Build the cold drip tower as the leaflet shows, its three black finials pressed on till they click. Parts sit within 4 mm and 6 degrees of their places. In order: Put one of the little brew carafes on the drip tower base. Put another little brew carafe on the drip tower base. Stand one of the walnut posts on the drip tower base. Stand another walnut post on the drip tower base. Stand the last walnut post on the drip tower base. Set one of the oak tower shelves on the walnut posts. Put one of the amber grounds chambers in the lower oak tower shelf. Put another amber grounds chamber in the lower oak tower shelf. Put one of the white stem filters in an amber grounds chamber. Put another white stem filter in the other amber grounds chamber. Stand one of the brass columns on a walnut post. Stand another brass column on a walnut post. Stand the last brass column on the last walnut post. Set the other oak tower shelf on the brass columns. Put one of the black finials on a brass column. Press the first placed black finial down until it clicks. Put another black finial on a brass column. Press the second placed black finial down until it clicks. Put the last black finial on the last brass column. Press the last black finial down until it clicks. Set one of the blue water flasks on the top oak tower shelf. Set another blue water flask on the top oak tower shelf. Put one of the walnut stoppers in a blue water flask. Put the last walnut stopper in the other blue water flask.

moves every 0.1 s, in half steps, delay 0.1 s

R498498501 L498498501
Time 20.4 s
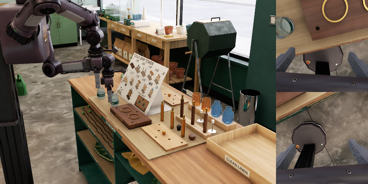C522 R451623590500600500514500401110e418522531 L456670661500600500514500401110e370632687

L499492504501500494500
L504484509501500488500
L509474516503500478500
L513460522505500468500
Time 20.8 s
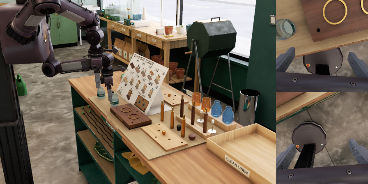C522 R451623590500600500514500401110e418522531 L457667663509600501514500401110e368633690

L517450524506500464500
L518446527504500464500
L520442529504500464500
L520436529505500462500
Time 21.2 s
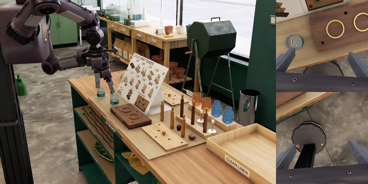C522 R451622590500600500514500401110e418522531 L462656668536593505514500401110e364632704

L521426532505500462500
L522418538506500464500
L523410542506500466500
L525402545505500470500
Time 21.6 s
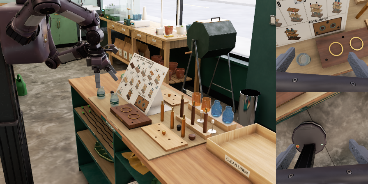C522 R451622590500600500514500401110e418522531 L467638676560579509514500401110e365627721

L523400544503500476500
L521400542502500484500
L519406541502500492500
L517412541
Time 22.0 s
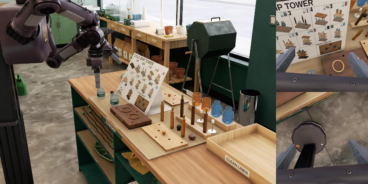C522 R451622590500600500514500401110e418522531 L472616686570571510514500401110e368629714

L513428534
L509448525
L505470515
hold
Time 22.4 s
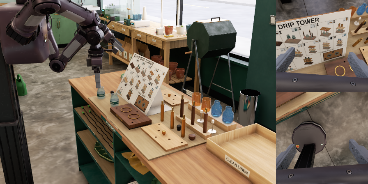C522 R451623590500600500514500401110e418522531 L475604691570571510514500401110e376630704

hold
hold
hold
hold
hold
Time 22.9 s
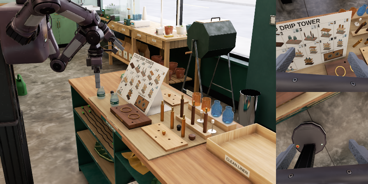C522 R451622590500600500514500401110e418522531 L475604691570571510514500401110e376630705

L496498501
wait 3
L498498501
L502494499501502496500
L512486491504504493500
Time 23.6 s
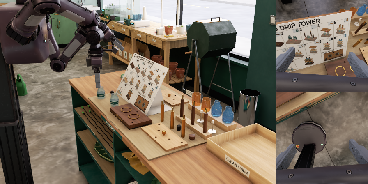C522 R451622590500600500514500401110e418522531 L475604691570571510514500401110e376630705

L520476484506508491500
L528468478509510488500
L534462467512514482500
L538456460515516479500
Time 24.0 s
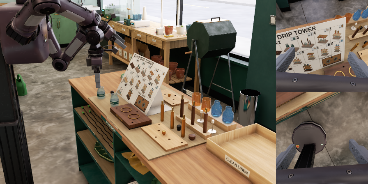C522 R451622590500600500514500401110e418522531 L481598687576564510508505400110e382627709

L542452452516520477500
L542448444518524475500
L541448438520526474500
L540452433522528474500e549458538
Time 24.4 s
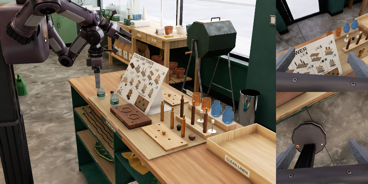C522 R451623590500600500514500401110e418522531 L490587675587548504494519402110e391621716

L537460429524532475500e550450540
L533470430526534477500e545446543
L529482435527534482500e543438545
L527494445528534486500e539430546
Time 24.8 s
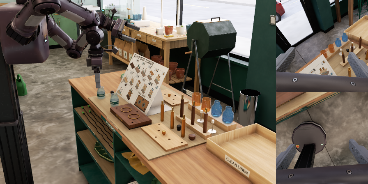C522 R451623590500600500514500401110e418522531 L499580659594532490477540411110e402608726

L526510461528534492500e534424547
L525526481529530499500e528418548
L523536505530526505500e520414548
L523544534528522511500e510414547
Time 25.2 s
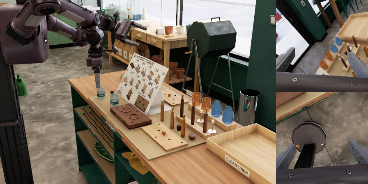C522 R451622590500600500514500401110e418522531 L506584652591532476460559430110e408590737

L522548563525516518500e502414546
L520546591523508524500e496410542
L515540614521500525500e489412539
L506532635516494528500e479418536
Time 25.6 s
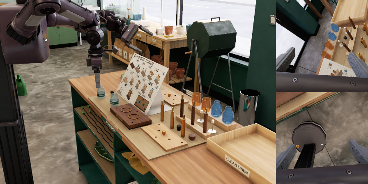C522 R451623590500600500514500401110e417522530 L511594668583550475445564446110e407571747

L494524649509488531500e470422532
L482514656505482532500e467430527
L471506660501476531500e464438524
L460498657495472530500e462450522
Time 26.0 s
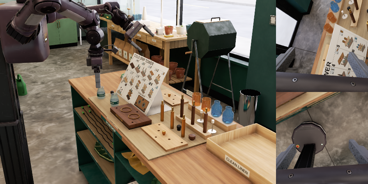C522 R451623590500600500514500401110e418522531 L510599701571569487437554444110e398555754

L450490646489470528500e459454519
L440490634485468527500e457460517
L437484621484468525500e464468512
L435484604483470521500e462474512
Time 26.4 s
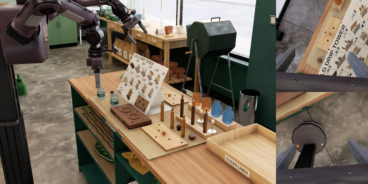C522 R451622590500600500514500401110e417522530 L499597733557582495443535425110e387547759

L435486587481470518500e467478509
L438488574480472516500e470484507
L443488559480476514500e476488505
L450490546483480512500e481492504
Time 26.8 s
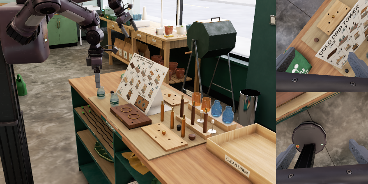C522 R451622590500600500514500401110e418522531 L485595752547588493458515411110e378543762

L457492535486482509500e485494503
L465492525486486507500e489494502
L474494515489490504500e494496501
L484496509495494503500
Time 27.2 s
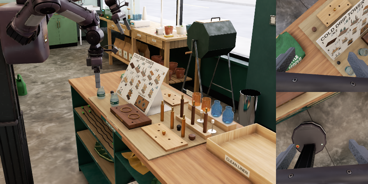C522 R451622590500600500514500401110e418522531 L477593760542590488469502405110e374543763

L491496502498496501500
hold
hold
hold
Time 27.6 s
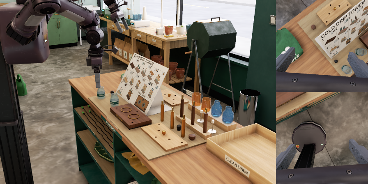C522 R451622590500600500514500401110e418522531 L476593761542590487471499404110e374543763

L497498497
L495498495
hold
L497496495
hold
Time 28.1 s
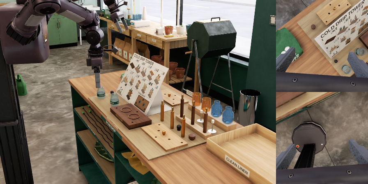C522 R451622590500600500514500401110e417522531 L475593761542590487471500404110e373543763

hold
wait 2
R499498496
R502496492500502498500
R505494487500504498500
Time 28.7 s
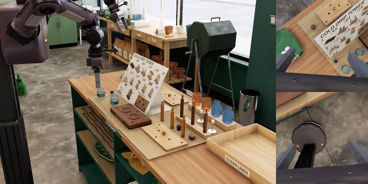C522 R451622590500600500514500401110e417522530 L475593761542590487471500404110e374543763

R508492481500506498500e493494496
R512490476501508496500e487492493
R513488470501508494500e484496490
R516486467501510494500e480498487
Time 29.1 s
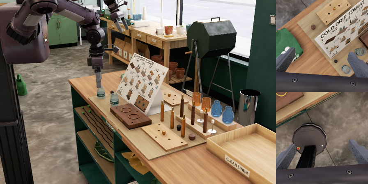C522 R454620586503600500509500400110e413521527 L476593761542590487471500404110e373542763

R516484465501512494500e478498487
R517484461501512494500e475500484 L497498497
R518482457503514495500e472500481
R519482455504516493500e470502481
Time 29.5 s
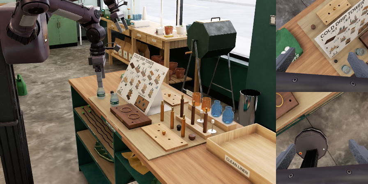C522 R458617578507600501500501400110e407522523 L475593761542590487471500404110e373543763

R517482455506516493500e468506478
R515484454506516493500e466510478
R512484456508516494500e466514478
R512486458510516494500e465518475
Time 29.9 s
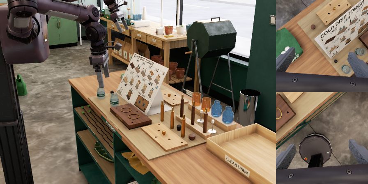C522 R462614569512599505488506401110e398525517 L475593760542590487471500404110e373543763

R509488459512514494500e466522478
R509492463512514494500e468526478
R507496469513514495500e470530479
R506500475515512495500e474536480
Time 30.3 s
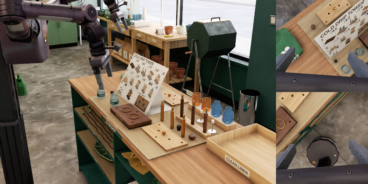C522 R465611560517598512477516404110e390531511 L475593760542590487471500404110e373543763

R506502483515510495500e478540480
R506504491517508496500e485544484
R506508499517506496500e489548485
R506510508517502496500e496552489
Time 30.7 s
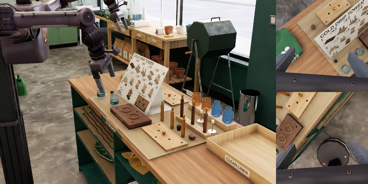C522 R467612558522595524471530409110e385542507 L475593760542590487471500404110e374543763

R508510518519500498500e506558491
R510510529519496498500e515560495
R510510537517494498500e523558499
R512508546515492497500e526558502
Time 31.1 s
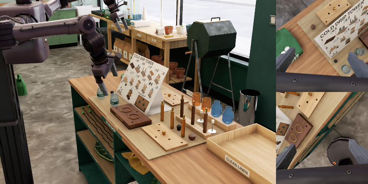C522 R470615563523590537473543414110e386553506 L475593760542590487471500404110e374543763

R514504553515488495500e534556506
R516504557513484497500e541556509
R517498561511484496500e548540513
R515494567509482496500e554526517
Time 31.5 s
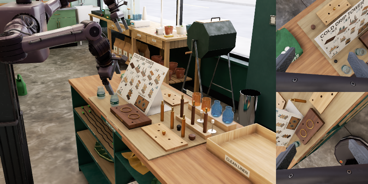C522 R474616575521585549483552417110e394562508 L475593760542590487471500404110e373542763

R513492567505480495500e555522521
R513490567501478494500e560512524
R512488564499478494500e557506528
R511484560498478491500e557496528
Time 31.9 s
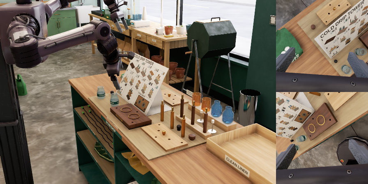C522 R478615590515583554498555417110e406565512 L475593760542590487471500404110e373543763

R508484555496478493500e557486530
R509482549494480492500e556482532
R509482543490480491500e552472533
R508482537488480489500e546470531
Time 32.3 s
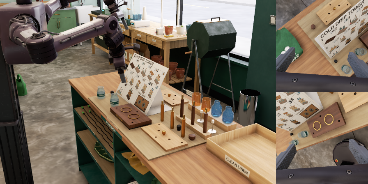C522 R481611602511584553515551415110e417560518 L475593760542590487471500404110e373543763

R509480531486482489500e542466532
R509482523486484489500e535458535
R511480515484486490500e532454532 Le509496498
R512480509484486490500e528456531
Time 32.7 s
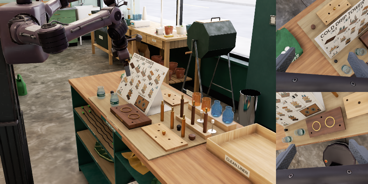C522 R483607609511589545530540413110e425551525 L476593761542590487471500404110e373542763

R513480505482488488500e523458532
R514478501482490488500e518454529
R513478495484492490500e514456528
R514478491484494490500e510456527
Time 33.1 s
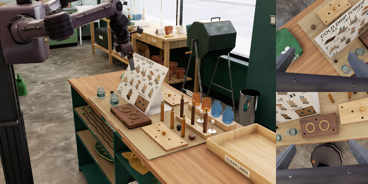C522 R487603610516593534541525412110e428542530 L475593761542590487471500404110e373543763

R513478489484494490500e507458524
R513478487486496491500e505464522
R513480487488498491500e503466521
R511482486488498491500e502470519
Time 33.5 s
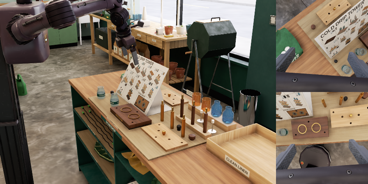C522 R491598608521595523545512412110e428533534 L475593761542590487471500404110e373543763

R509482488489498493500e502476517
R507484487491498494500e501478515
R505486489493498496500e499482512
R502490490495500497500e500486510
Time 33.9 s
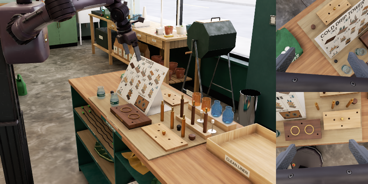C522 R493595606526595516547502412110e428528537 L475593761542590487471500404110e373543763

R502494492
R501496494
R499498496
hold
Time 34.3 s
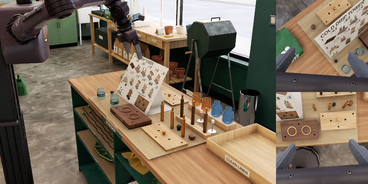C522 R494594605527595515547500412110e428527537 L475593761542590487471500404110e373543763

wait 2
R497498497
R495498495
R495498495
hold
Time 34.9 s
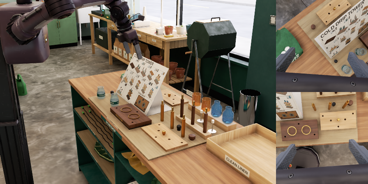C522 R493594604527595515547500412110e427527537 L475593761542590487471500404110e373543763

R497498497
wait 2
B500499504
B501495513
B503490525
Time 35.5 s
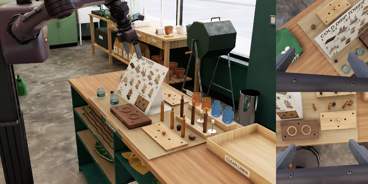C522 R494594605526595515548500412110e429527537 L474593761542590487472500404110e371543762

B504486537
B505482548
B506479556
B508477563
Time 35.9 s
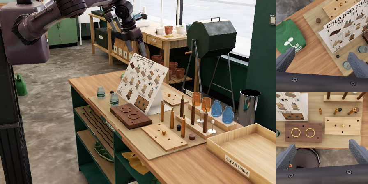C522 R499594617524595518558500419110e445527542 L460593770543590493484500401110e357543757

B508475569
B509473574
B509472576
B509472575
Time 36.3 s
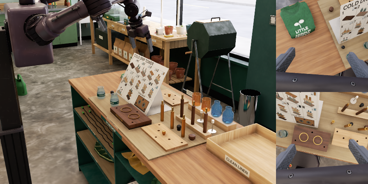C522 R505594640520595523575500434110e469527556 L434593780544590502506499400110e334543745

B509473573
B508475569
B507477563
B506480556
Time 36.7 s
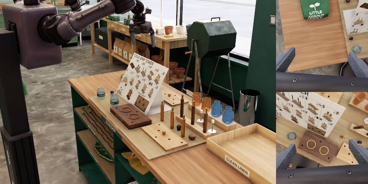C522 R505594663514595527587500452110e488527573 L405593784542590512528500404110e316543729

B506483548
B504486538
B503490526
B501495514
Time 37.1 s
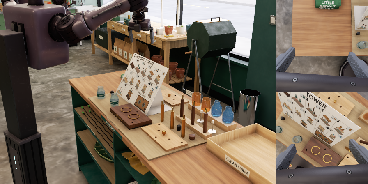C522 R503594678511595528593500464110e497527584 L387593784540590517541499409110e308543718

hold
hold
hold
hold
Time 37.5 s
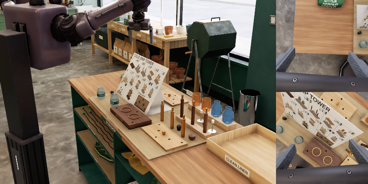C522 R502594679510595529594500465110e498527585 L385593784540590518542500409110e307543718

hold
hold
hold
hold
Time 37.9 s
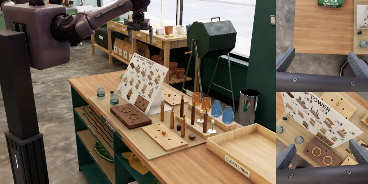C522 R502594679510595529594500465110e498527585 L385593784540590518542500409110e307543718

hold
hold
R501506496e501508506 L501504496e507504504
R501520496e501520506 L501518496e507518504
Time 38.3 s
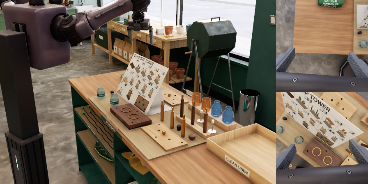C522 R502594679510595529594500465110e498528585 L385593784540590518542500409110e307543718

R501534496e501534506 L501534496e507530504
R501546496e501542506 L501544496e505538503
R499548498e501544506 L501546496e505542503
R499542498e501542506 L499540496e505540503
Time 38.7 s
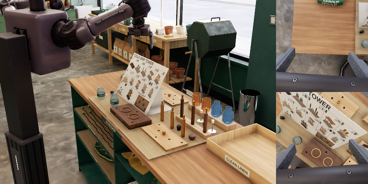C522 R503604679510595529594500465110e498536585 L385603784540590518542500409110e307552718

R499536496e501540506 L499534496e507536504
R499534494e499538506 L499534496e507534504
R499538496e499540506 L499536496e507536504
R500540498e501542506 L501538496e507538504
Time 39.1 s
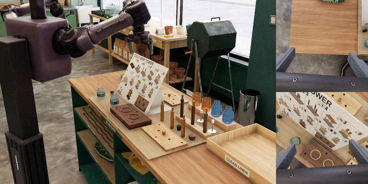C522 R502612679510595529594500465110e498545585 L385612784540590518542500409110e307560718

R501540496e501540506 L501538496e507538504
R501536496e499538506 L500536498e507536504
R499526496e497536505 L499526498e509534504
R499512496e497522505 L499510496e509520504
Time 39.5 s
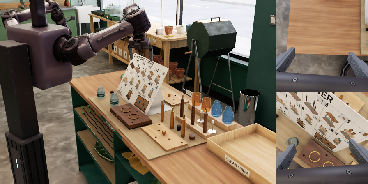C522 R502621679510595528594500465110e498554585 L385620784540590518542500409110e307569718

hold
hold
hold
hold
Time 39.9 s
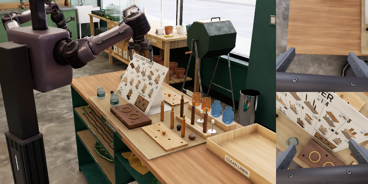C522 R502621679510595529594500465110e498555585 L385620784540590518542500409110e307570718

R486492507e492486515
R469484518e483472527
R445498532498498500500e483476545
R426518544498498501460e485490564
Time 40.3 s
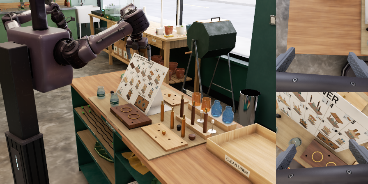C522 R496619683510595528594500466110e495550590 L385620784540590518542500409110e307570718

R419536549498498501500e485500574
R418544551e482506576
R421548547498498500500
R424548544 L501498494
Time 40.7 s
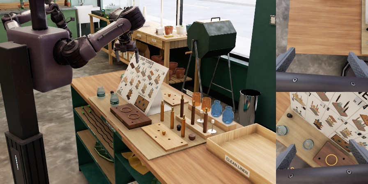C522 R478629695510596526594500467098e491551606 L385620784540590518542499409110e307570718

R424550544500498502500
R426554544
R428556545500498502500e462524577
R428558543e454524576
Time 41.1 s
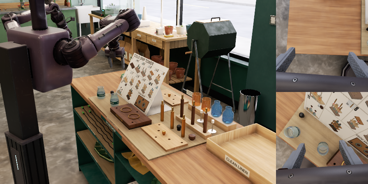C522 R461641706508596525595500468070e485556622 L385620784540590518542500409110e307570718

R429560541498498500500
R431560541
R433564540500498502500
R436568537
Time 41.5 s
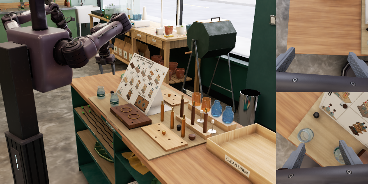C522 R446655716508597523595500469070e474564637 L385620784540590518542500409110e307570718

R445570532
R455568525500500500500e449544544
R475556513
R491538502
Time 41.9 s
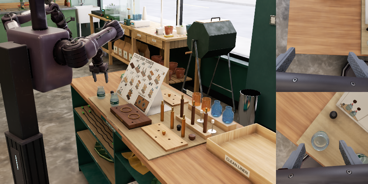C522 R436670723508597523595500469070e465573646 L385620784540590518542500409110e307570718

R499520498
hold
hold
hold
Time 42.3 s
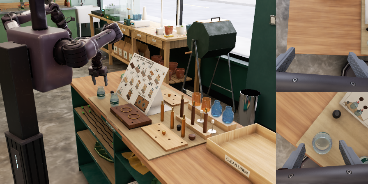C522 R436673723507597523595500469070e464575647 L385620784540590518542500409110e307570718

hold
hold
R503498497
R503496497
hold
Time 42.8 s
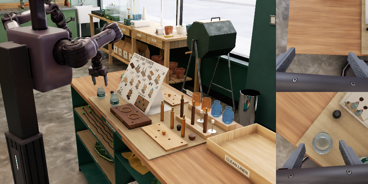C522 R436673723507597523595500469070e465575647 L385620784540590518542500409110e307570718

hold
hold
R499518498
R499538498500498500500
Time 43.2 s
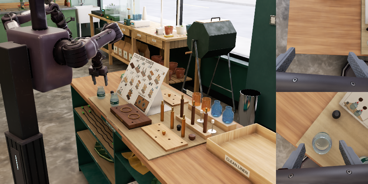C522 R436674723507597523595500469070e464576647 L385620784540590518542500409110e307570718

R499556496e492546508
R499562496e494564507
R499552496e497564503
R501534496e495548503
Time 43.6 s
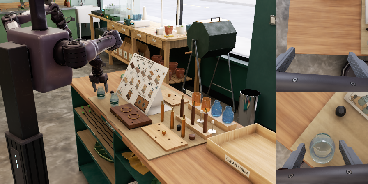C522 R436686723507597523595500470070e464587648 L385620784540590518542500409110e307570718

R501518496e496530501
R499504496e495514503
Re493500504
R500496498500500500477
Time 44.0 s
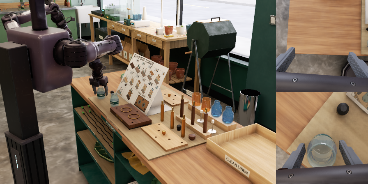C522 R436689723507597523595500470070e464590648 L385620784540590518542500409110e307570718

R500498498
hold
hold
hold
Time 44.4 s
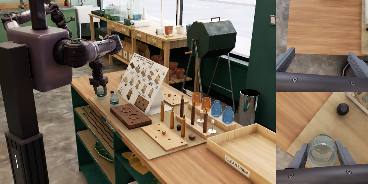C522 R436689723507597523595500470053e464590648 L385620784540590518542500409110e307570718

hold
R499494496
R499476496
R504454493
R514434476
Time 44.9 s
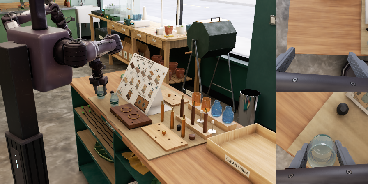C522 R436686723507597523595500470053e466588647 L385620784540590518542500409110e307570718

R526422459
R536428441
R546444426e561462450
R552458418e566468437
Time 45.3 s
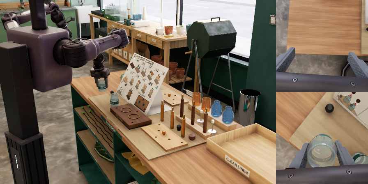C522 R442671713507597523595500470053e479578637 L385620784540590518542499409110e307570718

R555468414e563478432
R555476412e557486429
R555480412e553488424
R556486410e548492419
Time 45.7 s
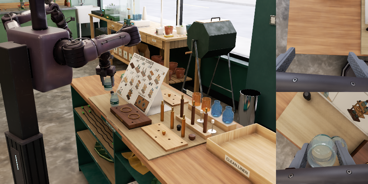C522 R454664695507597523595500470053e493574620 L385620784540590518542500409110e307570718

R556490410e543492411
R556494410e538498406
R558496411e531502402
R558502411e526508395
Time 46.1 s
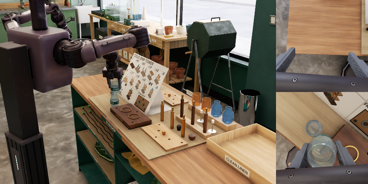C522 R466662675507597523595500470053e502573598 L385620784540590518542499409110e307570718

R555504412e516510397
R555508412e508514393
R555514412e499518389
R555522412500502500500
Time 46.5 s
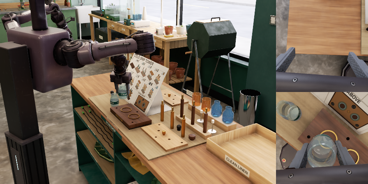C522 R479664656507597523595500470053e503576572 L385620784540590518542499409110e307570718

R552528418
R545540428
R536550443
R520548468
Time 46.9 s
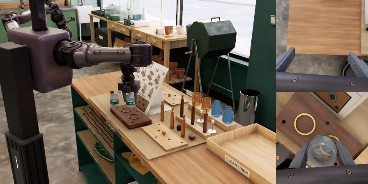C522 R489672639507597523595500470053e499583553 L385620784540590518542500409110e308570718

R507538489
R500520498
R498504500
hold
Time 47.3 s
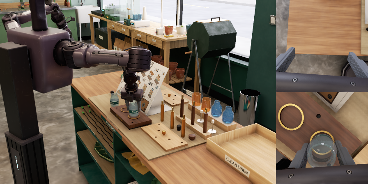C522 R491679637507597523595500469053e499585552 L385620784540590518542500409110e308570718

hold
hold
hold
R500498500
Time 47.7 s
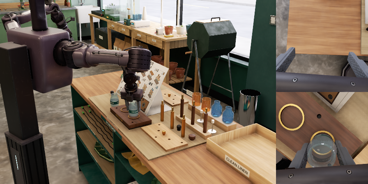C522 R491679637507597523595500469053e499585552 L385620784540590518542500409110e308570718

hold
R498498500
hold
hold
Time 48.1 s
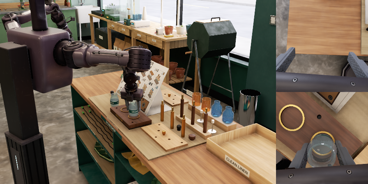C522 R491679637507597523595500469053e499585553 L385620784540590518542500409110e308570718

hold
R500506498
R500514498
R501516496
R501512496
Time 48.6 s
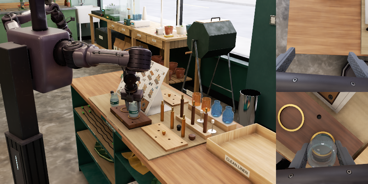C522 R491681637507597523595500470053e499585553 L385620784540590518542500409110e308570718

R499508498
hold
hold
hold
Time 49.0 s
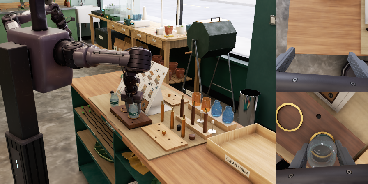C522 R491682637507597523595500470053e499585554 L385620784540590518542500409110e308570718

R500502498500500500515
hold
hold
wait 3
R499486498e503490505
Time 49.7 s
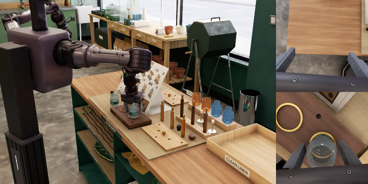C522 R491683637507597523595500469068e499585554 L385620784540590518542500409110e308570718

R499466496
R499442498
R498420500
R491418514498500500500
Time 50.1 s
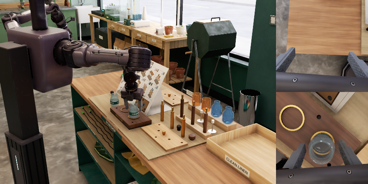C522 R491673637507597523595500470068e498583551 L385620784540590518542500409110e307570718

R474434539494500501500
R460456565489500504503e530452610
R452474581489500504500
R449486587489500504500
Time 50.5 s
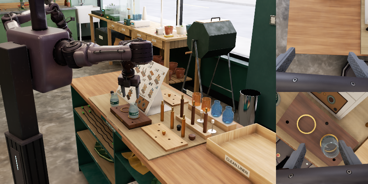C522 R485660648506598518595500469068e503574571 L385620784540590518542500409110e308570718

R446496584489500504500
R446502584491500504500e483474636
R446506584491498504500e470470631
R450510583491498504500e461486622
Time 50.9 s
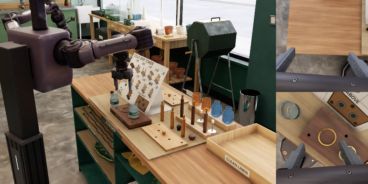C522 R473660668503599509595500469071e500568601 L385620784540590518542500409110e307570718

R450518581491500504500e455506615
R453526577491500502500
R458538568493500503500
R471542547495500503500
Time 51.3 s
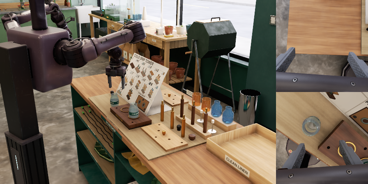C522 R463665686501600502595500470071e490571624 L385620784540590518542500409110e307570718

R488538518
R498526500
L501496494
hold
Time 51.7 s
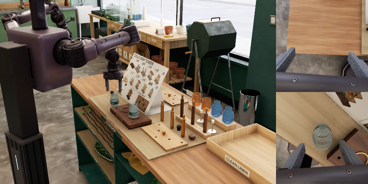C522 R460673691500600500595500470071e488575627 L385620784540590518542500409110e307570718

hold
hold
R500518500
R500538498
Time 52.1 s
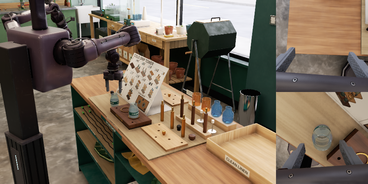C522 R460673691500600500595500470071e488576628 L385620784540590518542500409110e307570718

R501556496e490530516
R501564496e488530518
R501554496e489532514
R499536496e491526510 Le507502504
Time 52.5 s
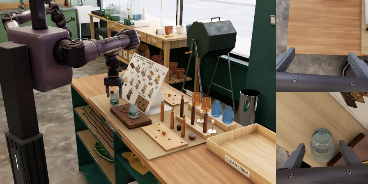C522 R460686691500600500595500470071e486582630 L385620784540590518542500409110e308571718

R500516498
hold
R499502494
R501498496500500500476
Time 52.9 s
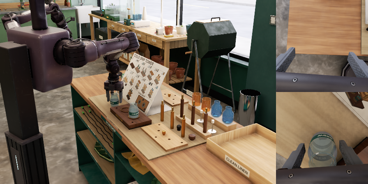C522 R460689691500600500595500470071e486584631 L385620784540590518542500409110e307570718

R500498498
hold
hold
hold
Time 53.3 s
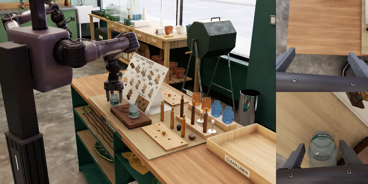C522 R460689691500600500595500470057e486584631 L385620784540590518542500409110e307570718

hold
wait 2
R501494496
R501478496
R502460492
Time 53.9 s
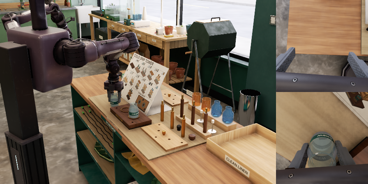C522 R460689691500600500595500470054e486583630 L385620784540590518542500409110e307570718

R515448469
R531444446
R543452428e540466435
R548464419e540470425
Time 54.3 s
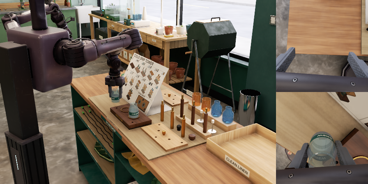C522 R465678683500600500595500470054e494576619 L385620784540590518542499409110e307570718

R549474415e537480420
R548482417e531488421
R544500424e525500428
R535518436e517508444
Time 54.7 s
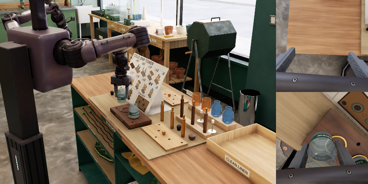C522 R475673665500600500595500470054e501573600 L385620784540590518542500409110e307570718

R521528464
R507528487
R500518498
hold
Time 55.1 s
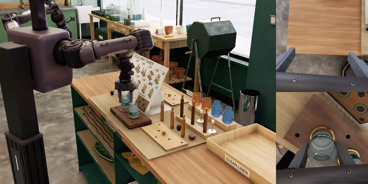C522 R479679659500600500595500470054e502576597 L385620784540590518542500409110e308570718

hold
hold
hold
hold
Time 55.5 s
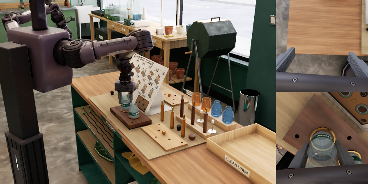C522 R479679659500600500595500470054e502576597 L385620784540590518542500409110e307570718

hold
R501498496
hold
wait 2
R500506498
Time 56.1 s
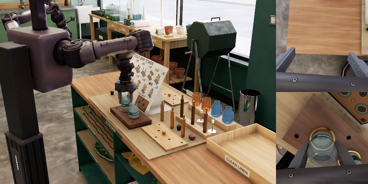C522 R479679659500600500595500470054e502576597 L385620784540590518542500409110e307570718

R502514499
R502516499
R500512498
R499508496
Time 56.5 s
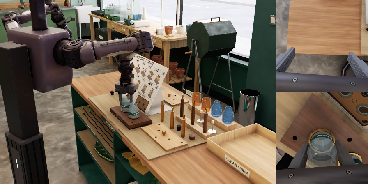C522 R479682659500600500595500470054e502577598 L385620784540590518542500409110e307570718

hold
hold
R500502498500500500514
hold
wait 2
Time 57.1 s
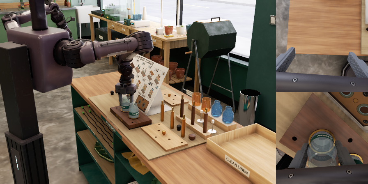C522 R479682659500600500595500470054e502577598 L385620784540590518542500409110e308570718

hold
hold
R499486496
R499464496
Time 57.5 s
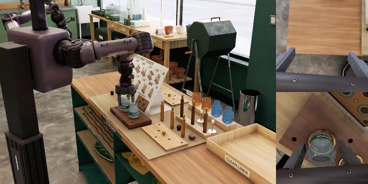C522 R479683659500600500595500470068e502577598 L385620784540590518542500409110e307570718

R499436496
R501412496e495454485
R514404491
R540412478
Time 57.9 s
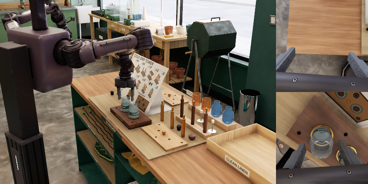C522 R480667659500600500595500470068e502569592 L385620784540590518542500409110e307570718

R563430465500500500467e499468444
R580448457e497476442
R589460453e499492444
R593466452e497498450
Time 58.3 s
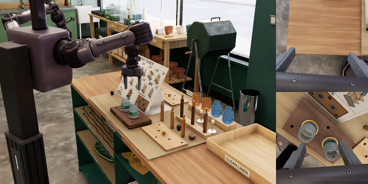C522 R494653651500600500595500470063e501564578 L385620784540590518542500409110e307570718

R593470452e497500460
R593474452e497502467
R593478452e497500477
R594482450e497500485
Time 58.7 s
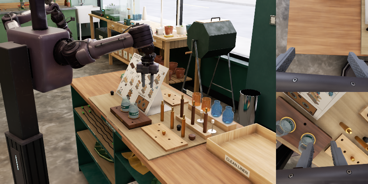C522 R515646641500600500595500470035e501564569 L385620784540590518542500409110e307570718

R596486450e498500491
R595488452
R595490452
R594494450
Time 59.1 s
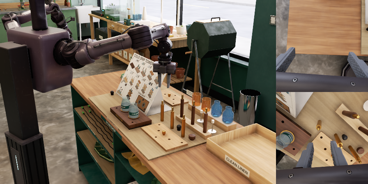C522 R537643630500600500595500470035e500565567 L385620784540590518542500409110e307570718

R594500450
R595506452e506498545
R590516455e507502557
R579530461
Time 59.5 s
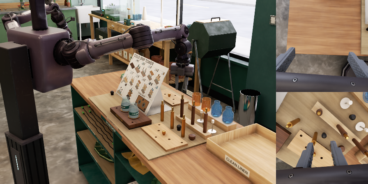C522 R558644619500600500595501470035e501565574 L385620784540590518542500409110e307570718

R556540472
R526540485
R505528495
R497512497
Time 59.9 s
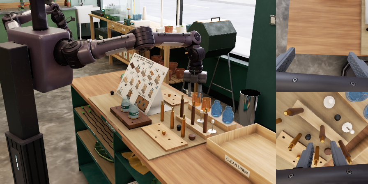C522 R568653614500600500595500470035e503570580 L386620784540590518542500409110e307570718

hold
hold
hold
hold
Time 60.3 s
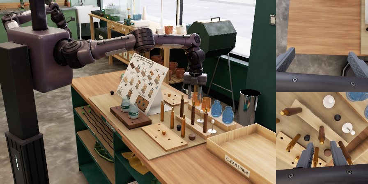C522 R568654614500600500595500470035e503570580 L385620784540590518542500409110e307570718

hold
R494498499
hold
R496498499
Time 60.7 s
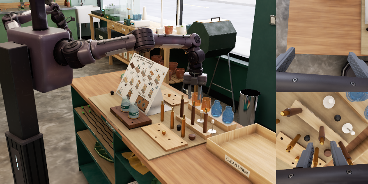C522 R568654615500600500595500470035e503570579 L385620784540590518542500409110e307570718

hold
hold
R498514500
R499530498
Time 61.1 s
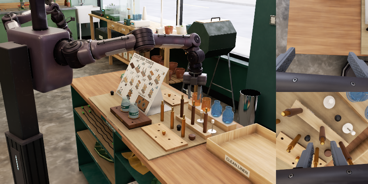C522 R568655615500600500595500470035e503571580 L385620784540590518542500409110e307570718

R499548498
R499562498
R499566498
R499560498
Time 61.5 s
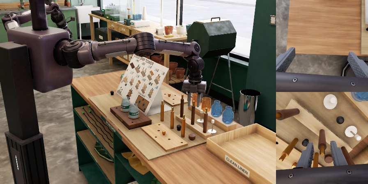C522 R568668615500600500595500470035e504577581 L385620784540590518542500409110e307570718

R496544499
R497528497500500500500e500528516
R497512497
hold
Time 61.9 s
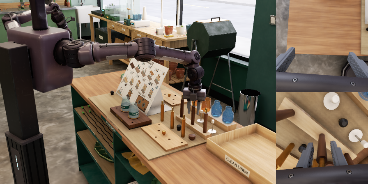C522 R568675615500600500595500470035e504582582 L385620784540590518542500409110e307570718

hold
R496498499500500500466
hold
hold
hold
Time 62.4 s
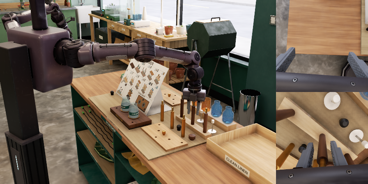C522 R568675615500600500595500470033e504582582 L385620784540590518542500409110e307570718

hold
hold
R499494498
R499476498
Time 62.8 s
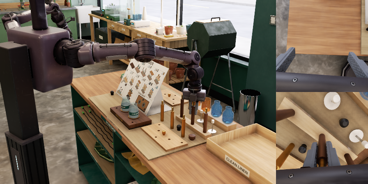C522 R568675615500600500595500470017e504582582 L385620784540590518542500409110e307570718

R496452499
R488422506
R477404511
R457408525
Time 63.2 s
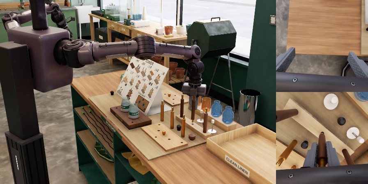C522 R567662616500600500595500470017e504575578 L386620784540590518542500409110e307570718

R436422538
R422440544e491468477
R412456543e490468481
R403468539e490474479
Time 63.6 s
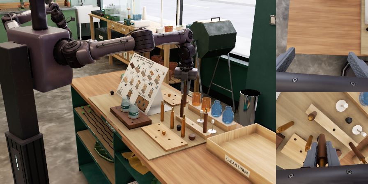C522 R553647625501600500595499470017e502567571 L385620784540590518542500409110e307570718

R398476532e490478479
R395488521e491482477
R391498512e494496474
R391506499e495504470
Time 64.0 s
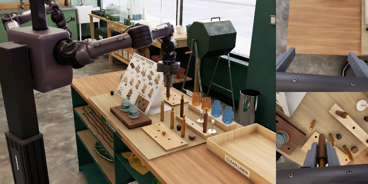C522 R531643631501600500595499470017e499564564 L385620784540590518542500409110e307570718

R394514490e495508470
R396522480e495516468
R398530470e496524466
R406540464e496528466
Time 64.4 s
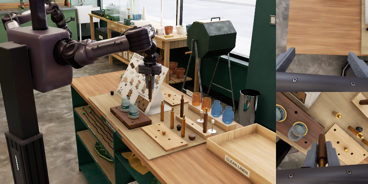C522 R507647629501600500595499470017e498568556 L385620784540590518542500409110e308570718

R415552460e496530472
R432566464e499528479
R453572473e501522488
R475562482
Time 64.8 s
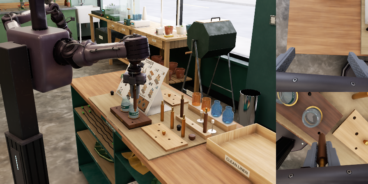C522 R490659621500600500595500470017e497574550 L385620784540590518542500409110e308570718

R492542492
R500520498
R500506498
hold
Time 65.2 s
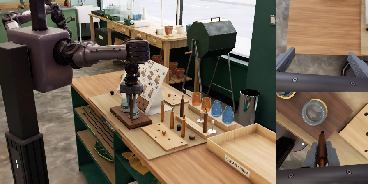C522 R489667620500600500595500470017e497576551 L385620784540590518542500409110e308570718

hold
hold
hold
R500498498
hold
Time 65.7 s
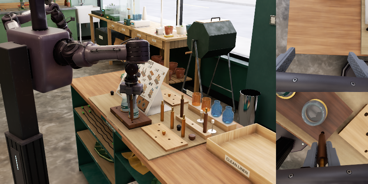C522 R489667620500600500595500470017e497576551 L385620784540590518542500409110e308570718

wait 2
R503506497e503508505
R503512497e503512503
R503514497e503510505
R500514498502500499500
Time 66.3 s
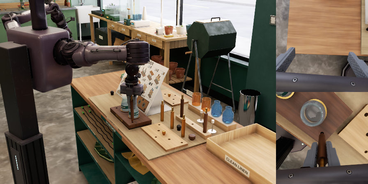C522 R489669620500600500595500470017e498578551 L385620784540590518542500409110e308570718

R498518500
R500522498
R500518498
hold
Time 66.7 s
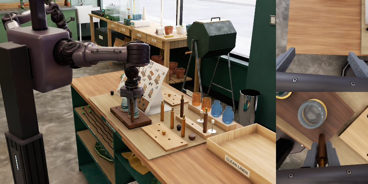C522 R489674620500600501595500470017e498579551 L385620784540590518542500409110e308570718

R500502498
hold
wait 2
R500502498500500500515
hold
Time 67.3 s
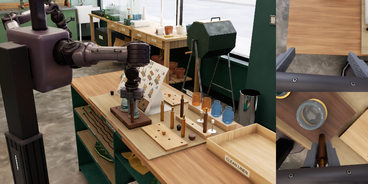C522 R489674620500600500595500470017e498579552 L385620784540590518542500409110e308570718

hold
hold
hold
hold
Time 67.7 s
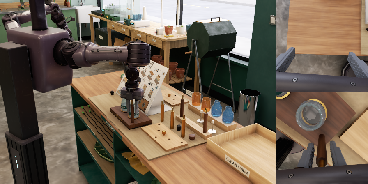C522 R490675620500600500595500470032e498579552 L385620784540590518542500409110e308570718

R499486498
R499466498
R499440498
R499416498
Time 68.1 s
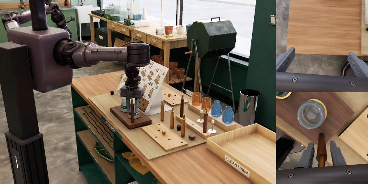C522 R489669620500600500595500470032e497578550 L385620784540590518542500409110e308570718

R504412499e494470492
R516424502500498500500e493454503
R526434504e492446506
R551448510498494500500e496450516
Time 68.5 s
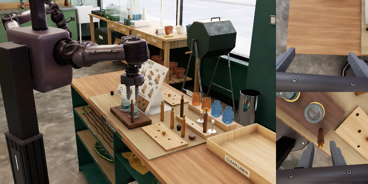C522 R492652621500600501596500471032e495571548 L385620784540590518542500409110e308570718

R580460519498490500503e504460528
R595474522500490500500e506466536
R599482523500490500500
R599488523500488500500
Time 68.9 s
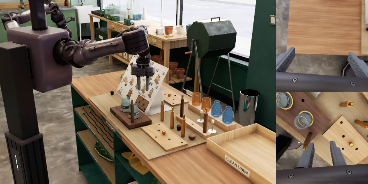C522 R509644625500600500597500477033e496563555 L385620784540590518542500409110e308570718

R599490523500488500500
R597496523500490498500
R597502523500490498500e508480572
R597508523500488498500e508486582
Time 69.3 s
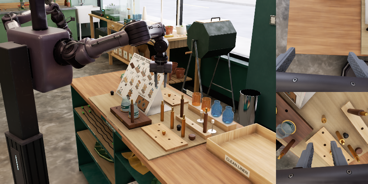C522 R532643631499600500599501485035e498558568 L385620784540590518542500409110e308570718

R597514523500488498500
R590526521500490498500e513524587
R576538518500492498500e512540581
R545542508e510540556
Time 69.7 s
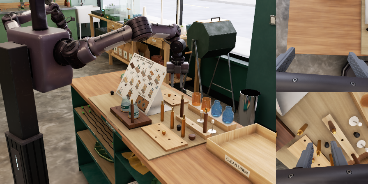C522 R553647636500600500600500494035e501562586 L385620784540590518542500409110e307570718

R514538501e509534525
R501522496e506524510
hold
hold
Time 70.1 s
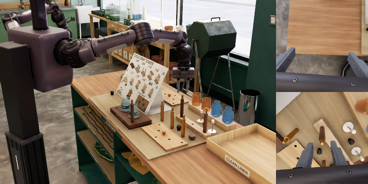C522 R557654637500600500600500495035e502566588 L385620784540590518542500409110e307570718

hold
hold
hold
R497500497
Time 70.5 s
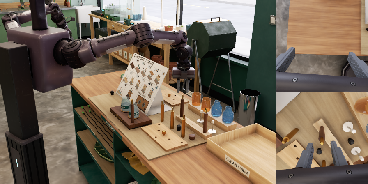C522 R557654637500600500600500495035e502566588 L385620784540590518542500409110e307570718

hold
R497498497
R497498497
hold
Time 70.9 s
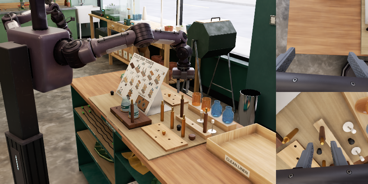C522 R556654637500600500600500495035e502566588 L385620784540590518542500409110e307570718

hold
R499514498500498500500
R499532498
R499550498
R500562498502500500500e507542512
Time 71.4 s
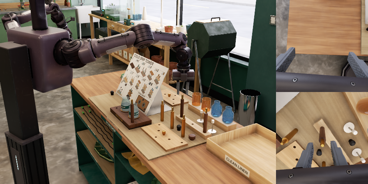C522 R556658637500600500600500496035e503570588 L385620784540590518542500409110e307570718

R499564496e507548514
R499560496e506548512
R499546498
R497530497
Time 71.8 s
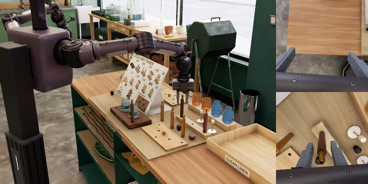C522 R557672637500600500600500496035e504579589 L385620784540590518542500409110e307570718

R496512499
hold
hold
R499498498500500500465
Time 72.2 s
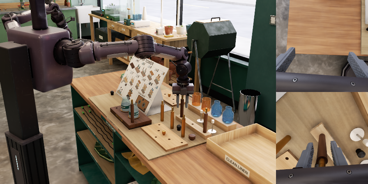C522 R557675637500600500600500496035e504580589 L385620784540590518542500409110e307570718

hold
hold
hold
hold
hold
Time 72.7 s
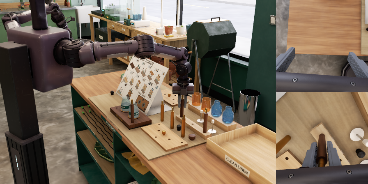C522 R557675637500600500600500496018e504580589 L385620784540590518542500409110e307570718

R499496498
R499476498
R494452499
R479430503
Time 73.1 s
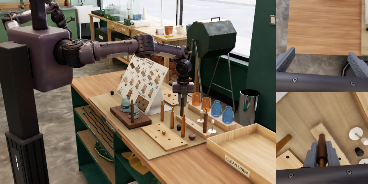C522 R557670637500600500600500496017e504577588 L386620784540590518542500409110e307570718

R459420509
R432426517
R415442523e495470478
R405454527e493472484
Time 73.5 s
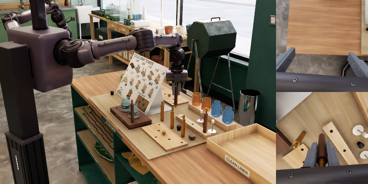C522 R543655641500600501600500496017e503570580 L385620784540590518542500409110e307570718

R403462529e493470496
R403468531e491468502
R401472530e491468510
R399476528e492474517
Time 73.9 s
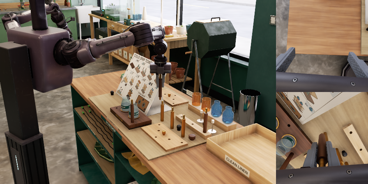C522 R522648648500600500600500496017e501563578 L385620784540590518542500409110e307570718

R397480529e493478523
R397484529e489472530
R399488530e489474539
R399494530e490482543
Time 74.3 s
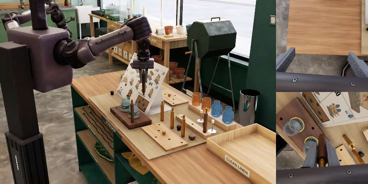C522 R499644656500600500600500496017e499557583 L385620784540590518542500409110e307570718

R397500529
R399508530
R401518528
R408534526
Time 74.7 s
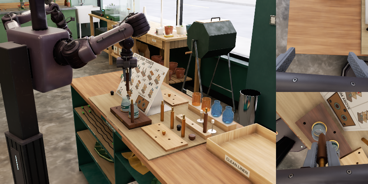C522 R477646663500600500600500496017e497556594 L385620784540590518542500409110e307570718

R421552523e488516569
R450574513e490526561
R478582505e501540541
R496568499e507548524
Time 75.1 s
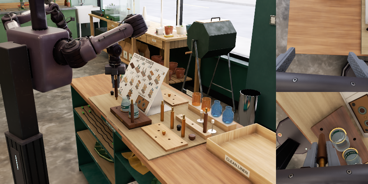C522 R465661667500600500600500496017e496562606 L385620784540590518542499409110e307570718

R501546496e505536515
R501522496e502518509
hold
hold
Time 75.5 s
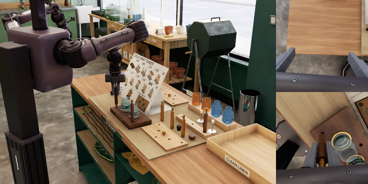C522 R465668667500600500600500496017e497566608 L385620784540590518542500409110e307570718

hold
R501498496
hold
R501502496
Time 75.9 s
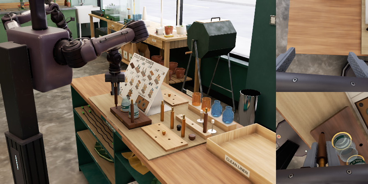C522 R465668667500600500600500496017e497566608 L385620784540590518542500409110e307570718

R501508496
R501512496499500498500
R501514496
R501516496500500500500
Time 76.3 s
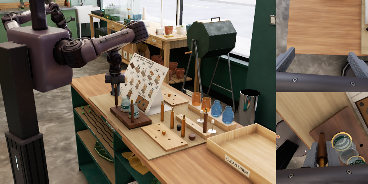C522 R465670667501600499600499496017e497568609 L385620784540590518542500409110e307570718

R501522496
R501522496
R501512496
hold
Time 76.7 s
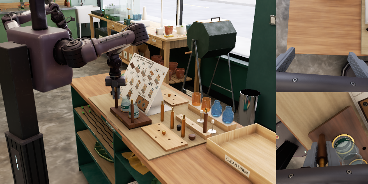C522 R465674667500600500600500496017e497570610 L385620784540590518542500409110e307570718

R501502496
hold
hold
R500502498500502500515
hold
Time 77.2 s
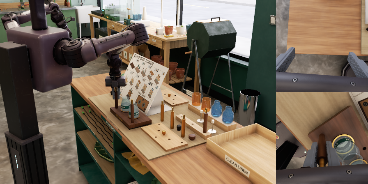C522 R465674667500600500600500496017e497570610 L385620784540590518542500409110e307570718

R500502498500500500500
hold
hold
R499498496
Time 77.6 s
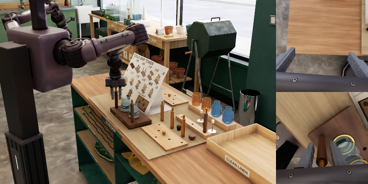C522 R465675667500600500600500495032e497570610 L385620784540590518542500409110e307570718

R499494496
R501476496
R500454498
R500428498e495460487
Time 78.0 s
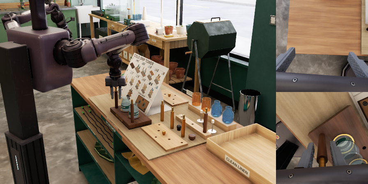C522 R465671667500600500600500495032e497568608 L385620784540590518542500409110e307570718

R503408497e492450480
R515404497e492450473
R530412497500500500500e489444469
R560430498502500500500e492454463
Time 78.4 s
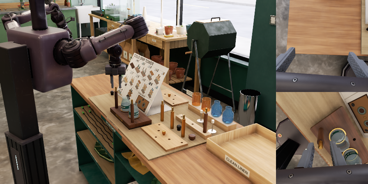C522 R467652667500600500600500495032e496556601 L385620784540590518542499409110e307570718

R585448497504500499503e499476459
R598464494504500499500e505492462
R601472491504500501500e506498466
R599478488504500501500e505500470
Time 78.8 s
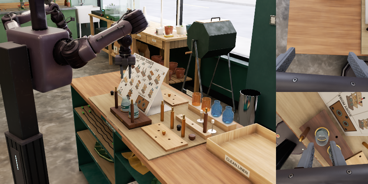C522 R486641666500600503600500495035e496553591 L385620784540590518542500409110e308570718

R601480482504500499500
R600482478505500497500
R599486474506500499500
R598488467506500499500
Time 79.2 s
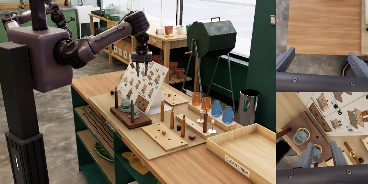C522 R508637663500600507600500496035e498554584 L385620784540590518542500409110e307570718

R597490461504500499500e503504480
R594492456504500499500e501502480
R589494451506500499500e502506482
R586496446507500497500e504508482
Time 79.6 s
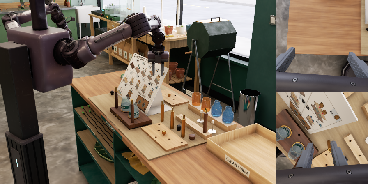C522 R529635654500599511600501496035e498555578 L385620784540590518542500409110e307570718

R583498441505500497500
R581500435504502499500
R577504432504502499500
R572504428506500499500
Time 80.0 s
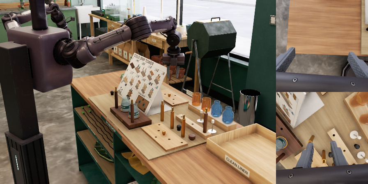C522 R548635641501599515600500495035e499558573 L385620784540590518542500409110e307570718

R569506424506500499500
R564508418504500499500
R558510417504500499500e509528496
R555514414504500499500
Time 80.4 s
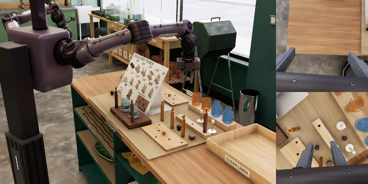C522 R563637624501598519600500496035e500563569 L385620784540590518542500409110e307570718

R549520413504500499500
R545522412504500499500
R540528415504500499500
R534540424
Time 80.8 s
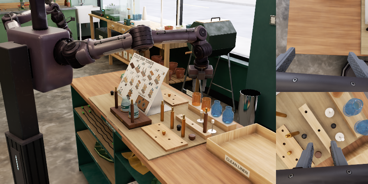C522 R575642605501597523600501495035e501568569 L386620784540590518542500409110e307570718

R525548436502500499500
R512546464e509542516
R503536486
R497518497
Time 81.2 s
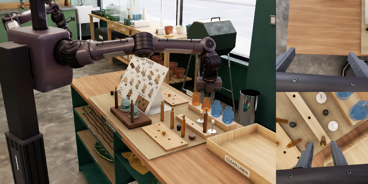C522 R580652593501597524600500496035e503576571 L386620784540590518542500409110e307570718

hold
hold
R496498499
hold
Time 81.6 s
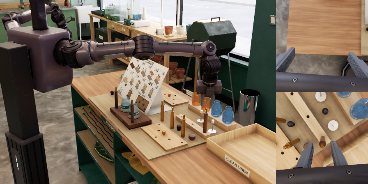C522 R580653593501597524600500496035e503576570 L385620784540590518542500409110e307570718

R496502499
R496512501
R496528501
R496548501
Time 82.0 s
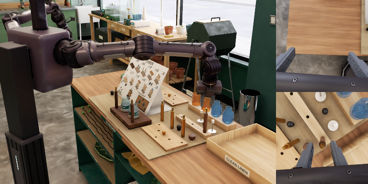C522 R580656594501597524600500496035e503577570 L386620784540590518542500409110e307570718

R498562500e505540515
R498564500e504542517
R496560499500502500500
R496544499
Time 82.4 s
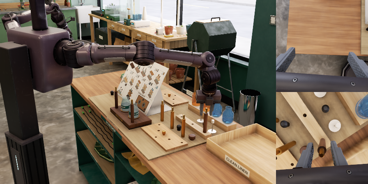C522 R580669594501597524600500495035e504585572 L386620784540590518542500409110e307570718

R496528499
R494512499
hold
hold
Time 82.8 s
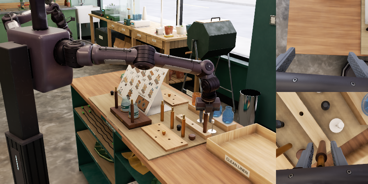C522 R580675594501597524600500495035e504587572 L386620784540590518542500409110e307570718

R496498499500500500465
R496498499
hold
hold
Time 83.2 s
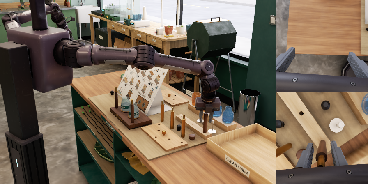C522 R580675594501597524600500495035e504587572 L386620784540590518542500409110e307570718

hold
hold
R496494499
R496476499
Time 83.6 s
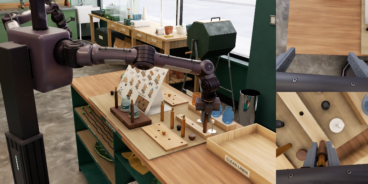C522 R580675594501597524600500495017e504587572 L386620784540590518542500409110e307570718

R496454501
R489426504
R480408508
R460410522
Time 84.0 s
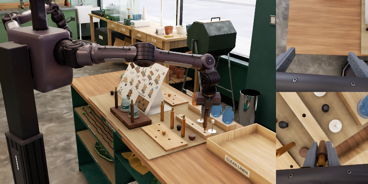C522 R579663595501597524600500495017e503580568 L386620784540590518542500409110e307570718

R443422534
R430436545
R422452552
R417464557
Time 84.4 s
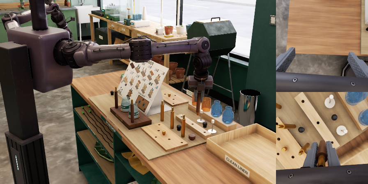C522 R567648603502597524600500495017e498576553 L385620783540590518542500409110e307570718

R415474558e488498473
R415484558
R413490558
R413496558
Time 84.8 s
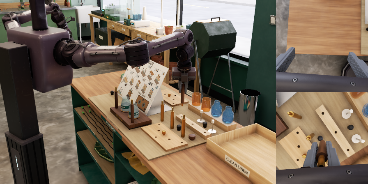C522 R549643616502597524600500495017e496577547 L385620784540590518542500409110e308570718

R413500558
R413504558
R415508558
R415514558
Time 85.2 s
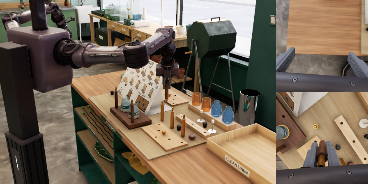C522 R530643629501597524600500494017e496578548 L385620784540590518542500409110e308570718

R415518558502498500500e511484531
R416524554e512484536
R418528553e514484544
R422538552
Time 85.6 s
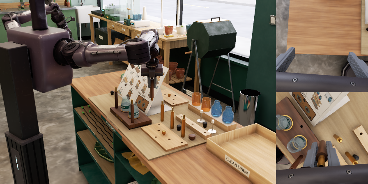C522 R511648643501597524600500495017e499575554 L385620784540590518542500409110e308570718

R427546549
R440558539
R457564527
R477556511
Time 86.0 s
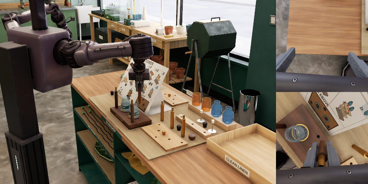C522 R497660653501597524600500495017e502575565 L385620784540590518542500409110e308570718

R494540501
R501520496
R501504496
hold
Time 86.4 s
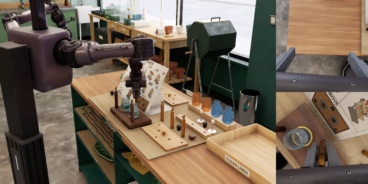C522 R495668654501597525600500495017e503577567 L385620784540590518542500409110e307570718

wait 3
R500498498
hold
R500498498
hold
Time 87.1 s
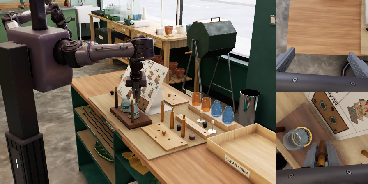C522 R495667654501597524600500495017e503577567 L385620784540590518542500409110e307570718

R500498498
hold
R501502496
R501510496
R501514496
R499514496
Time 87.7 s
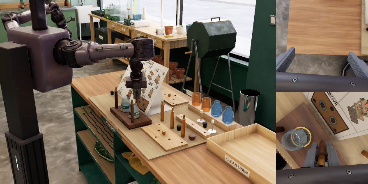C522 R495669654501597524600500495017e503578567 L385620784540590518542500409110e307570718

R499516498e502498511
R499522498
R500520498
R500512498
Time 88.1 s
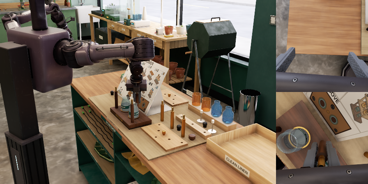C522 R495674654501597524600500495017e503578568 L385620784540590518542500409110e308570718

hold
R499500496
hold
hold
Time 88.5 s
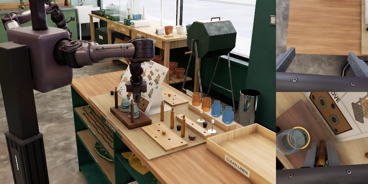C522 R495674654501597525600500495017e503578568 L385620784540590518542500409110e308570718

hold
hold
R500500498500500500515
hold
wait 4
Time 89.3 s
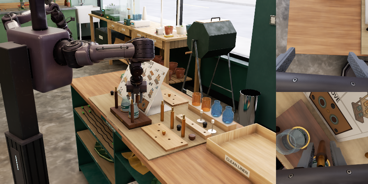C522 R495674654501597524600500495032e503578569 L385620784540590518542500409110e308570718

R499496498
R499482498
R499464498
R499442498
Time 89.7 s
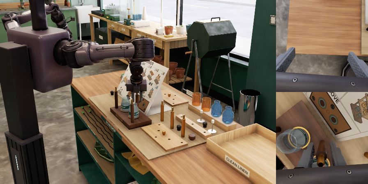C522 R495671654501597525600500495032e503578567 L385620784540590518542500409110e308570718

R501424496
R501422496
R499430498e496476501
R500448498e497478505
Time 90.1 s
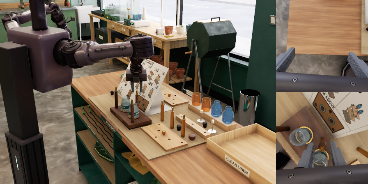C522 R495654654501597525600500495032e502573564 L385620784540590518542500409110e307570718

R500466498e497482503
R499484498e499492506
Re501500506
hold
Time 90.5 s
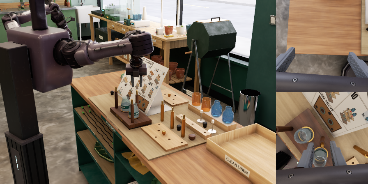C522 R495650654501597525600500495032e501571564 L385620784540590518542500409110e308570718

hold
B500500501
B503499509
B507496524
B512493540
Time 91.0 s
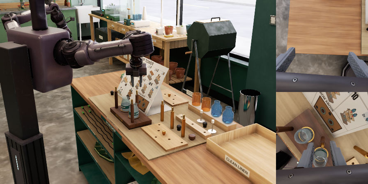C522 R495650656501597525600500497032e504571569 L382620784539590519544500410110e305570716

B517491553
R502500500 B520490562
B521489566
B520489566
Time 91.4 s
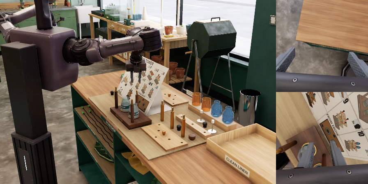C522 R493650680496597524599500514032e517571597 L360620787535590525559500419110e295570706

B518490560
B516492551
B512494538
B507497522
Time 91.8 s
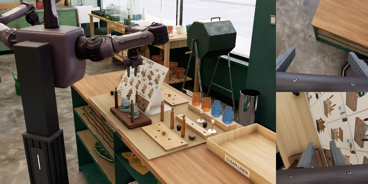C522 R486650703492597523595500531032e523571622 L336620785531590531572500430110e287570694

hold
hold
hold
hold
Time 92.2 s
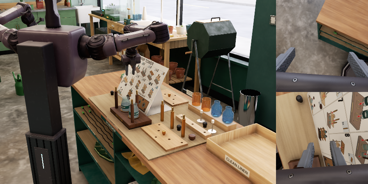C522 R484650706492597523594500533032e524571624 L333620784530590532573500432110e286570694

hold
hold
hold
hold
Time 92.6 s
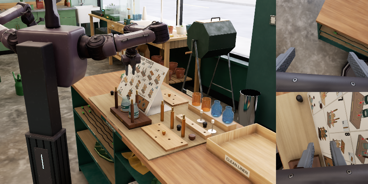C522 R484650706492597523594500533032e524571625 L333620784530590532573500432110e286570694

hold
R503476497
R508452500
R524430503498502500500
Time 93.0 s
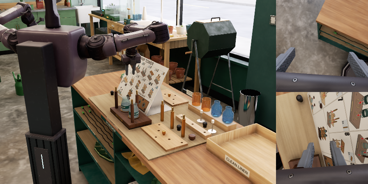C522 R485647706492597523594500533032e524570624 L333620784530590532573500432110e286570694

R542418506494502499503e490456500
R559418510492504498500e483438504
R573428513493504496500e477438509
R587444514491504496500e477448519
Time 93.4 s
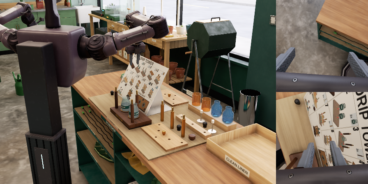C522 R495630708493598519595501531035e520559623 L333620784530590532573500432110e286570694

R597458516489506495500e474452531
R601478517489506495500e472458541
R603494518489506495500e474474549
R601514517491506496500e478492561
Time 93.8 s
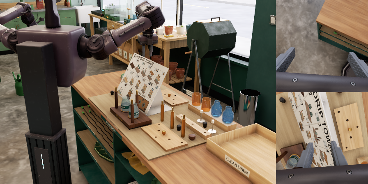C522 R516622712496599511596501528035e515551631 L333620784530590532573500432110e286570694

R595534516491506496500e478504567
R585556514491506496500e484524570
R573572511493504496500e490540568
R560588508494504499500
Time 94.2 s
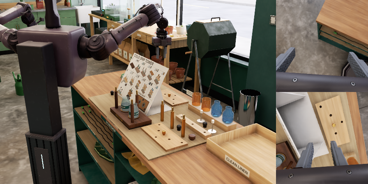C522 R537631716499600504597500523035e512555644 L333620784530590532573500432110e286570694

R544596504496504499500
R528600502497502497500
R518602500
R508606500e504574528
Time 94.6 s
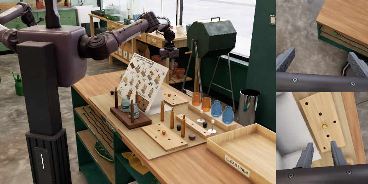C522 R546652717500600500598500522035e512567652 L333620784530590532573500432110e286570694

R505606497e503576521
R501600496e498572518
R499588496e492568517
R499566496
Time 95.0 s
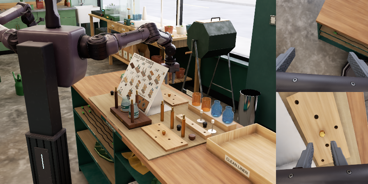C522 R547675718500600500598500522035e513582655 L333620784530590532573500432110e286571694

R499544496
R497522497
hold
hold
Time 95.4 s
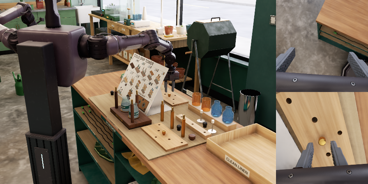C522 R547684718500600500598500522035e513586656 L333620784530590532573500432110e286570694

hold
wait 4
R497498495
hold
hold
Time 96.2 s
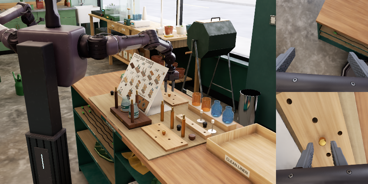C522 R546684717500600500598500522035e513586655 L333620784530590532573500432110e286570694

hold
R500516498
R502530500
R500534498
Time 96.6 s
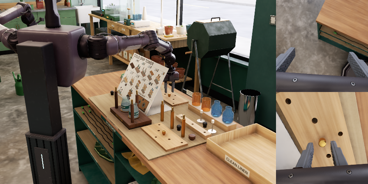C522 R547687718500600500598500522035e512588657 L333620784530590532573500432110e286570694

R499528498
R499516498500500500500
hold
hold
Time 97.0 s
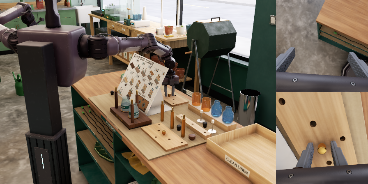C522 R547691718500600500598500522035e510591658 L333620784530590532573500432110e286570694

R499498496500500500465
R499498496
hold
hold
hold
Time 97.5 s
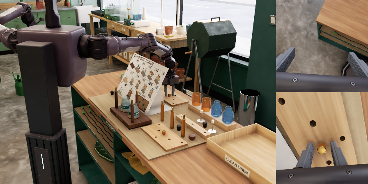C522 R547691718500600500598500522023e510591659 L333620784530590532573500432110e286570694

hold
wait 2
R499494496
R499480496
R499460496
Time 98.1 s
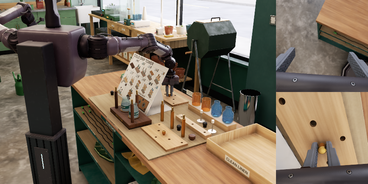C522 R547691718500600500598500522017e511590658 L333620784530590532573500432110e286570694

R499432496
R497410495
R497400495
R497404495
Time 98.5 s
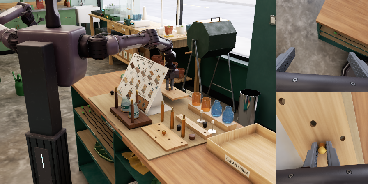C522 R547675718500600500598500522017e514581654 L333620784530590532573500432110e286570694

R499410498
R499420498
R499440498
R499460498e490482508
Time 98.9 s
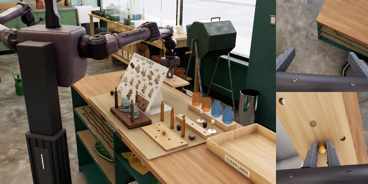C522 R547657718500600500598500522017e514573652 L333620784530590532573500432110e286570694

R499480496e489486512
R499492496e491496512
hold
hold
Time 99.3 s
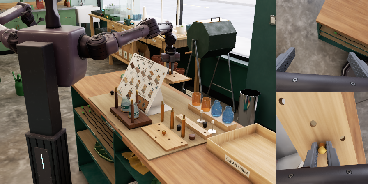C522 R547653718500600500598500522017e513571652 L333620784530590532573500432110e286570694

hold
hold
B498498495
B494493482
B489486464
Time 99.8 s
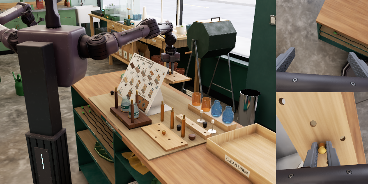C522 R548653716500600499598500520017e515571648 L335621785531590531573499431110e289570694

B484480449
B481477442
B481477441
B484480448
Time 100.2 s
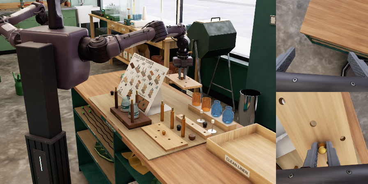C522 R569654679500600500600500505017e525571616 L370620781535590526561500421110e310570700

B488485462
B494493481
B497496490
B497492481
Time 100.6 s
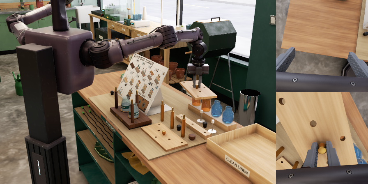C522 R578654655499600500600501495017e528571601 L390619776537590523553500415110e321570702

B493483463
B489475448
B487470441
L508488481 B487471442
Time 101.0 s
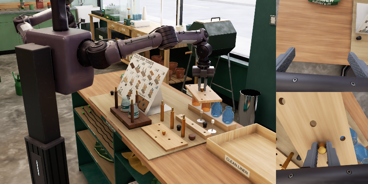C522 R588653627500600499599500483017e533571574 L416621770540590518542499409110e341570703

B489476452
B493484467
B497494486
hold
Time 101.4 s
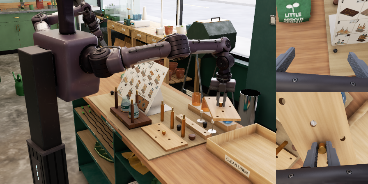C522 R597654591499600501595501470017e534571552 L445619755541590513530500404110e358570702

hold
hold
hold
hold
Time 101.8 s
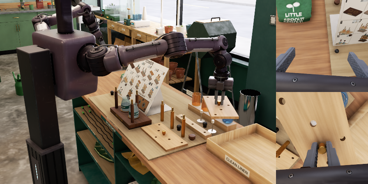C522 R595653595500600499596500470017e534571554 L443621758542590512530499405110e357570702

hold
hold
hold
hold
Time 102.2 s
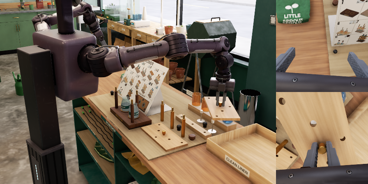C522 R596653593500600500595500470017e534571553 L444620757542590513530500405110e357570702

R489476502
R479454503500498500500
R455440516500494500500e491464486
R430440529500490500500e487454478
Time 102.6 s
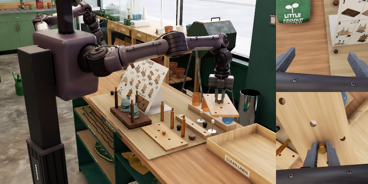C522 R593647595500600500596500471017e533566550 L444620757542590513530500405110e357570702

R413446537500490500500e484452480
R407458540500490500500e484456488
R406468542500488502500e485462494
R406474544500486502500e487470501
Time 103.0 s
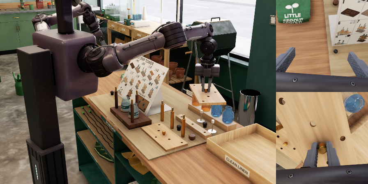C522 R574637604501600500598499479017e529556544 L443620757542590513530500405110e357570702

R404478543502486500500e486468509
R402482543502488500500e487472513
R402484543500488502500e491482521
R403486545500486500500e489476528
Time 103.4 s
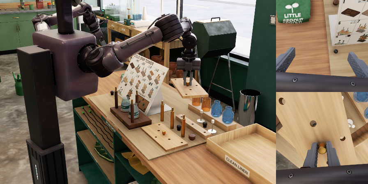C522 R553633614500600500599500489017e526550545 L443620757542590513530500405110e357570702

R404492543500486500500e486472534
R404494543500488502500e487478538
R404496543500488502500e490486543
R404498543502486500500e491490547
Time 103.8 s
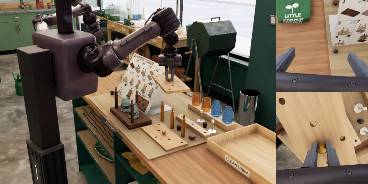C522 R532631625500600499600500499017e524545553 L443620757542590513530500405110e357570702

R404502543502486500500e490492551
R404504543502488500500e488494559
R404508541500488500500e485496564
R404514541500488500500e482500570
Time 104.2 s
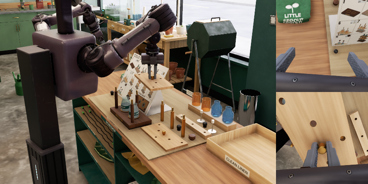C522 R511632635501600500600499509017e521543565 L443620757542590513530500405110e357570702

R406520542500488502500e479506573
R410526541501488502500e479510573
R422542533502488500500e479518571
R439554525502490500500e483526564
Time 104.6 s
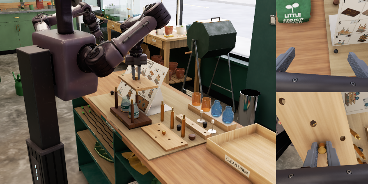C522 R490638645500600500598500518017e516545580 L443620757542590513530500405110e358570702

R467550511
R491538502
R501518496500500500500
hold
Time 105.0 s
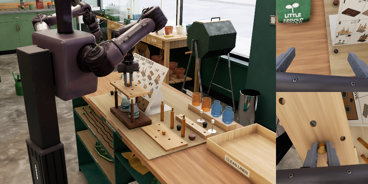C522 R484649648500600500598500521017e516550586 L443620757542590513530500405110e358570702

R501496496
hold
hold
hold
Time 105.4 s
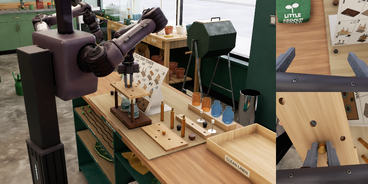C522 R484649648500600500598500521017e516550586 L443620757542590513530500405110e357570702

R503498497
hold
R501498496
hold
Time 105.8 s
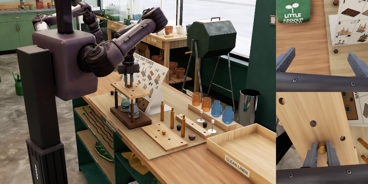C522 R484649648500600500598500521017e516550586 L443620757542590513530500405110e358570702

hold
R501504496
R503512495
R501514494
R499514496
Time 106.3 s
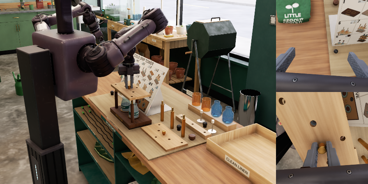C522 R485651648500600500598500521017e517551586 L443620757542590513530500405110e357570702

R499518496
R501522496
R501524496
R499522496
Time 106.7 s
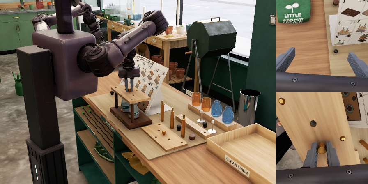C522 R485657647500600500598500521017e517554588 L443620757542590513530500405110e358570702

R499512498
hold
R499500496
hold
R501502496500500500515
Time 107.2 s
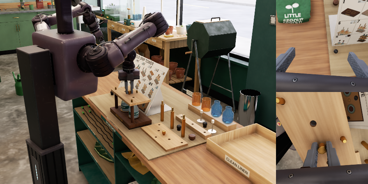C522 R485658647500600500598500521017e518555589 L443620757542590513530500405110e358570702

hold
hold
hold
R499500498
hold
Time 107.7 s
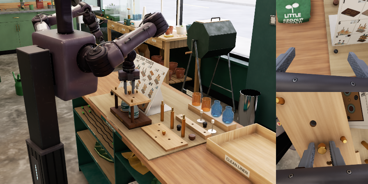C522 R485659647500600500598500521032e518556589 L443620757542590513530500405110e358570702

R499494496
R499476496e495484497
R503456495e495474487
R523440489504504501500e504470466
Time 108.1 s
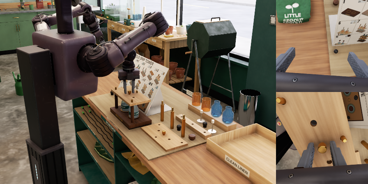C522 R485655647500600500598500521032e517552587 L443620757542590513530500405110e357570702

R547438482506508501500
R573452476508510502500
R593472472510512502536
R602486476512514501500
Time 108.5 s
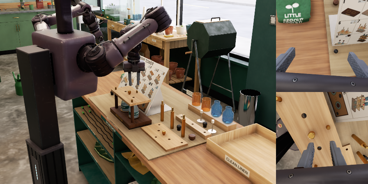C522 R497644644499600505599500515032e523549571 L443620757542590513530500405110e358570702

R603494483512514501500e521510437
R603498491512514501500e516512448
R605500498513516499500e515518460
R605504506513516499500e514520475
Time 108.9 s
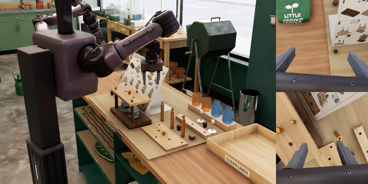C522 R520643641499599514600500504068e527552558 L443620757542590513530500405110e358570702

R604508512513516499500e513522489
R604512522515516499500e512524503
R601516532515516499500e510528517
R596518539513516497500e507528532
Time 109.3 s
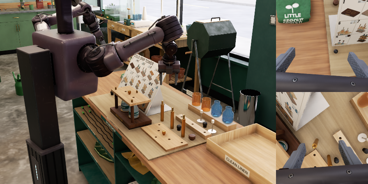C522 R544645645502597524600500492068e530557557 L443620757542590513530500405110e357570702

R592518546513516497500e504528544
R586520553513514497500
R583524558513514497500
R577530565513514497500
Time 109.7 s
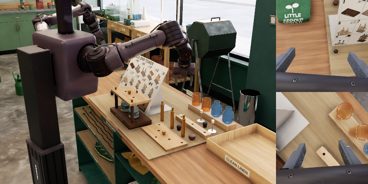C522 R565650656506594532598500480068e530564567 L443620757542590513530500405110e357570702

R572536568513512497500
R561544563511512496500
R547550554509510496500
R523546532
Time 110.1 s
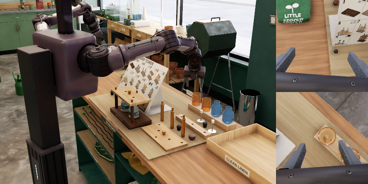C522 R581659670512591539596500471068e527577584 L443620757542590513530500405110e357570702

R506536512502502499500
R498518500
R495506497
hold
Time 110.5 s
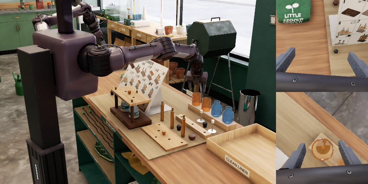C522 R583665673513591540595499470068e526582587 L443620757542590513530500405110e357570702

hold
hold
hold
hold
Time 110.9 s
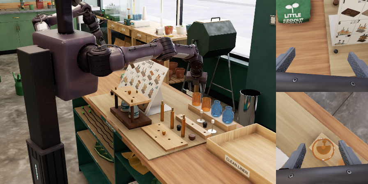C522 R583666673513591540595499470068e526582587 L443620757542590513530500405110e357570702

R496498493
hold
hold
hold
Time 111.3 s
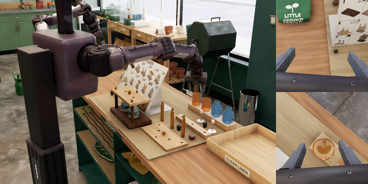C522 R582666673513591540595500470068e526582587 L443620757542590513530500405110e357570702

R499512496
R501528494502500500500
R501542496
R501550494
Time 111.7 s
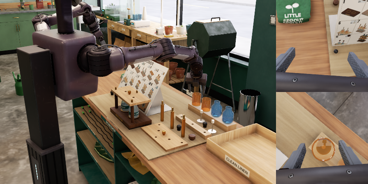C522 R583670673513590541595500470068e525586588 L443620757542590513530500405110e357570702

R499542496
R497526495
R495512495500500500500
R497502493
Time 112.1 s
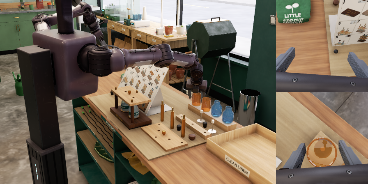C522 R583678673513591541595500470068e524591590 L443620757542590513530500405110e357570702

hold
R497498493500500500477
hold
hold
hold
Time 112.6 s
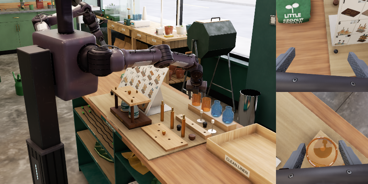C522 R583679673513591540595500470068e524591590 L443620757542590513530500405110e357570702

hold
hold
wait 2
R497494495
R497476495
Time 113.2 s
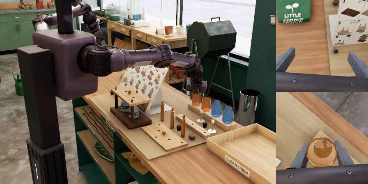C522 R583679673513591540595500470050e524591590 L443620757542590513530500405110e357570702

R497452495
R490424489
R478408487500498500500
R456410477500492500500
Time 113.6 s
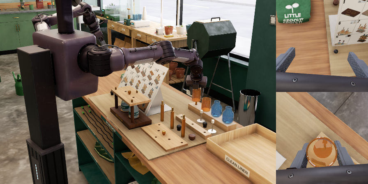C522 R582666673513590541595500470050e527580584 L443620757542590513530499405110e357570702

R431424470500488502500e518436439
R418436465500488502500e514446440
R414446464500486500500e510458441
R408454462500484500500e505464442
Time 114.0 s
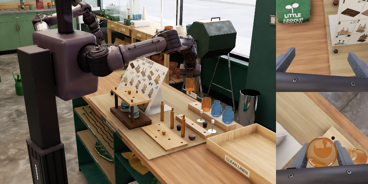C522 R567650667510591541598500478050e531568568 L443620757542590513530500405110e357570702

R406458464500484502500
R404462461500484502500
R404466461500484502500
R402468461500484502500e496480462
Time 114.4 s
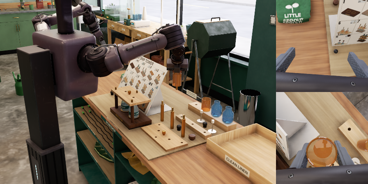C522 R546641659505590542599500490050e532562555 L443620757542590513530499405110e357570702

R402472461500484502500
R401476459500484500500
R400478460500484500500
R400482460498484501500e496488483
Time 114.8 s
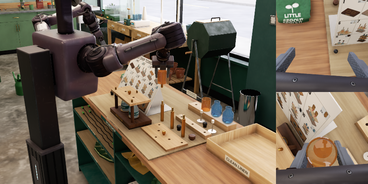C522 R524635651500590543600499502050e531559547 L443620757542590513530499405110e357570702

R400486460498484501500e494486488
R399492458500484502500e496492491
R401500459500484500500e499498496
R412518463500486500500e501500506
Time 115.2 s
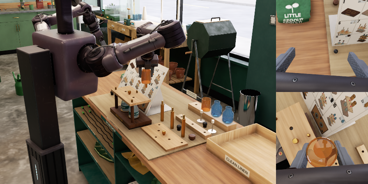C522 R502633643494591542599500514050e530557544 L443620757542590513530499405110e358570702

R427536469500488502500e503506515
R457540482500492502500
R487536493
R501522496
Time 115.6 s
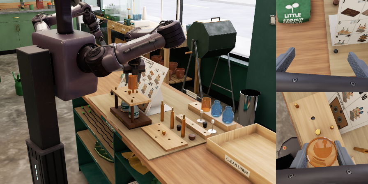C522 R489640638491591541598500521050e531559547 L443620757542590513530500405110e358570702

hold
hold
hold
hold
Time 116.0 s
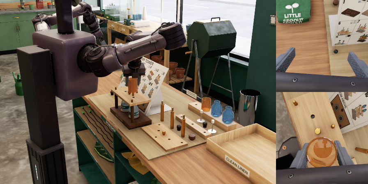C522 R490642638491591541598500521050e531560547 L443620757542590513530500405110e358570702

hold
hold
R502498499
hold
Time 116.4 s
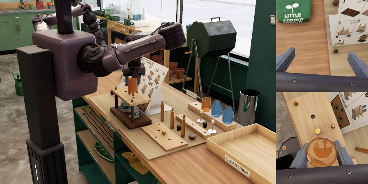C522 R490642638491591541598500521050e531560547 L443620757542590513530500405110e358570702

hold
hold
R501506496
R501512494
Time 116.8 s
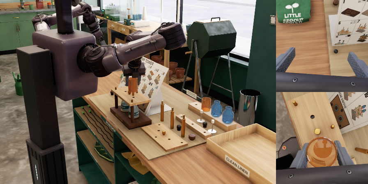C522 R490643638491591541598500521050e531560547 L443620757542590513530500405110e358570702

R501514496
R501514496
R501518496
R499524496
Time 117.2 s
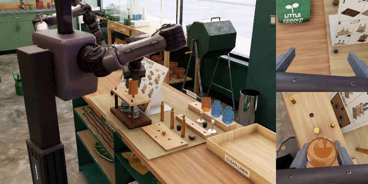C522 R490647638491591541598500521050e532562547 L443620757542590513530500405110e358570702

R499526498
R500524498
R501514496
hold
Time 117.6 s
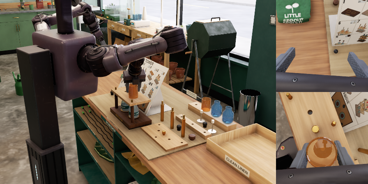C522 R490651638491591541598500521050e533565549 L443620757542590513530500405110e358570702

hold
hold
R499502496500500500516
Re499496504
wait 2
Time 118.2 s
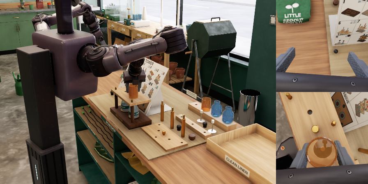C522 R490651638491591541598500521050e532564549 L443620757542590513530500405110e358570702

hold
hold
R500494498
R500474498
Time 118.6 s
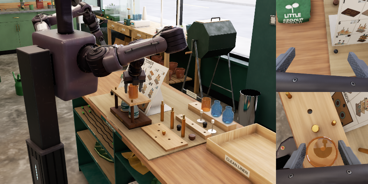C522 R490652638491591541598500521066e532564549 L443620757542590513530500405110e358570702

R500450498
R505428497
R516416500e485464476
R552434506500504500500
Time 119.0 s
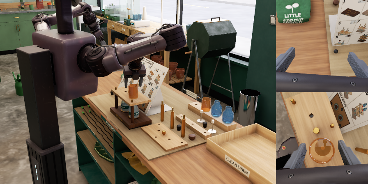C522 R491640638491591541598500521066e530558544 L443620757542590513530500405110e358570702

R588462512500508500503
R606488514500508500500
R610502513500508500500
R607508515500508500500e504508501
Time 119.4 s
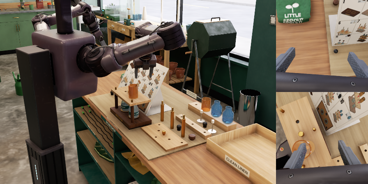C522 R510633641493591541599500516066e530560539 L443620757542590513530500405110e358570702

R606512514500508498503e504504511
R604514514500508498500e504506517
R604520514500508500500e507510524
R606524514502508499500e507512530
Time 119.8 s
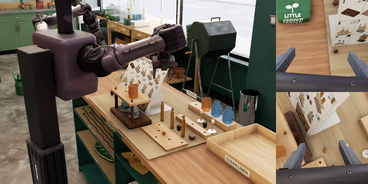C522 R534636645495591541599500510069e531561542 L443620757542590513530500405110e357570702

R606526514502508499500e506510536
R604530512500508500500
R602530511500508498500
R600534513500508498500
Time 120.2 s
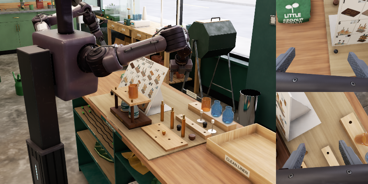C522 R558642649498591542600500505069e532564550 L443620757542590513530500405110e357570702

R600538513500508498500
R597542514500508500500
R593548513500508500500
R582556511500508498500
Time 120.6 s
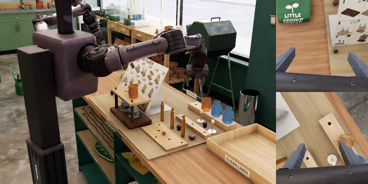C522 R580651652500591542600501499069e533572566 L443620757542590513530500405110e357570702

R566560509502506499500
R538554503
R513542499500502498500
R499520496
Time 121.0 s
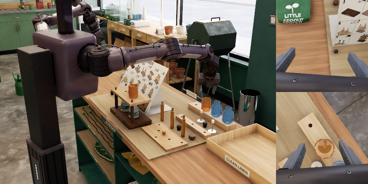C522 R593664654501591542600500496069e531582577 L443620757542590513530500405110e357570702

hold
R497498495
hold
hold
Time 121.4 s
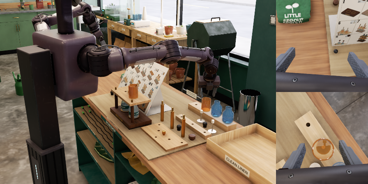C522 R592665654502591542600500496069e531583577 L443620757542590513530500405110e357570702

hold
hold
R495498495
hold
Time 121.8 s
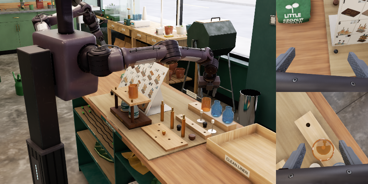C522 R592666654502591542600500496069e531583576 L443620757542590513530500405110e357570702

hold
hold
R499514494
R499530494
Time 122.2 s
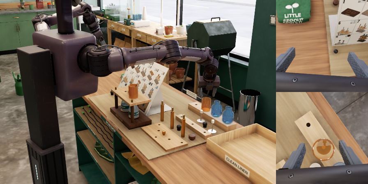C522 R592667654502591542600500496069e531583577 L443620757542590513530500405110e357570702

R499544494
R499550494
R497544495e490532518
R497528495
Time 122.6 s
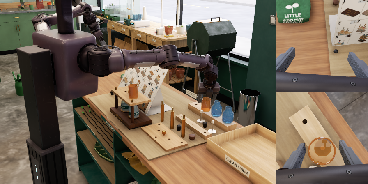C522 R593677654502591542600500496069e530590579 L443620757542590513530500405110e357570702

R497510495
hold
hold
R497500495502500500476
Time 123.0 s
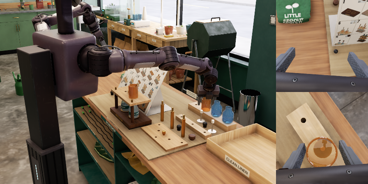C522 R593679654502591542600500496069e529591580 L443620757542590513530500405110e357570702

hold
hold
hold
hold
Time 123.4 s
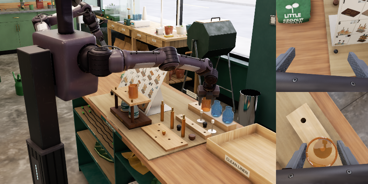C522 R593679654502590543600500496052e530591579 L443620757542590513530500405110e357570702

hold
R497494493
R497474493
R497450495
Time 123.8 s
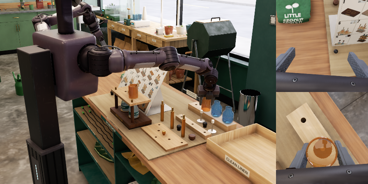C522 R593677654502590543600500496052e530589578 L443620757542590513530500405110e357570702

R493420496
R489400495
R474394496
R460400497
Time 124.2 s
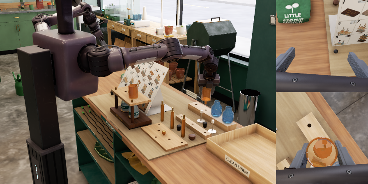C522 R590657654502590543600500495052e532576572 L443620757542590513530500405110e357570702

R443408499
R428418500e496442464
R416430501e495452468
R407440501e495466468
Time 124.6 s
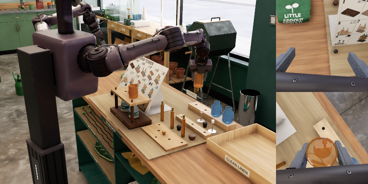C522 R575639655502590543600499495052e532564561 L443620757542590513530500405110e357570702

R403452502
R399458503500500502500
R397466503
R397472503
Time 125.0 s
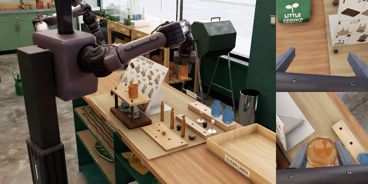C522 R553630656502591542600500495052e531559553 L443620757542590513530500405110e357570702

R394476504500500500500
R392482504e492480506
R390488503
R391492501
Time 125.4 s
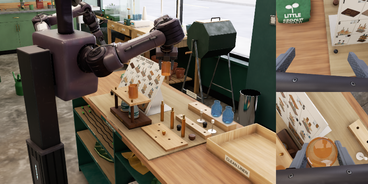C522 R529626657503591542600499495052e529556553 L443620757542590513530500405110e357570702

R393496502
R392502504
R392508504
R393512502e487486548
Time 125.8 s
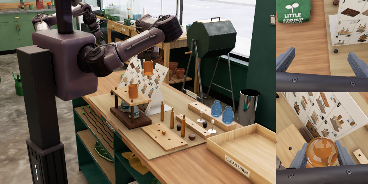C522 R505626659503591542600500495052e528554559 L443620757542590513530500405110e358570702

R395518502e483486556
R399528503e481496563
R411544502e483508566
R430554500e486516560
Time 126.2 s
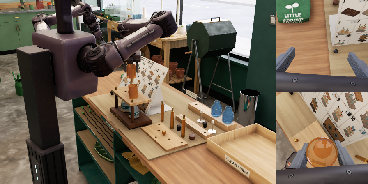C522 R483633660503591542600500495052e524552572 L443620757542590513530500405110e358570702

R462550497
R489538495
R499522496
hold
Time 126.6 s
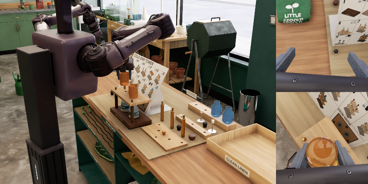C522 R478642661502591542600500495052e524556578 L443620757542590513530500405110e358570702

hold
hold
hold
hold
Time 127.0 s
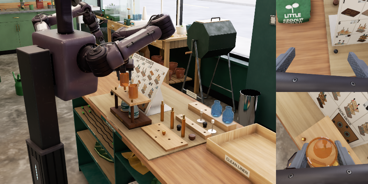C522 R478642661502591542600500495052e524556578 L443620757542590513530500405110e358570702

R503498497
hold
R503496497
hold
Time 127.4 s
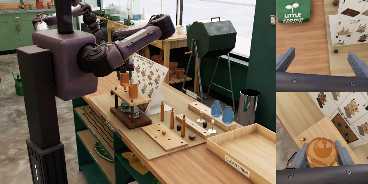C522 R479642661502591542600500495052e524556578 L443620757542590513530500405110e358570702

hold
hold
R499508496
R501516496
R501516496
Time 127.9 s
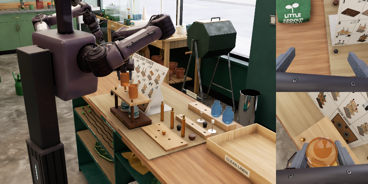C522 R479643661502591542600500495052e524557578 L443620757542590513530500405110e358570702

R501512496
R499518496
R499524496
R500526498
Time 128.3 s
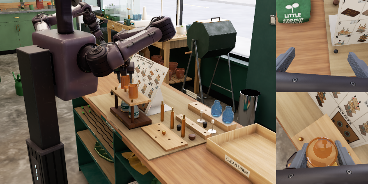C522 R479648660502591542600500495052e525560580 L443620757542590513530500405110e358570702

R499524498e500510510
R499514496
hold
hold
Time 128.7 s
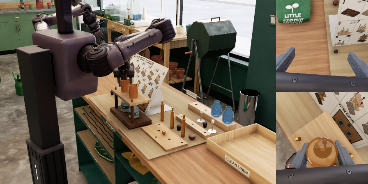C522 R479652661502590543600500495052e525561580 L443620757542590513530500405110e357570702

hold
R499502496500500500514
hold
hold
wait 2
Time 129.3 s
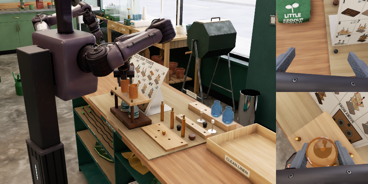C522 R479652660502591542600500495061e525561580 L443620757542590513530500405110e358570702

hold
R500494498
R500476498
R500454498
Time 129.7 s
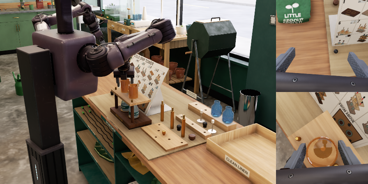C522 R479650661502591542600500495066e525560580 L443620757542590513530500405110e358570702

R501430496
R506416491e492458472
R534428477496500499500
R564450463492500500464
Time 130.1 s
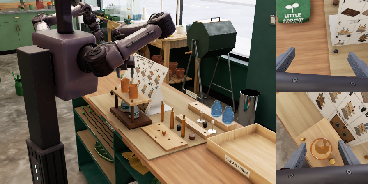C522 R482634659503591541600499495066e524553572 L443620757542590513530499405110e358570702

R584476456489500502500
R593494452490500500500e517506434
R593504452490500500500e514508440
R589508451490500500500e512514447
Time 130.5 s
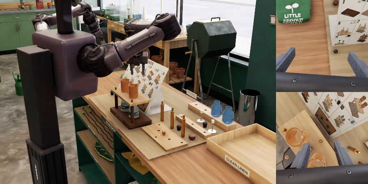C522 R502632649502594534600500495035e528554557 L444620757542590513530500405110e358570702

R589514451490500500500e510516455
R589518451490500500500e507514461
R589520451490500500500e505514468
R591520453490500500500e503514476
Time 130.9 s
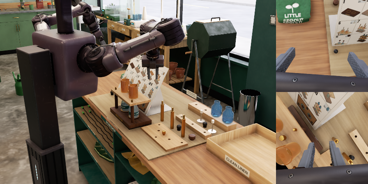C522 R522636639501596527600500496030e530557546 L443620757542590513530499405110e357570702

R589524453490500500500e504512482
R589526453490500500500e505514489
R587528450490502500500e503510495
R587528450490502500500
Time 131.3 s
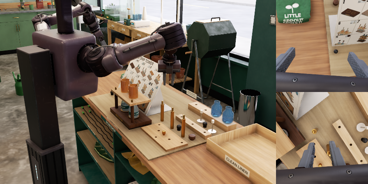C522 R542642628501598519600500495030e530560542 L443620757542590513530500405110e357570702

R587528454490500500500
R587534454490500500500
R587536454490500500500
R585536454490500498500e504508528
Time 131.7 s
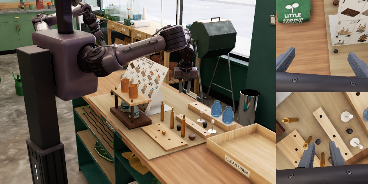C522 R561649619500599511600500496030e532563544 L443620757542590513530500405110e357570702

R582540455492500498500e504508534
R582540457492500498500e509526539
R580548457492500500500e512540546
R573554459492500500500e510544554
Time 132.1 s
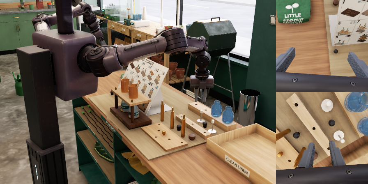C522 R580659609500600505600500496030e533568551 L443620757542590513530500405110e357570702

R563560465492500498500e508554553
R549562472494502499500
R526552484
R508536494
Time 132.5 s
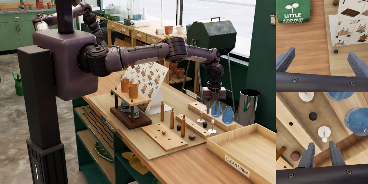C522 R591672604500600500600500495030e535577559 L444620757542590513530500405110e357570702

R497518495
R497504497
hold
hold
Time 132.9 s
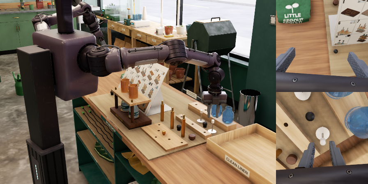C522 R591674603500600500600500495030e535579559 L443620757542590513530500405110e357570702

hold
hold
R497498497
R495498497
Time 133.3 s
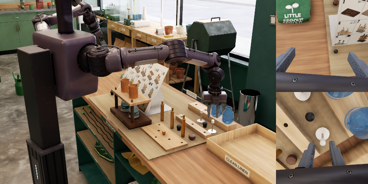C522 R591674604500600500600500495030e535579559 L443620757542590513530500405110e357570702

hold
R497500497
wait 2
R500512498500498500500
R503524497
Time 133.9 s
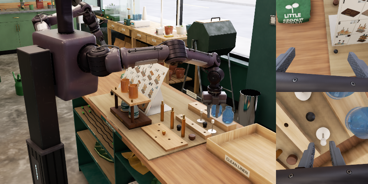C522 R591675604500600500600500495030e535580560 L443620757542590513530500405110e357570702

R503526497
R499522498e498526516
R497512497e499520512
Re498510510 Le509502504
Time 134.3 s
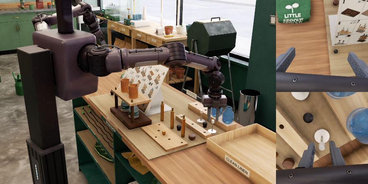C522 R592680604500600500600500496030e535584561 L444620757542590513530500405110e357569702

hold
R499498498500500500479
hold
hold
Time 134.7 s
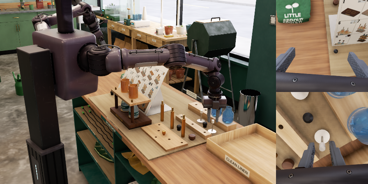C522 R592681604500600500600500496030e535584561 L443620757542590513530500405110e357570702

hold
hold
hold
R497494497
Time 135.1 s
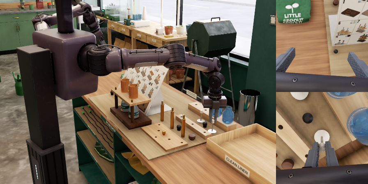C522 R592681604500600500600500496013e535584561 L443620757542590513530500405110e357570702

R497476497500500500496
R492456498500500500504
R474434504
R450422511
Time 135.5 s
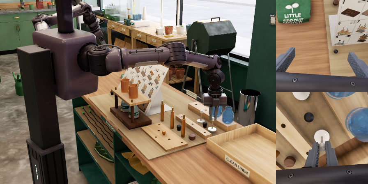C522 R591674604500600500600500496013e535578557 L444620757542590513530500405110e357570702

R432422517
R424428519
R421434523e491460484
R418438524e487450493
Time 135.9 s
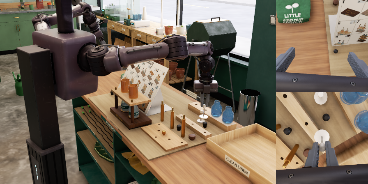C522 R576657608501600500600499496013e534569548 L443620757542590513530500405110e357571702

R416442524e485448494
R414442525e487456501
R412446525e484456507
R412448525e481450512
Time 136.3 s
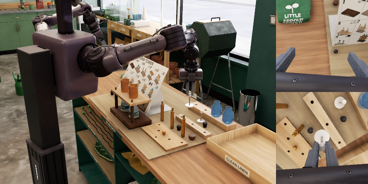C522 R558645615501600500600499496013e530558546 L443620757542590513530500405110e358571702

R412450525e480452516
R412450527e477452519
R412452525e477456521
R412454525e474454523
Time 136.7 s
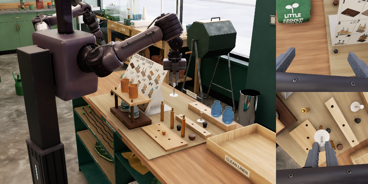C522 R538634621501600500600499496013e525548549 L443620757542590513530500405110e358571702

R410456526e471456526
R408458526e475466529
R408460526e472466531
R408464526e466460533
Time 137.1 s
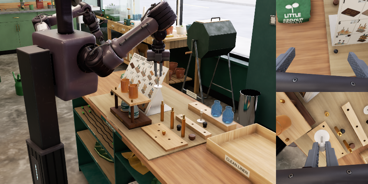C522 R518624627501600500600499496013e519539554 L443620757542590513530500405110e358571702

R405468527e469468538
R407476528e476482544
R415498523
R428518518
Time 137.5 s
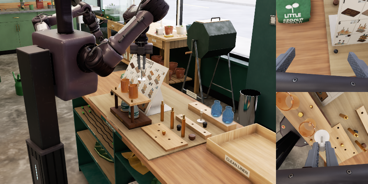C522 R497618634501600500600499496013e513534562 L443620757542590513530500405110e358571702

R460530511
R487532501
R499520496
hold
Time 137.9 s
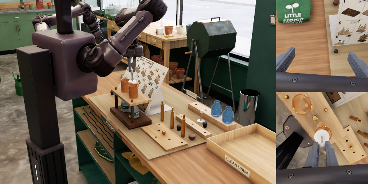C522 R490625637500600500600500496013e514536567 L443620757542590513530499405110e358571702

R501500496
hold
hold
R501498496500502500500
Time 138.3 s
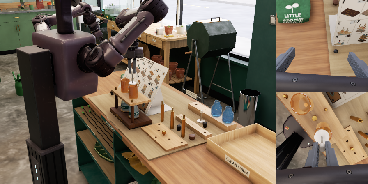C522 R490625637500600500600500496013e514536567 L443620757542590513530500405110e358571702

R503500497
R505506497500500498500
R505508497
R503508497
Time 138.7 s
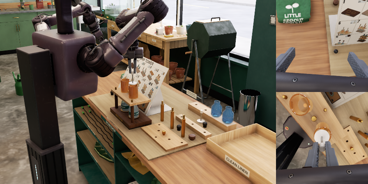C522 R491626637501600500600499495013e515537567 L443620757542590513530500405110e358571702

R500510498
R499512498
R499520496e499504512
R499536496
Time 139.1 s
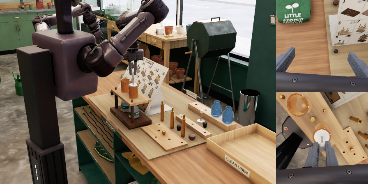C522 R491629637501600500600499495013e515537569 L443620757542590513530500405110e358571702

R501550496
R501554496
R499546496
R499536496
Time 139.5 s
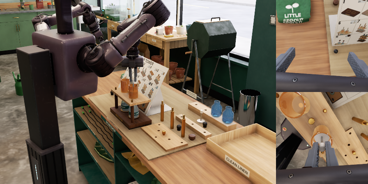C522 R491640637501600500600499495013e518542572 L443620757542590513530500405110e358571702

R499522496
R499508498
hold
R501502496
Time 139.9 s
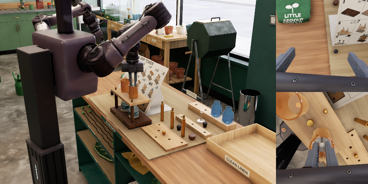C522 R491643637501600500600499495013e518544574 L443620757542590513530500405110e358571702

hold
R501502496500500500510
R499502498500500500504
R499490498e493492503
R501470496e489482493
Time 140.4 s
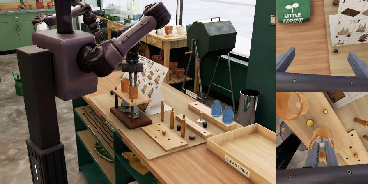C522 R491643637501600500600499495013e518543573 L443620757542590513530500405110e358571702

R515452495
R542450495
R571466494
R594490495
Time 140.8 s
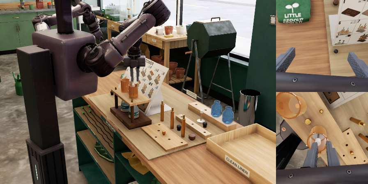C522 R497634637501600500600499496017e518540567 L443620757542590513530500405110e358571702

R604510493500500500513e511510486
R606522496e510512494
R602526495e514520501
R598528494e524536503
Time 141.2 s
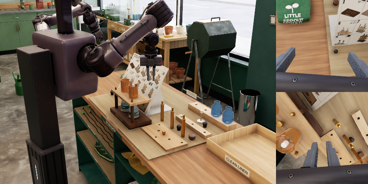C522 R520637636500600500600500496027e521543564 L444620757542590513530500405110e358571702

R598532494e527544508
R600536492e525548514
R600540494e520546519
R598542494e517546524
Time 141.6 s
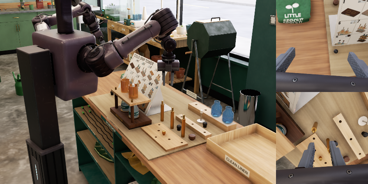C522 R542645635500600500600500496030e526553565 L443620757542590513530500405110e358571702

R594542495e514548530
R594546495e512556538
R591550496e508562545
R589554496e502568554
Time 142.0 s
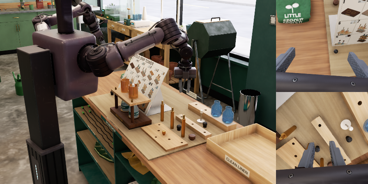C522 R564655634500600499600500495030e529564572 L443620757542590513530500405110e357571702

R581560496e494572562
R569564495e487580565
R546560498e483576558
R519550498e485560540
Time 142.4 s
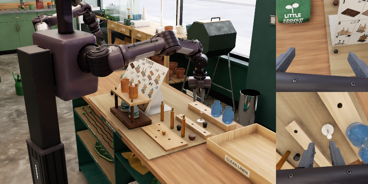C522 R581669634500600499600500495030e528580583 L443620757542590513530500405110e357571702

R502530499
hold
hold
hold
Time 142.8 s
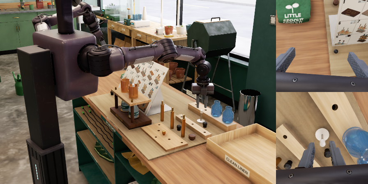C522 R583674634501600500600499496030e527583585 L443620757542590513530500405110e357571702

hold
hold
hold
R496500493
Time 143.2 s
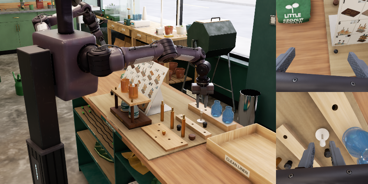C522 R583674634501600500600499496030e527583585 L443620757542590513530500405110e357571702

hold
hold
hold
R498512491501500502500
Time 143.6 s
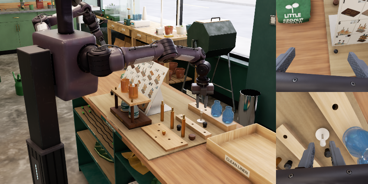C522 R582674634501600500600499495030e527583585 L443620757542590513530500405110e357571702

R500524490
R500528492
R497522493
R496512493
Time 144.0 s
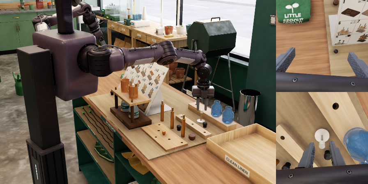C522 R583679633500600500600500496030e527587586 L443620757542590513530500405110e357571702

hold
hold
R497498495500500500479
R497500495
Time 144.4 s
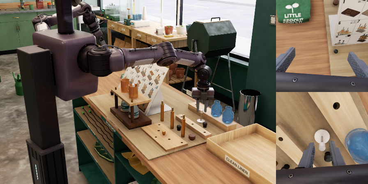C522 R583680633500600500600500496030e526588586 L443620757542590513530500405110e357571702

hold
hold
hold
hold
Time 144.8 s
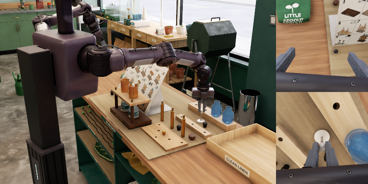C522 R583681633500600500600500496013e526588586 L443620757542590513530500405110e357571702

R495494495
R495476495500500500496
R495452495500500500504
R482428496
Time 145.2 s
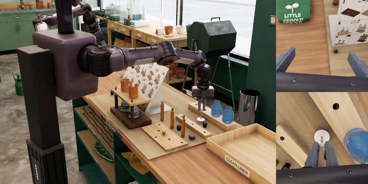C522 R583675634500600500600500496013e527584585 L443620757542590513530500405110e357571702

R465412500
R444414503
R426424510e503444468
R417434514e499454477
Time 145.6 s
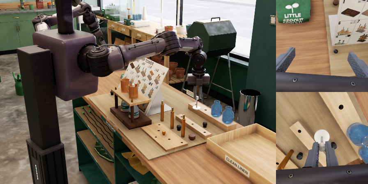C522 R572657636500600500600500496013e530570575 L443620757542590513530500405110e357571702

R414438517e493454486
R412442518e487450493
R412444518e480446497
R410448518e476448505
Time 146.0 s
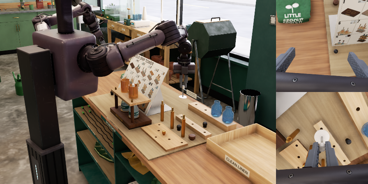C522 R553644641500600500600500496013e527559571 L443620757542590513530499405110e357571702

R408450518e475452509
R408450518e473454512
R408452518e470458516
R405454519e471464518
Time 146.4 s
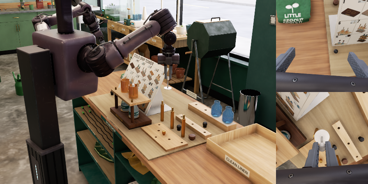C522 R532633645500600500600500496013e522548572 L443620757542590513530500405110e358571702

R405456519e466462521
R405458519500500500500e464464524
R403460519e459466525
R403462521e457468527
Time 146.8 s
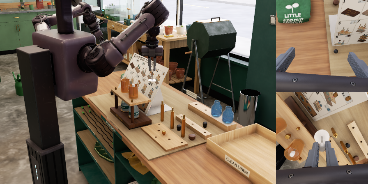C522 R511624651500600500600500496013e514539576 L443620757542590513530500405110e358571702

R403466521e460476532
R401472520e465484535
R401480520e459484536
R410500518e458488538
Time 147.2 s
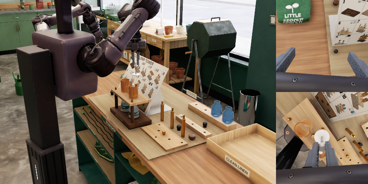C522 R489618656500600500600500495013e505534582 L443620757542590513530500405110e358571702

R423520515e471502538
R455532506
R486534499
R501520496
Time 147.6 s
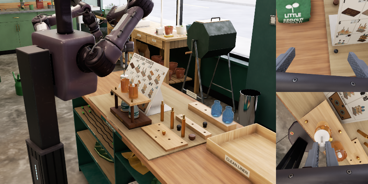C522 R478624659500600500600500496013e502536588 L443620757542590513530499405110e358571702

hold
hold
hold
hold
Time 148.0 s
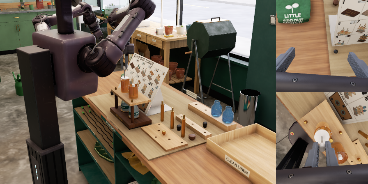C522 R478625658500600500600500496013e503536588 L443620757542590513530500405110e358571702

hold
R502500499
R504498499
hold
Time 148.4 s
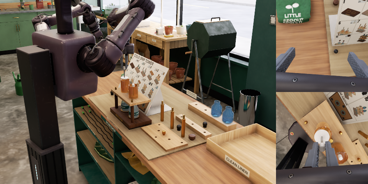C522 R479625659500600500600500496013e502536588 L443620757542590513530500405110e358571702

hold
hold
R501504496500500498500
R503508497
R503508497
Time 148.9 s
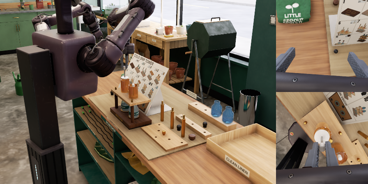C522 R479626659501600500600499496013e502536588 L443620757542590513530500405110e358571702

R503508497
R501510496
R499514496
R499530496
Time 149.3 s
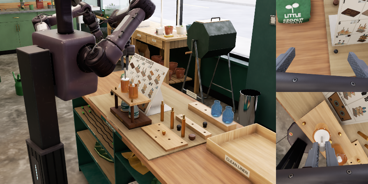C522 R479628659501600500600499496013e503538589 L443620757542590513530500405110e358571702

R499546496
R501552496e506522520
R501550496
R499542496
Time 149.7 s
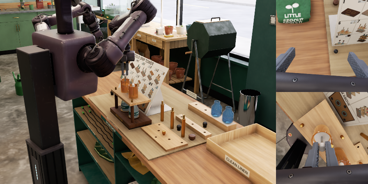C522 R479638659501600500600499496013e505542592 L443620757542590513530500405110e358571702

R499530496
R499514498
hold
hold
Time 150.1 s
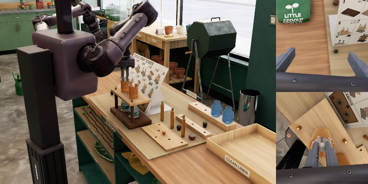C522 R479643659501600500600499496013e506544594 L443620757542590513530500405110e358571702

R501502496
R501502496500500500510
R500502498500500500503
R500498498
R499482496
R503462495
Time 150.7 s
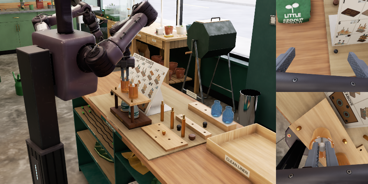C522 R479642659501600500600499496021e506544593 L443620757542590513530499405110e358571702

R522456487
R544462477e510478465
R569486467e522488460
R585510460500500500518e532504458
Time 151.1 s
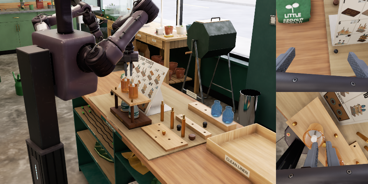C522 R488635655501600500600499496016e509540585 L443620757542590513530500405110e358571702

R590524459e536512461
R589532461e532514466
R583536460500500500500e530518470
R581540461
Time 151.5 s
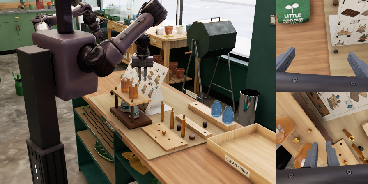C522 R508642646500600500600500496027e516543576 L444620757542590513530500405110e358571702

R581544461e539540474
R578548463e545554475
R569556467e539558482
R555558474e533560489
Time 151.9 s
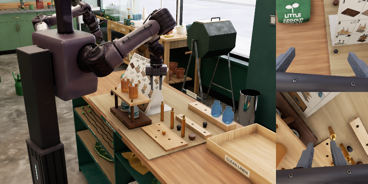C522 R525654639500600500600500496034e525553570 L443620757542590513530500405110e358571702

R530548484e523550497
R510534494e509526506
R499518498
R499504498
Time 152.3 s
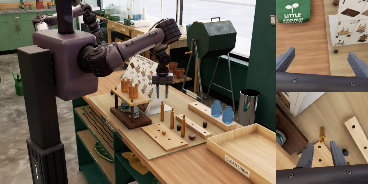C522 R529662637501600500600499496034e528560569 L443620757542590513530500405110e357571702

hold
R501498496
R501502496
R501512496
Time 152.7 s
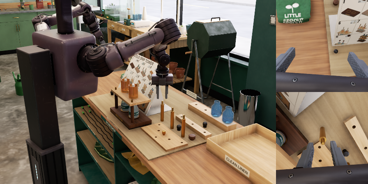C522 R529662637501600500600499495034e528560569 L443620757542590513530500405110e358571702

R501528496
R503546497501500502500e513544507
R503560495e515556508
R501562494e507544516
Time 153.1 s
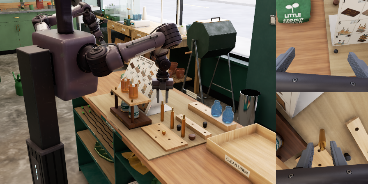C522 R530672637500600500600500495034e531568570 L443620757542590513530499405110e358571702

R500556498
R499542498
R499528496
R499514496
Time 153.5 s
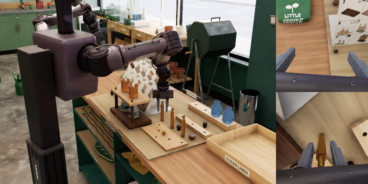C522 R530682637500600500600500495034e531573572 L443620757542590513530500405110e357571702

hold
hold
R500498498500500500466
hold
hold
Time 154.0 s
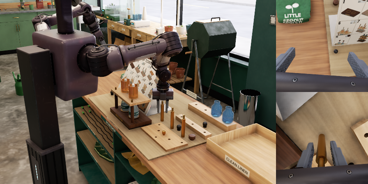C522 R530682637500600500600500496034e531574573 L443620757542590513530500405110e358571702

hold
R499498496
hold
R501494496
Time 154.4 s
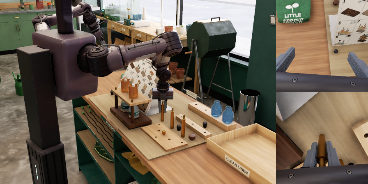C522 R530682637500600500600500496018e531573572 L443620757542590513530500405110e358571702

R500476498
R499450498
R499420496
R495398495e492448482
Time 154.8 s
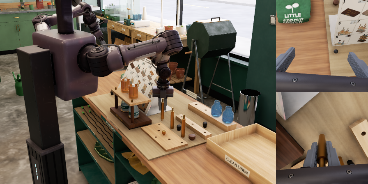C522 R530675637500600500600500495017e531568569 L443620757542590513530500405110e357571702

R482394490e488442481
R467398484e487448478
R450406476
R437416471
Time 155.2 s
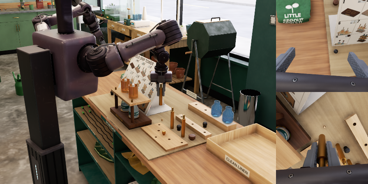C522 R525652635500600501600500495017e529557562 L443620757542590513530499405110e358571702

R424428466e480450479
R416440462e478450480
R409452460e475454486
R405466459e476460490
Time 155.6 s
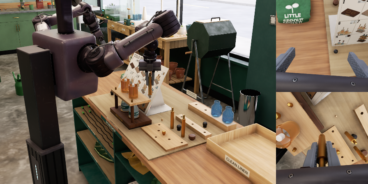C522 R508637628500600501600500495017e524546557 L443620757542590513530500405110e358571702

R409488460500500500500e484476500
R420510465e495494511
R450526478
R482532490500500502500
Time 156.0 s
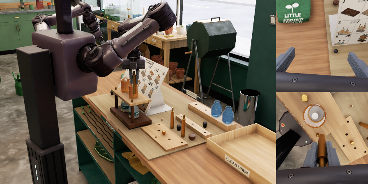C522 R489636620501600501600499496017e522543557 L443620757542590513530499405110e358571702

R499524496
hold
hold
hold
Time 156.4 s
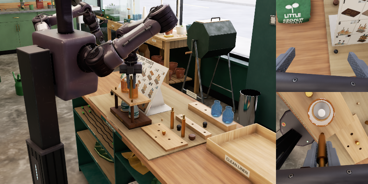C522 R489640620500600500600500495017e523545558 L444620757542590513530500405110e358571702

hold
R499498498
R500502498
R502510499
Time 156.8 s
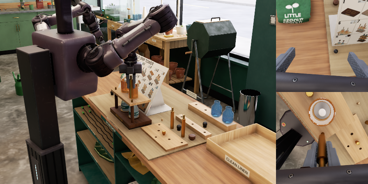C522 R488640620500600500600500495017e523545559 L443620757542590513530500405110e358571702

R500516498
R499514498
R499516498
R499522496500500500500
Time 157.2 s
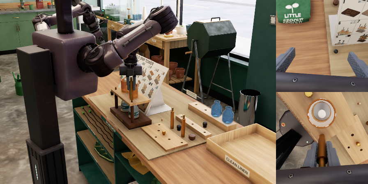C522 R489643620500600500600500495017e524547561 L443620757542590513530500405110e358571702

R499518496
R500506498
hold
hold
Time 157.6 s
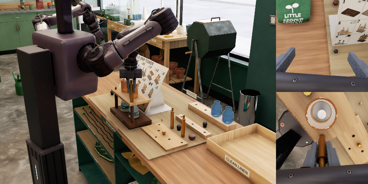C522 R489646620500600500600500495017e524548562 L443620757542590513530500405110e358571702

hold
R499502498500500500515
hold
hold
hold
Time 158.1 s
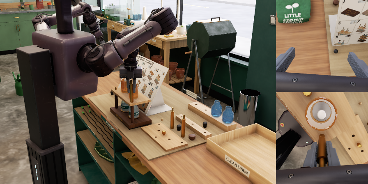C522 R489646620501600500600499495017e524548562 L443620757542590513530500405110e358571702

hold
hold
R499494496
R499476496
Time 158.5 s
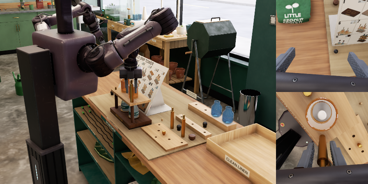C522 R489646620500600500600500495032e524548562 L443620757542590513530500405110e358571702

R501452496e488478481
R500424498e482466471
R503408497e479464466
R520424494e479468464
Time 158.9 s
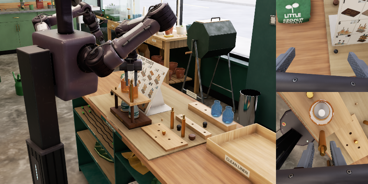C522 R489631620501600500600499496032e521541555 L443620757542590513530500405110e358571702

R543454491e479472464
R570492490e495492470
R593522491500500500503e511514478
R599540488e520526484
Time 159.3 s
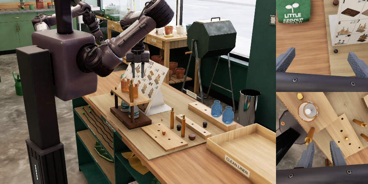C522 R503628619500600500600500496032e520540547 L443620757542590513530500405110e358571702

R597548488e521528490
R593554487e519528496
R589558488500500498503e520530503
R585562489e526542504
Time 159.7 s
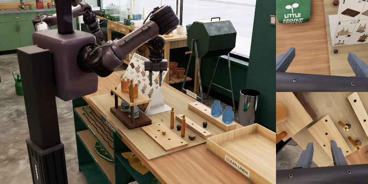C522 R524639617500600500600500495035e524546545 L443620757542590513530500405110e358571702

R580568490e529552507
R568576491e531558509
R553576492e527556508
R530562495e521550509
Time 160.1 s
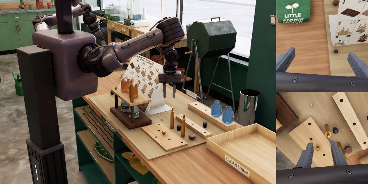C522 R540656615500600500600500495035e530558546 L444620757542590513530500405110e358571702

R509544496e515542506
R499522498
hold
R499498498
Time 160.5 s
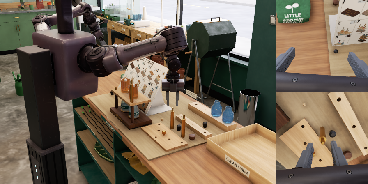C522 R541662615500600500600500495035e532563547 L443620757542590513530500405110e357571702

hold
R500502498
R501514496
R501528496502500500500
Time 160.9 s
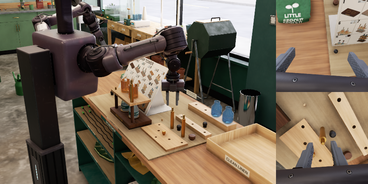C522 R541663615501600500600499495035e532564547 L443620757542590513530500405110e358571702

R503546497e510538511
R503558497e511546513
R501562496e509540516
R499558498e505530522
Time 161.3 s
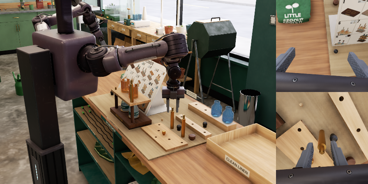C522 R542675615500600500600500495035e534572548 L443620757542590513530500405110e358571702

R499544498e504522519
R499526498e502512511
R499512498
hold
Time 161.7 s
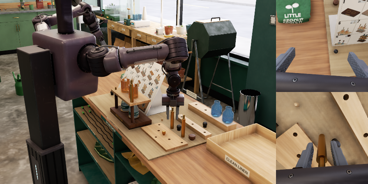C522 R541682615500600500600500495035e535575550 L443620757542590513530500405110e358571702

hold
R500498498500500500465
hold
hold
hold
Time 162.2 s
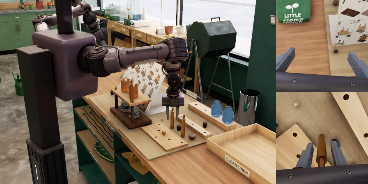C522 R542682615500600500600500495035e535575550 L443620757542590513530500405110e358571702

R499500496
hold
hold
hold
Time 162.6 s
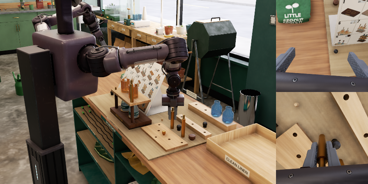C522 R541682615500600501600500495018e535575550 L443620757542590513530500405110e358571702

R499488496
R499468498
R496440499
R491414502
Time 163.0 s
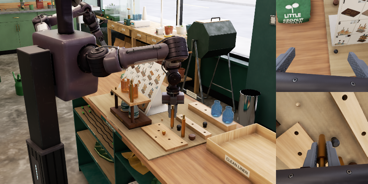C522 R541675615500600501600500495017e534572548 L443620757542590513530500405110e358571702

R479402510e491456496
R466404521e490454508
R454412528e490462524
R445420534e486456532
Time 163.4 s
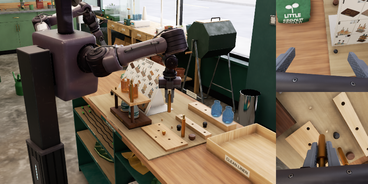C522 R534655619501600501600500495017e532563548 L443620757542590513530500405110e358571702

R438426537e478444540
R433430540e473440545
R431436541e470444549
R428440545e464444551
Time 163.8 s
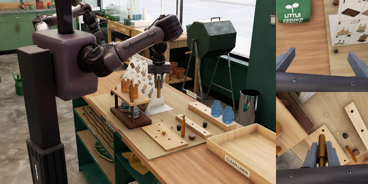C522 R520639629501600500600499495017e526550557 L443620757542590513530500405110e358571702

R426446546e461450553
R424452546e463464555
R421456549e464472557
R421460549e453464559
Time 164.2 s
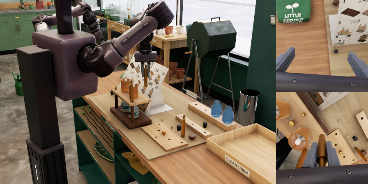C522 R503628640501600500600499495017e518541568 L443620757542590513530500405110e358571702

R418464551e449468560
R416472552e453482563
R414480552e454494567
R414490552e451500569
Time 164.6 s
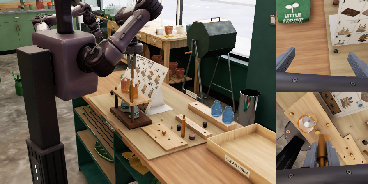C522 R484622653501600500600499495017e507536582 L443620757542590513530500405110e358571702

R418506551e451508571
R421524549e452520573
R433546540e462530567
R455568526e485546558
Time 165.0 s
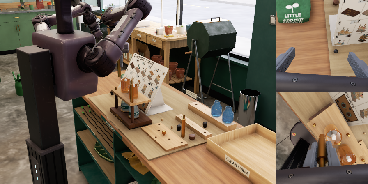C522 R467628664501600500600499495017e497539596 L443620757542590513530500405110e358571702

R478568513
R494552501
R499530496
hold
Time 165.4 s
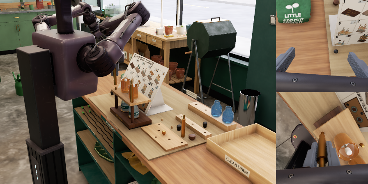C522 R464640667500600500600500495017e498546602 L444620757542590513530500405110e358571702

R499500496
hold
hold
R505500497
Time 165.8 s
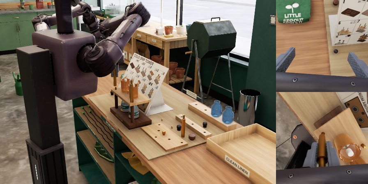C522 R464640666500600500600500495017e498547602 L443620757542590513530500405110e358571702

R507504497
R505506497
R501508496
R499510496
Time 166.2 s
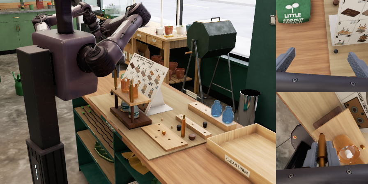C522 R465642667500600500600500495017e499547603 L443620757542590513530500405110e358571702

R499512496
R499516496
R499520496
R501514496
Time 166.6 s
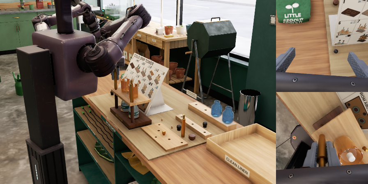C522 R465646667500600500600500495017e499550604 L443620757542590513530500405110e358571702

hold
hold
hold
R501500496498500500515
hold
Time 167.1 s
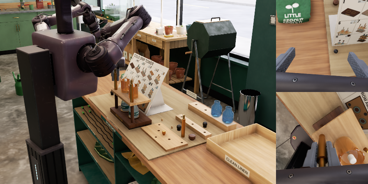C522 R465646667500600500600500495017e499550604 L443620757542590513530500405110e358571702

hold
hold
hold
R499500496
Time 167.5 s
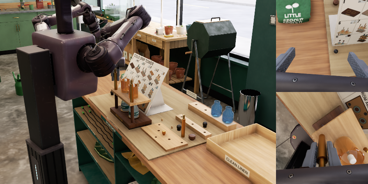C522 R465646666500600499600500495032e499550604 L443620757542590513530500405110e358571702

R499488498
R499466498
R499438498
R499412496e483456477
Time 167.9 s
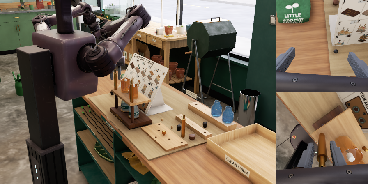C522 R465641667500600499600500495032e498547602 L443620757542590513530500405110e358571702

R509406488e487452468
R527416473e503460462
R547442456500500500500e517462446
R567472440e530466433
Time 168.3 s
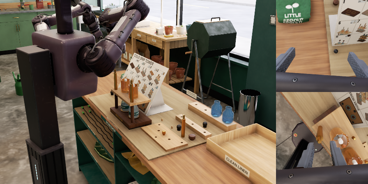C522 R469622663500600500600500496032e499536592 L443620757542590513530499405110e358571702

R580494430500500500503e543482430
R582506429e548498433
R580512430e546506435
R580516430e542508434
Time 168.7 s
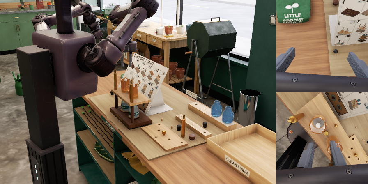C522 R486622649500600500600500495035e510535575 L444620757542590513530500405110e358571702

R580520430e538510435
R578522430e533514436
R578524430e529518437
R580528430e527520438
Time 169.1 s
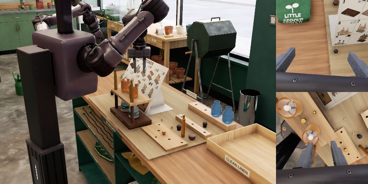C522 R504626634500600500600500495035e518538559 L443620757542590513530499405110e358571702

R579530432e522522441
R577532434e519524445
R575534433e517526446
R575536433e514526450
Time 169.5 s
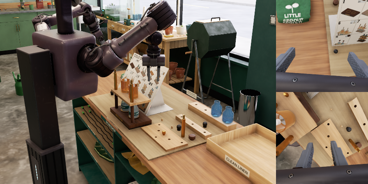C522 R521634619500600500600500496035e522543545 L443620757542590513530500405110e358571702

R575538433e515532452
R575540435e521546454
R572548437e520552457
R572552439e517556461
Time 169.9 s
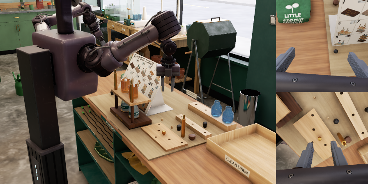C522 R538643605500600500600500495035e526553533 L443620757542590513530500405110e358571702

R565556443e515554469
R554564451e515552481
R537560465e513546489
R516548483e511536498
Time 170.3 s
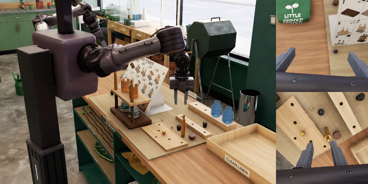C522 R551656593500600500600500495035e528564527 L443620757542590513530500405110e358571702

R503530497e508524502
hold
R498500500
hold
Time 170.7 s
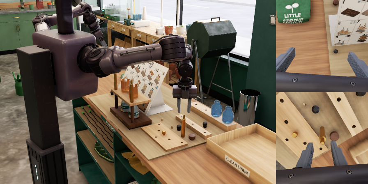C522 R552662593500600500600500495035e529568526 L443620757542590513530500405110e358571702

hold
hold
R500512500
R500528500502500500500
R500548498e509528506
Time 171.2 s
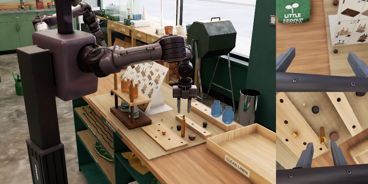C522 R553664593500600500600500495035e530569527 L443620757542590513530500405110e358571702

R501560496e512542511
R501562496e511538515
R499558498e509534514
R498542500e507528514
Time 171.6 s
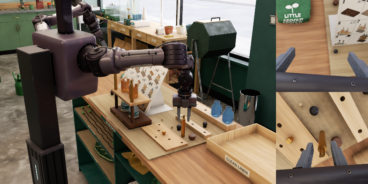C522 R553677593500600500600500495035e532577529 L443620757542590513530500405110e358571702

R499526498e504518509
R499512498e503510507
hold
hold
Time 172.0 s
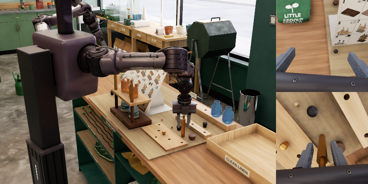C522 R553682593500600500600500495035e532580529 L443620757542590513530500405110e358571702

R499500498500500500465
hold
hold
hold
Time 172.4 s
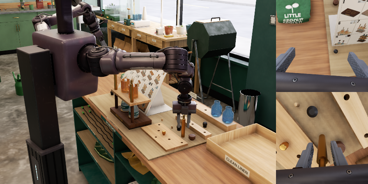C522 R553682593500600500600500495026e532580529 L443620757542590513530500405110e358571702

hold
hold
R499496498
R499478498
R498456500
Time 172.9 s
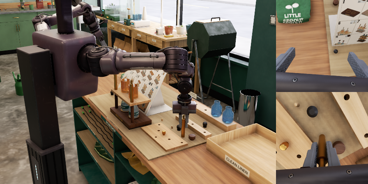C522 R553682593500600500600500495017e532579528 L443620757542590513530500405110e358571702

R488432509
R474418523
R460420538
R449430552e505460542
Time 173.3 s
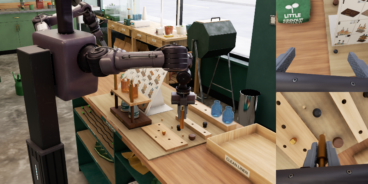C522 R549667596500600501600500495017e531575528 L443620757542590513530500405110e358571702

R441438558e504452554
R439444560e501450558
R437448559e496448561
R435450559e491446566
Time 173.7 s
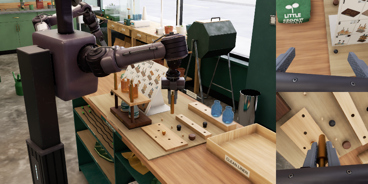C522 R537653610500600500600500495017e531563540 L443620757542590513530500405110e358571702

R435452561e486448569
R434454563e484454570
R434458563e477452573
R434460565e473458574
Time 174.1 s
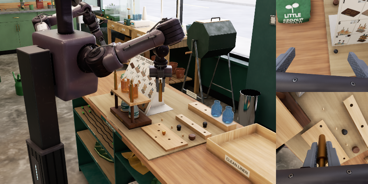C522 R522643624500600500600500495017e527552554 L443620757542590513530500405110e358571702

R434462565e475472574
R434464565e466470574
R431470566e458466576
R431478566e458478576
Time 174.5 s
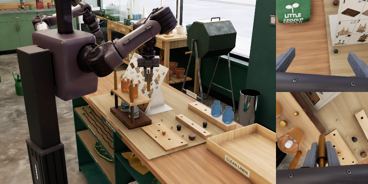C522 R507635640500600500600500495017e520544570 L443620757542590513530500405110e358571702

R439496560
R450516548500500500500
R471528526
R493532504
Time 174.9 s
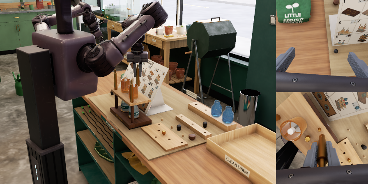C522 R495636653501600500600499496017e515545583 L443620757542590513530500405110e358571702

R501520494
R501504494
hold
hold
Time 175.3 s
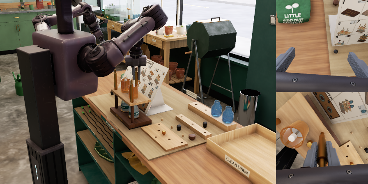C522 R495640653500600500600500495017e516547584 L444620757542590513530500405110e358571702

hold
hold
R503502497
R503506497502500500500
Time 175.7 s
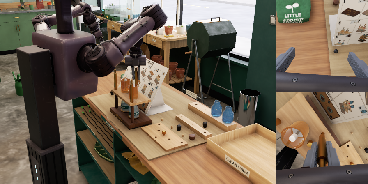C522 R495640653500600500600500495017e516547584 L443620757542590513530499405110e358571702

R503508497
R501508496
R499510498
R499512498
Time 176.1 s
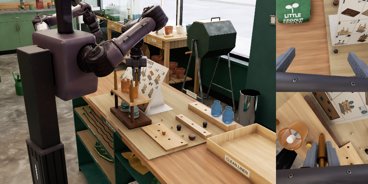C522 R495642653500600501600500495017e516548584 L443620757542590513530500405110e358571702

R501516496
R501520496
R499514496
hold
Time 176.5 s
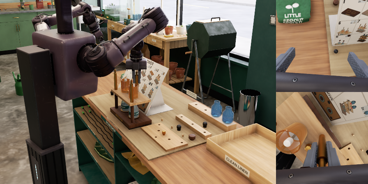C522 R495646653500600500600500495018e517550585 L443620757542590513530500405110e358571702

hold
R499500498500500500515
hold
hold
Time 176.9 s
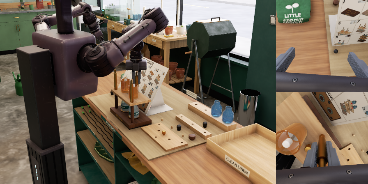C522 R495646653500600501600500495017e517550585 L443620757542590513530500405110e358571702

hold
R501500496
hold
R499486496e494490501
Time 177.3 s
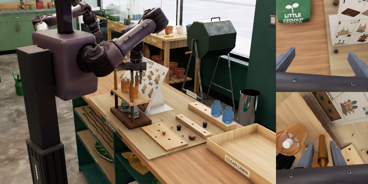C522 R495646653500600500600500495032e517550585 L443620757542590513530500405110e358571702

R499464496e489480495
R499436496e486470489
R499412498e481462483
R505414487e485462476
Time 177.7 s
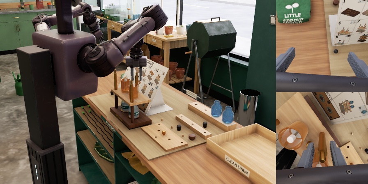C522 R495636653500600501600500495032e514544582 L443620757542590513530500405110e358571702

R515442469e490462465
R528482449e503474453
R539522427e524500442
R546548416e537520437
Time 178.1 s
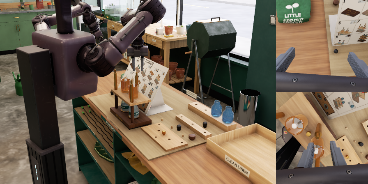C522 R499627645500600501600500495032e516539570 L443620757542590513530499405110e358571702

R546558416e539528439
R544560418e534530442
R541562421e529532445
R540566423e529538445
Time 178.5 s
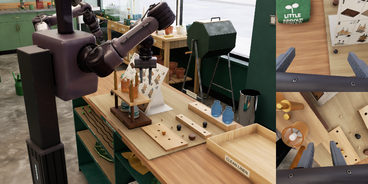C522 R510640627500600501600500495032e523545555 L444620757542590513530500405110e358571702

R540568423e533556444
R540570423e532566440
R540572425e526570440
R539574429e520574441
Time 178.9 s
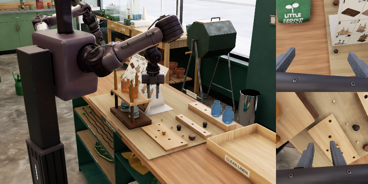C522 R518656611500600501600500495032e530559541 L443620757542590513530499405110e358571702

R537576430e512572441
R533578436e506576448
R530578443e501572453
R522568460e500554475
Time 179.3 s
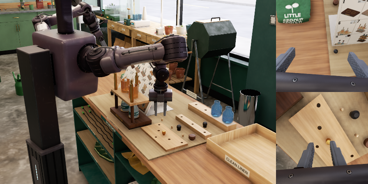C522 R526673596500600500600500495032e531575528 L443620757542590513530500405110e358571702

R511552480e502538492
R503532495e503522503
R499514498e502514509
hold
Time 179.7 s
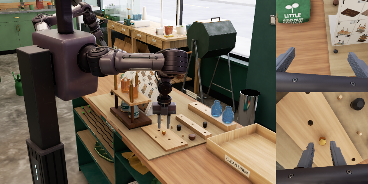C522 R529684592500600500600500495032e531581526 L443620757542590513530500405110e358571702

hold
R500496498500500500500
R500498498
R500508498
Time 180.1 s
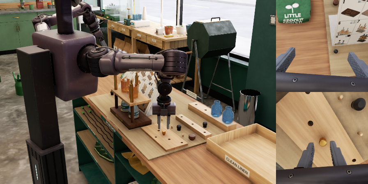C522 R529684592500600500600500495032e531581526 L443620757542590513530500405110e358571702

R502524499
R502532499
R500532498e506522512
R499522498500500500468e503522505
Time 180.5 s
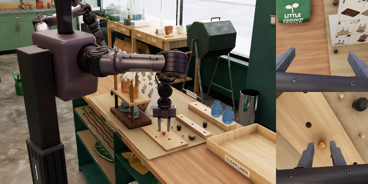C522 R529689593500600500600500495032e532584528 L443620757542590513530500405110e358571702

hold
R499500498
hold
hold
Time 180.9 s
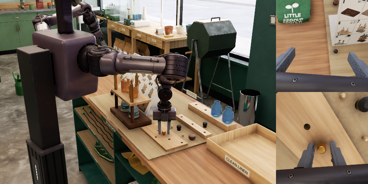C522 R529691593500600500600500495019e532585528 L443620757542590513530500405110e358571702

hold
R499486498
R499464498
R500436498
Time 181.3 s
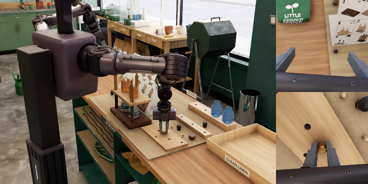C522 R529689592500600500600500495017e532584527 L443620757542590513530500405110e358571702

R499408498
R499394498
R499392498e492460490
R498392500500498500500e491444496
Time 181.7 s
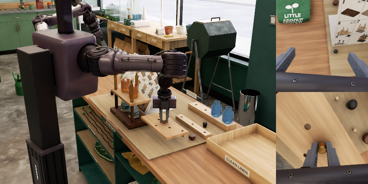C522 R529669592500600500600500495017e529578521 L443620757542590513530500405110e358571702

R497390503500492500500e489434504
R490390508500484500500e486426509
R484392515500474500500e484420517
R480398522500462500500e479416528
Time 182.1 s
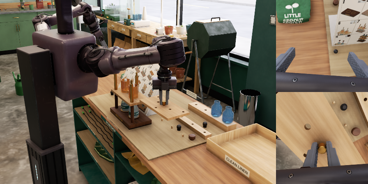C522 R528645594500600500600500504017e526563521 L444620757542590513530500405110e358571702

R475410527500452500500e471410534
R472422531500446500500e470418534
R472434531500444500500e476438533
R472446531500446500500
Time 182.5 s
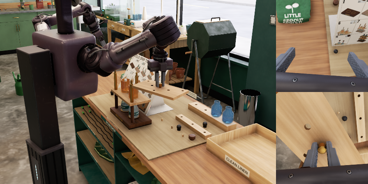C522 R522626601500600500591500541017e520546527 L443620757542590513530500405110e358571702

R472454531500446500500
R472460531500446500500
R472464531500446500500
R472470531500444500500e484470533
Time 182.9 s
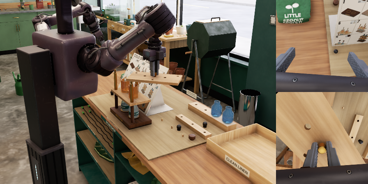C522 R516617608500600500566500575017e517539534 L443620757542590513530500405110e358571702

R472474531500444500500e484472533
R472476531502446500500e484476533
R472478531502446500500e486478534
R473482529500446500500e486478536
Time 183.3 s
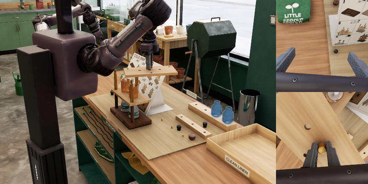C522 R510612616500600500529500596017e513533541 L443620757542590513530500405110e358571702

R473484529500446500500e483480537
R472488531500446500500e484482535
R472488531500446500500e484484535
R472490531502446500500e484484535
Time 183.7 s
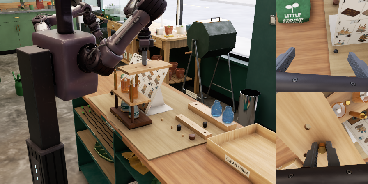C522 R504609623501600500487501599017e510529548 L443620757542590513530500405110e358571702

R473492529500446500500
R473494529500446500500
R473498529502444500500
R473500529502444500500
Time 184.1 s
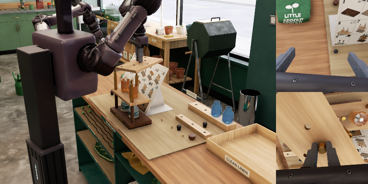C522 R498608631501600500447501585017e506526555 L443620757542590513530500405110e358571702

R473502529500446500500
R472504531500446500500
R472506531500446500500
R473510529500446500500
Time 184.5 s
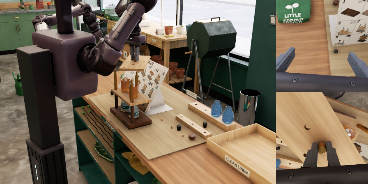C522 R492609638500600500416500555017e502524563 L443620757542590513530500405110e358571702

R473514529502446500500
R473526529502448500500
R476540525500452500500
R484544517500464500500
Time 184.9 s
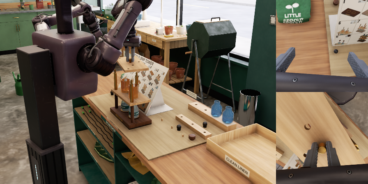C522 R486614645500600500401500517017e500525571 L443620757542590513530500405110e358571702

R492542506500482500500
R499528498
R499512496
hold
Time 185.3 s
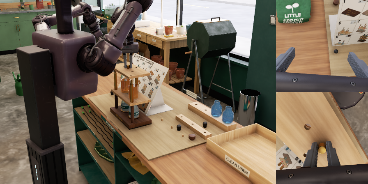C522 R484622648500600500400500504017e501527575 L443620757542590513530500405110e358571702

R499496496
hold
hold
R503500495502500500500
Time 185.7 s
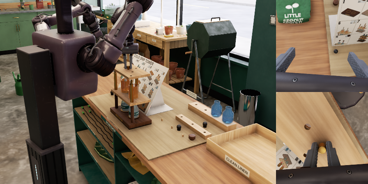C522 R484622648500600500400500504017e501527575 L443620757542590513530500405110e358571702

R504502491
R504504491
R501506494
R499508496
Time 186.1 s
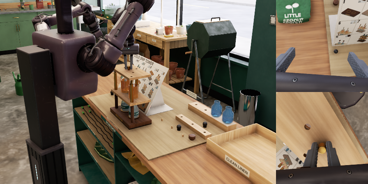C522 R485623647500600500400500504017e502528574 L443620757542590513530500405110e358571702

R499512496
R499518496
R499522496
R500518498
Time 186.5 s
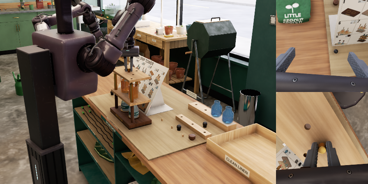C522 R485627647500600500400500504017e503529576 L443620757542590513530500405110e358571702

R500512498
hold
R499498496
hold
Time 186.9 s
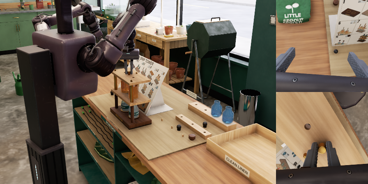C522 R485630647500600500400500504017e504530577 L443620757542590513530500405110e358571702

hold
R499500498500500500515
hold
R499500496
hold
R501500496
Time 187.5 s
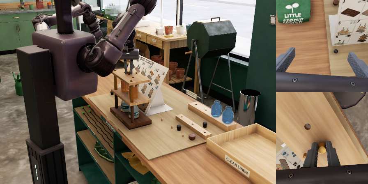C522 R485630647500600500400500504025e504530577 L443620757542590513530500405110e358571702

hold
R501494496
R499476496
R503456497
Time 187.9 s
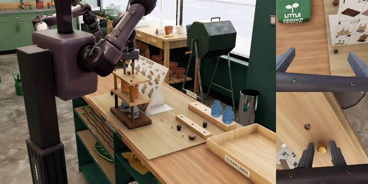C522 R485629647500600500400500504032e503529576 L443620757542590513530500405110e358571702

R523450489e487480475
R548456480
R574482474
R595510471500500500508
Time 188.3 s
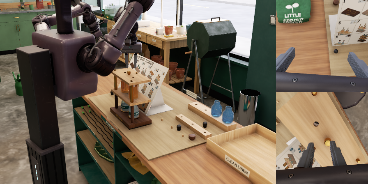C522 R492619645500600501400500504032e503526568 L443620757542590513530500405110e358571702

R601528470e539526482
R597536471e550540487
R593542470e558552489
R591542470e560560487
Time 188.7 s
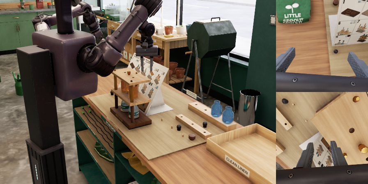C522 R514626639500600500400500504040e514534564 L444620757542590513530500405110e358571702

R592544468e550556489
R591548470e539550491
R589550471e534548496
R589552471e531550497
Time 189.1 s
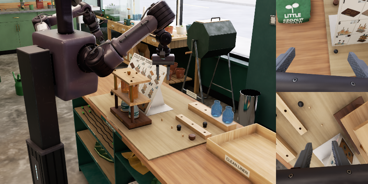C522 R535637632500600500400500504040e524546560 L443620757542590513530500405110e358571702

R586552473e529552500
R586554473e526554504
R584558472e522552509
R584560472e522556513
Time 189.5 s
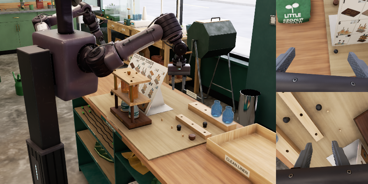C522 R554649627500600500400500504040e529557559 L443620757542590513530500405110e358571702

R582562474e518558519
R578564475e513558522
R575568476e512568529
R570572479e508574537
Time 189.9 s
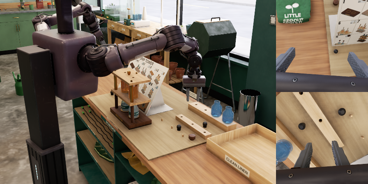C522 R572663621500600500400500504040e533571563 L443620757542590513530500405110e357571702

R558578481e500572543
R544576486e498570543
R525560491e492560533
R505542495e493538521
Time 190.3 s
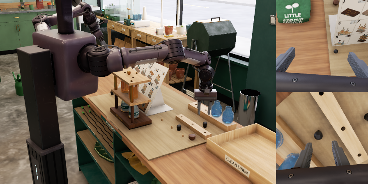C522 R585680618500600500400500504040e533585570 L443620757542590513530500405110e357571702

R499520498
hold
R497498497
hold
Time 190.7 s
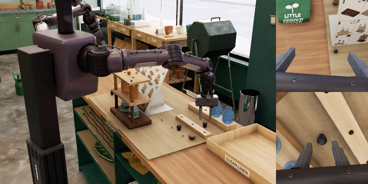C522 R585685618500600500400500504040e533586570 L443620757542590513530500405110e357571702

hold
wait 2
R497498497
R495498497
hold
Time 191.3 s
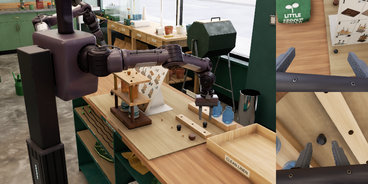C522 R585685618500600500400500504040e533586570 L443620757542590513530500405110e357571702

hold
hold
R499518494
R502538490
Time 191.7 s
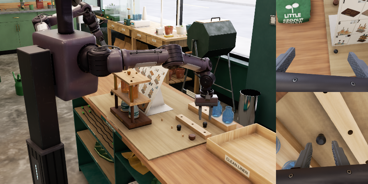C522 R585686618500600500400500504040e533587570 L443620757542590513530500405110e357571702

R500542492
R499534496500502500500
R497518495
R497504497
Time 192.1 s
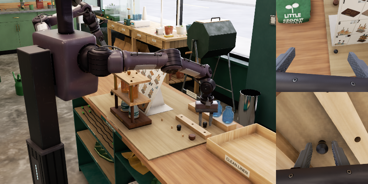C522 R585694617500600500400500505040e532592572 L443620757542590513530500405110e357571702

hold
R497498495500500500460
hold
hold
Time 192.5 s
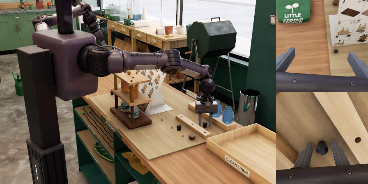C522 R585694617500600500400500505040e532592573 L443620757542590513530500405110e357571702

hold
hold
hold
R499494498
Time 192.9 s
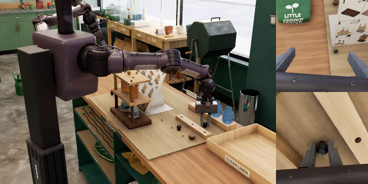C522 R585694617500600500400500505023e532592573 L443620757542590513530500405110e357571702

R497474497
R494450499
R481426502
R463410508
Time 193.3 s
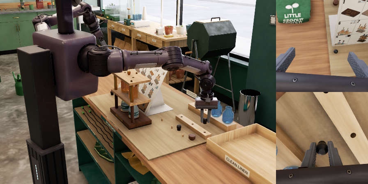C522 R584684618500600500400500505023e533585568 L443620757542590513530500405110e357571702

R445408516
R433414522
R426422526
R423428529e492454498
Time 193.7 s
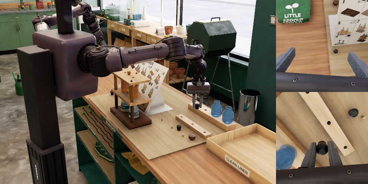C522 R570664623501600500400501505023e534574561 L443620757542590513530500405110e357571702

R421434529e488448506
R417436530e486448509
R413440529e484452515
R413442531e479448522
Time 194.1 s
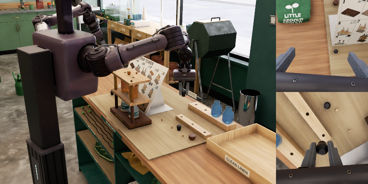C522 R552650630500600500400500505023e531562561 L443620757542590513530500405110e357571702

R412444533e478454526
R412446533e473452529
R410448533e470454530
R408450532e466454533
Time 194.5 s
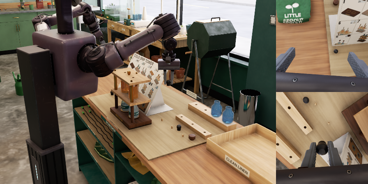C522 R532638639501600500400501505023e525551566 L443620757542590513530500405110e358571702

R408452532e465458537
R408452532e458456538
R408456534e458462540
R406458536e459472542
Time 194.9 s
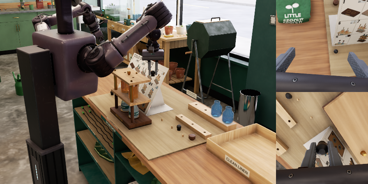C522 R512628647500600500400500505023e517541573 L443620757542590513530500405110e358571702

R406460536e453468543
R406462534e449470544
R404464535
R404470535
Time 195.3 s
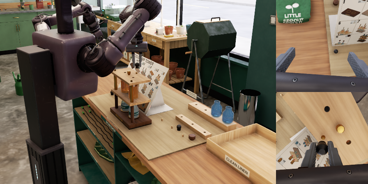C522 R491620656500600500400500505023e506535582 L443620757542590513530500405110e358571702

R403476537
R403484537e439490550
R410506533e440492546
R424526526
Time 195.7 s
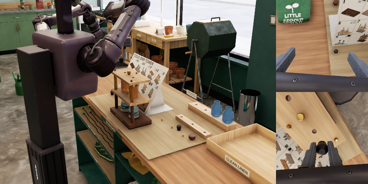C522 R470617664500600499400500505023e494533592 L443620757542590513530500405110e358571702

R456536512502498500500
R487536503
R503522497
hold
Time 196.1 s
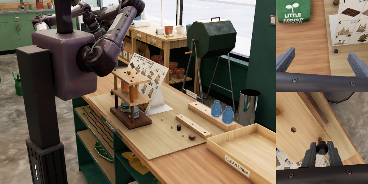C522 R464625667500600500400500504023e493536597 L443620757542590513530500405110e358571702

hold
hold
R499502496
R504506493
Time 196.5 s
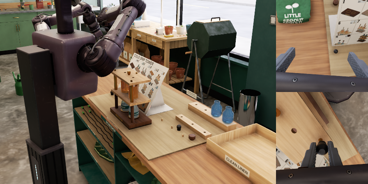C522 R464625667500600500400500504023e493536597 L443620757542590513530500405110e358571702

R506508493498500500500
R503508495
R499510496
R499510496
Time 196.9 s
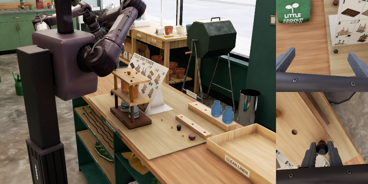C522 R465627666500600499400500504023e493537598 L443620757542590513530500405110e358571702

R499510496
R499510496
hold
hold
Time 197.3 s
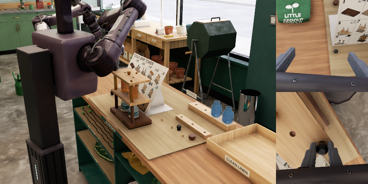C522 R465629666501600499400501504023e494538598 L443620757542590513530500405110e358571702

hold
hold
hold
R501500496
hold
R501500496
hold
hold
R501500496500500500511
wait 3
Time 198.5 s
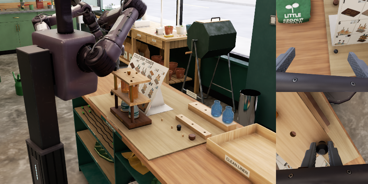C522 R465629666500600499400500504023e494538598 L443620757542590513530500405110e358571702

hold
hold
R499486498502500500500
R499464498
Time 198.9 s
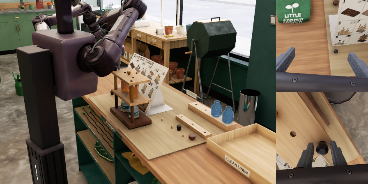C522 R465628666500600500400500504034e494538598 L443620757542590513530500405110e358571702

R499460496502500500467
R499478494
hold
R500500498
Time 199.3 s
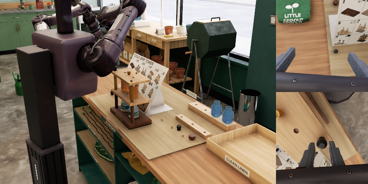C522 R465623666500600500400500504014e493536596 L443620757542590513530500405110e358571702

hold
hold
R499504496
R499514496
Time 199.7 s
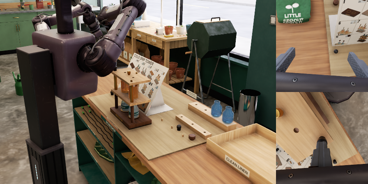C522 R465623666500600500400500504000e493536596 L443620757542590513530500405110e358571702

R501520496
R501526494
R501534496
R501540496
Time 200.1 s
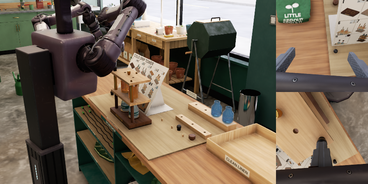C522 R465624666500600501400500505000e494536597 L443620757542590513530500405110e358570702

R501544496
hold
hold
R501516494
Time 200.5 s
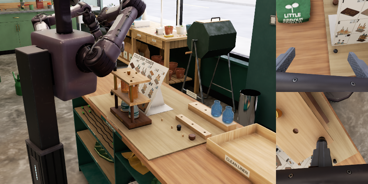C522 R465624666500600502400500505000e494537597 L443620757542590513530500405110e358570702

R502488492
R506468493
R511452486
R535452463500496500500
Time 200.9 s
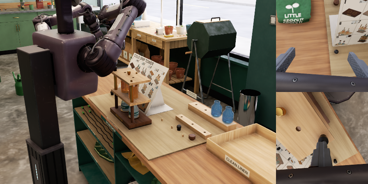C522 R466619666500600500400500504000e493534594 L444621758542590512530499405110e358571702

R566460447500494500540
R583480441500492500500e535482438
R587496442500492500500
R585504444500492500500
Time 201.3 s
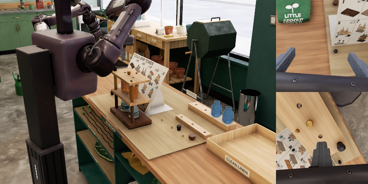C522 R483614654500600500400500499000e501530580 L443620757542590513530500405110e358571702

R585512444500494500500
R583518441500494498500
R581522441500492498500
R581528441498492500500
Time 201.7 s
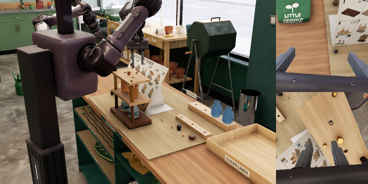C522 R501617642500600501400500493040e510532566 L443620757542590513530499405110e358571702

R581534443498494500500
R578540446500494500500e523516462
R576546448500492500500e525520465
R573550449500492498500e536538469
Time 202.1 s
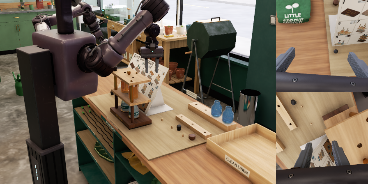C522 R519626630500600500401500487040e516536556 L443620757542590513530500405110e358571702

R571554451500494498500e539546472
R569560452500496500500e541554475
R564566455500496500500e536554478
R559574458500494500500e533558481
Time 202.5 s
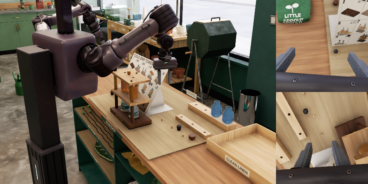C522 R534640620500600500401500483040e525547549 L443620757542590513530500405110e358571702

R554576463500494498500e532564485
R547582468500496498500e531568489
R539588472e528570496
R532594477500498500500e523568497
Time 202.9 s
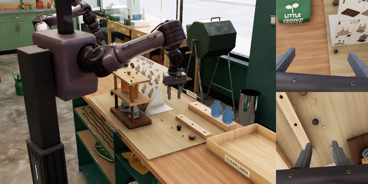C522 R545659613500600500402500480040e531561545 L443620757542590513530500405110e358571702

R525594481e518564502
R515590487500498498500e514562509
R508582492e511558513
R503562495
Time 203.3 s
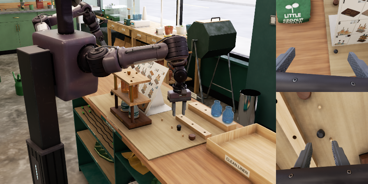C522 R549679610501600500402500479040e535575546 L443620757542590513530500405110e358571702

R501542496502500500500
R499522498
hold
hold
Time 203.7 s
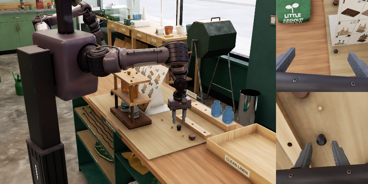C522 R549685610500600500402500479040e535578547 L443620757542590513530500405110e358571702

hold
R501516496
R504534493
R503540495
R501532496
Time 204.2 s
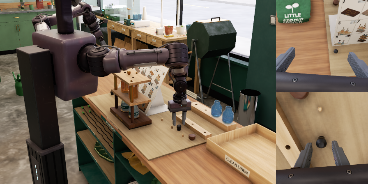C522 R550690610500600500402500479040e535581548 L443620757542590513530500405110e358571702

R499518498500500500500
hold
hold
R499498498500500500460
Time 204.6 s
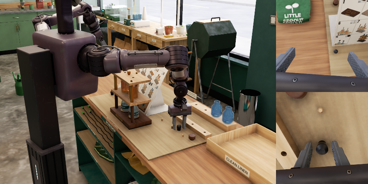C522 R550693610500600500402500479040e535582549 L443620757542590513530500405110e358571702

hold
hold
hold
hold
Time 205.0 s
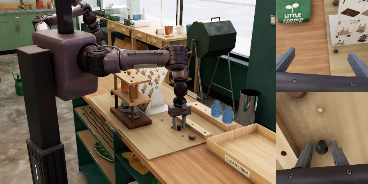C522 R550693610500600500402500479024e535582549 L443620757542590513530500405110e358571702

hold
R501494496
R501476496
R499452498
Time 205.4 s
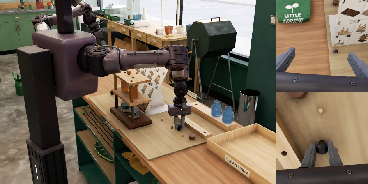C522 R550691609500600500402500479023e535581548 L443620757542590513530500405110e358571702

R494422501
R488400506500502500500
R481394512500506500500
R471398518500508500500e493456504
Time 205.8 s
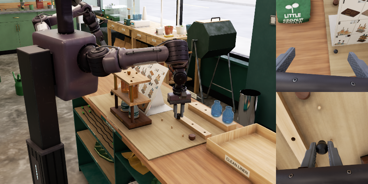C522 R548671611500600500402501481023e534573543 L443620757542590513530500405110e358571702

R464402524500510502500e492458515
R456406531500512502500e488448524
R449412535500512500500e482434535
R443416540498514500500e478432542
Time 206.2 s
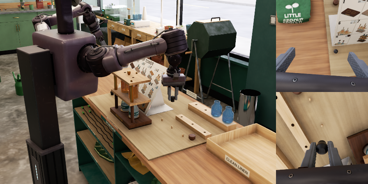C522 R538650618500600501401500489023e531561547 L443620757542590513530500405110e358571702

R439422543500516500500e473432547
R436426545500518500500e467432546
R434430546500518500500e464442549
R431436550500518502500e462448551
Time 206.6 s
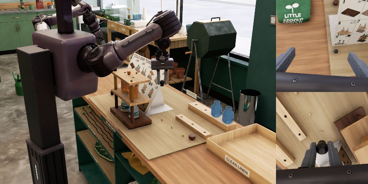C522 R524634629501600500400501502023e524547556 L443620757542590513530500405110e358571702

R428440553501520502500e459452554
R426444555502520500500e454454555
R423452556500520500500e453462559
R421462556500522500500e459476562
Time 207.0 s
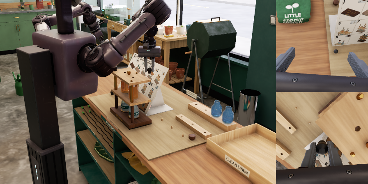C522 R508622642500600500402500518023e514536568 L443620757542590513530500405110e358571702

R424482554502520500500e467494564
R434502546502518500500
R463522526
R490530506
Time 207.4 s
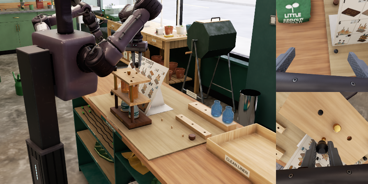C522 R494622653501600500405501530023e509536579 L443620757542590513530499405110e358571702

R501522496
hold
R499500494500502500500
hold
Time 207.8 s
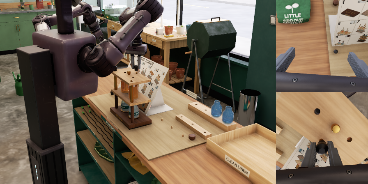C522 R495625652500600500405500530023e510538579 L444620757542590513530500405110e358571702

hold
R502502500
R506504501
R504506499
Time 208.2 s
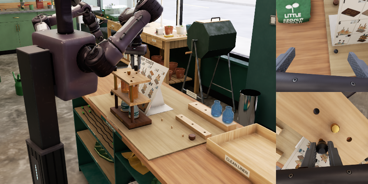C522 R495625653500600500405500531023e510538580 L443620757542590513530499405110e358571702

R501508496
R499510496
R499510496
R499510496
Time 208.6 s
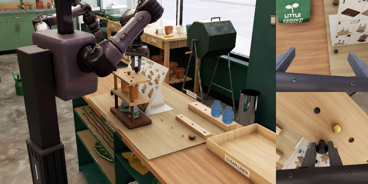C522 R495627653500600500405500531023e511539580 L443620757542590513530500405110e358571702

R499514496
hold
hold
R501506496
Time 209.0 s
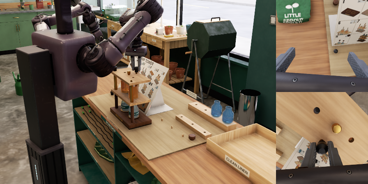C522 R495627653501600501405500531023e511539581 L443620757542590513530500405110e358571702

R501496494
R499488496
R499480496
hold
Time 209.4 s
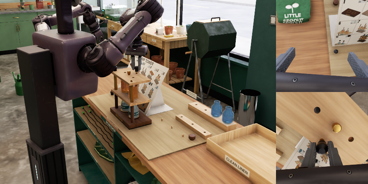C522 R495625653500600500405500531023e511538580 L444620757542590513530499405110e358571702

hold
hold
R500500498500500502500
hold
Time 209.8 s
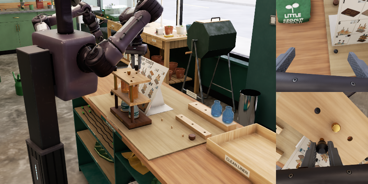C522 R495624653500600500405500531023e511538580 L443620757542590513530500405110e358571702

hold
R497504493
R498512491
R499514494
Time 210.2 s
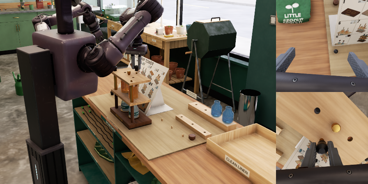C522 R495626653500600500405500531023e511539580 L443620757542590513530500405110e358571702

R501512496500500498500
R501512496
R499510496
hold
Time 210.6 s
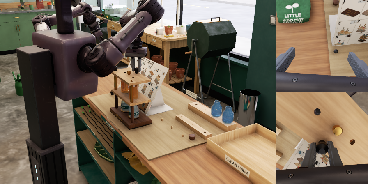C522 R495629652500600500405500531023e512540580 L443620757542590513530500405110e358571702

hold
hold
R500500498500500500511
hold
R499500496
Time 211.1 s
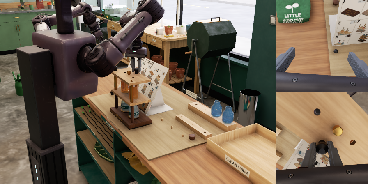C522 R495629653500600500405500531024e512540581 L443620757542590513530500405110e358571702

hold
hold
hold
R499486496
R499464496
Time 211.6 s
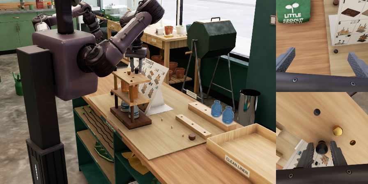C522 R495629652500600500405500531034e512539580 L443620757542590513530500405110e358571702

R499460496502500500466
R499478496
R499496496500500500500
R501500496
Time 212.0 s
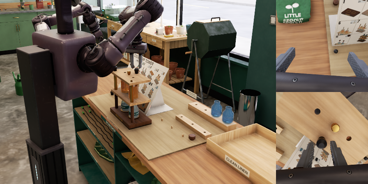C522 R495623652500600501405500531034e511537579 L443620757542590513530500405110e358571702

hold
hold
hold
hold
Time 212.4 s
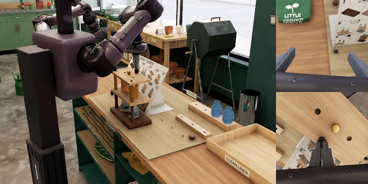C522 R495623652500600500405500531000e511537579 L443620757542590513530500405110e358571702

R499504496
R500514498
R500520498
R501524496
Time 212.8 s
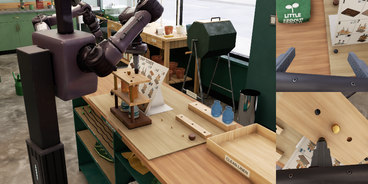C522 R495624652500600501405500531000e511538579 L443620757542590513530500405110e358571702

R501532496
R503540497
R503542497
R501544494
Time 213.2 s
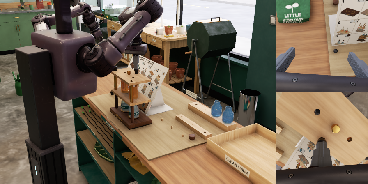C522 R495624652501600502405500531000e511539580 L443620757542590513530500405110e358571702

hold
hold
hold
R501514494e497500505
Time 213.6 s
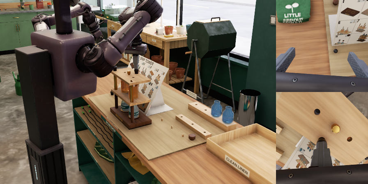C522 R495624653501600502405500531000e511539580 L443620757542590513530500405110e358571703

R503488495e488488499 L502500499
R505466495e488482491 L505512489499504506500
R508450485502500499500e483468477 L506528475497510512500
R530446468507502497500e488464456 L509556459496514518500
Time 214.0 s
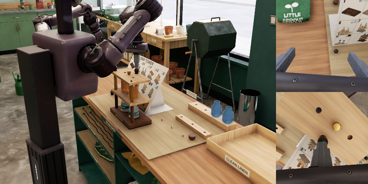C522 R496620653500600500405500530000e508534577 L444623757539591511528499404110e360571703

R557448456509502498540e504476437 L511584453495518521460e542496514
R577460450511502498500e516490432 L514600456497520524460e550498514
R586474448511502496500 L520602459497518524460
R588480449511502496500 L517604463497518524500
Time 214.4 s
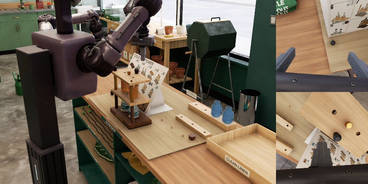C522 R509610643502600507405500532006e511531560 L447642747524597504514500401110e369571706

R584484448511502496500 L512602464499518522500
R580488447512502494500 L510600465499516520460
R581490445512502494500 L510600465499516520460
R584492446509502496500e509516443 L509596471500514516470e569526506
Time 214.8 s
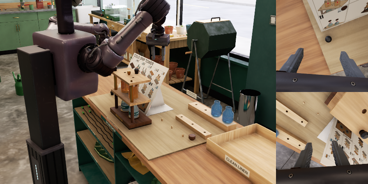C522 R528607632506599516406500533040e515535543 L450665740507600500501500400070e383576708

R586496446509502496500e510520449 L507590479502508511500e557528503
R586498446512504494500e520538449 L503570488501504504500
R584500446512504494500e520544451 L499546496
R583502445512502494500e514540456 L499520498
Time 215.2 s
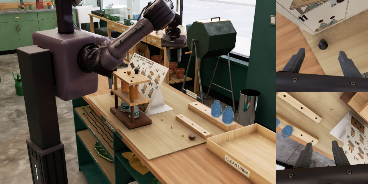C522 R548606620509597524406500535040e518542530 L452683737500600500495500400070e390581709

R582504447512502494500e517544463 L499504498502500500500
R582508447512502494500e515544469
R584514448511502496500e511540472
R584518448509504496500e513544478
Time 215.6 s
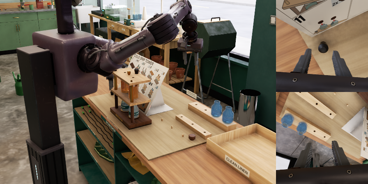C522 R566608609513594533407500536040e520552521 L452685737500600501495501400040e391582709

R579522451510504494500
R570530455510502494500
R558536462507502496500e511538490
R537536474505502497500
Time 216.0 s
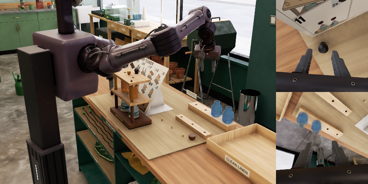C522 R584614598516591539408500538040e522562516 L452685737500600501495501400040e391582709

R517530488
R505514497502500499500
hold
hold
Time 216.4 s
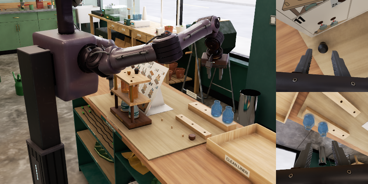C522 R588620596517590541408500539040e523564515 L452685737500600501495501400040e391582709

R496498499
hold
hold
R496498501 L498500500
L498500501
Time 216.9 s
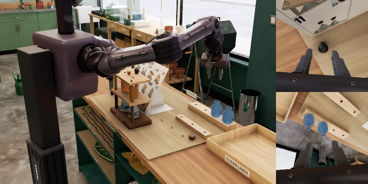C522 R588620596517590541408500539040e523564515 L452685737500600501495501400040e391582709

R496498501
hold
R496498499
hold
L499508498
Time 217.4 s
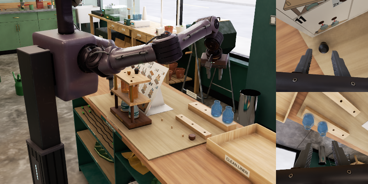C522 R588620596517590541408500539040e523564515 L452685737500600500495500400040e391582709

L501526494498500500500
L504536493
L501536494
L499526498
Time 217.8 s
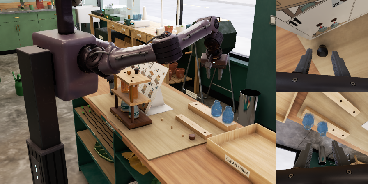C522 R588620596517590541408500539040e523564515 L453691736500600499495499400040e393585708

L496512499
hold
hold
L498498500500500500460
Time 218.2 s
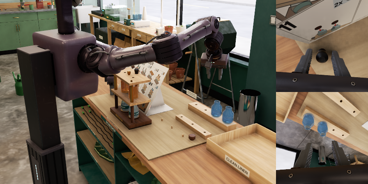C522 R588620596517590541408500539040e523565514 L453694736500600500495500400040e394586708

hold
hold
hold
hold
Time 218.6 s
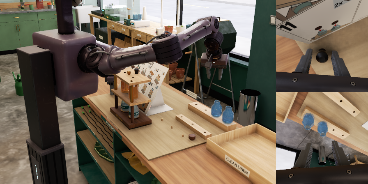C522 R588620596517590541408500539040e523564515 L453694736500600500495500400026e394586708

hold
L496488499
L498466500
L499440494
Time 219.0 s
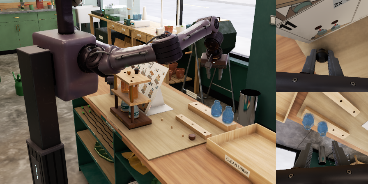C522 R588620596517590541408500539040e523564515 L453692736500600500495500400023e393585708

L501416488e488456499
L503404478
L508402467500502500500
L512406456500504500500
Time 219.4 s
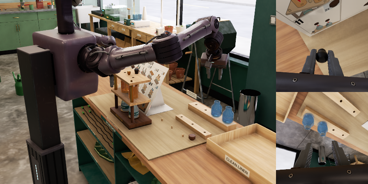C522 R588619596517590541408500539040e523564514 L454673733500600500495500400023e388575708

L514412448e502456492
L516416440500504502500e509444488
L517420434500506502500e514440485
L521426429498504500500e517440481
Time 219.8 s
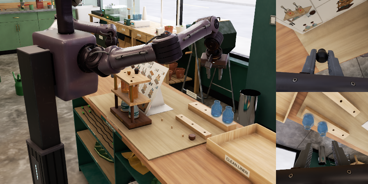C522 R588620596517590541408500539040e523564515 L457654721500600500492500400023e387564706

L522430425498504500500e520440478
L520434423500506500500e523440472
L522436421500506500500e525446473
L523440419498506500500e528448469
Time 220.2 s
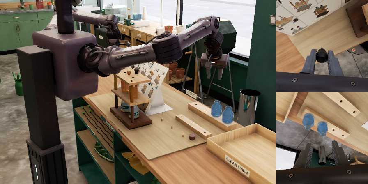C522 R588620596517590541408500539040e523564515 L462639704500600501488501401023e390551700

L524444415498506500500e530452470
L524448413e532454466
L524450413500506500500e533454463
L524454413500508500500e535464465
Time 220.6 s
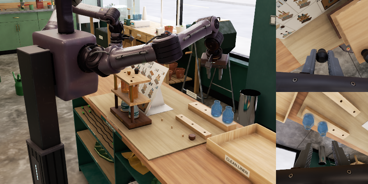C522 R588620596517590541408500539040e523564515 L468626685500600500485500401023e396540692

L525456411498506500500e536464459
L527460410498506500500e538462453
L528462408498506500500e541470456
L526466405500506500500e544480461
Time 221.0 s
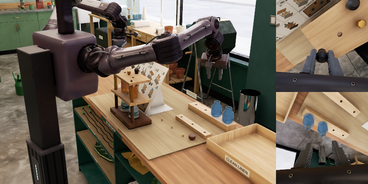C522 R588620596517590541408500539040e523564515 L475617665500600500479500402023e403532683

L526472403500506500500e548484460
L526478403498506500500e551488458
L528482404498506500500e553492457
L528494404500506500500e556498453
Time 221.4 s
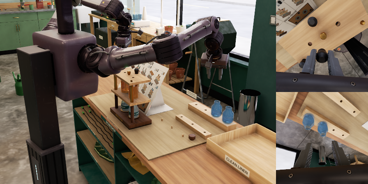C522 R588620596517590541408500539040e523564515 L481611643499600500475500403023e414529673

L526508403500506498500e560504452
L522528415499506498500e558512462
L517550436498506500500
L509558463
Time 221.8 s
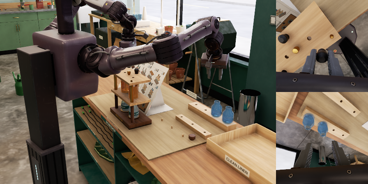C522 R588620596517590541408500539040e523564515 L488615623500600501470500404023e426531665

L501548486
L496530499e521524509
L495512503
hold
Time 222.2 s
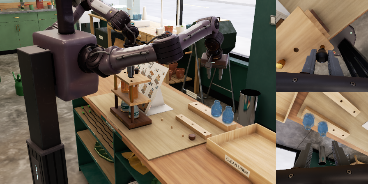C522 R588620596517590541408500539040e523564515 L488625620499600500470500405023e430535666

L496498499
hold
hold
hold
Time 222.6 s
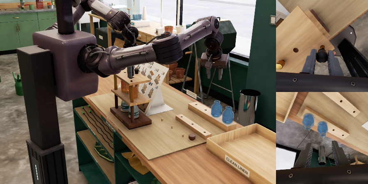C522 R588620596517590541408500539040e523564515 L488625620500600500470500405023e430535666

L495498503
hold
hold
hold
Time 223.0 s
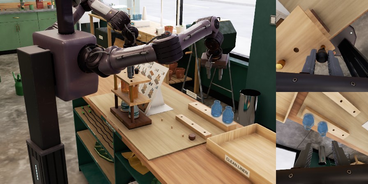C522 R588620596517590541408500539040e523564515 L488625621499600500470500405023e430535666

L501502496
L504504493500500498500
L503506495
L499508498
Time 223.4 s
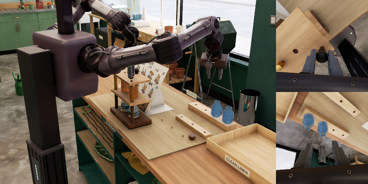C522 R588620596517590541408500539040e523564515 L489625620500600500470500405023e431536665

L496510499
L496512501
L496512501
L496510501
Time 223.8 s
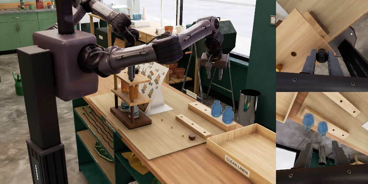C522 R588620596517590541408500539040e523564515 L489628619500600500470500405023e432537666

hold
hold
hold
L496500499498500500511
hold
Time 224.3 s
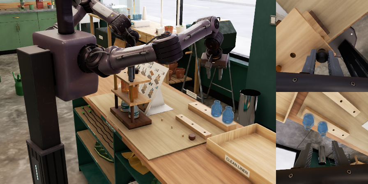C522 R588620596517590541408500539040e523564515 L489629619500600500470500405023e432537666

L498500501500500500500
hold
L496498499
hold
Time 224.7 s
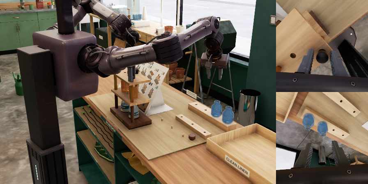C522 R588620596517590541408500539040e523564515 L490629620500600500470500405034e432538666

L496486499
L496464501
L496462501500500500466
L496480499
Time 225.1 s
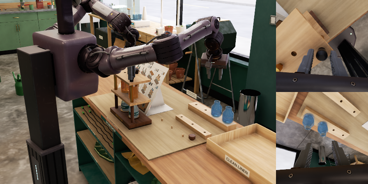C522 R588620596517590541408500539040e523564515 L489624620500600500470500405034e431535666

hold
hold
hold
hold
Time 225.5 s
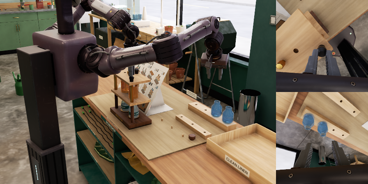C522 R588620596517590541408500539040e523564515 L489623619500600500470500405001e430535666

hold
hold
L496504499
L498514500
L498520501
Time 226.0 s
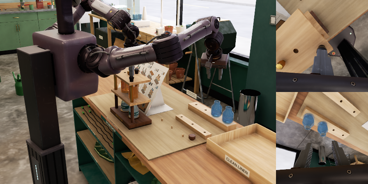C522 R588620596517590541408500539040e523564515 L489624619500600500470500405000e431536666

L496526501
L496534501
L498542501
L498546501e515514497
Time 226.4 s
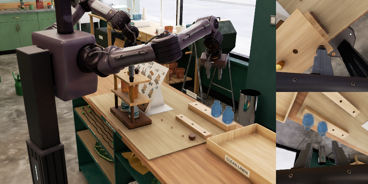C522 R587619596518590541408500539040e523564515 L489624619501600500470500405000e431536666

L500500502500500500510e500500498
L501500502500500500505e502500499
hold
hold
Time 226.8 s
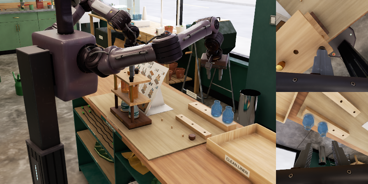C522 R588620596517590541408500539040e523564515 L491624620500600500470500405000e431535665

hold
hold
hold
hold
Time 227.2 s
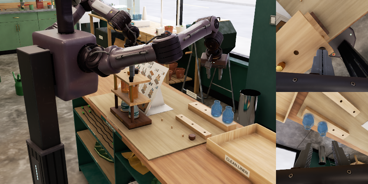C522 R587619596517590541408500539040e523564515 L490624619501600500470500405000e431535665

L498492500
R498498501 L496482499
R501496515498502500500 L495466503
R505500530496504501500e519490543 L491456514499498498500
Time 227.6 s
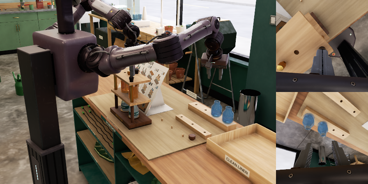C522 R588620596517590541408500539040e523563516 L490622619501600500470500405000e430534665

R513522550493506504500 L480448543499494496500
R522546565491508504534 L472446569499492494540
R525558571489510504500 L468456587497490493500e430488545
R523564569489510504500e528518601 L464466592497488493500e427494549
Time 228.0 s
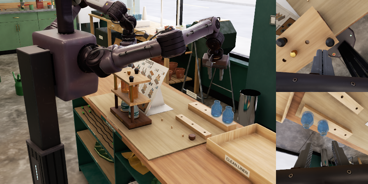C522 R593626608517592534410500544040e529561533 L487611630505600499474500403000e416530674

R522566565491510504500 L462474592498488491500e423492540
R521570558493508504500 L465478590498488491500e419492530
R520570556493508504500 L463482590500488492500e423502529
R520572554493508503500 L462486594500488492500e429514533
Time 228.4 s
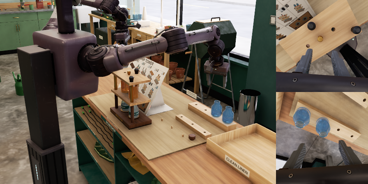C522 R598642623514595526413500549074e533567556 L479605652511599497484499401040e398530683

R517572549493508503500 L463490598500488492500e433518532
R513568540493506503500 L463492598500486492500e436522528
R505550524 L463494596500486492500e441524523
R499534506 L461494596500488492500e444526520
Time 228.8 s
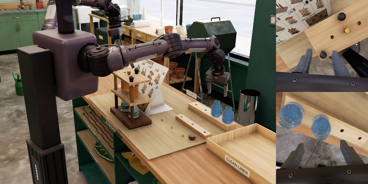C522 R603658633513597521416500554074e531578576 L472603673518598498494499400040e382535689

R497516495 L462494592502488490500e448528519
L464498592502488490500e455528516
L463502596502488492500e460528513
L465504599502486492500
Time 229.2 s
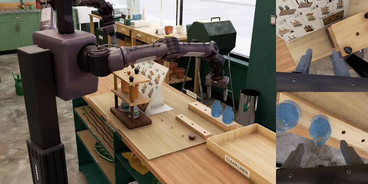C522 R603661633513597521416500554074e531579576 L464603695525597500503500400040e370541693

L465504599502486490500
L465506597502488490500
L464508594502488492500
L464510594502486492500
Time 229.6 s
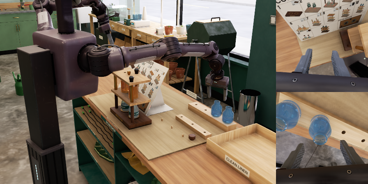C522 R603661634513597521416500554074e531579576 L457604717532595503512500401040e362549695

L464514594502486490500
L464518592502488490500
L466524593504488493500
L469530589504488493500
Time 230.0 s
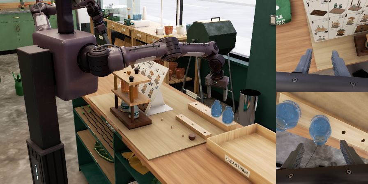C522 R603661634513597521416500554074e531579576 L449608739538592508522499402040e358556697

L471538580504490493500
L474544566503490495500e503534515
L482540541503494497500e503532513
L492532519501496496500e502522509
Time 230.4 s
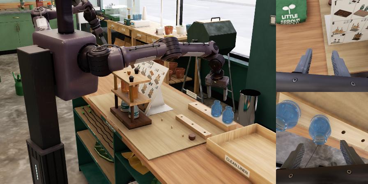C522 R603661634513597521416500554074e531579576 L444617756541590512529500404040e357563700

L499516504500498498500e505510505
Le507504504
hold
hold
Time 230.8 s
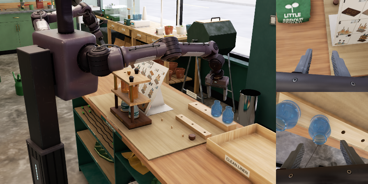C522 R603661634513597521416500554074e531579576 L443621757542590513530499405040e356565700

hold
hold
R495498495 L499498494
R494498492 L500496492
hold
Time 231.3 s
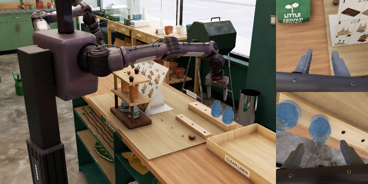C522 R603661634513597521416500554074e531579575 L443621757542590512530499405040e356565700

hold
hold
hold
R499522494
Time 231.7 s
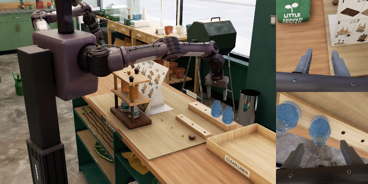C522 R602661633513597521416500554074e531579575 L443621757542590513530499405040e356565700

R502546490
R500566492
R499572496500502500500
R497562495
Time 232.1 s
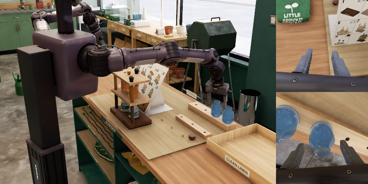C522 R603674633513597520416500554074e530588578 L443621757542590513530499405040e356565700

R497542495500500500500
R495518495
R493504496
hold
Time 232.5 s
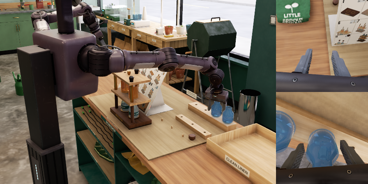C522 R603680633513597520416500554074e529592581 L443621757542590512530499405040e356565700

R495498495500500500477
hold
hold
hold
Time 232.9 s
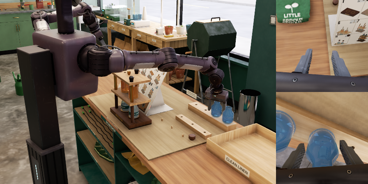C522 R603680633513597520416500554058e528593581 L443621757542590512530499405040e356565700

hold
hold
R496494493
R496476493
R493452494
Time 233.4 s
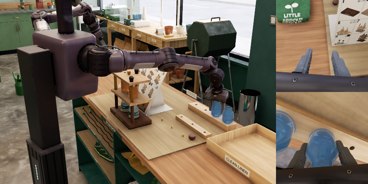C522 R603679633513597520416500554058e529591580 L443621757542590512530499405040e356565700

R485424494
R475408494
R452410493500498500500
R431418496500494500500
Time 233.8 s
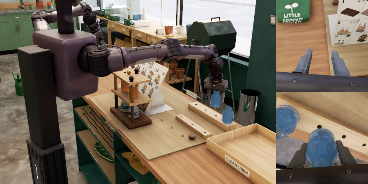C522 R598661633513597520416500554058e533577569 L443621757542590512530499405040e356565700

R418426499500494500500
R414434501500494502500
R412440500500494502500
R409442502500494502500
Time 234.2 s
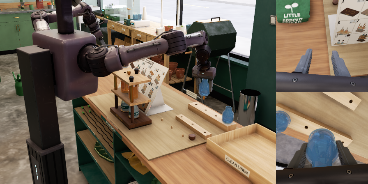C522 R580646633513597521413501550058e533567554 L443620757542590512530499405040e356565700

R407442501500494502500e492468472
R407444501500494502500
R405448501500494502500
R405450503500494502500e486462491
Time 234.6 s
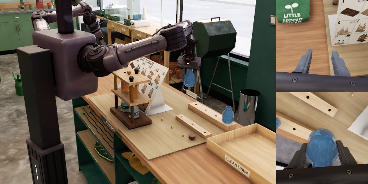C522 R560633634512597522411501546058e531561547 L443621757542590512530499405040e356565700

R405450503500492502500e481450495
R403452502500492502500e480454497
R401454502500494502500e477454501
R403456500500494500500e476454505
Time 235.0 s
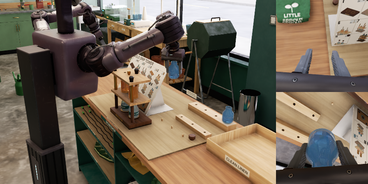C522 R539623635511597522409500541058e527550545 L443621757542590512530499405040e357565700

R403456500500494500500e478460507
R401458502500492502500e473456510
R402462500500492502500e473458512
R399464501500494502500e478468515
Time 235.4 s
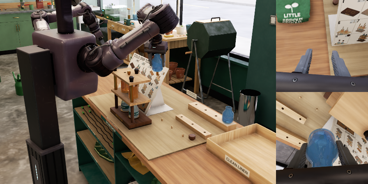C522 R517614636510597523407501536058e521541546 L443621757542590512530499405040e357565700

R397470501500494500500e482476523
R399478501500492500500e482478525
R407498501501492502500e487484530
R422518498
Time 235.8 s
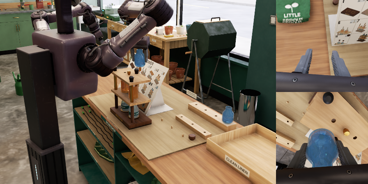C522 R495610637509597523405501532058e517536550 L443621757542590512530499405040e357565700

R455530498500498502500
R486534497500498500500
R500520498
L501498496
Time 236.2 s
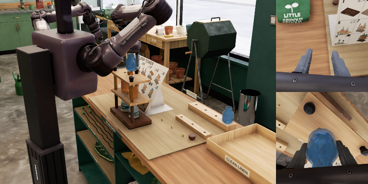C522 R490616637508597523405501530058e518537554 L443621757542590512530499405040e357565700

hold
hold
hold
hold
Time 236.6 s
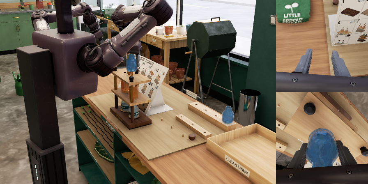C522 R489616637508597524405500530058e518537554 L443621757542590513530499405040e357565700

R503500497
R505500497
hold
hold
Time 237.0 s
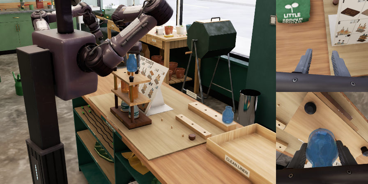C522 R490616637508597524405500530058e518537554 L443621757542590512530499405040e357565700

hold
R503502497500500502500
R505506497
R505508497
R503508497
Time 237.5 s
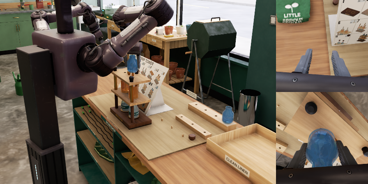C522 R491617637507597523405500530058e518538554 L443621757542590512530499405040e357565700

R499508496
R499512496
R499518498
R499524498
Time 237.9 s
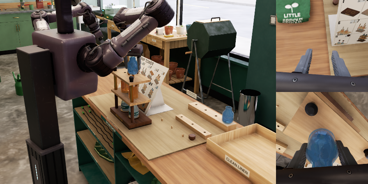C522 R491621637507597523405500530058e519539555 L443621757542590512530499405040e357565700

R499524496
R501520496500500500500
R501510496
hold
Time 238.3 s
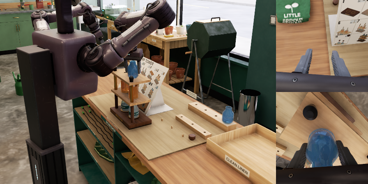C522 R491625637507597523405500530058e520541557 L443621757542590512530499405040e357565700

hold
R499500498500500500515
hold
hold
hold
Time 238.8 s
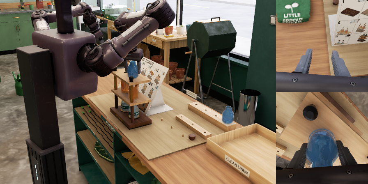C522 R491625637507597523405500530058e520540557 L443621757542590513530499405040e357565700

hold
hold
R501486496
R499466496e488484491
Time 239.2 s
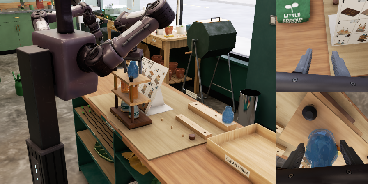C522 R491625637507597523405500530073e520540557 L443621757542590512530499405040e357565700

R501440496
R503416495
R523416491500504500500e480476473
R559438485500512500500e478476462
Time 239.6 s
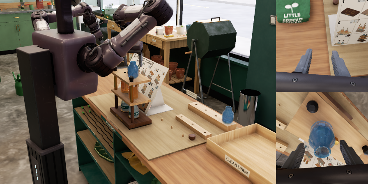C522 R492610637507597523405500531073e516535551 L443621757542590512530499405040e357565700

R587466479500516500500e489490460
R602492478500518500500e505508470
R604510477500520500500e515518479
R604518477500520500500e516520483
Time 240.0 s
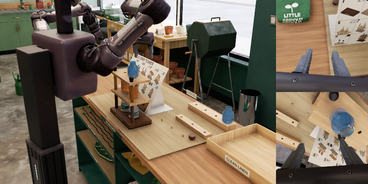C522 R511605633510597522409499542073e516536543 L443621757542590513530499405040e357565700

R600524478500518498500
R598528477500518498500
R598530477500520498500
R598534477500520498500
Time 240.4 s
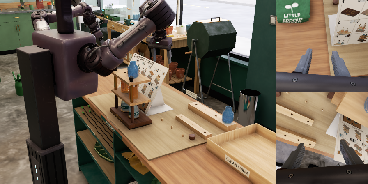C522 R534610629513597520416499555073e520541540 L443621757542590512530499405040e357565700

R598536477500518498500
R598538477500518500500e514516509
R595538479500518500500
R593538480502518499500
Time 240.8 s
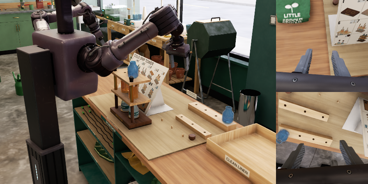C522 R556619624515597518425499566073e523545541 L443621757542590513530499405040e357565700

R593542480502518499500e525540518
R593544479500516498500
R591548478500516498500e523540532
R591548480500518498500e522542536
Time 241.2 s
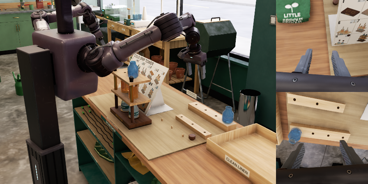C522 R577629620518597516434500575073e528553545 L443621757542590513530499405040e357565700

R588550482500518498500e521548542
R586552483500516498500e519550550
R582556482500514498500e516554553
R580560484502514499500e514560563
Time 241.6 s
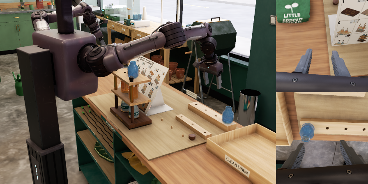C522 R597641616520597513445500583073e532564553 L443621757542590513530500405040e357565700

R572566484502514499500e508562570
R560570487500512498500e500570578
R541562493500508498500e496568569
R515548497e496550542
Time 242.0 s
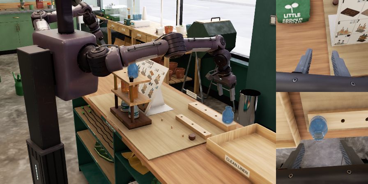C522 R612656613521597511453500588073e533578567 L444621757542590513530500405040e356565700

R500528498e497526520
R495512497e495510513
Re497508514
hold
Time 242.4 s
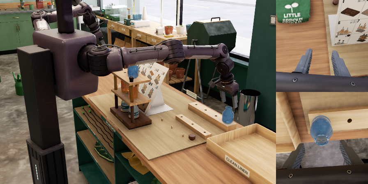C522 R614661613522597512454500589073e533580568 L443620757542590513530500405040e356564700

hold
hold
hold
hold
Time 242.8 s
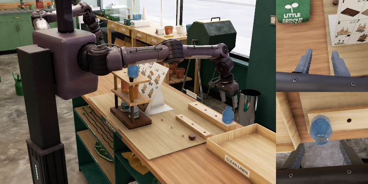C522 R614661613522597512454500589073e533581568 L444621757542590512530499405040e356564700

R491496496
hold
hold
hold
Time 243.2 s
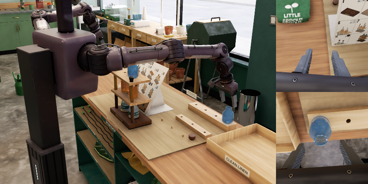C522 R613661613522597512454500589073e534580567 L443621757542590513530499405040e356564700

R497522495500502502500
R497546493
R497564495
R497572493e491552529
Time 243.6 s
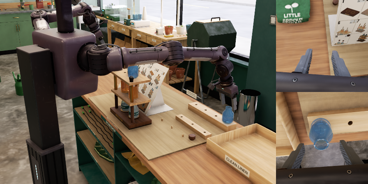C522 R613668613521597511455500589073e533586570 L443621757542590513530499405040e356564700

R495562495e489550528
R495542497e490538524
R495518497e492522519
R495504495e494512515
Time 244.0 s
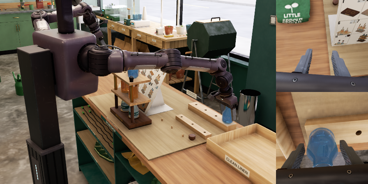C522 R613680613521597511454500589073e531593573 L444621757542590513530499405040e356565700

R495498497500500500500e495504511
R493498496500500500479e496506509
Re496508509
R495498495
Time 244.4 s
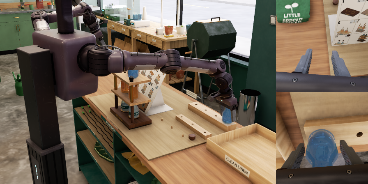C522 R613680613521597511454500589073e531593574 L443621757542590513530499405040e356565700

hold
hold
hold
R493494494500500500493
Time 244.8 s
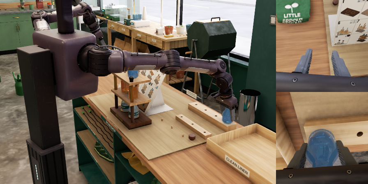C522 R614680613521597511454500589058e531593574 L443621757542590513530499405040e356565700

R493474494500500500504
R493448496
R484422496500502500500
R473404500500504500500
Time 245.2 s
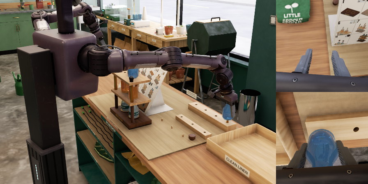C522 R613670613521597511455500589058e533586569 L444621757542590512530499405040e356565700

R453402508500506500500
R435414516500510500500
R423424521500512502500e496450464
R416432526500514502500
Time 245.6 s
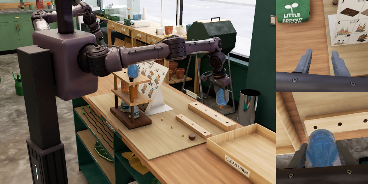C522 R601651617523597510461500592058e534572556 L443620756542590513530499405040e356565700

R412438527500514502500e493460488
R409442528500514502500e488452499
R407446528500516500500e485448505
R405448527500516500500e481446512
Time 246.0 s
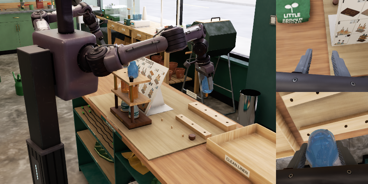C522 R581638623524597507472500596058e532562552 L443621757542590512530499405040e357565700

R405450529500514502500e479448522
R405452529500514502500e473444527
R405454529500516500500e468442530
R405456529500516500500e463440535
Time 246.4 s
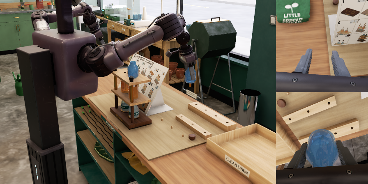C522 R560627630524597504483500599058e526549556 L443621757542590512530499405040e357565700

R405458529500516502500e456440539
R403458529501516502500e452444540
R403460529500516500500e452452540
R403462529500516500500e447454543
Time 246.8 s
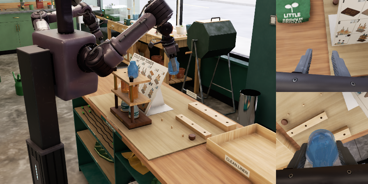C522 R539618638525597501495500600058e516536563 L443621757542590512530499405040e357565700

R401466528502518500500e441454544
R401468528502518500500e443462544
R401468528500516502500e440468546
R401470530500516502500e438474547
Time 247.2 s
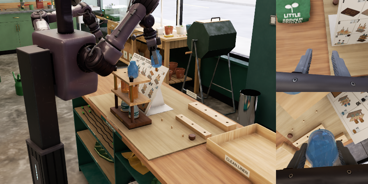C522 R517611645525597498508500600058e502527572 L443621757542590513530499405040e357565700

R401474530500516500500e434478546
R399480530500516500500e432482546
R398486532502518500500e435492549
R401494530502518500500e433496548
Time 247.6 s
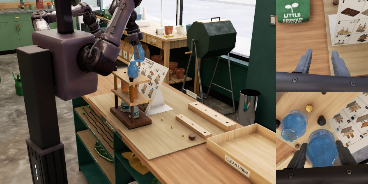C522 R494607653524597495522499598058e488523581 L443621757542590513530499405040e357565700

R410514526500514502500e447506549
R426534520500512502500e470518550
R458542511
R487538501502502500500
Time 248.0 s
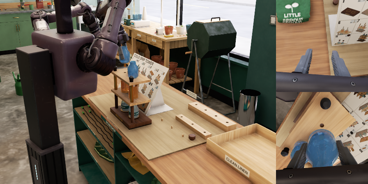C522 R478613658523597492530500595058e481525590 L443621757542590512530499405040e357565700

R501522496
hold
hold
hold
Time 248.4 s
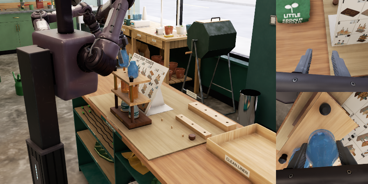C522 R479616658523597493531499595058e482526591 L444621757542590513530500405040e357565700

hold
hold
R503500497
R507500496
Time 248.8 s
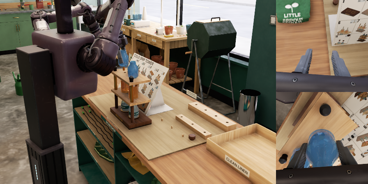C522 R479616659523597493530499595058e482526591 L443621757542590512530499405040e357565700

hold
hold
hold
R501502494
R504506493
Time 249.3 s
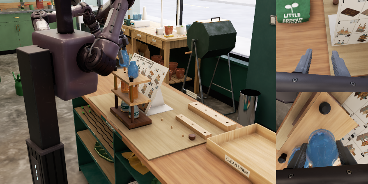C522 R479616658523597493530499595058e483526591 L443621757542590512530499405040e357565700

R503508495
R503508497
R501508496
R499512496
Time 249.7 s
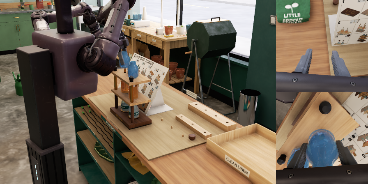C522 R480618658523597493531499595058e484527592 L443621757542590513530499405040e357565700

R499518496
R499524496
R499524498
R501520496
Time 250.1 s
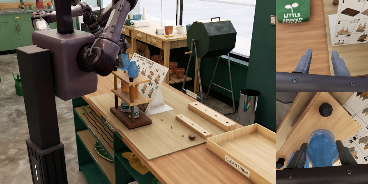C522 R480623658523597493530499595058e485529594 L443621757542590512530499405040e357565700

R501510496
R499502496
hold
hold
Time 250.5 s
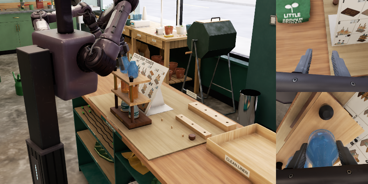C522 R480625658523597493530499595058e486530594 L443621757542590512530499405040e357565700

hold
R501500496500500502514
hold
R499500496500500500500
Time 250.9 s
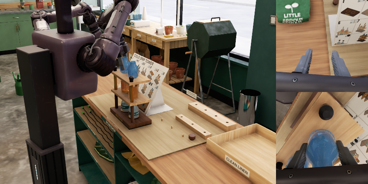C522 R480625658523597493530500595058e486530594 L443621757542590512530499405040e357565700

hold
hold
hold
R500494498
R501476496
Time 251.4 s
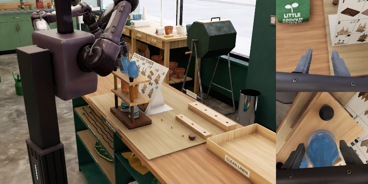C522 R480625658523597493530500595072e486530594 L443621757542590512530499405040e357565700

R501454496
R499426496e468474480
R502408492e459468472
R515414479e478470464
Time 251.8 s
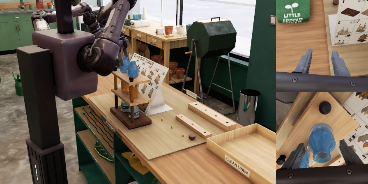C522 R480613658523597493530500595072e481524589 L443621757542590512530499405040e357565700

R535434465501500502500e502474457
R560472446501500506500e535484448
R575504435501500506478
R577524432503500507500
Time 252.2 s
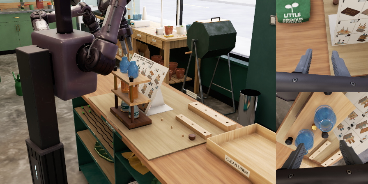C522 R489602649520598494530500595072e488520576 L443621757542590512530499405040e357565700

R574534431
R569540432501500504500
R566542435501500504500e549518448
R566544437501500504500e543520448
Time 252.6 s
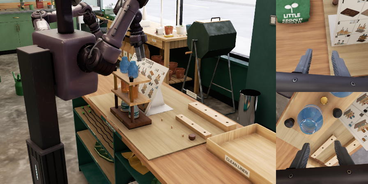C522 R506610635516599495530500595050e502523562 L444621757542590512530499405040e357565700

R568548438503500505500e553532451
R568552438503500507500e560544452
R568554438
R567556440501500504500e547548457
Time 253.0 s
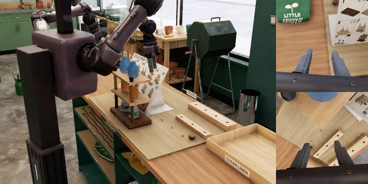C522 R521621622511599497530500595050e513532549 L443621757542590512530499405040e357565700

R563556443501500504500e547556456
R561558442501500504500e539554458
R560562444501500504500e537558457
R560564446503500505500e534560461
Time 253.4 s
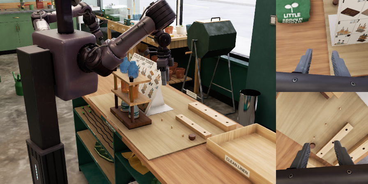C522 R535635609507600498530500595050e522544538 L443621757542590512530499405040e357565700

R560566444e529566462
R558568446501500502500e527570465
R555572449501500504500e524574469
R552574453501502502500e518568475
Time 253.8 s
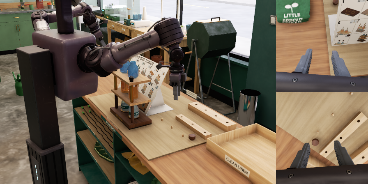C522 R548650598504600499530500595050e528560529 L443621757542590512530499405040e357565700

R547578456501502502500e514562483
R542582460501500502500e512558491
R539586464501500502500e512562494
R529588472e510558500
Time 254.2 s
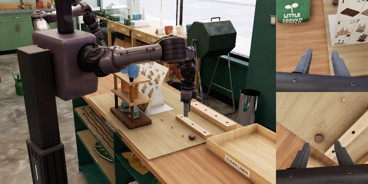C522 R559668589501600500530500595050e530574525 L443621757542590513530499405040e357565700

R519582482502500500500e508544508
R508562492e507532512
R501542496
R498520500
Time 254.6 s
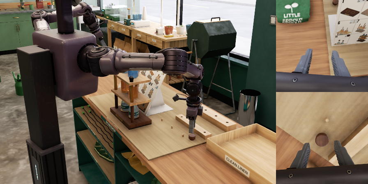C522 R563685585500600500530500595050e532581527 L444620757542590513530500405040e357564700

R498504500
hold
hold
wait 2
R496500499
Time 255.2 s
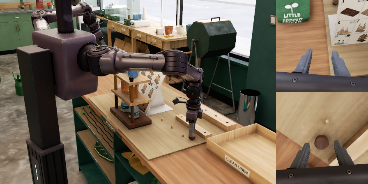C522 R563686585500600500530499595050e532582527 L444621757542590513530499405040e357564700

hold
R498498500
hold
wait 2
R499514496
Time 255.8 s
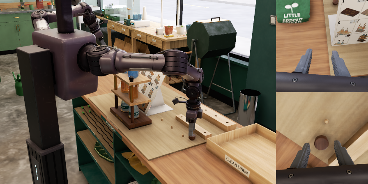C522 R562686586500600500531499595050e532582527 L443621757542590513530499405040e357564700

R501528494500500502500
R501530496
R498524500
R499514498
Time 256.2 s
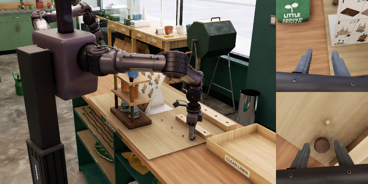C522 R563692585499600500531500595050e532584529 L444621757542590513530499405040e357564700

hold
hold
R498498500500500500466
hold
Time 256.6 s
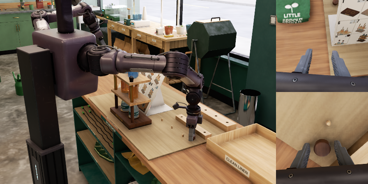C522 R563693585500600500531500595050e532584529 L443621757542590513530500405040e357565700

hold
hold
hold
hold
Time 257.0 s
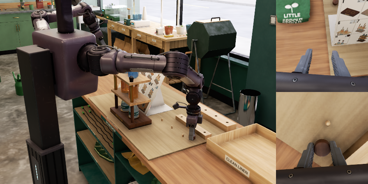C522 R563693585499600500531500595032e532584529 L444621757542590513530499405040e357564700

R499494498
R499476498
R496452499
R488426506
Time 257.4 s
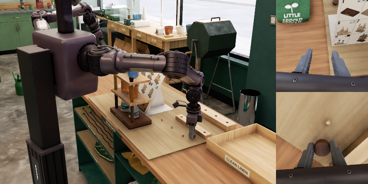C522 R562688585500600500531500595032e532582527 L444621757542590513530499405040e357564700

R480406514e494466490
R470402524
R460404532
R453410536
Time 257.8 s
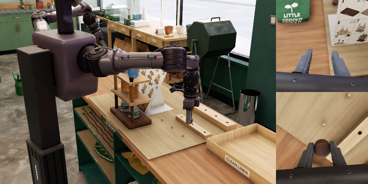C522 R556667590500600500531500595032e530576525 L443620757542590513530499405040e357565700

R450416540e501456523
R447418543e499442531
R444420545500500500500e495434540
R442424546e490432543
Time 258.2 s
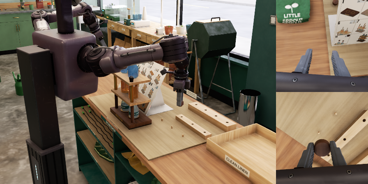C522 R545649600500600500531500595032e529564529 L444621757542590513530499405040e357565700

R442426548e485430546
R439428550e481430547
R437430551e476432550
R437432551e470432550
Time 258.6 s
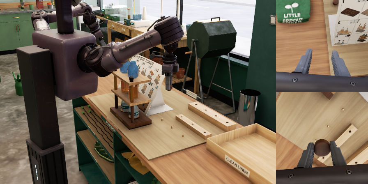C522 R532633612500600500531500595032e525549539 L443621757542590513530499405040e357565700

R436432553e470442550
R434434553e465446552
R434438553e461448553
R434440554e463456555
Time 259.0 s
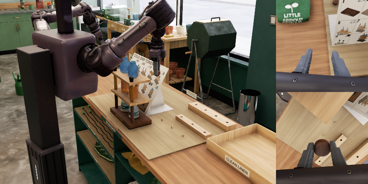C522 R517618624500600500531500595032e517536549 L443621757542590513530499405040e357565700

R432442556e456458556
R432444556e449458554
R430446556e450466556
R429450557
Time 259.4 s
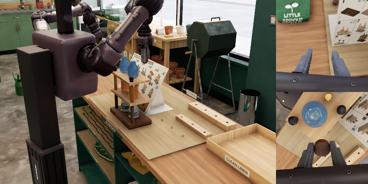C522 R502606638500600500530500595032e506527561 L443621757542590513530499405040e357565700

R429454559
R426460561e437476561
R424470560e431478560
R432496554
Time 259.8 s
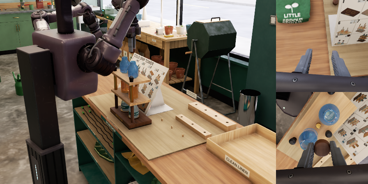C522 R486597652500600500531500595032e493522574 L443621757542590513530499405040e357565700

R445522543
R470536524502500500500
R493536504
R501522494
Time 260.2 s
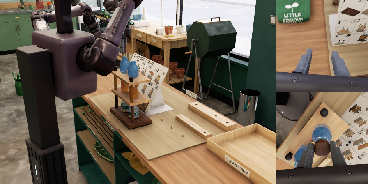C522 R478604659500600500531500595032e493525582 L443621757542590512530499405040e357565700

hold
R499498496
hold
hold
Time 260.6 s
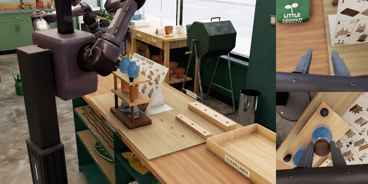C522 R478605659500600500531500595032e493525582 L443621757542590513530499405040e357565700

R503502497
R505506495
R506508493
R501508494
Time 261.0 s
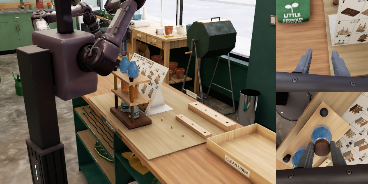C522 R479606659500600500531500595032e494526582 L443621757542590512530499405040e357565700

R499508496499500498500
R499512498
R499520498500500500500
R499524496
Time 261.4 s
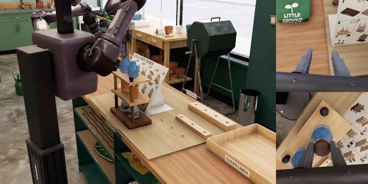C522 R479609659501600500531500595032e495527583 L443621757542590512530499405040e357565700

R501518496
R501516496
hold
hold
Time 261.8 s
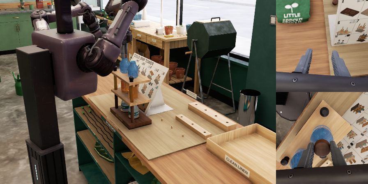C522 R479610659501600500531500595032e495527584 L443620756542590513530500405040e357565700

R501508496
R501502496500500500516
hold
R499502496
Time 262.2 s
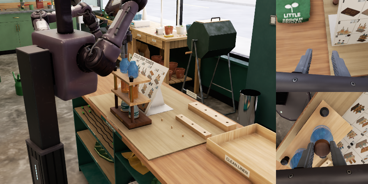C522 R479610659501600500531500595032e495527583 L443621757542590512530499405040e357565700

hold
hold
hold
R501494496
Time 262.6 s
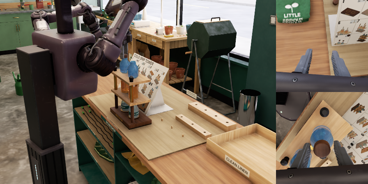C522 R479610659501600500531500595048e495528583 L443621757542590512530499405040e357565700

R499476496
R499458496
R499456496
R499462496
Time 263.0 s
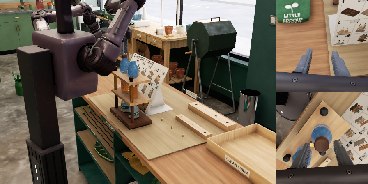C522 R479603659501600500531500595048e493525582 L443621757542590513530499405040e357565700

R499478496
R501492496
Re491498504
hold
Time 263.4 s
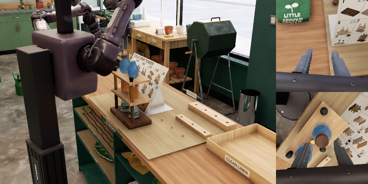C522 R479600659501600500531500595048e491524581 L443621757542590512530499405040e357565700

hold
hold
hold
R499500494
hold
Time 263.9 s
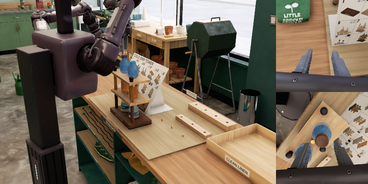C522 R479600659501600500531500595048e491524581 L443621757542590512530499405040e357565700

hold
hold
B500501497
B499505490
B499511478
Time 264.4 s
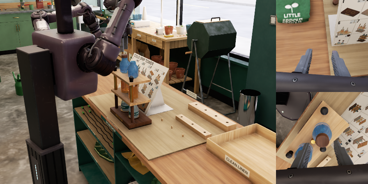C522 R479600658501600500531500595048e490524580 L444621757542590512529499404040e358565702

B499516466
B498521456
B498525448
B498529440
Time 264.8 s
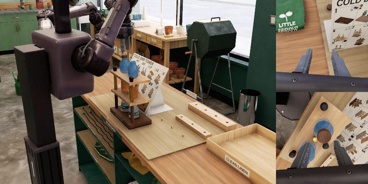C522 R482600655501600500542500591048e483524576 L458621757543590507518499402040e367565713

B498532433
B498534428
B499535425
B499535424
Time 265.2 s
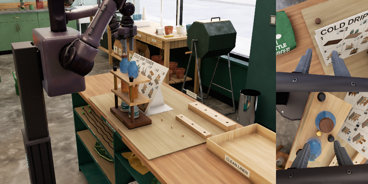C522 R486600649501600500560500580048e470524571 L484621753544590498497499400040e388565730

B498535424
B498535427
B498533431
B498530437
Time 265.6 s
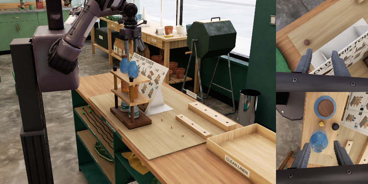C522 R489600641501600500577500564048e456524569 L512621743542590488474499403040e412565743

B498526444
B499522452
B499517462
B499513473
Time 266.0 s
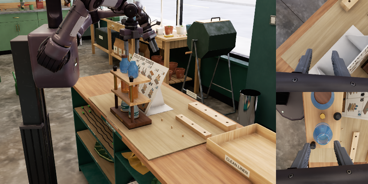C522 R490600635501600499586500550048e447524569 L530621732539590481459499409040e429565748

B499508484
R495498497
hold
hold
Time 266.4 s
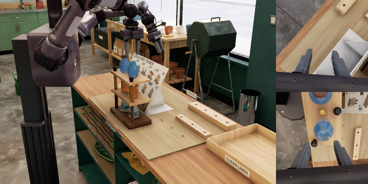C522 R490600634501600499588500547048e445524569 L534621729539590480455499411040e432565749

hold
hold
hold
hold
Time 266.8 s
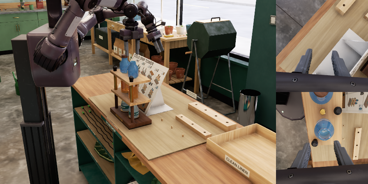C522 R490600633501600500588500547048e445524569 L534621729539590480455499411040e432565749

hold
hold
R499480485502504500500 L492508508503502505500
R504464472502510500500 L486522524504502509500
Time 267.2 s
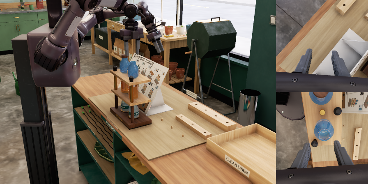C522 R490600633500600499588500547048e444523569 L533621729538590480455499411040e433564748

R512462447506520501500 L483550537507502512500
R518468424507530504500 L481574547510504517510
R523478409509534504500e490502438 L479584548510506517500
R524488407510536502500e481500440 L479584546510506517500
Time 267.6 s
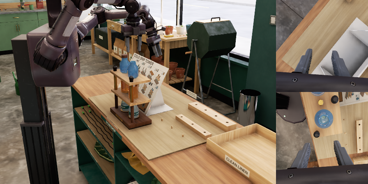C522 R494592621499600504595500530048e441522557 L530634739527595485452500412040e437566747

R521494410510536502500e483504441 L479586548510504517500e535526490
R520496412508534500500 L479586548509504514500e540534489
R522502413508534500500 L477590546509504514500e540532485
R525506411508536500500 L479588545511504515500e546536480
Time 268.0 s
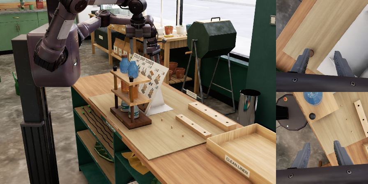C522 R499591601500599512600499504048e437525542 L526654750515598490449499414050e443572745

R525508409510536500500 L482588543511504515500
R525508409511534498500 L483586539509502512500
R525510409509534498500 L484582535507502512500e548550470
R523512409507536497500 L485576529508502510500e543558467
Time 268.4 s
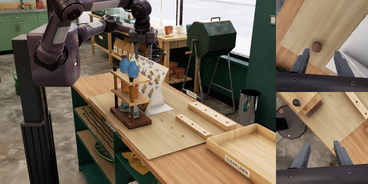C522 R506593581505598519597500476048e434531528 L523674759504600497447500415050e453581740

R525512411507536496500 L488558518505502505500
R525514411509534496500 L494538507
R523518409509534496500 L496516499
R526520407508536494500
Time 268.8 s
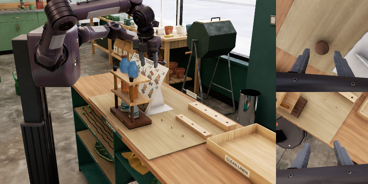C522 R512597562513596524587500451048e430538517 L521686763500600500446500416050e456588737

R526522407508536494500 L497496497
R525524409508534494500
R527526410506534493500
R527528410506536493500
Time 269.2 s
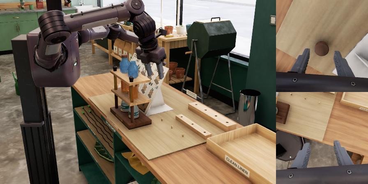C522 R518602541524594524571500430048e427547509 L521686763500600500446500416050e456588737

R527534410506536493500e499548471
R525540409504534491500
R524548415504532491500
R519552428504528493500e500544482
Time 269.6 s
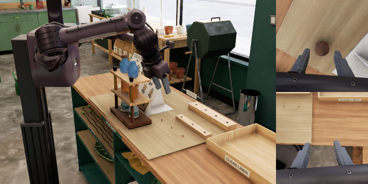C522 R524610521535591520550500413048e424557503 L521686763500600500446500416050e456588737

R510546455501516496500e505540487
R505534479499508498500e506528493
R501518494e507516497
Re506504501
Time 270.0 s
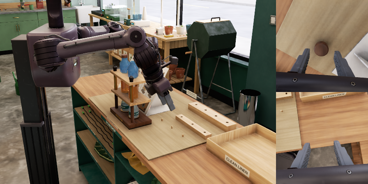C522 R527620512540590517539500408048e424564500 L521686763500600500446500416050e456588737

R496498501
hold
hold
hold
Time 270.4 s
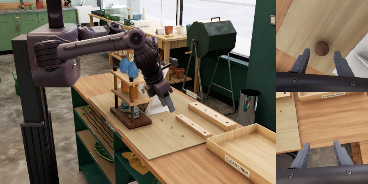C522 R527620513540590517540500408048e424564500 L521686763500600500446500416050e456588737

hold
R498498501
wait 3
L500514498
L503528497
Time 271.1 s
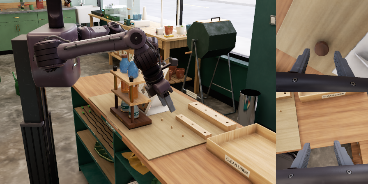C522 R527620513540590517540499408048e424564500 L521687763500600500446500416050e457589737

L503530497
L498526500
L496514499
hold
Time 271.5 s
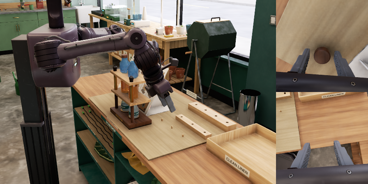C522 R527620513540590517540500408048e424564500 L522693762500600500446500416050e459592734

hold
L496498499500500500466
hold
hold
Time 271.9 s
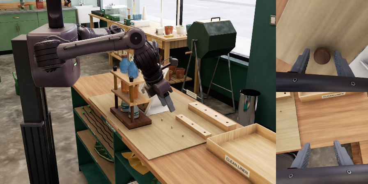C522 R527620513540590517540500408048e424564500 L522693762500600500446500416050e459593734

hold
hold
hold
hold
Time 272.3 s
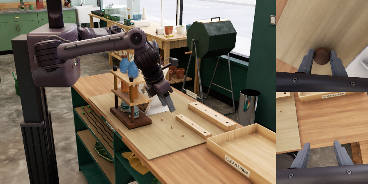C522 R527620513540590517540500408048e424564500 L522693763500600500446500416032e459593734

hold
L496494499
L496474499
L497450495
L501424486
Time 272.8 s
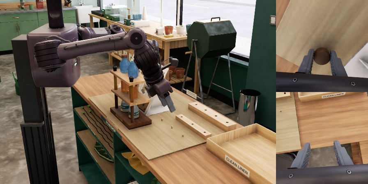C522 R527620513540590517540500408048e424564500 L522688762500600500446500416032e457589736

L503406478
L508400465
L513402452
L516408440
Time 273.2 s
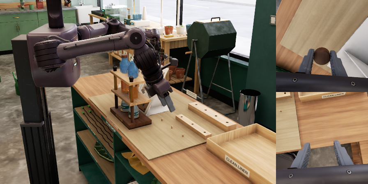C522 R527620513540590517540499408048e424564500 L525667755500600500446500416032e454579739

L517414434e515458481
L517420428e516448475
L515424426e519448470
L514426423e518452467
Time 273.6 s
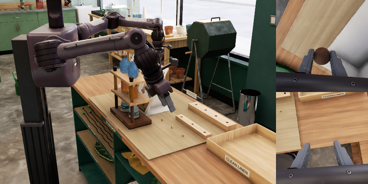C522 R527620513540590517540500408048e424564500 L529649740500600500446500416032e455568735

L511428418e518456465
L507432415e517452461
L505434415e516450457
L501436414e512450456
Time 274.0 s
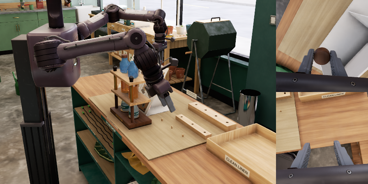C522 R527620513540590517540500408048e424564500 L532634721500600500446500416032e457557728

L496440411e511452453
L492442410e509456453
L488442409e505458454
L482444410e503458453
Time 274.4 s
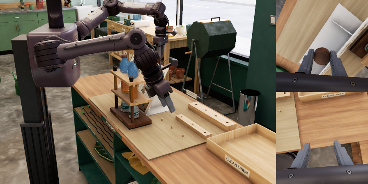C522 R527620513540590517540500408048e424564500 L530620701500600500446500416032e458546719

L476448410e495452450
L471450411e488446446
L465452410e484448447
L459454412e480454452
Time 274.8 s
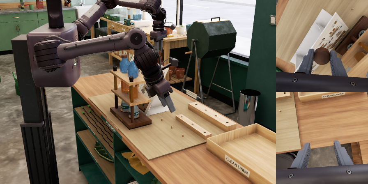C522 R527620513540590517540500408048e424564500 L525609680500600501446501416032e454535709

L454458413e479462458
L448462416e481470465
L443464417e479472466
L438468420e480476471
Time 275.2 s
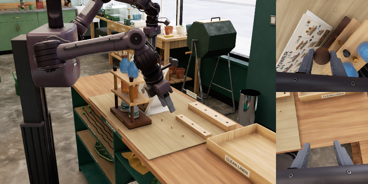C522 R527620513540590517540500408048e424564500 L514601661500600501446501416032e448527702

L434474421e487482478
L428480422e490488483
L427490426e484486480
L429510436e491492486
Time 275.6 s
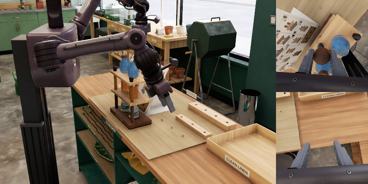C522 R527620513540590517540500408048e425564500 L498596643500600501446501416032e444523698

L438526449
L464536471
L487536493
L498524501
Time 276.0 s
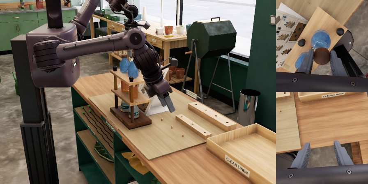C522 R527620512540590517540500408048e425564500 L490603635500600500446500416032e446525699

hold
hold
hold
hold
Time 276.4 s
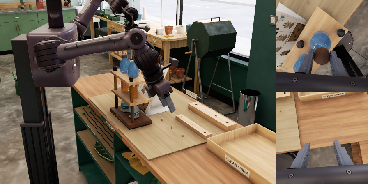C522 R527620513540590517540500408048e425564500 L490605635500600500446500416032e447525700

hold
L500500508
hold
hold
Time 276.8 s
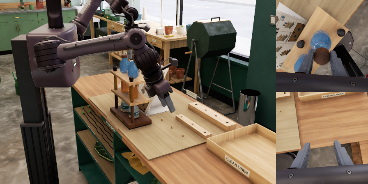C522 R527620513540590517540500408048e425564500 L490605636500600500446500416032e447525700

hold
L500504502
L503508503
L503510503
L501508502
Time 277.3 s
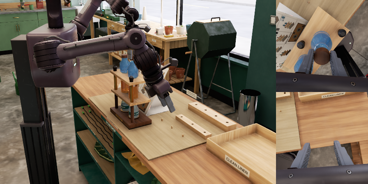C522 R527620512540590517540500408048e425564500 L491606636500600500446500416032e448526700

L497510503
L495512503
L498518501
L498524501
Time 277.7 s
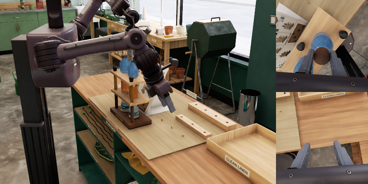C522 R527620513540590517540500408048e425564500 L491609636500600500446500416032e449527700

L497522503
L497518503
hold
hold
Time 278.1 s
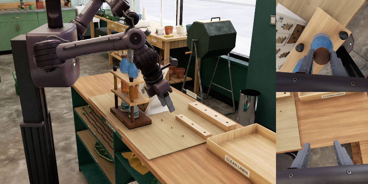C522 R527620513540590517540500408048e425564500 L491610636500600500446500416032e450527700

L499510506
L497504505500500500516e497496493
L497502503
hold
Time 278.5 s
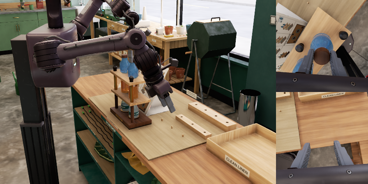C522 R527620512540590517540500408048e425564500 L491610636500600500446500416032e449527700

hold
hold
hold
L497496503
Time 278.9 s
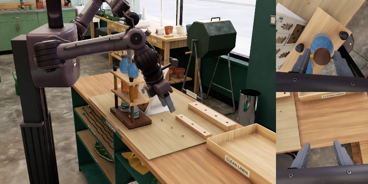C522 R527620513540590517540500408048e425564500 L491610636500600500446500416048e449527700

L497478503
L497460505
L499446520
L505444542
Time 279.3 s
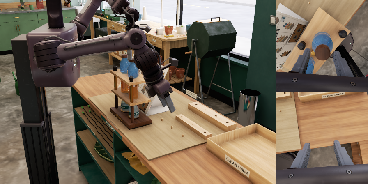C522 R527620512540590517540500408048e425564500 L491603637500600500446500416048e445524701

L511458568
L516478590e470494530
L518494601e471498534
L515502602
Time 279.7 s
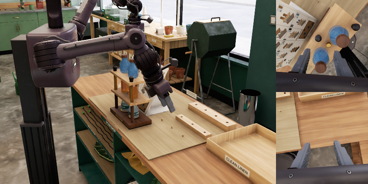C522 R527620513540590517540500408048e425564500 L495597655500600499446499416048e438523709

L516506598
L517510596502500499540
L517516596502500499540e489510528
L515522594502500500540e490512524
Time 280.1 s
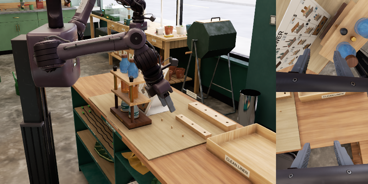C522 R527620513540590517540500408048e425564500 L500599676500600500446500416048e434526718

L515530588500500500540e498516526
L513536575500500500540
L509534551502500499540
L502528527502500499529
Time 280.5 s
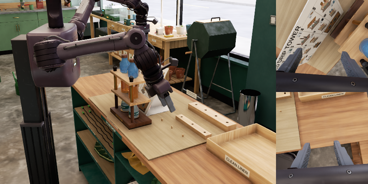C522 R527620513540590517540500408048e425564500 L503607692500600500446500416088e433529724

L498516510
hold
hold
hold
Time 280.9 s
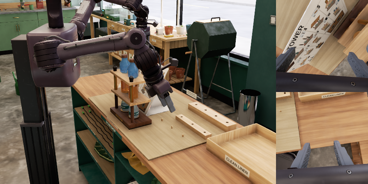C522 R527620513540590517540500408048e425564500 L503609693500600501446501416110e433530725

hold
hold
hold
hold
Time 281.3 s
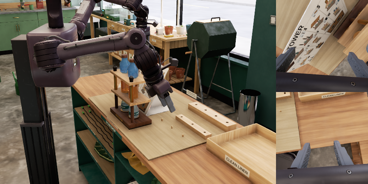C522 R527620513540590517540500408048e425564500 L503609693500600501446501416110e433530725

hold
hold
hold
hold
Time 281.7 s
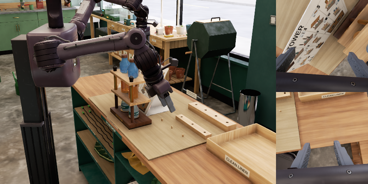C522 R527620513540590517540500408048e425564500 L503609693500600501446501416110e433530725

done
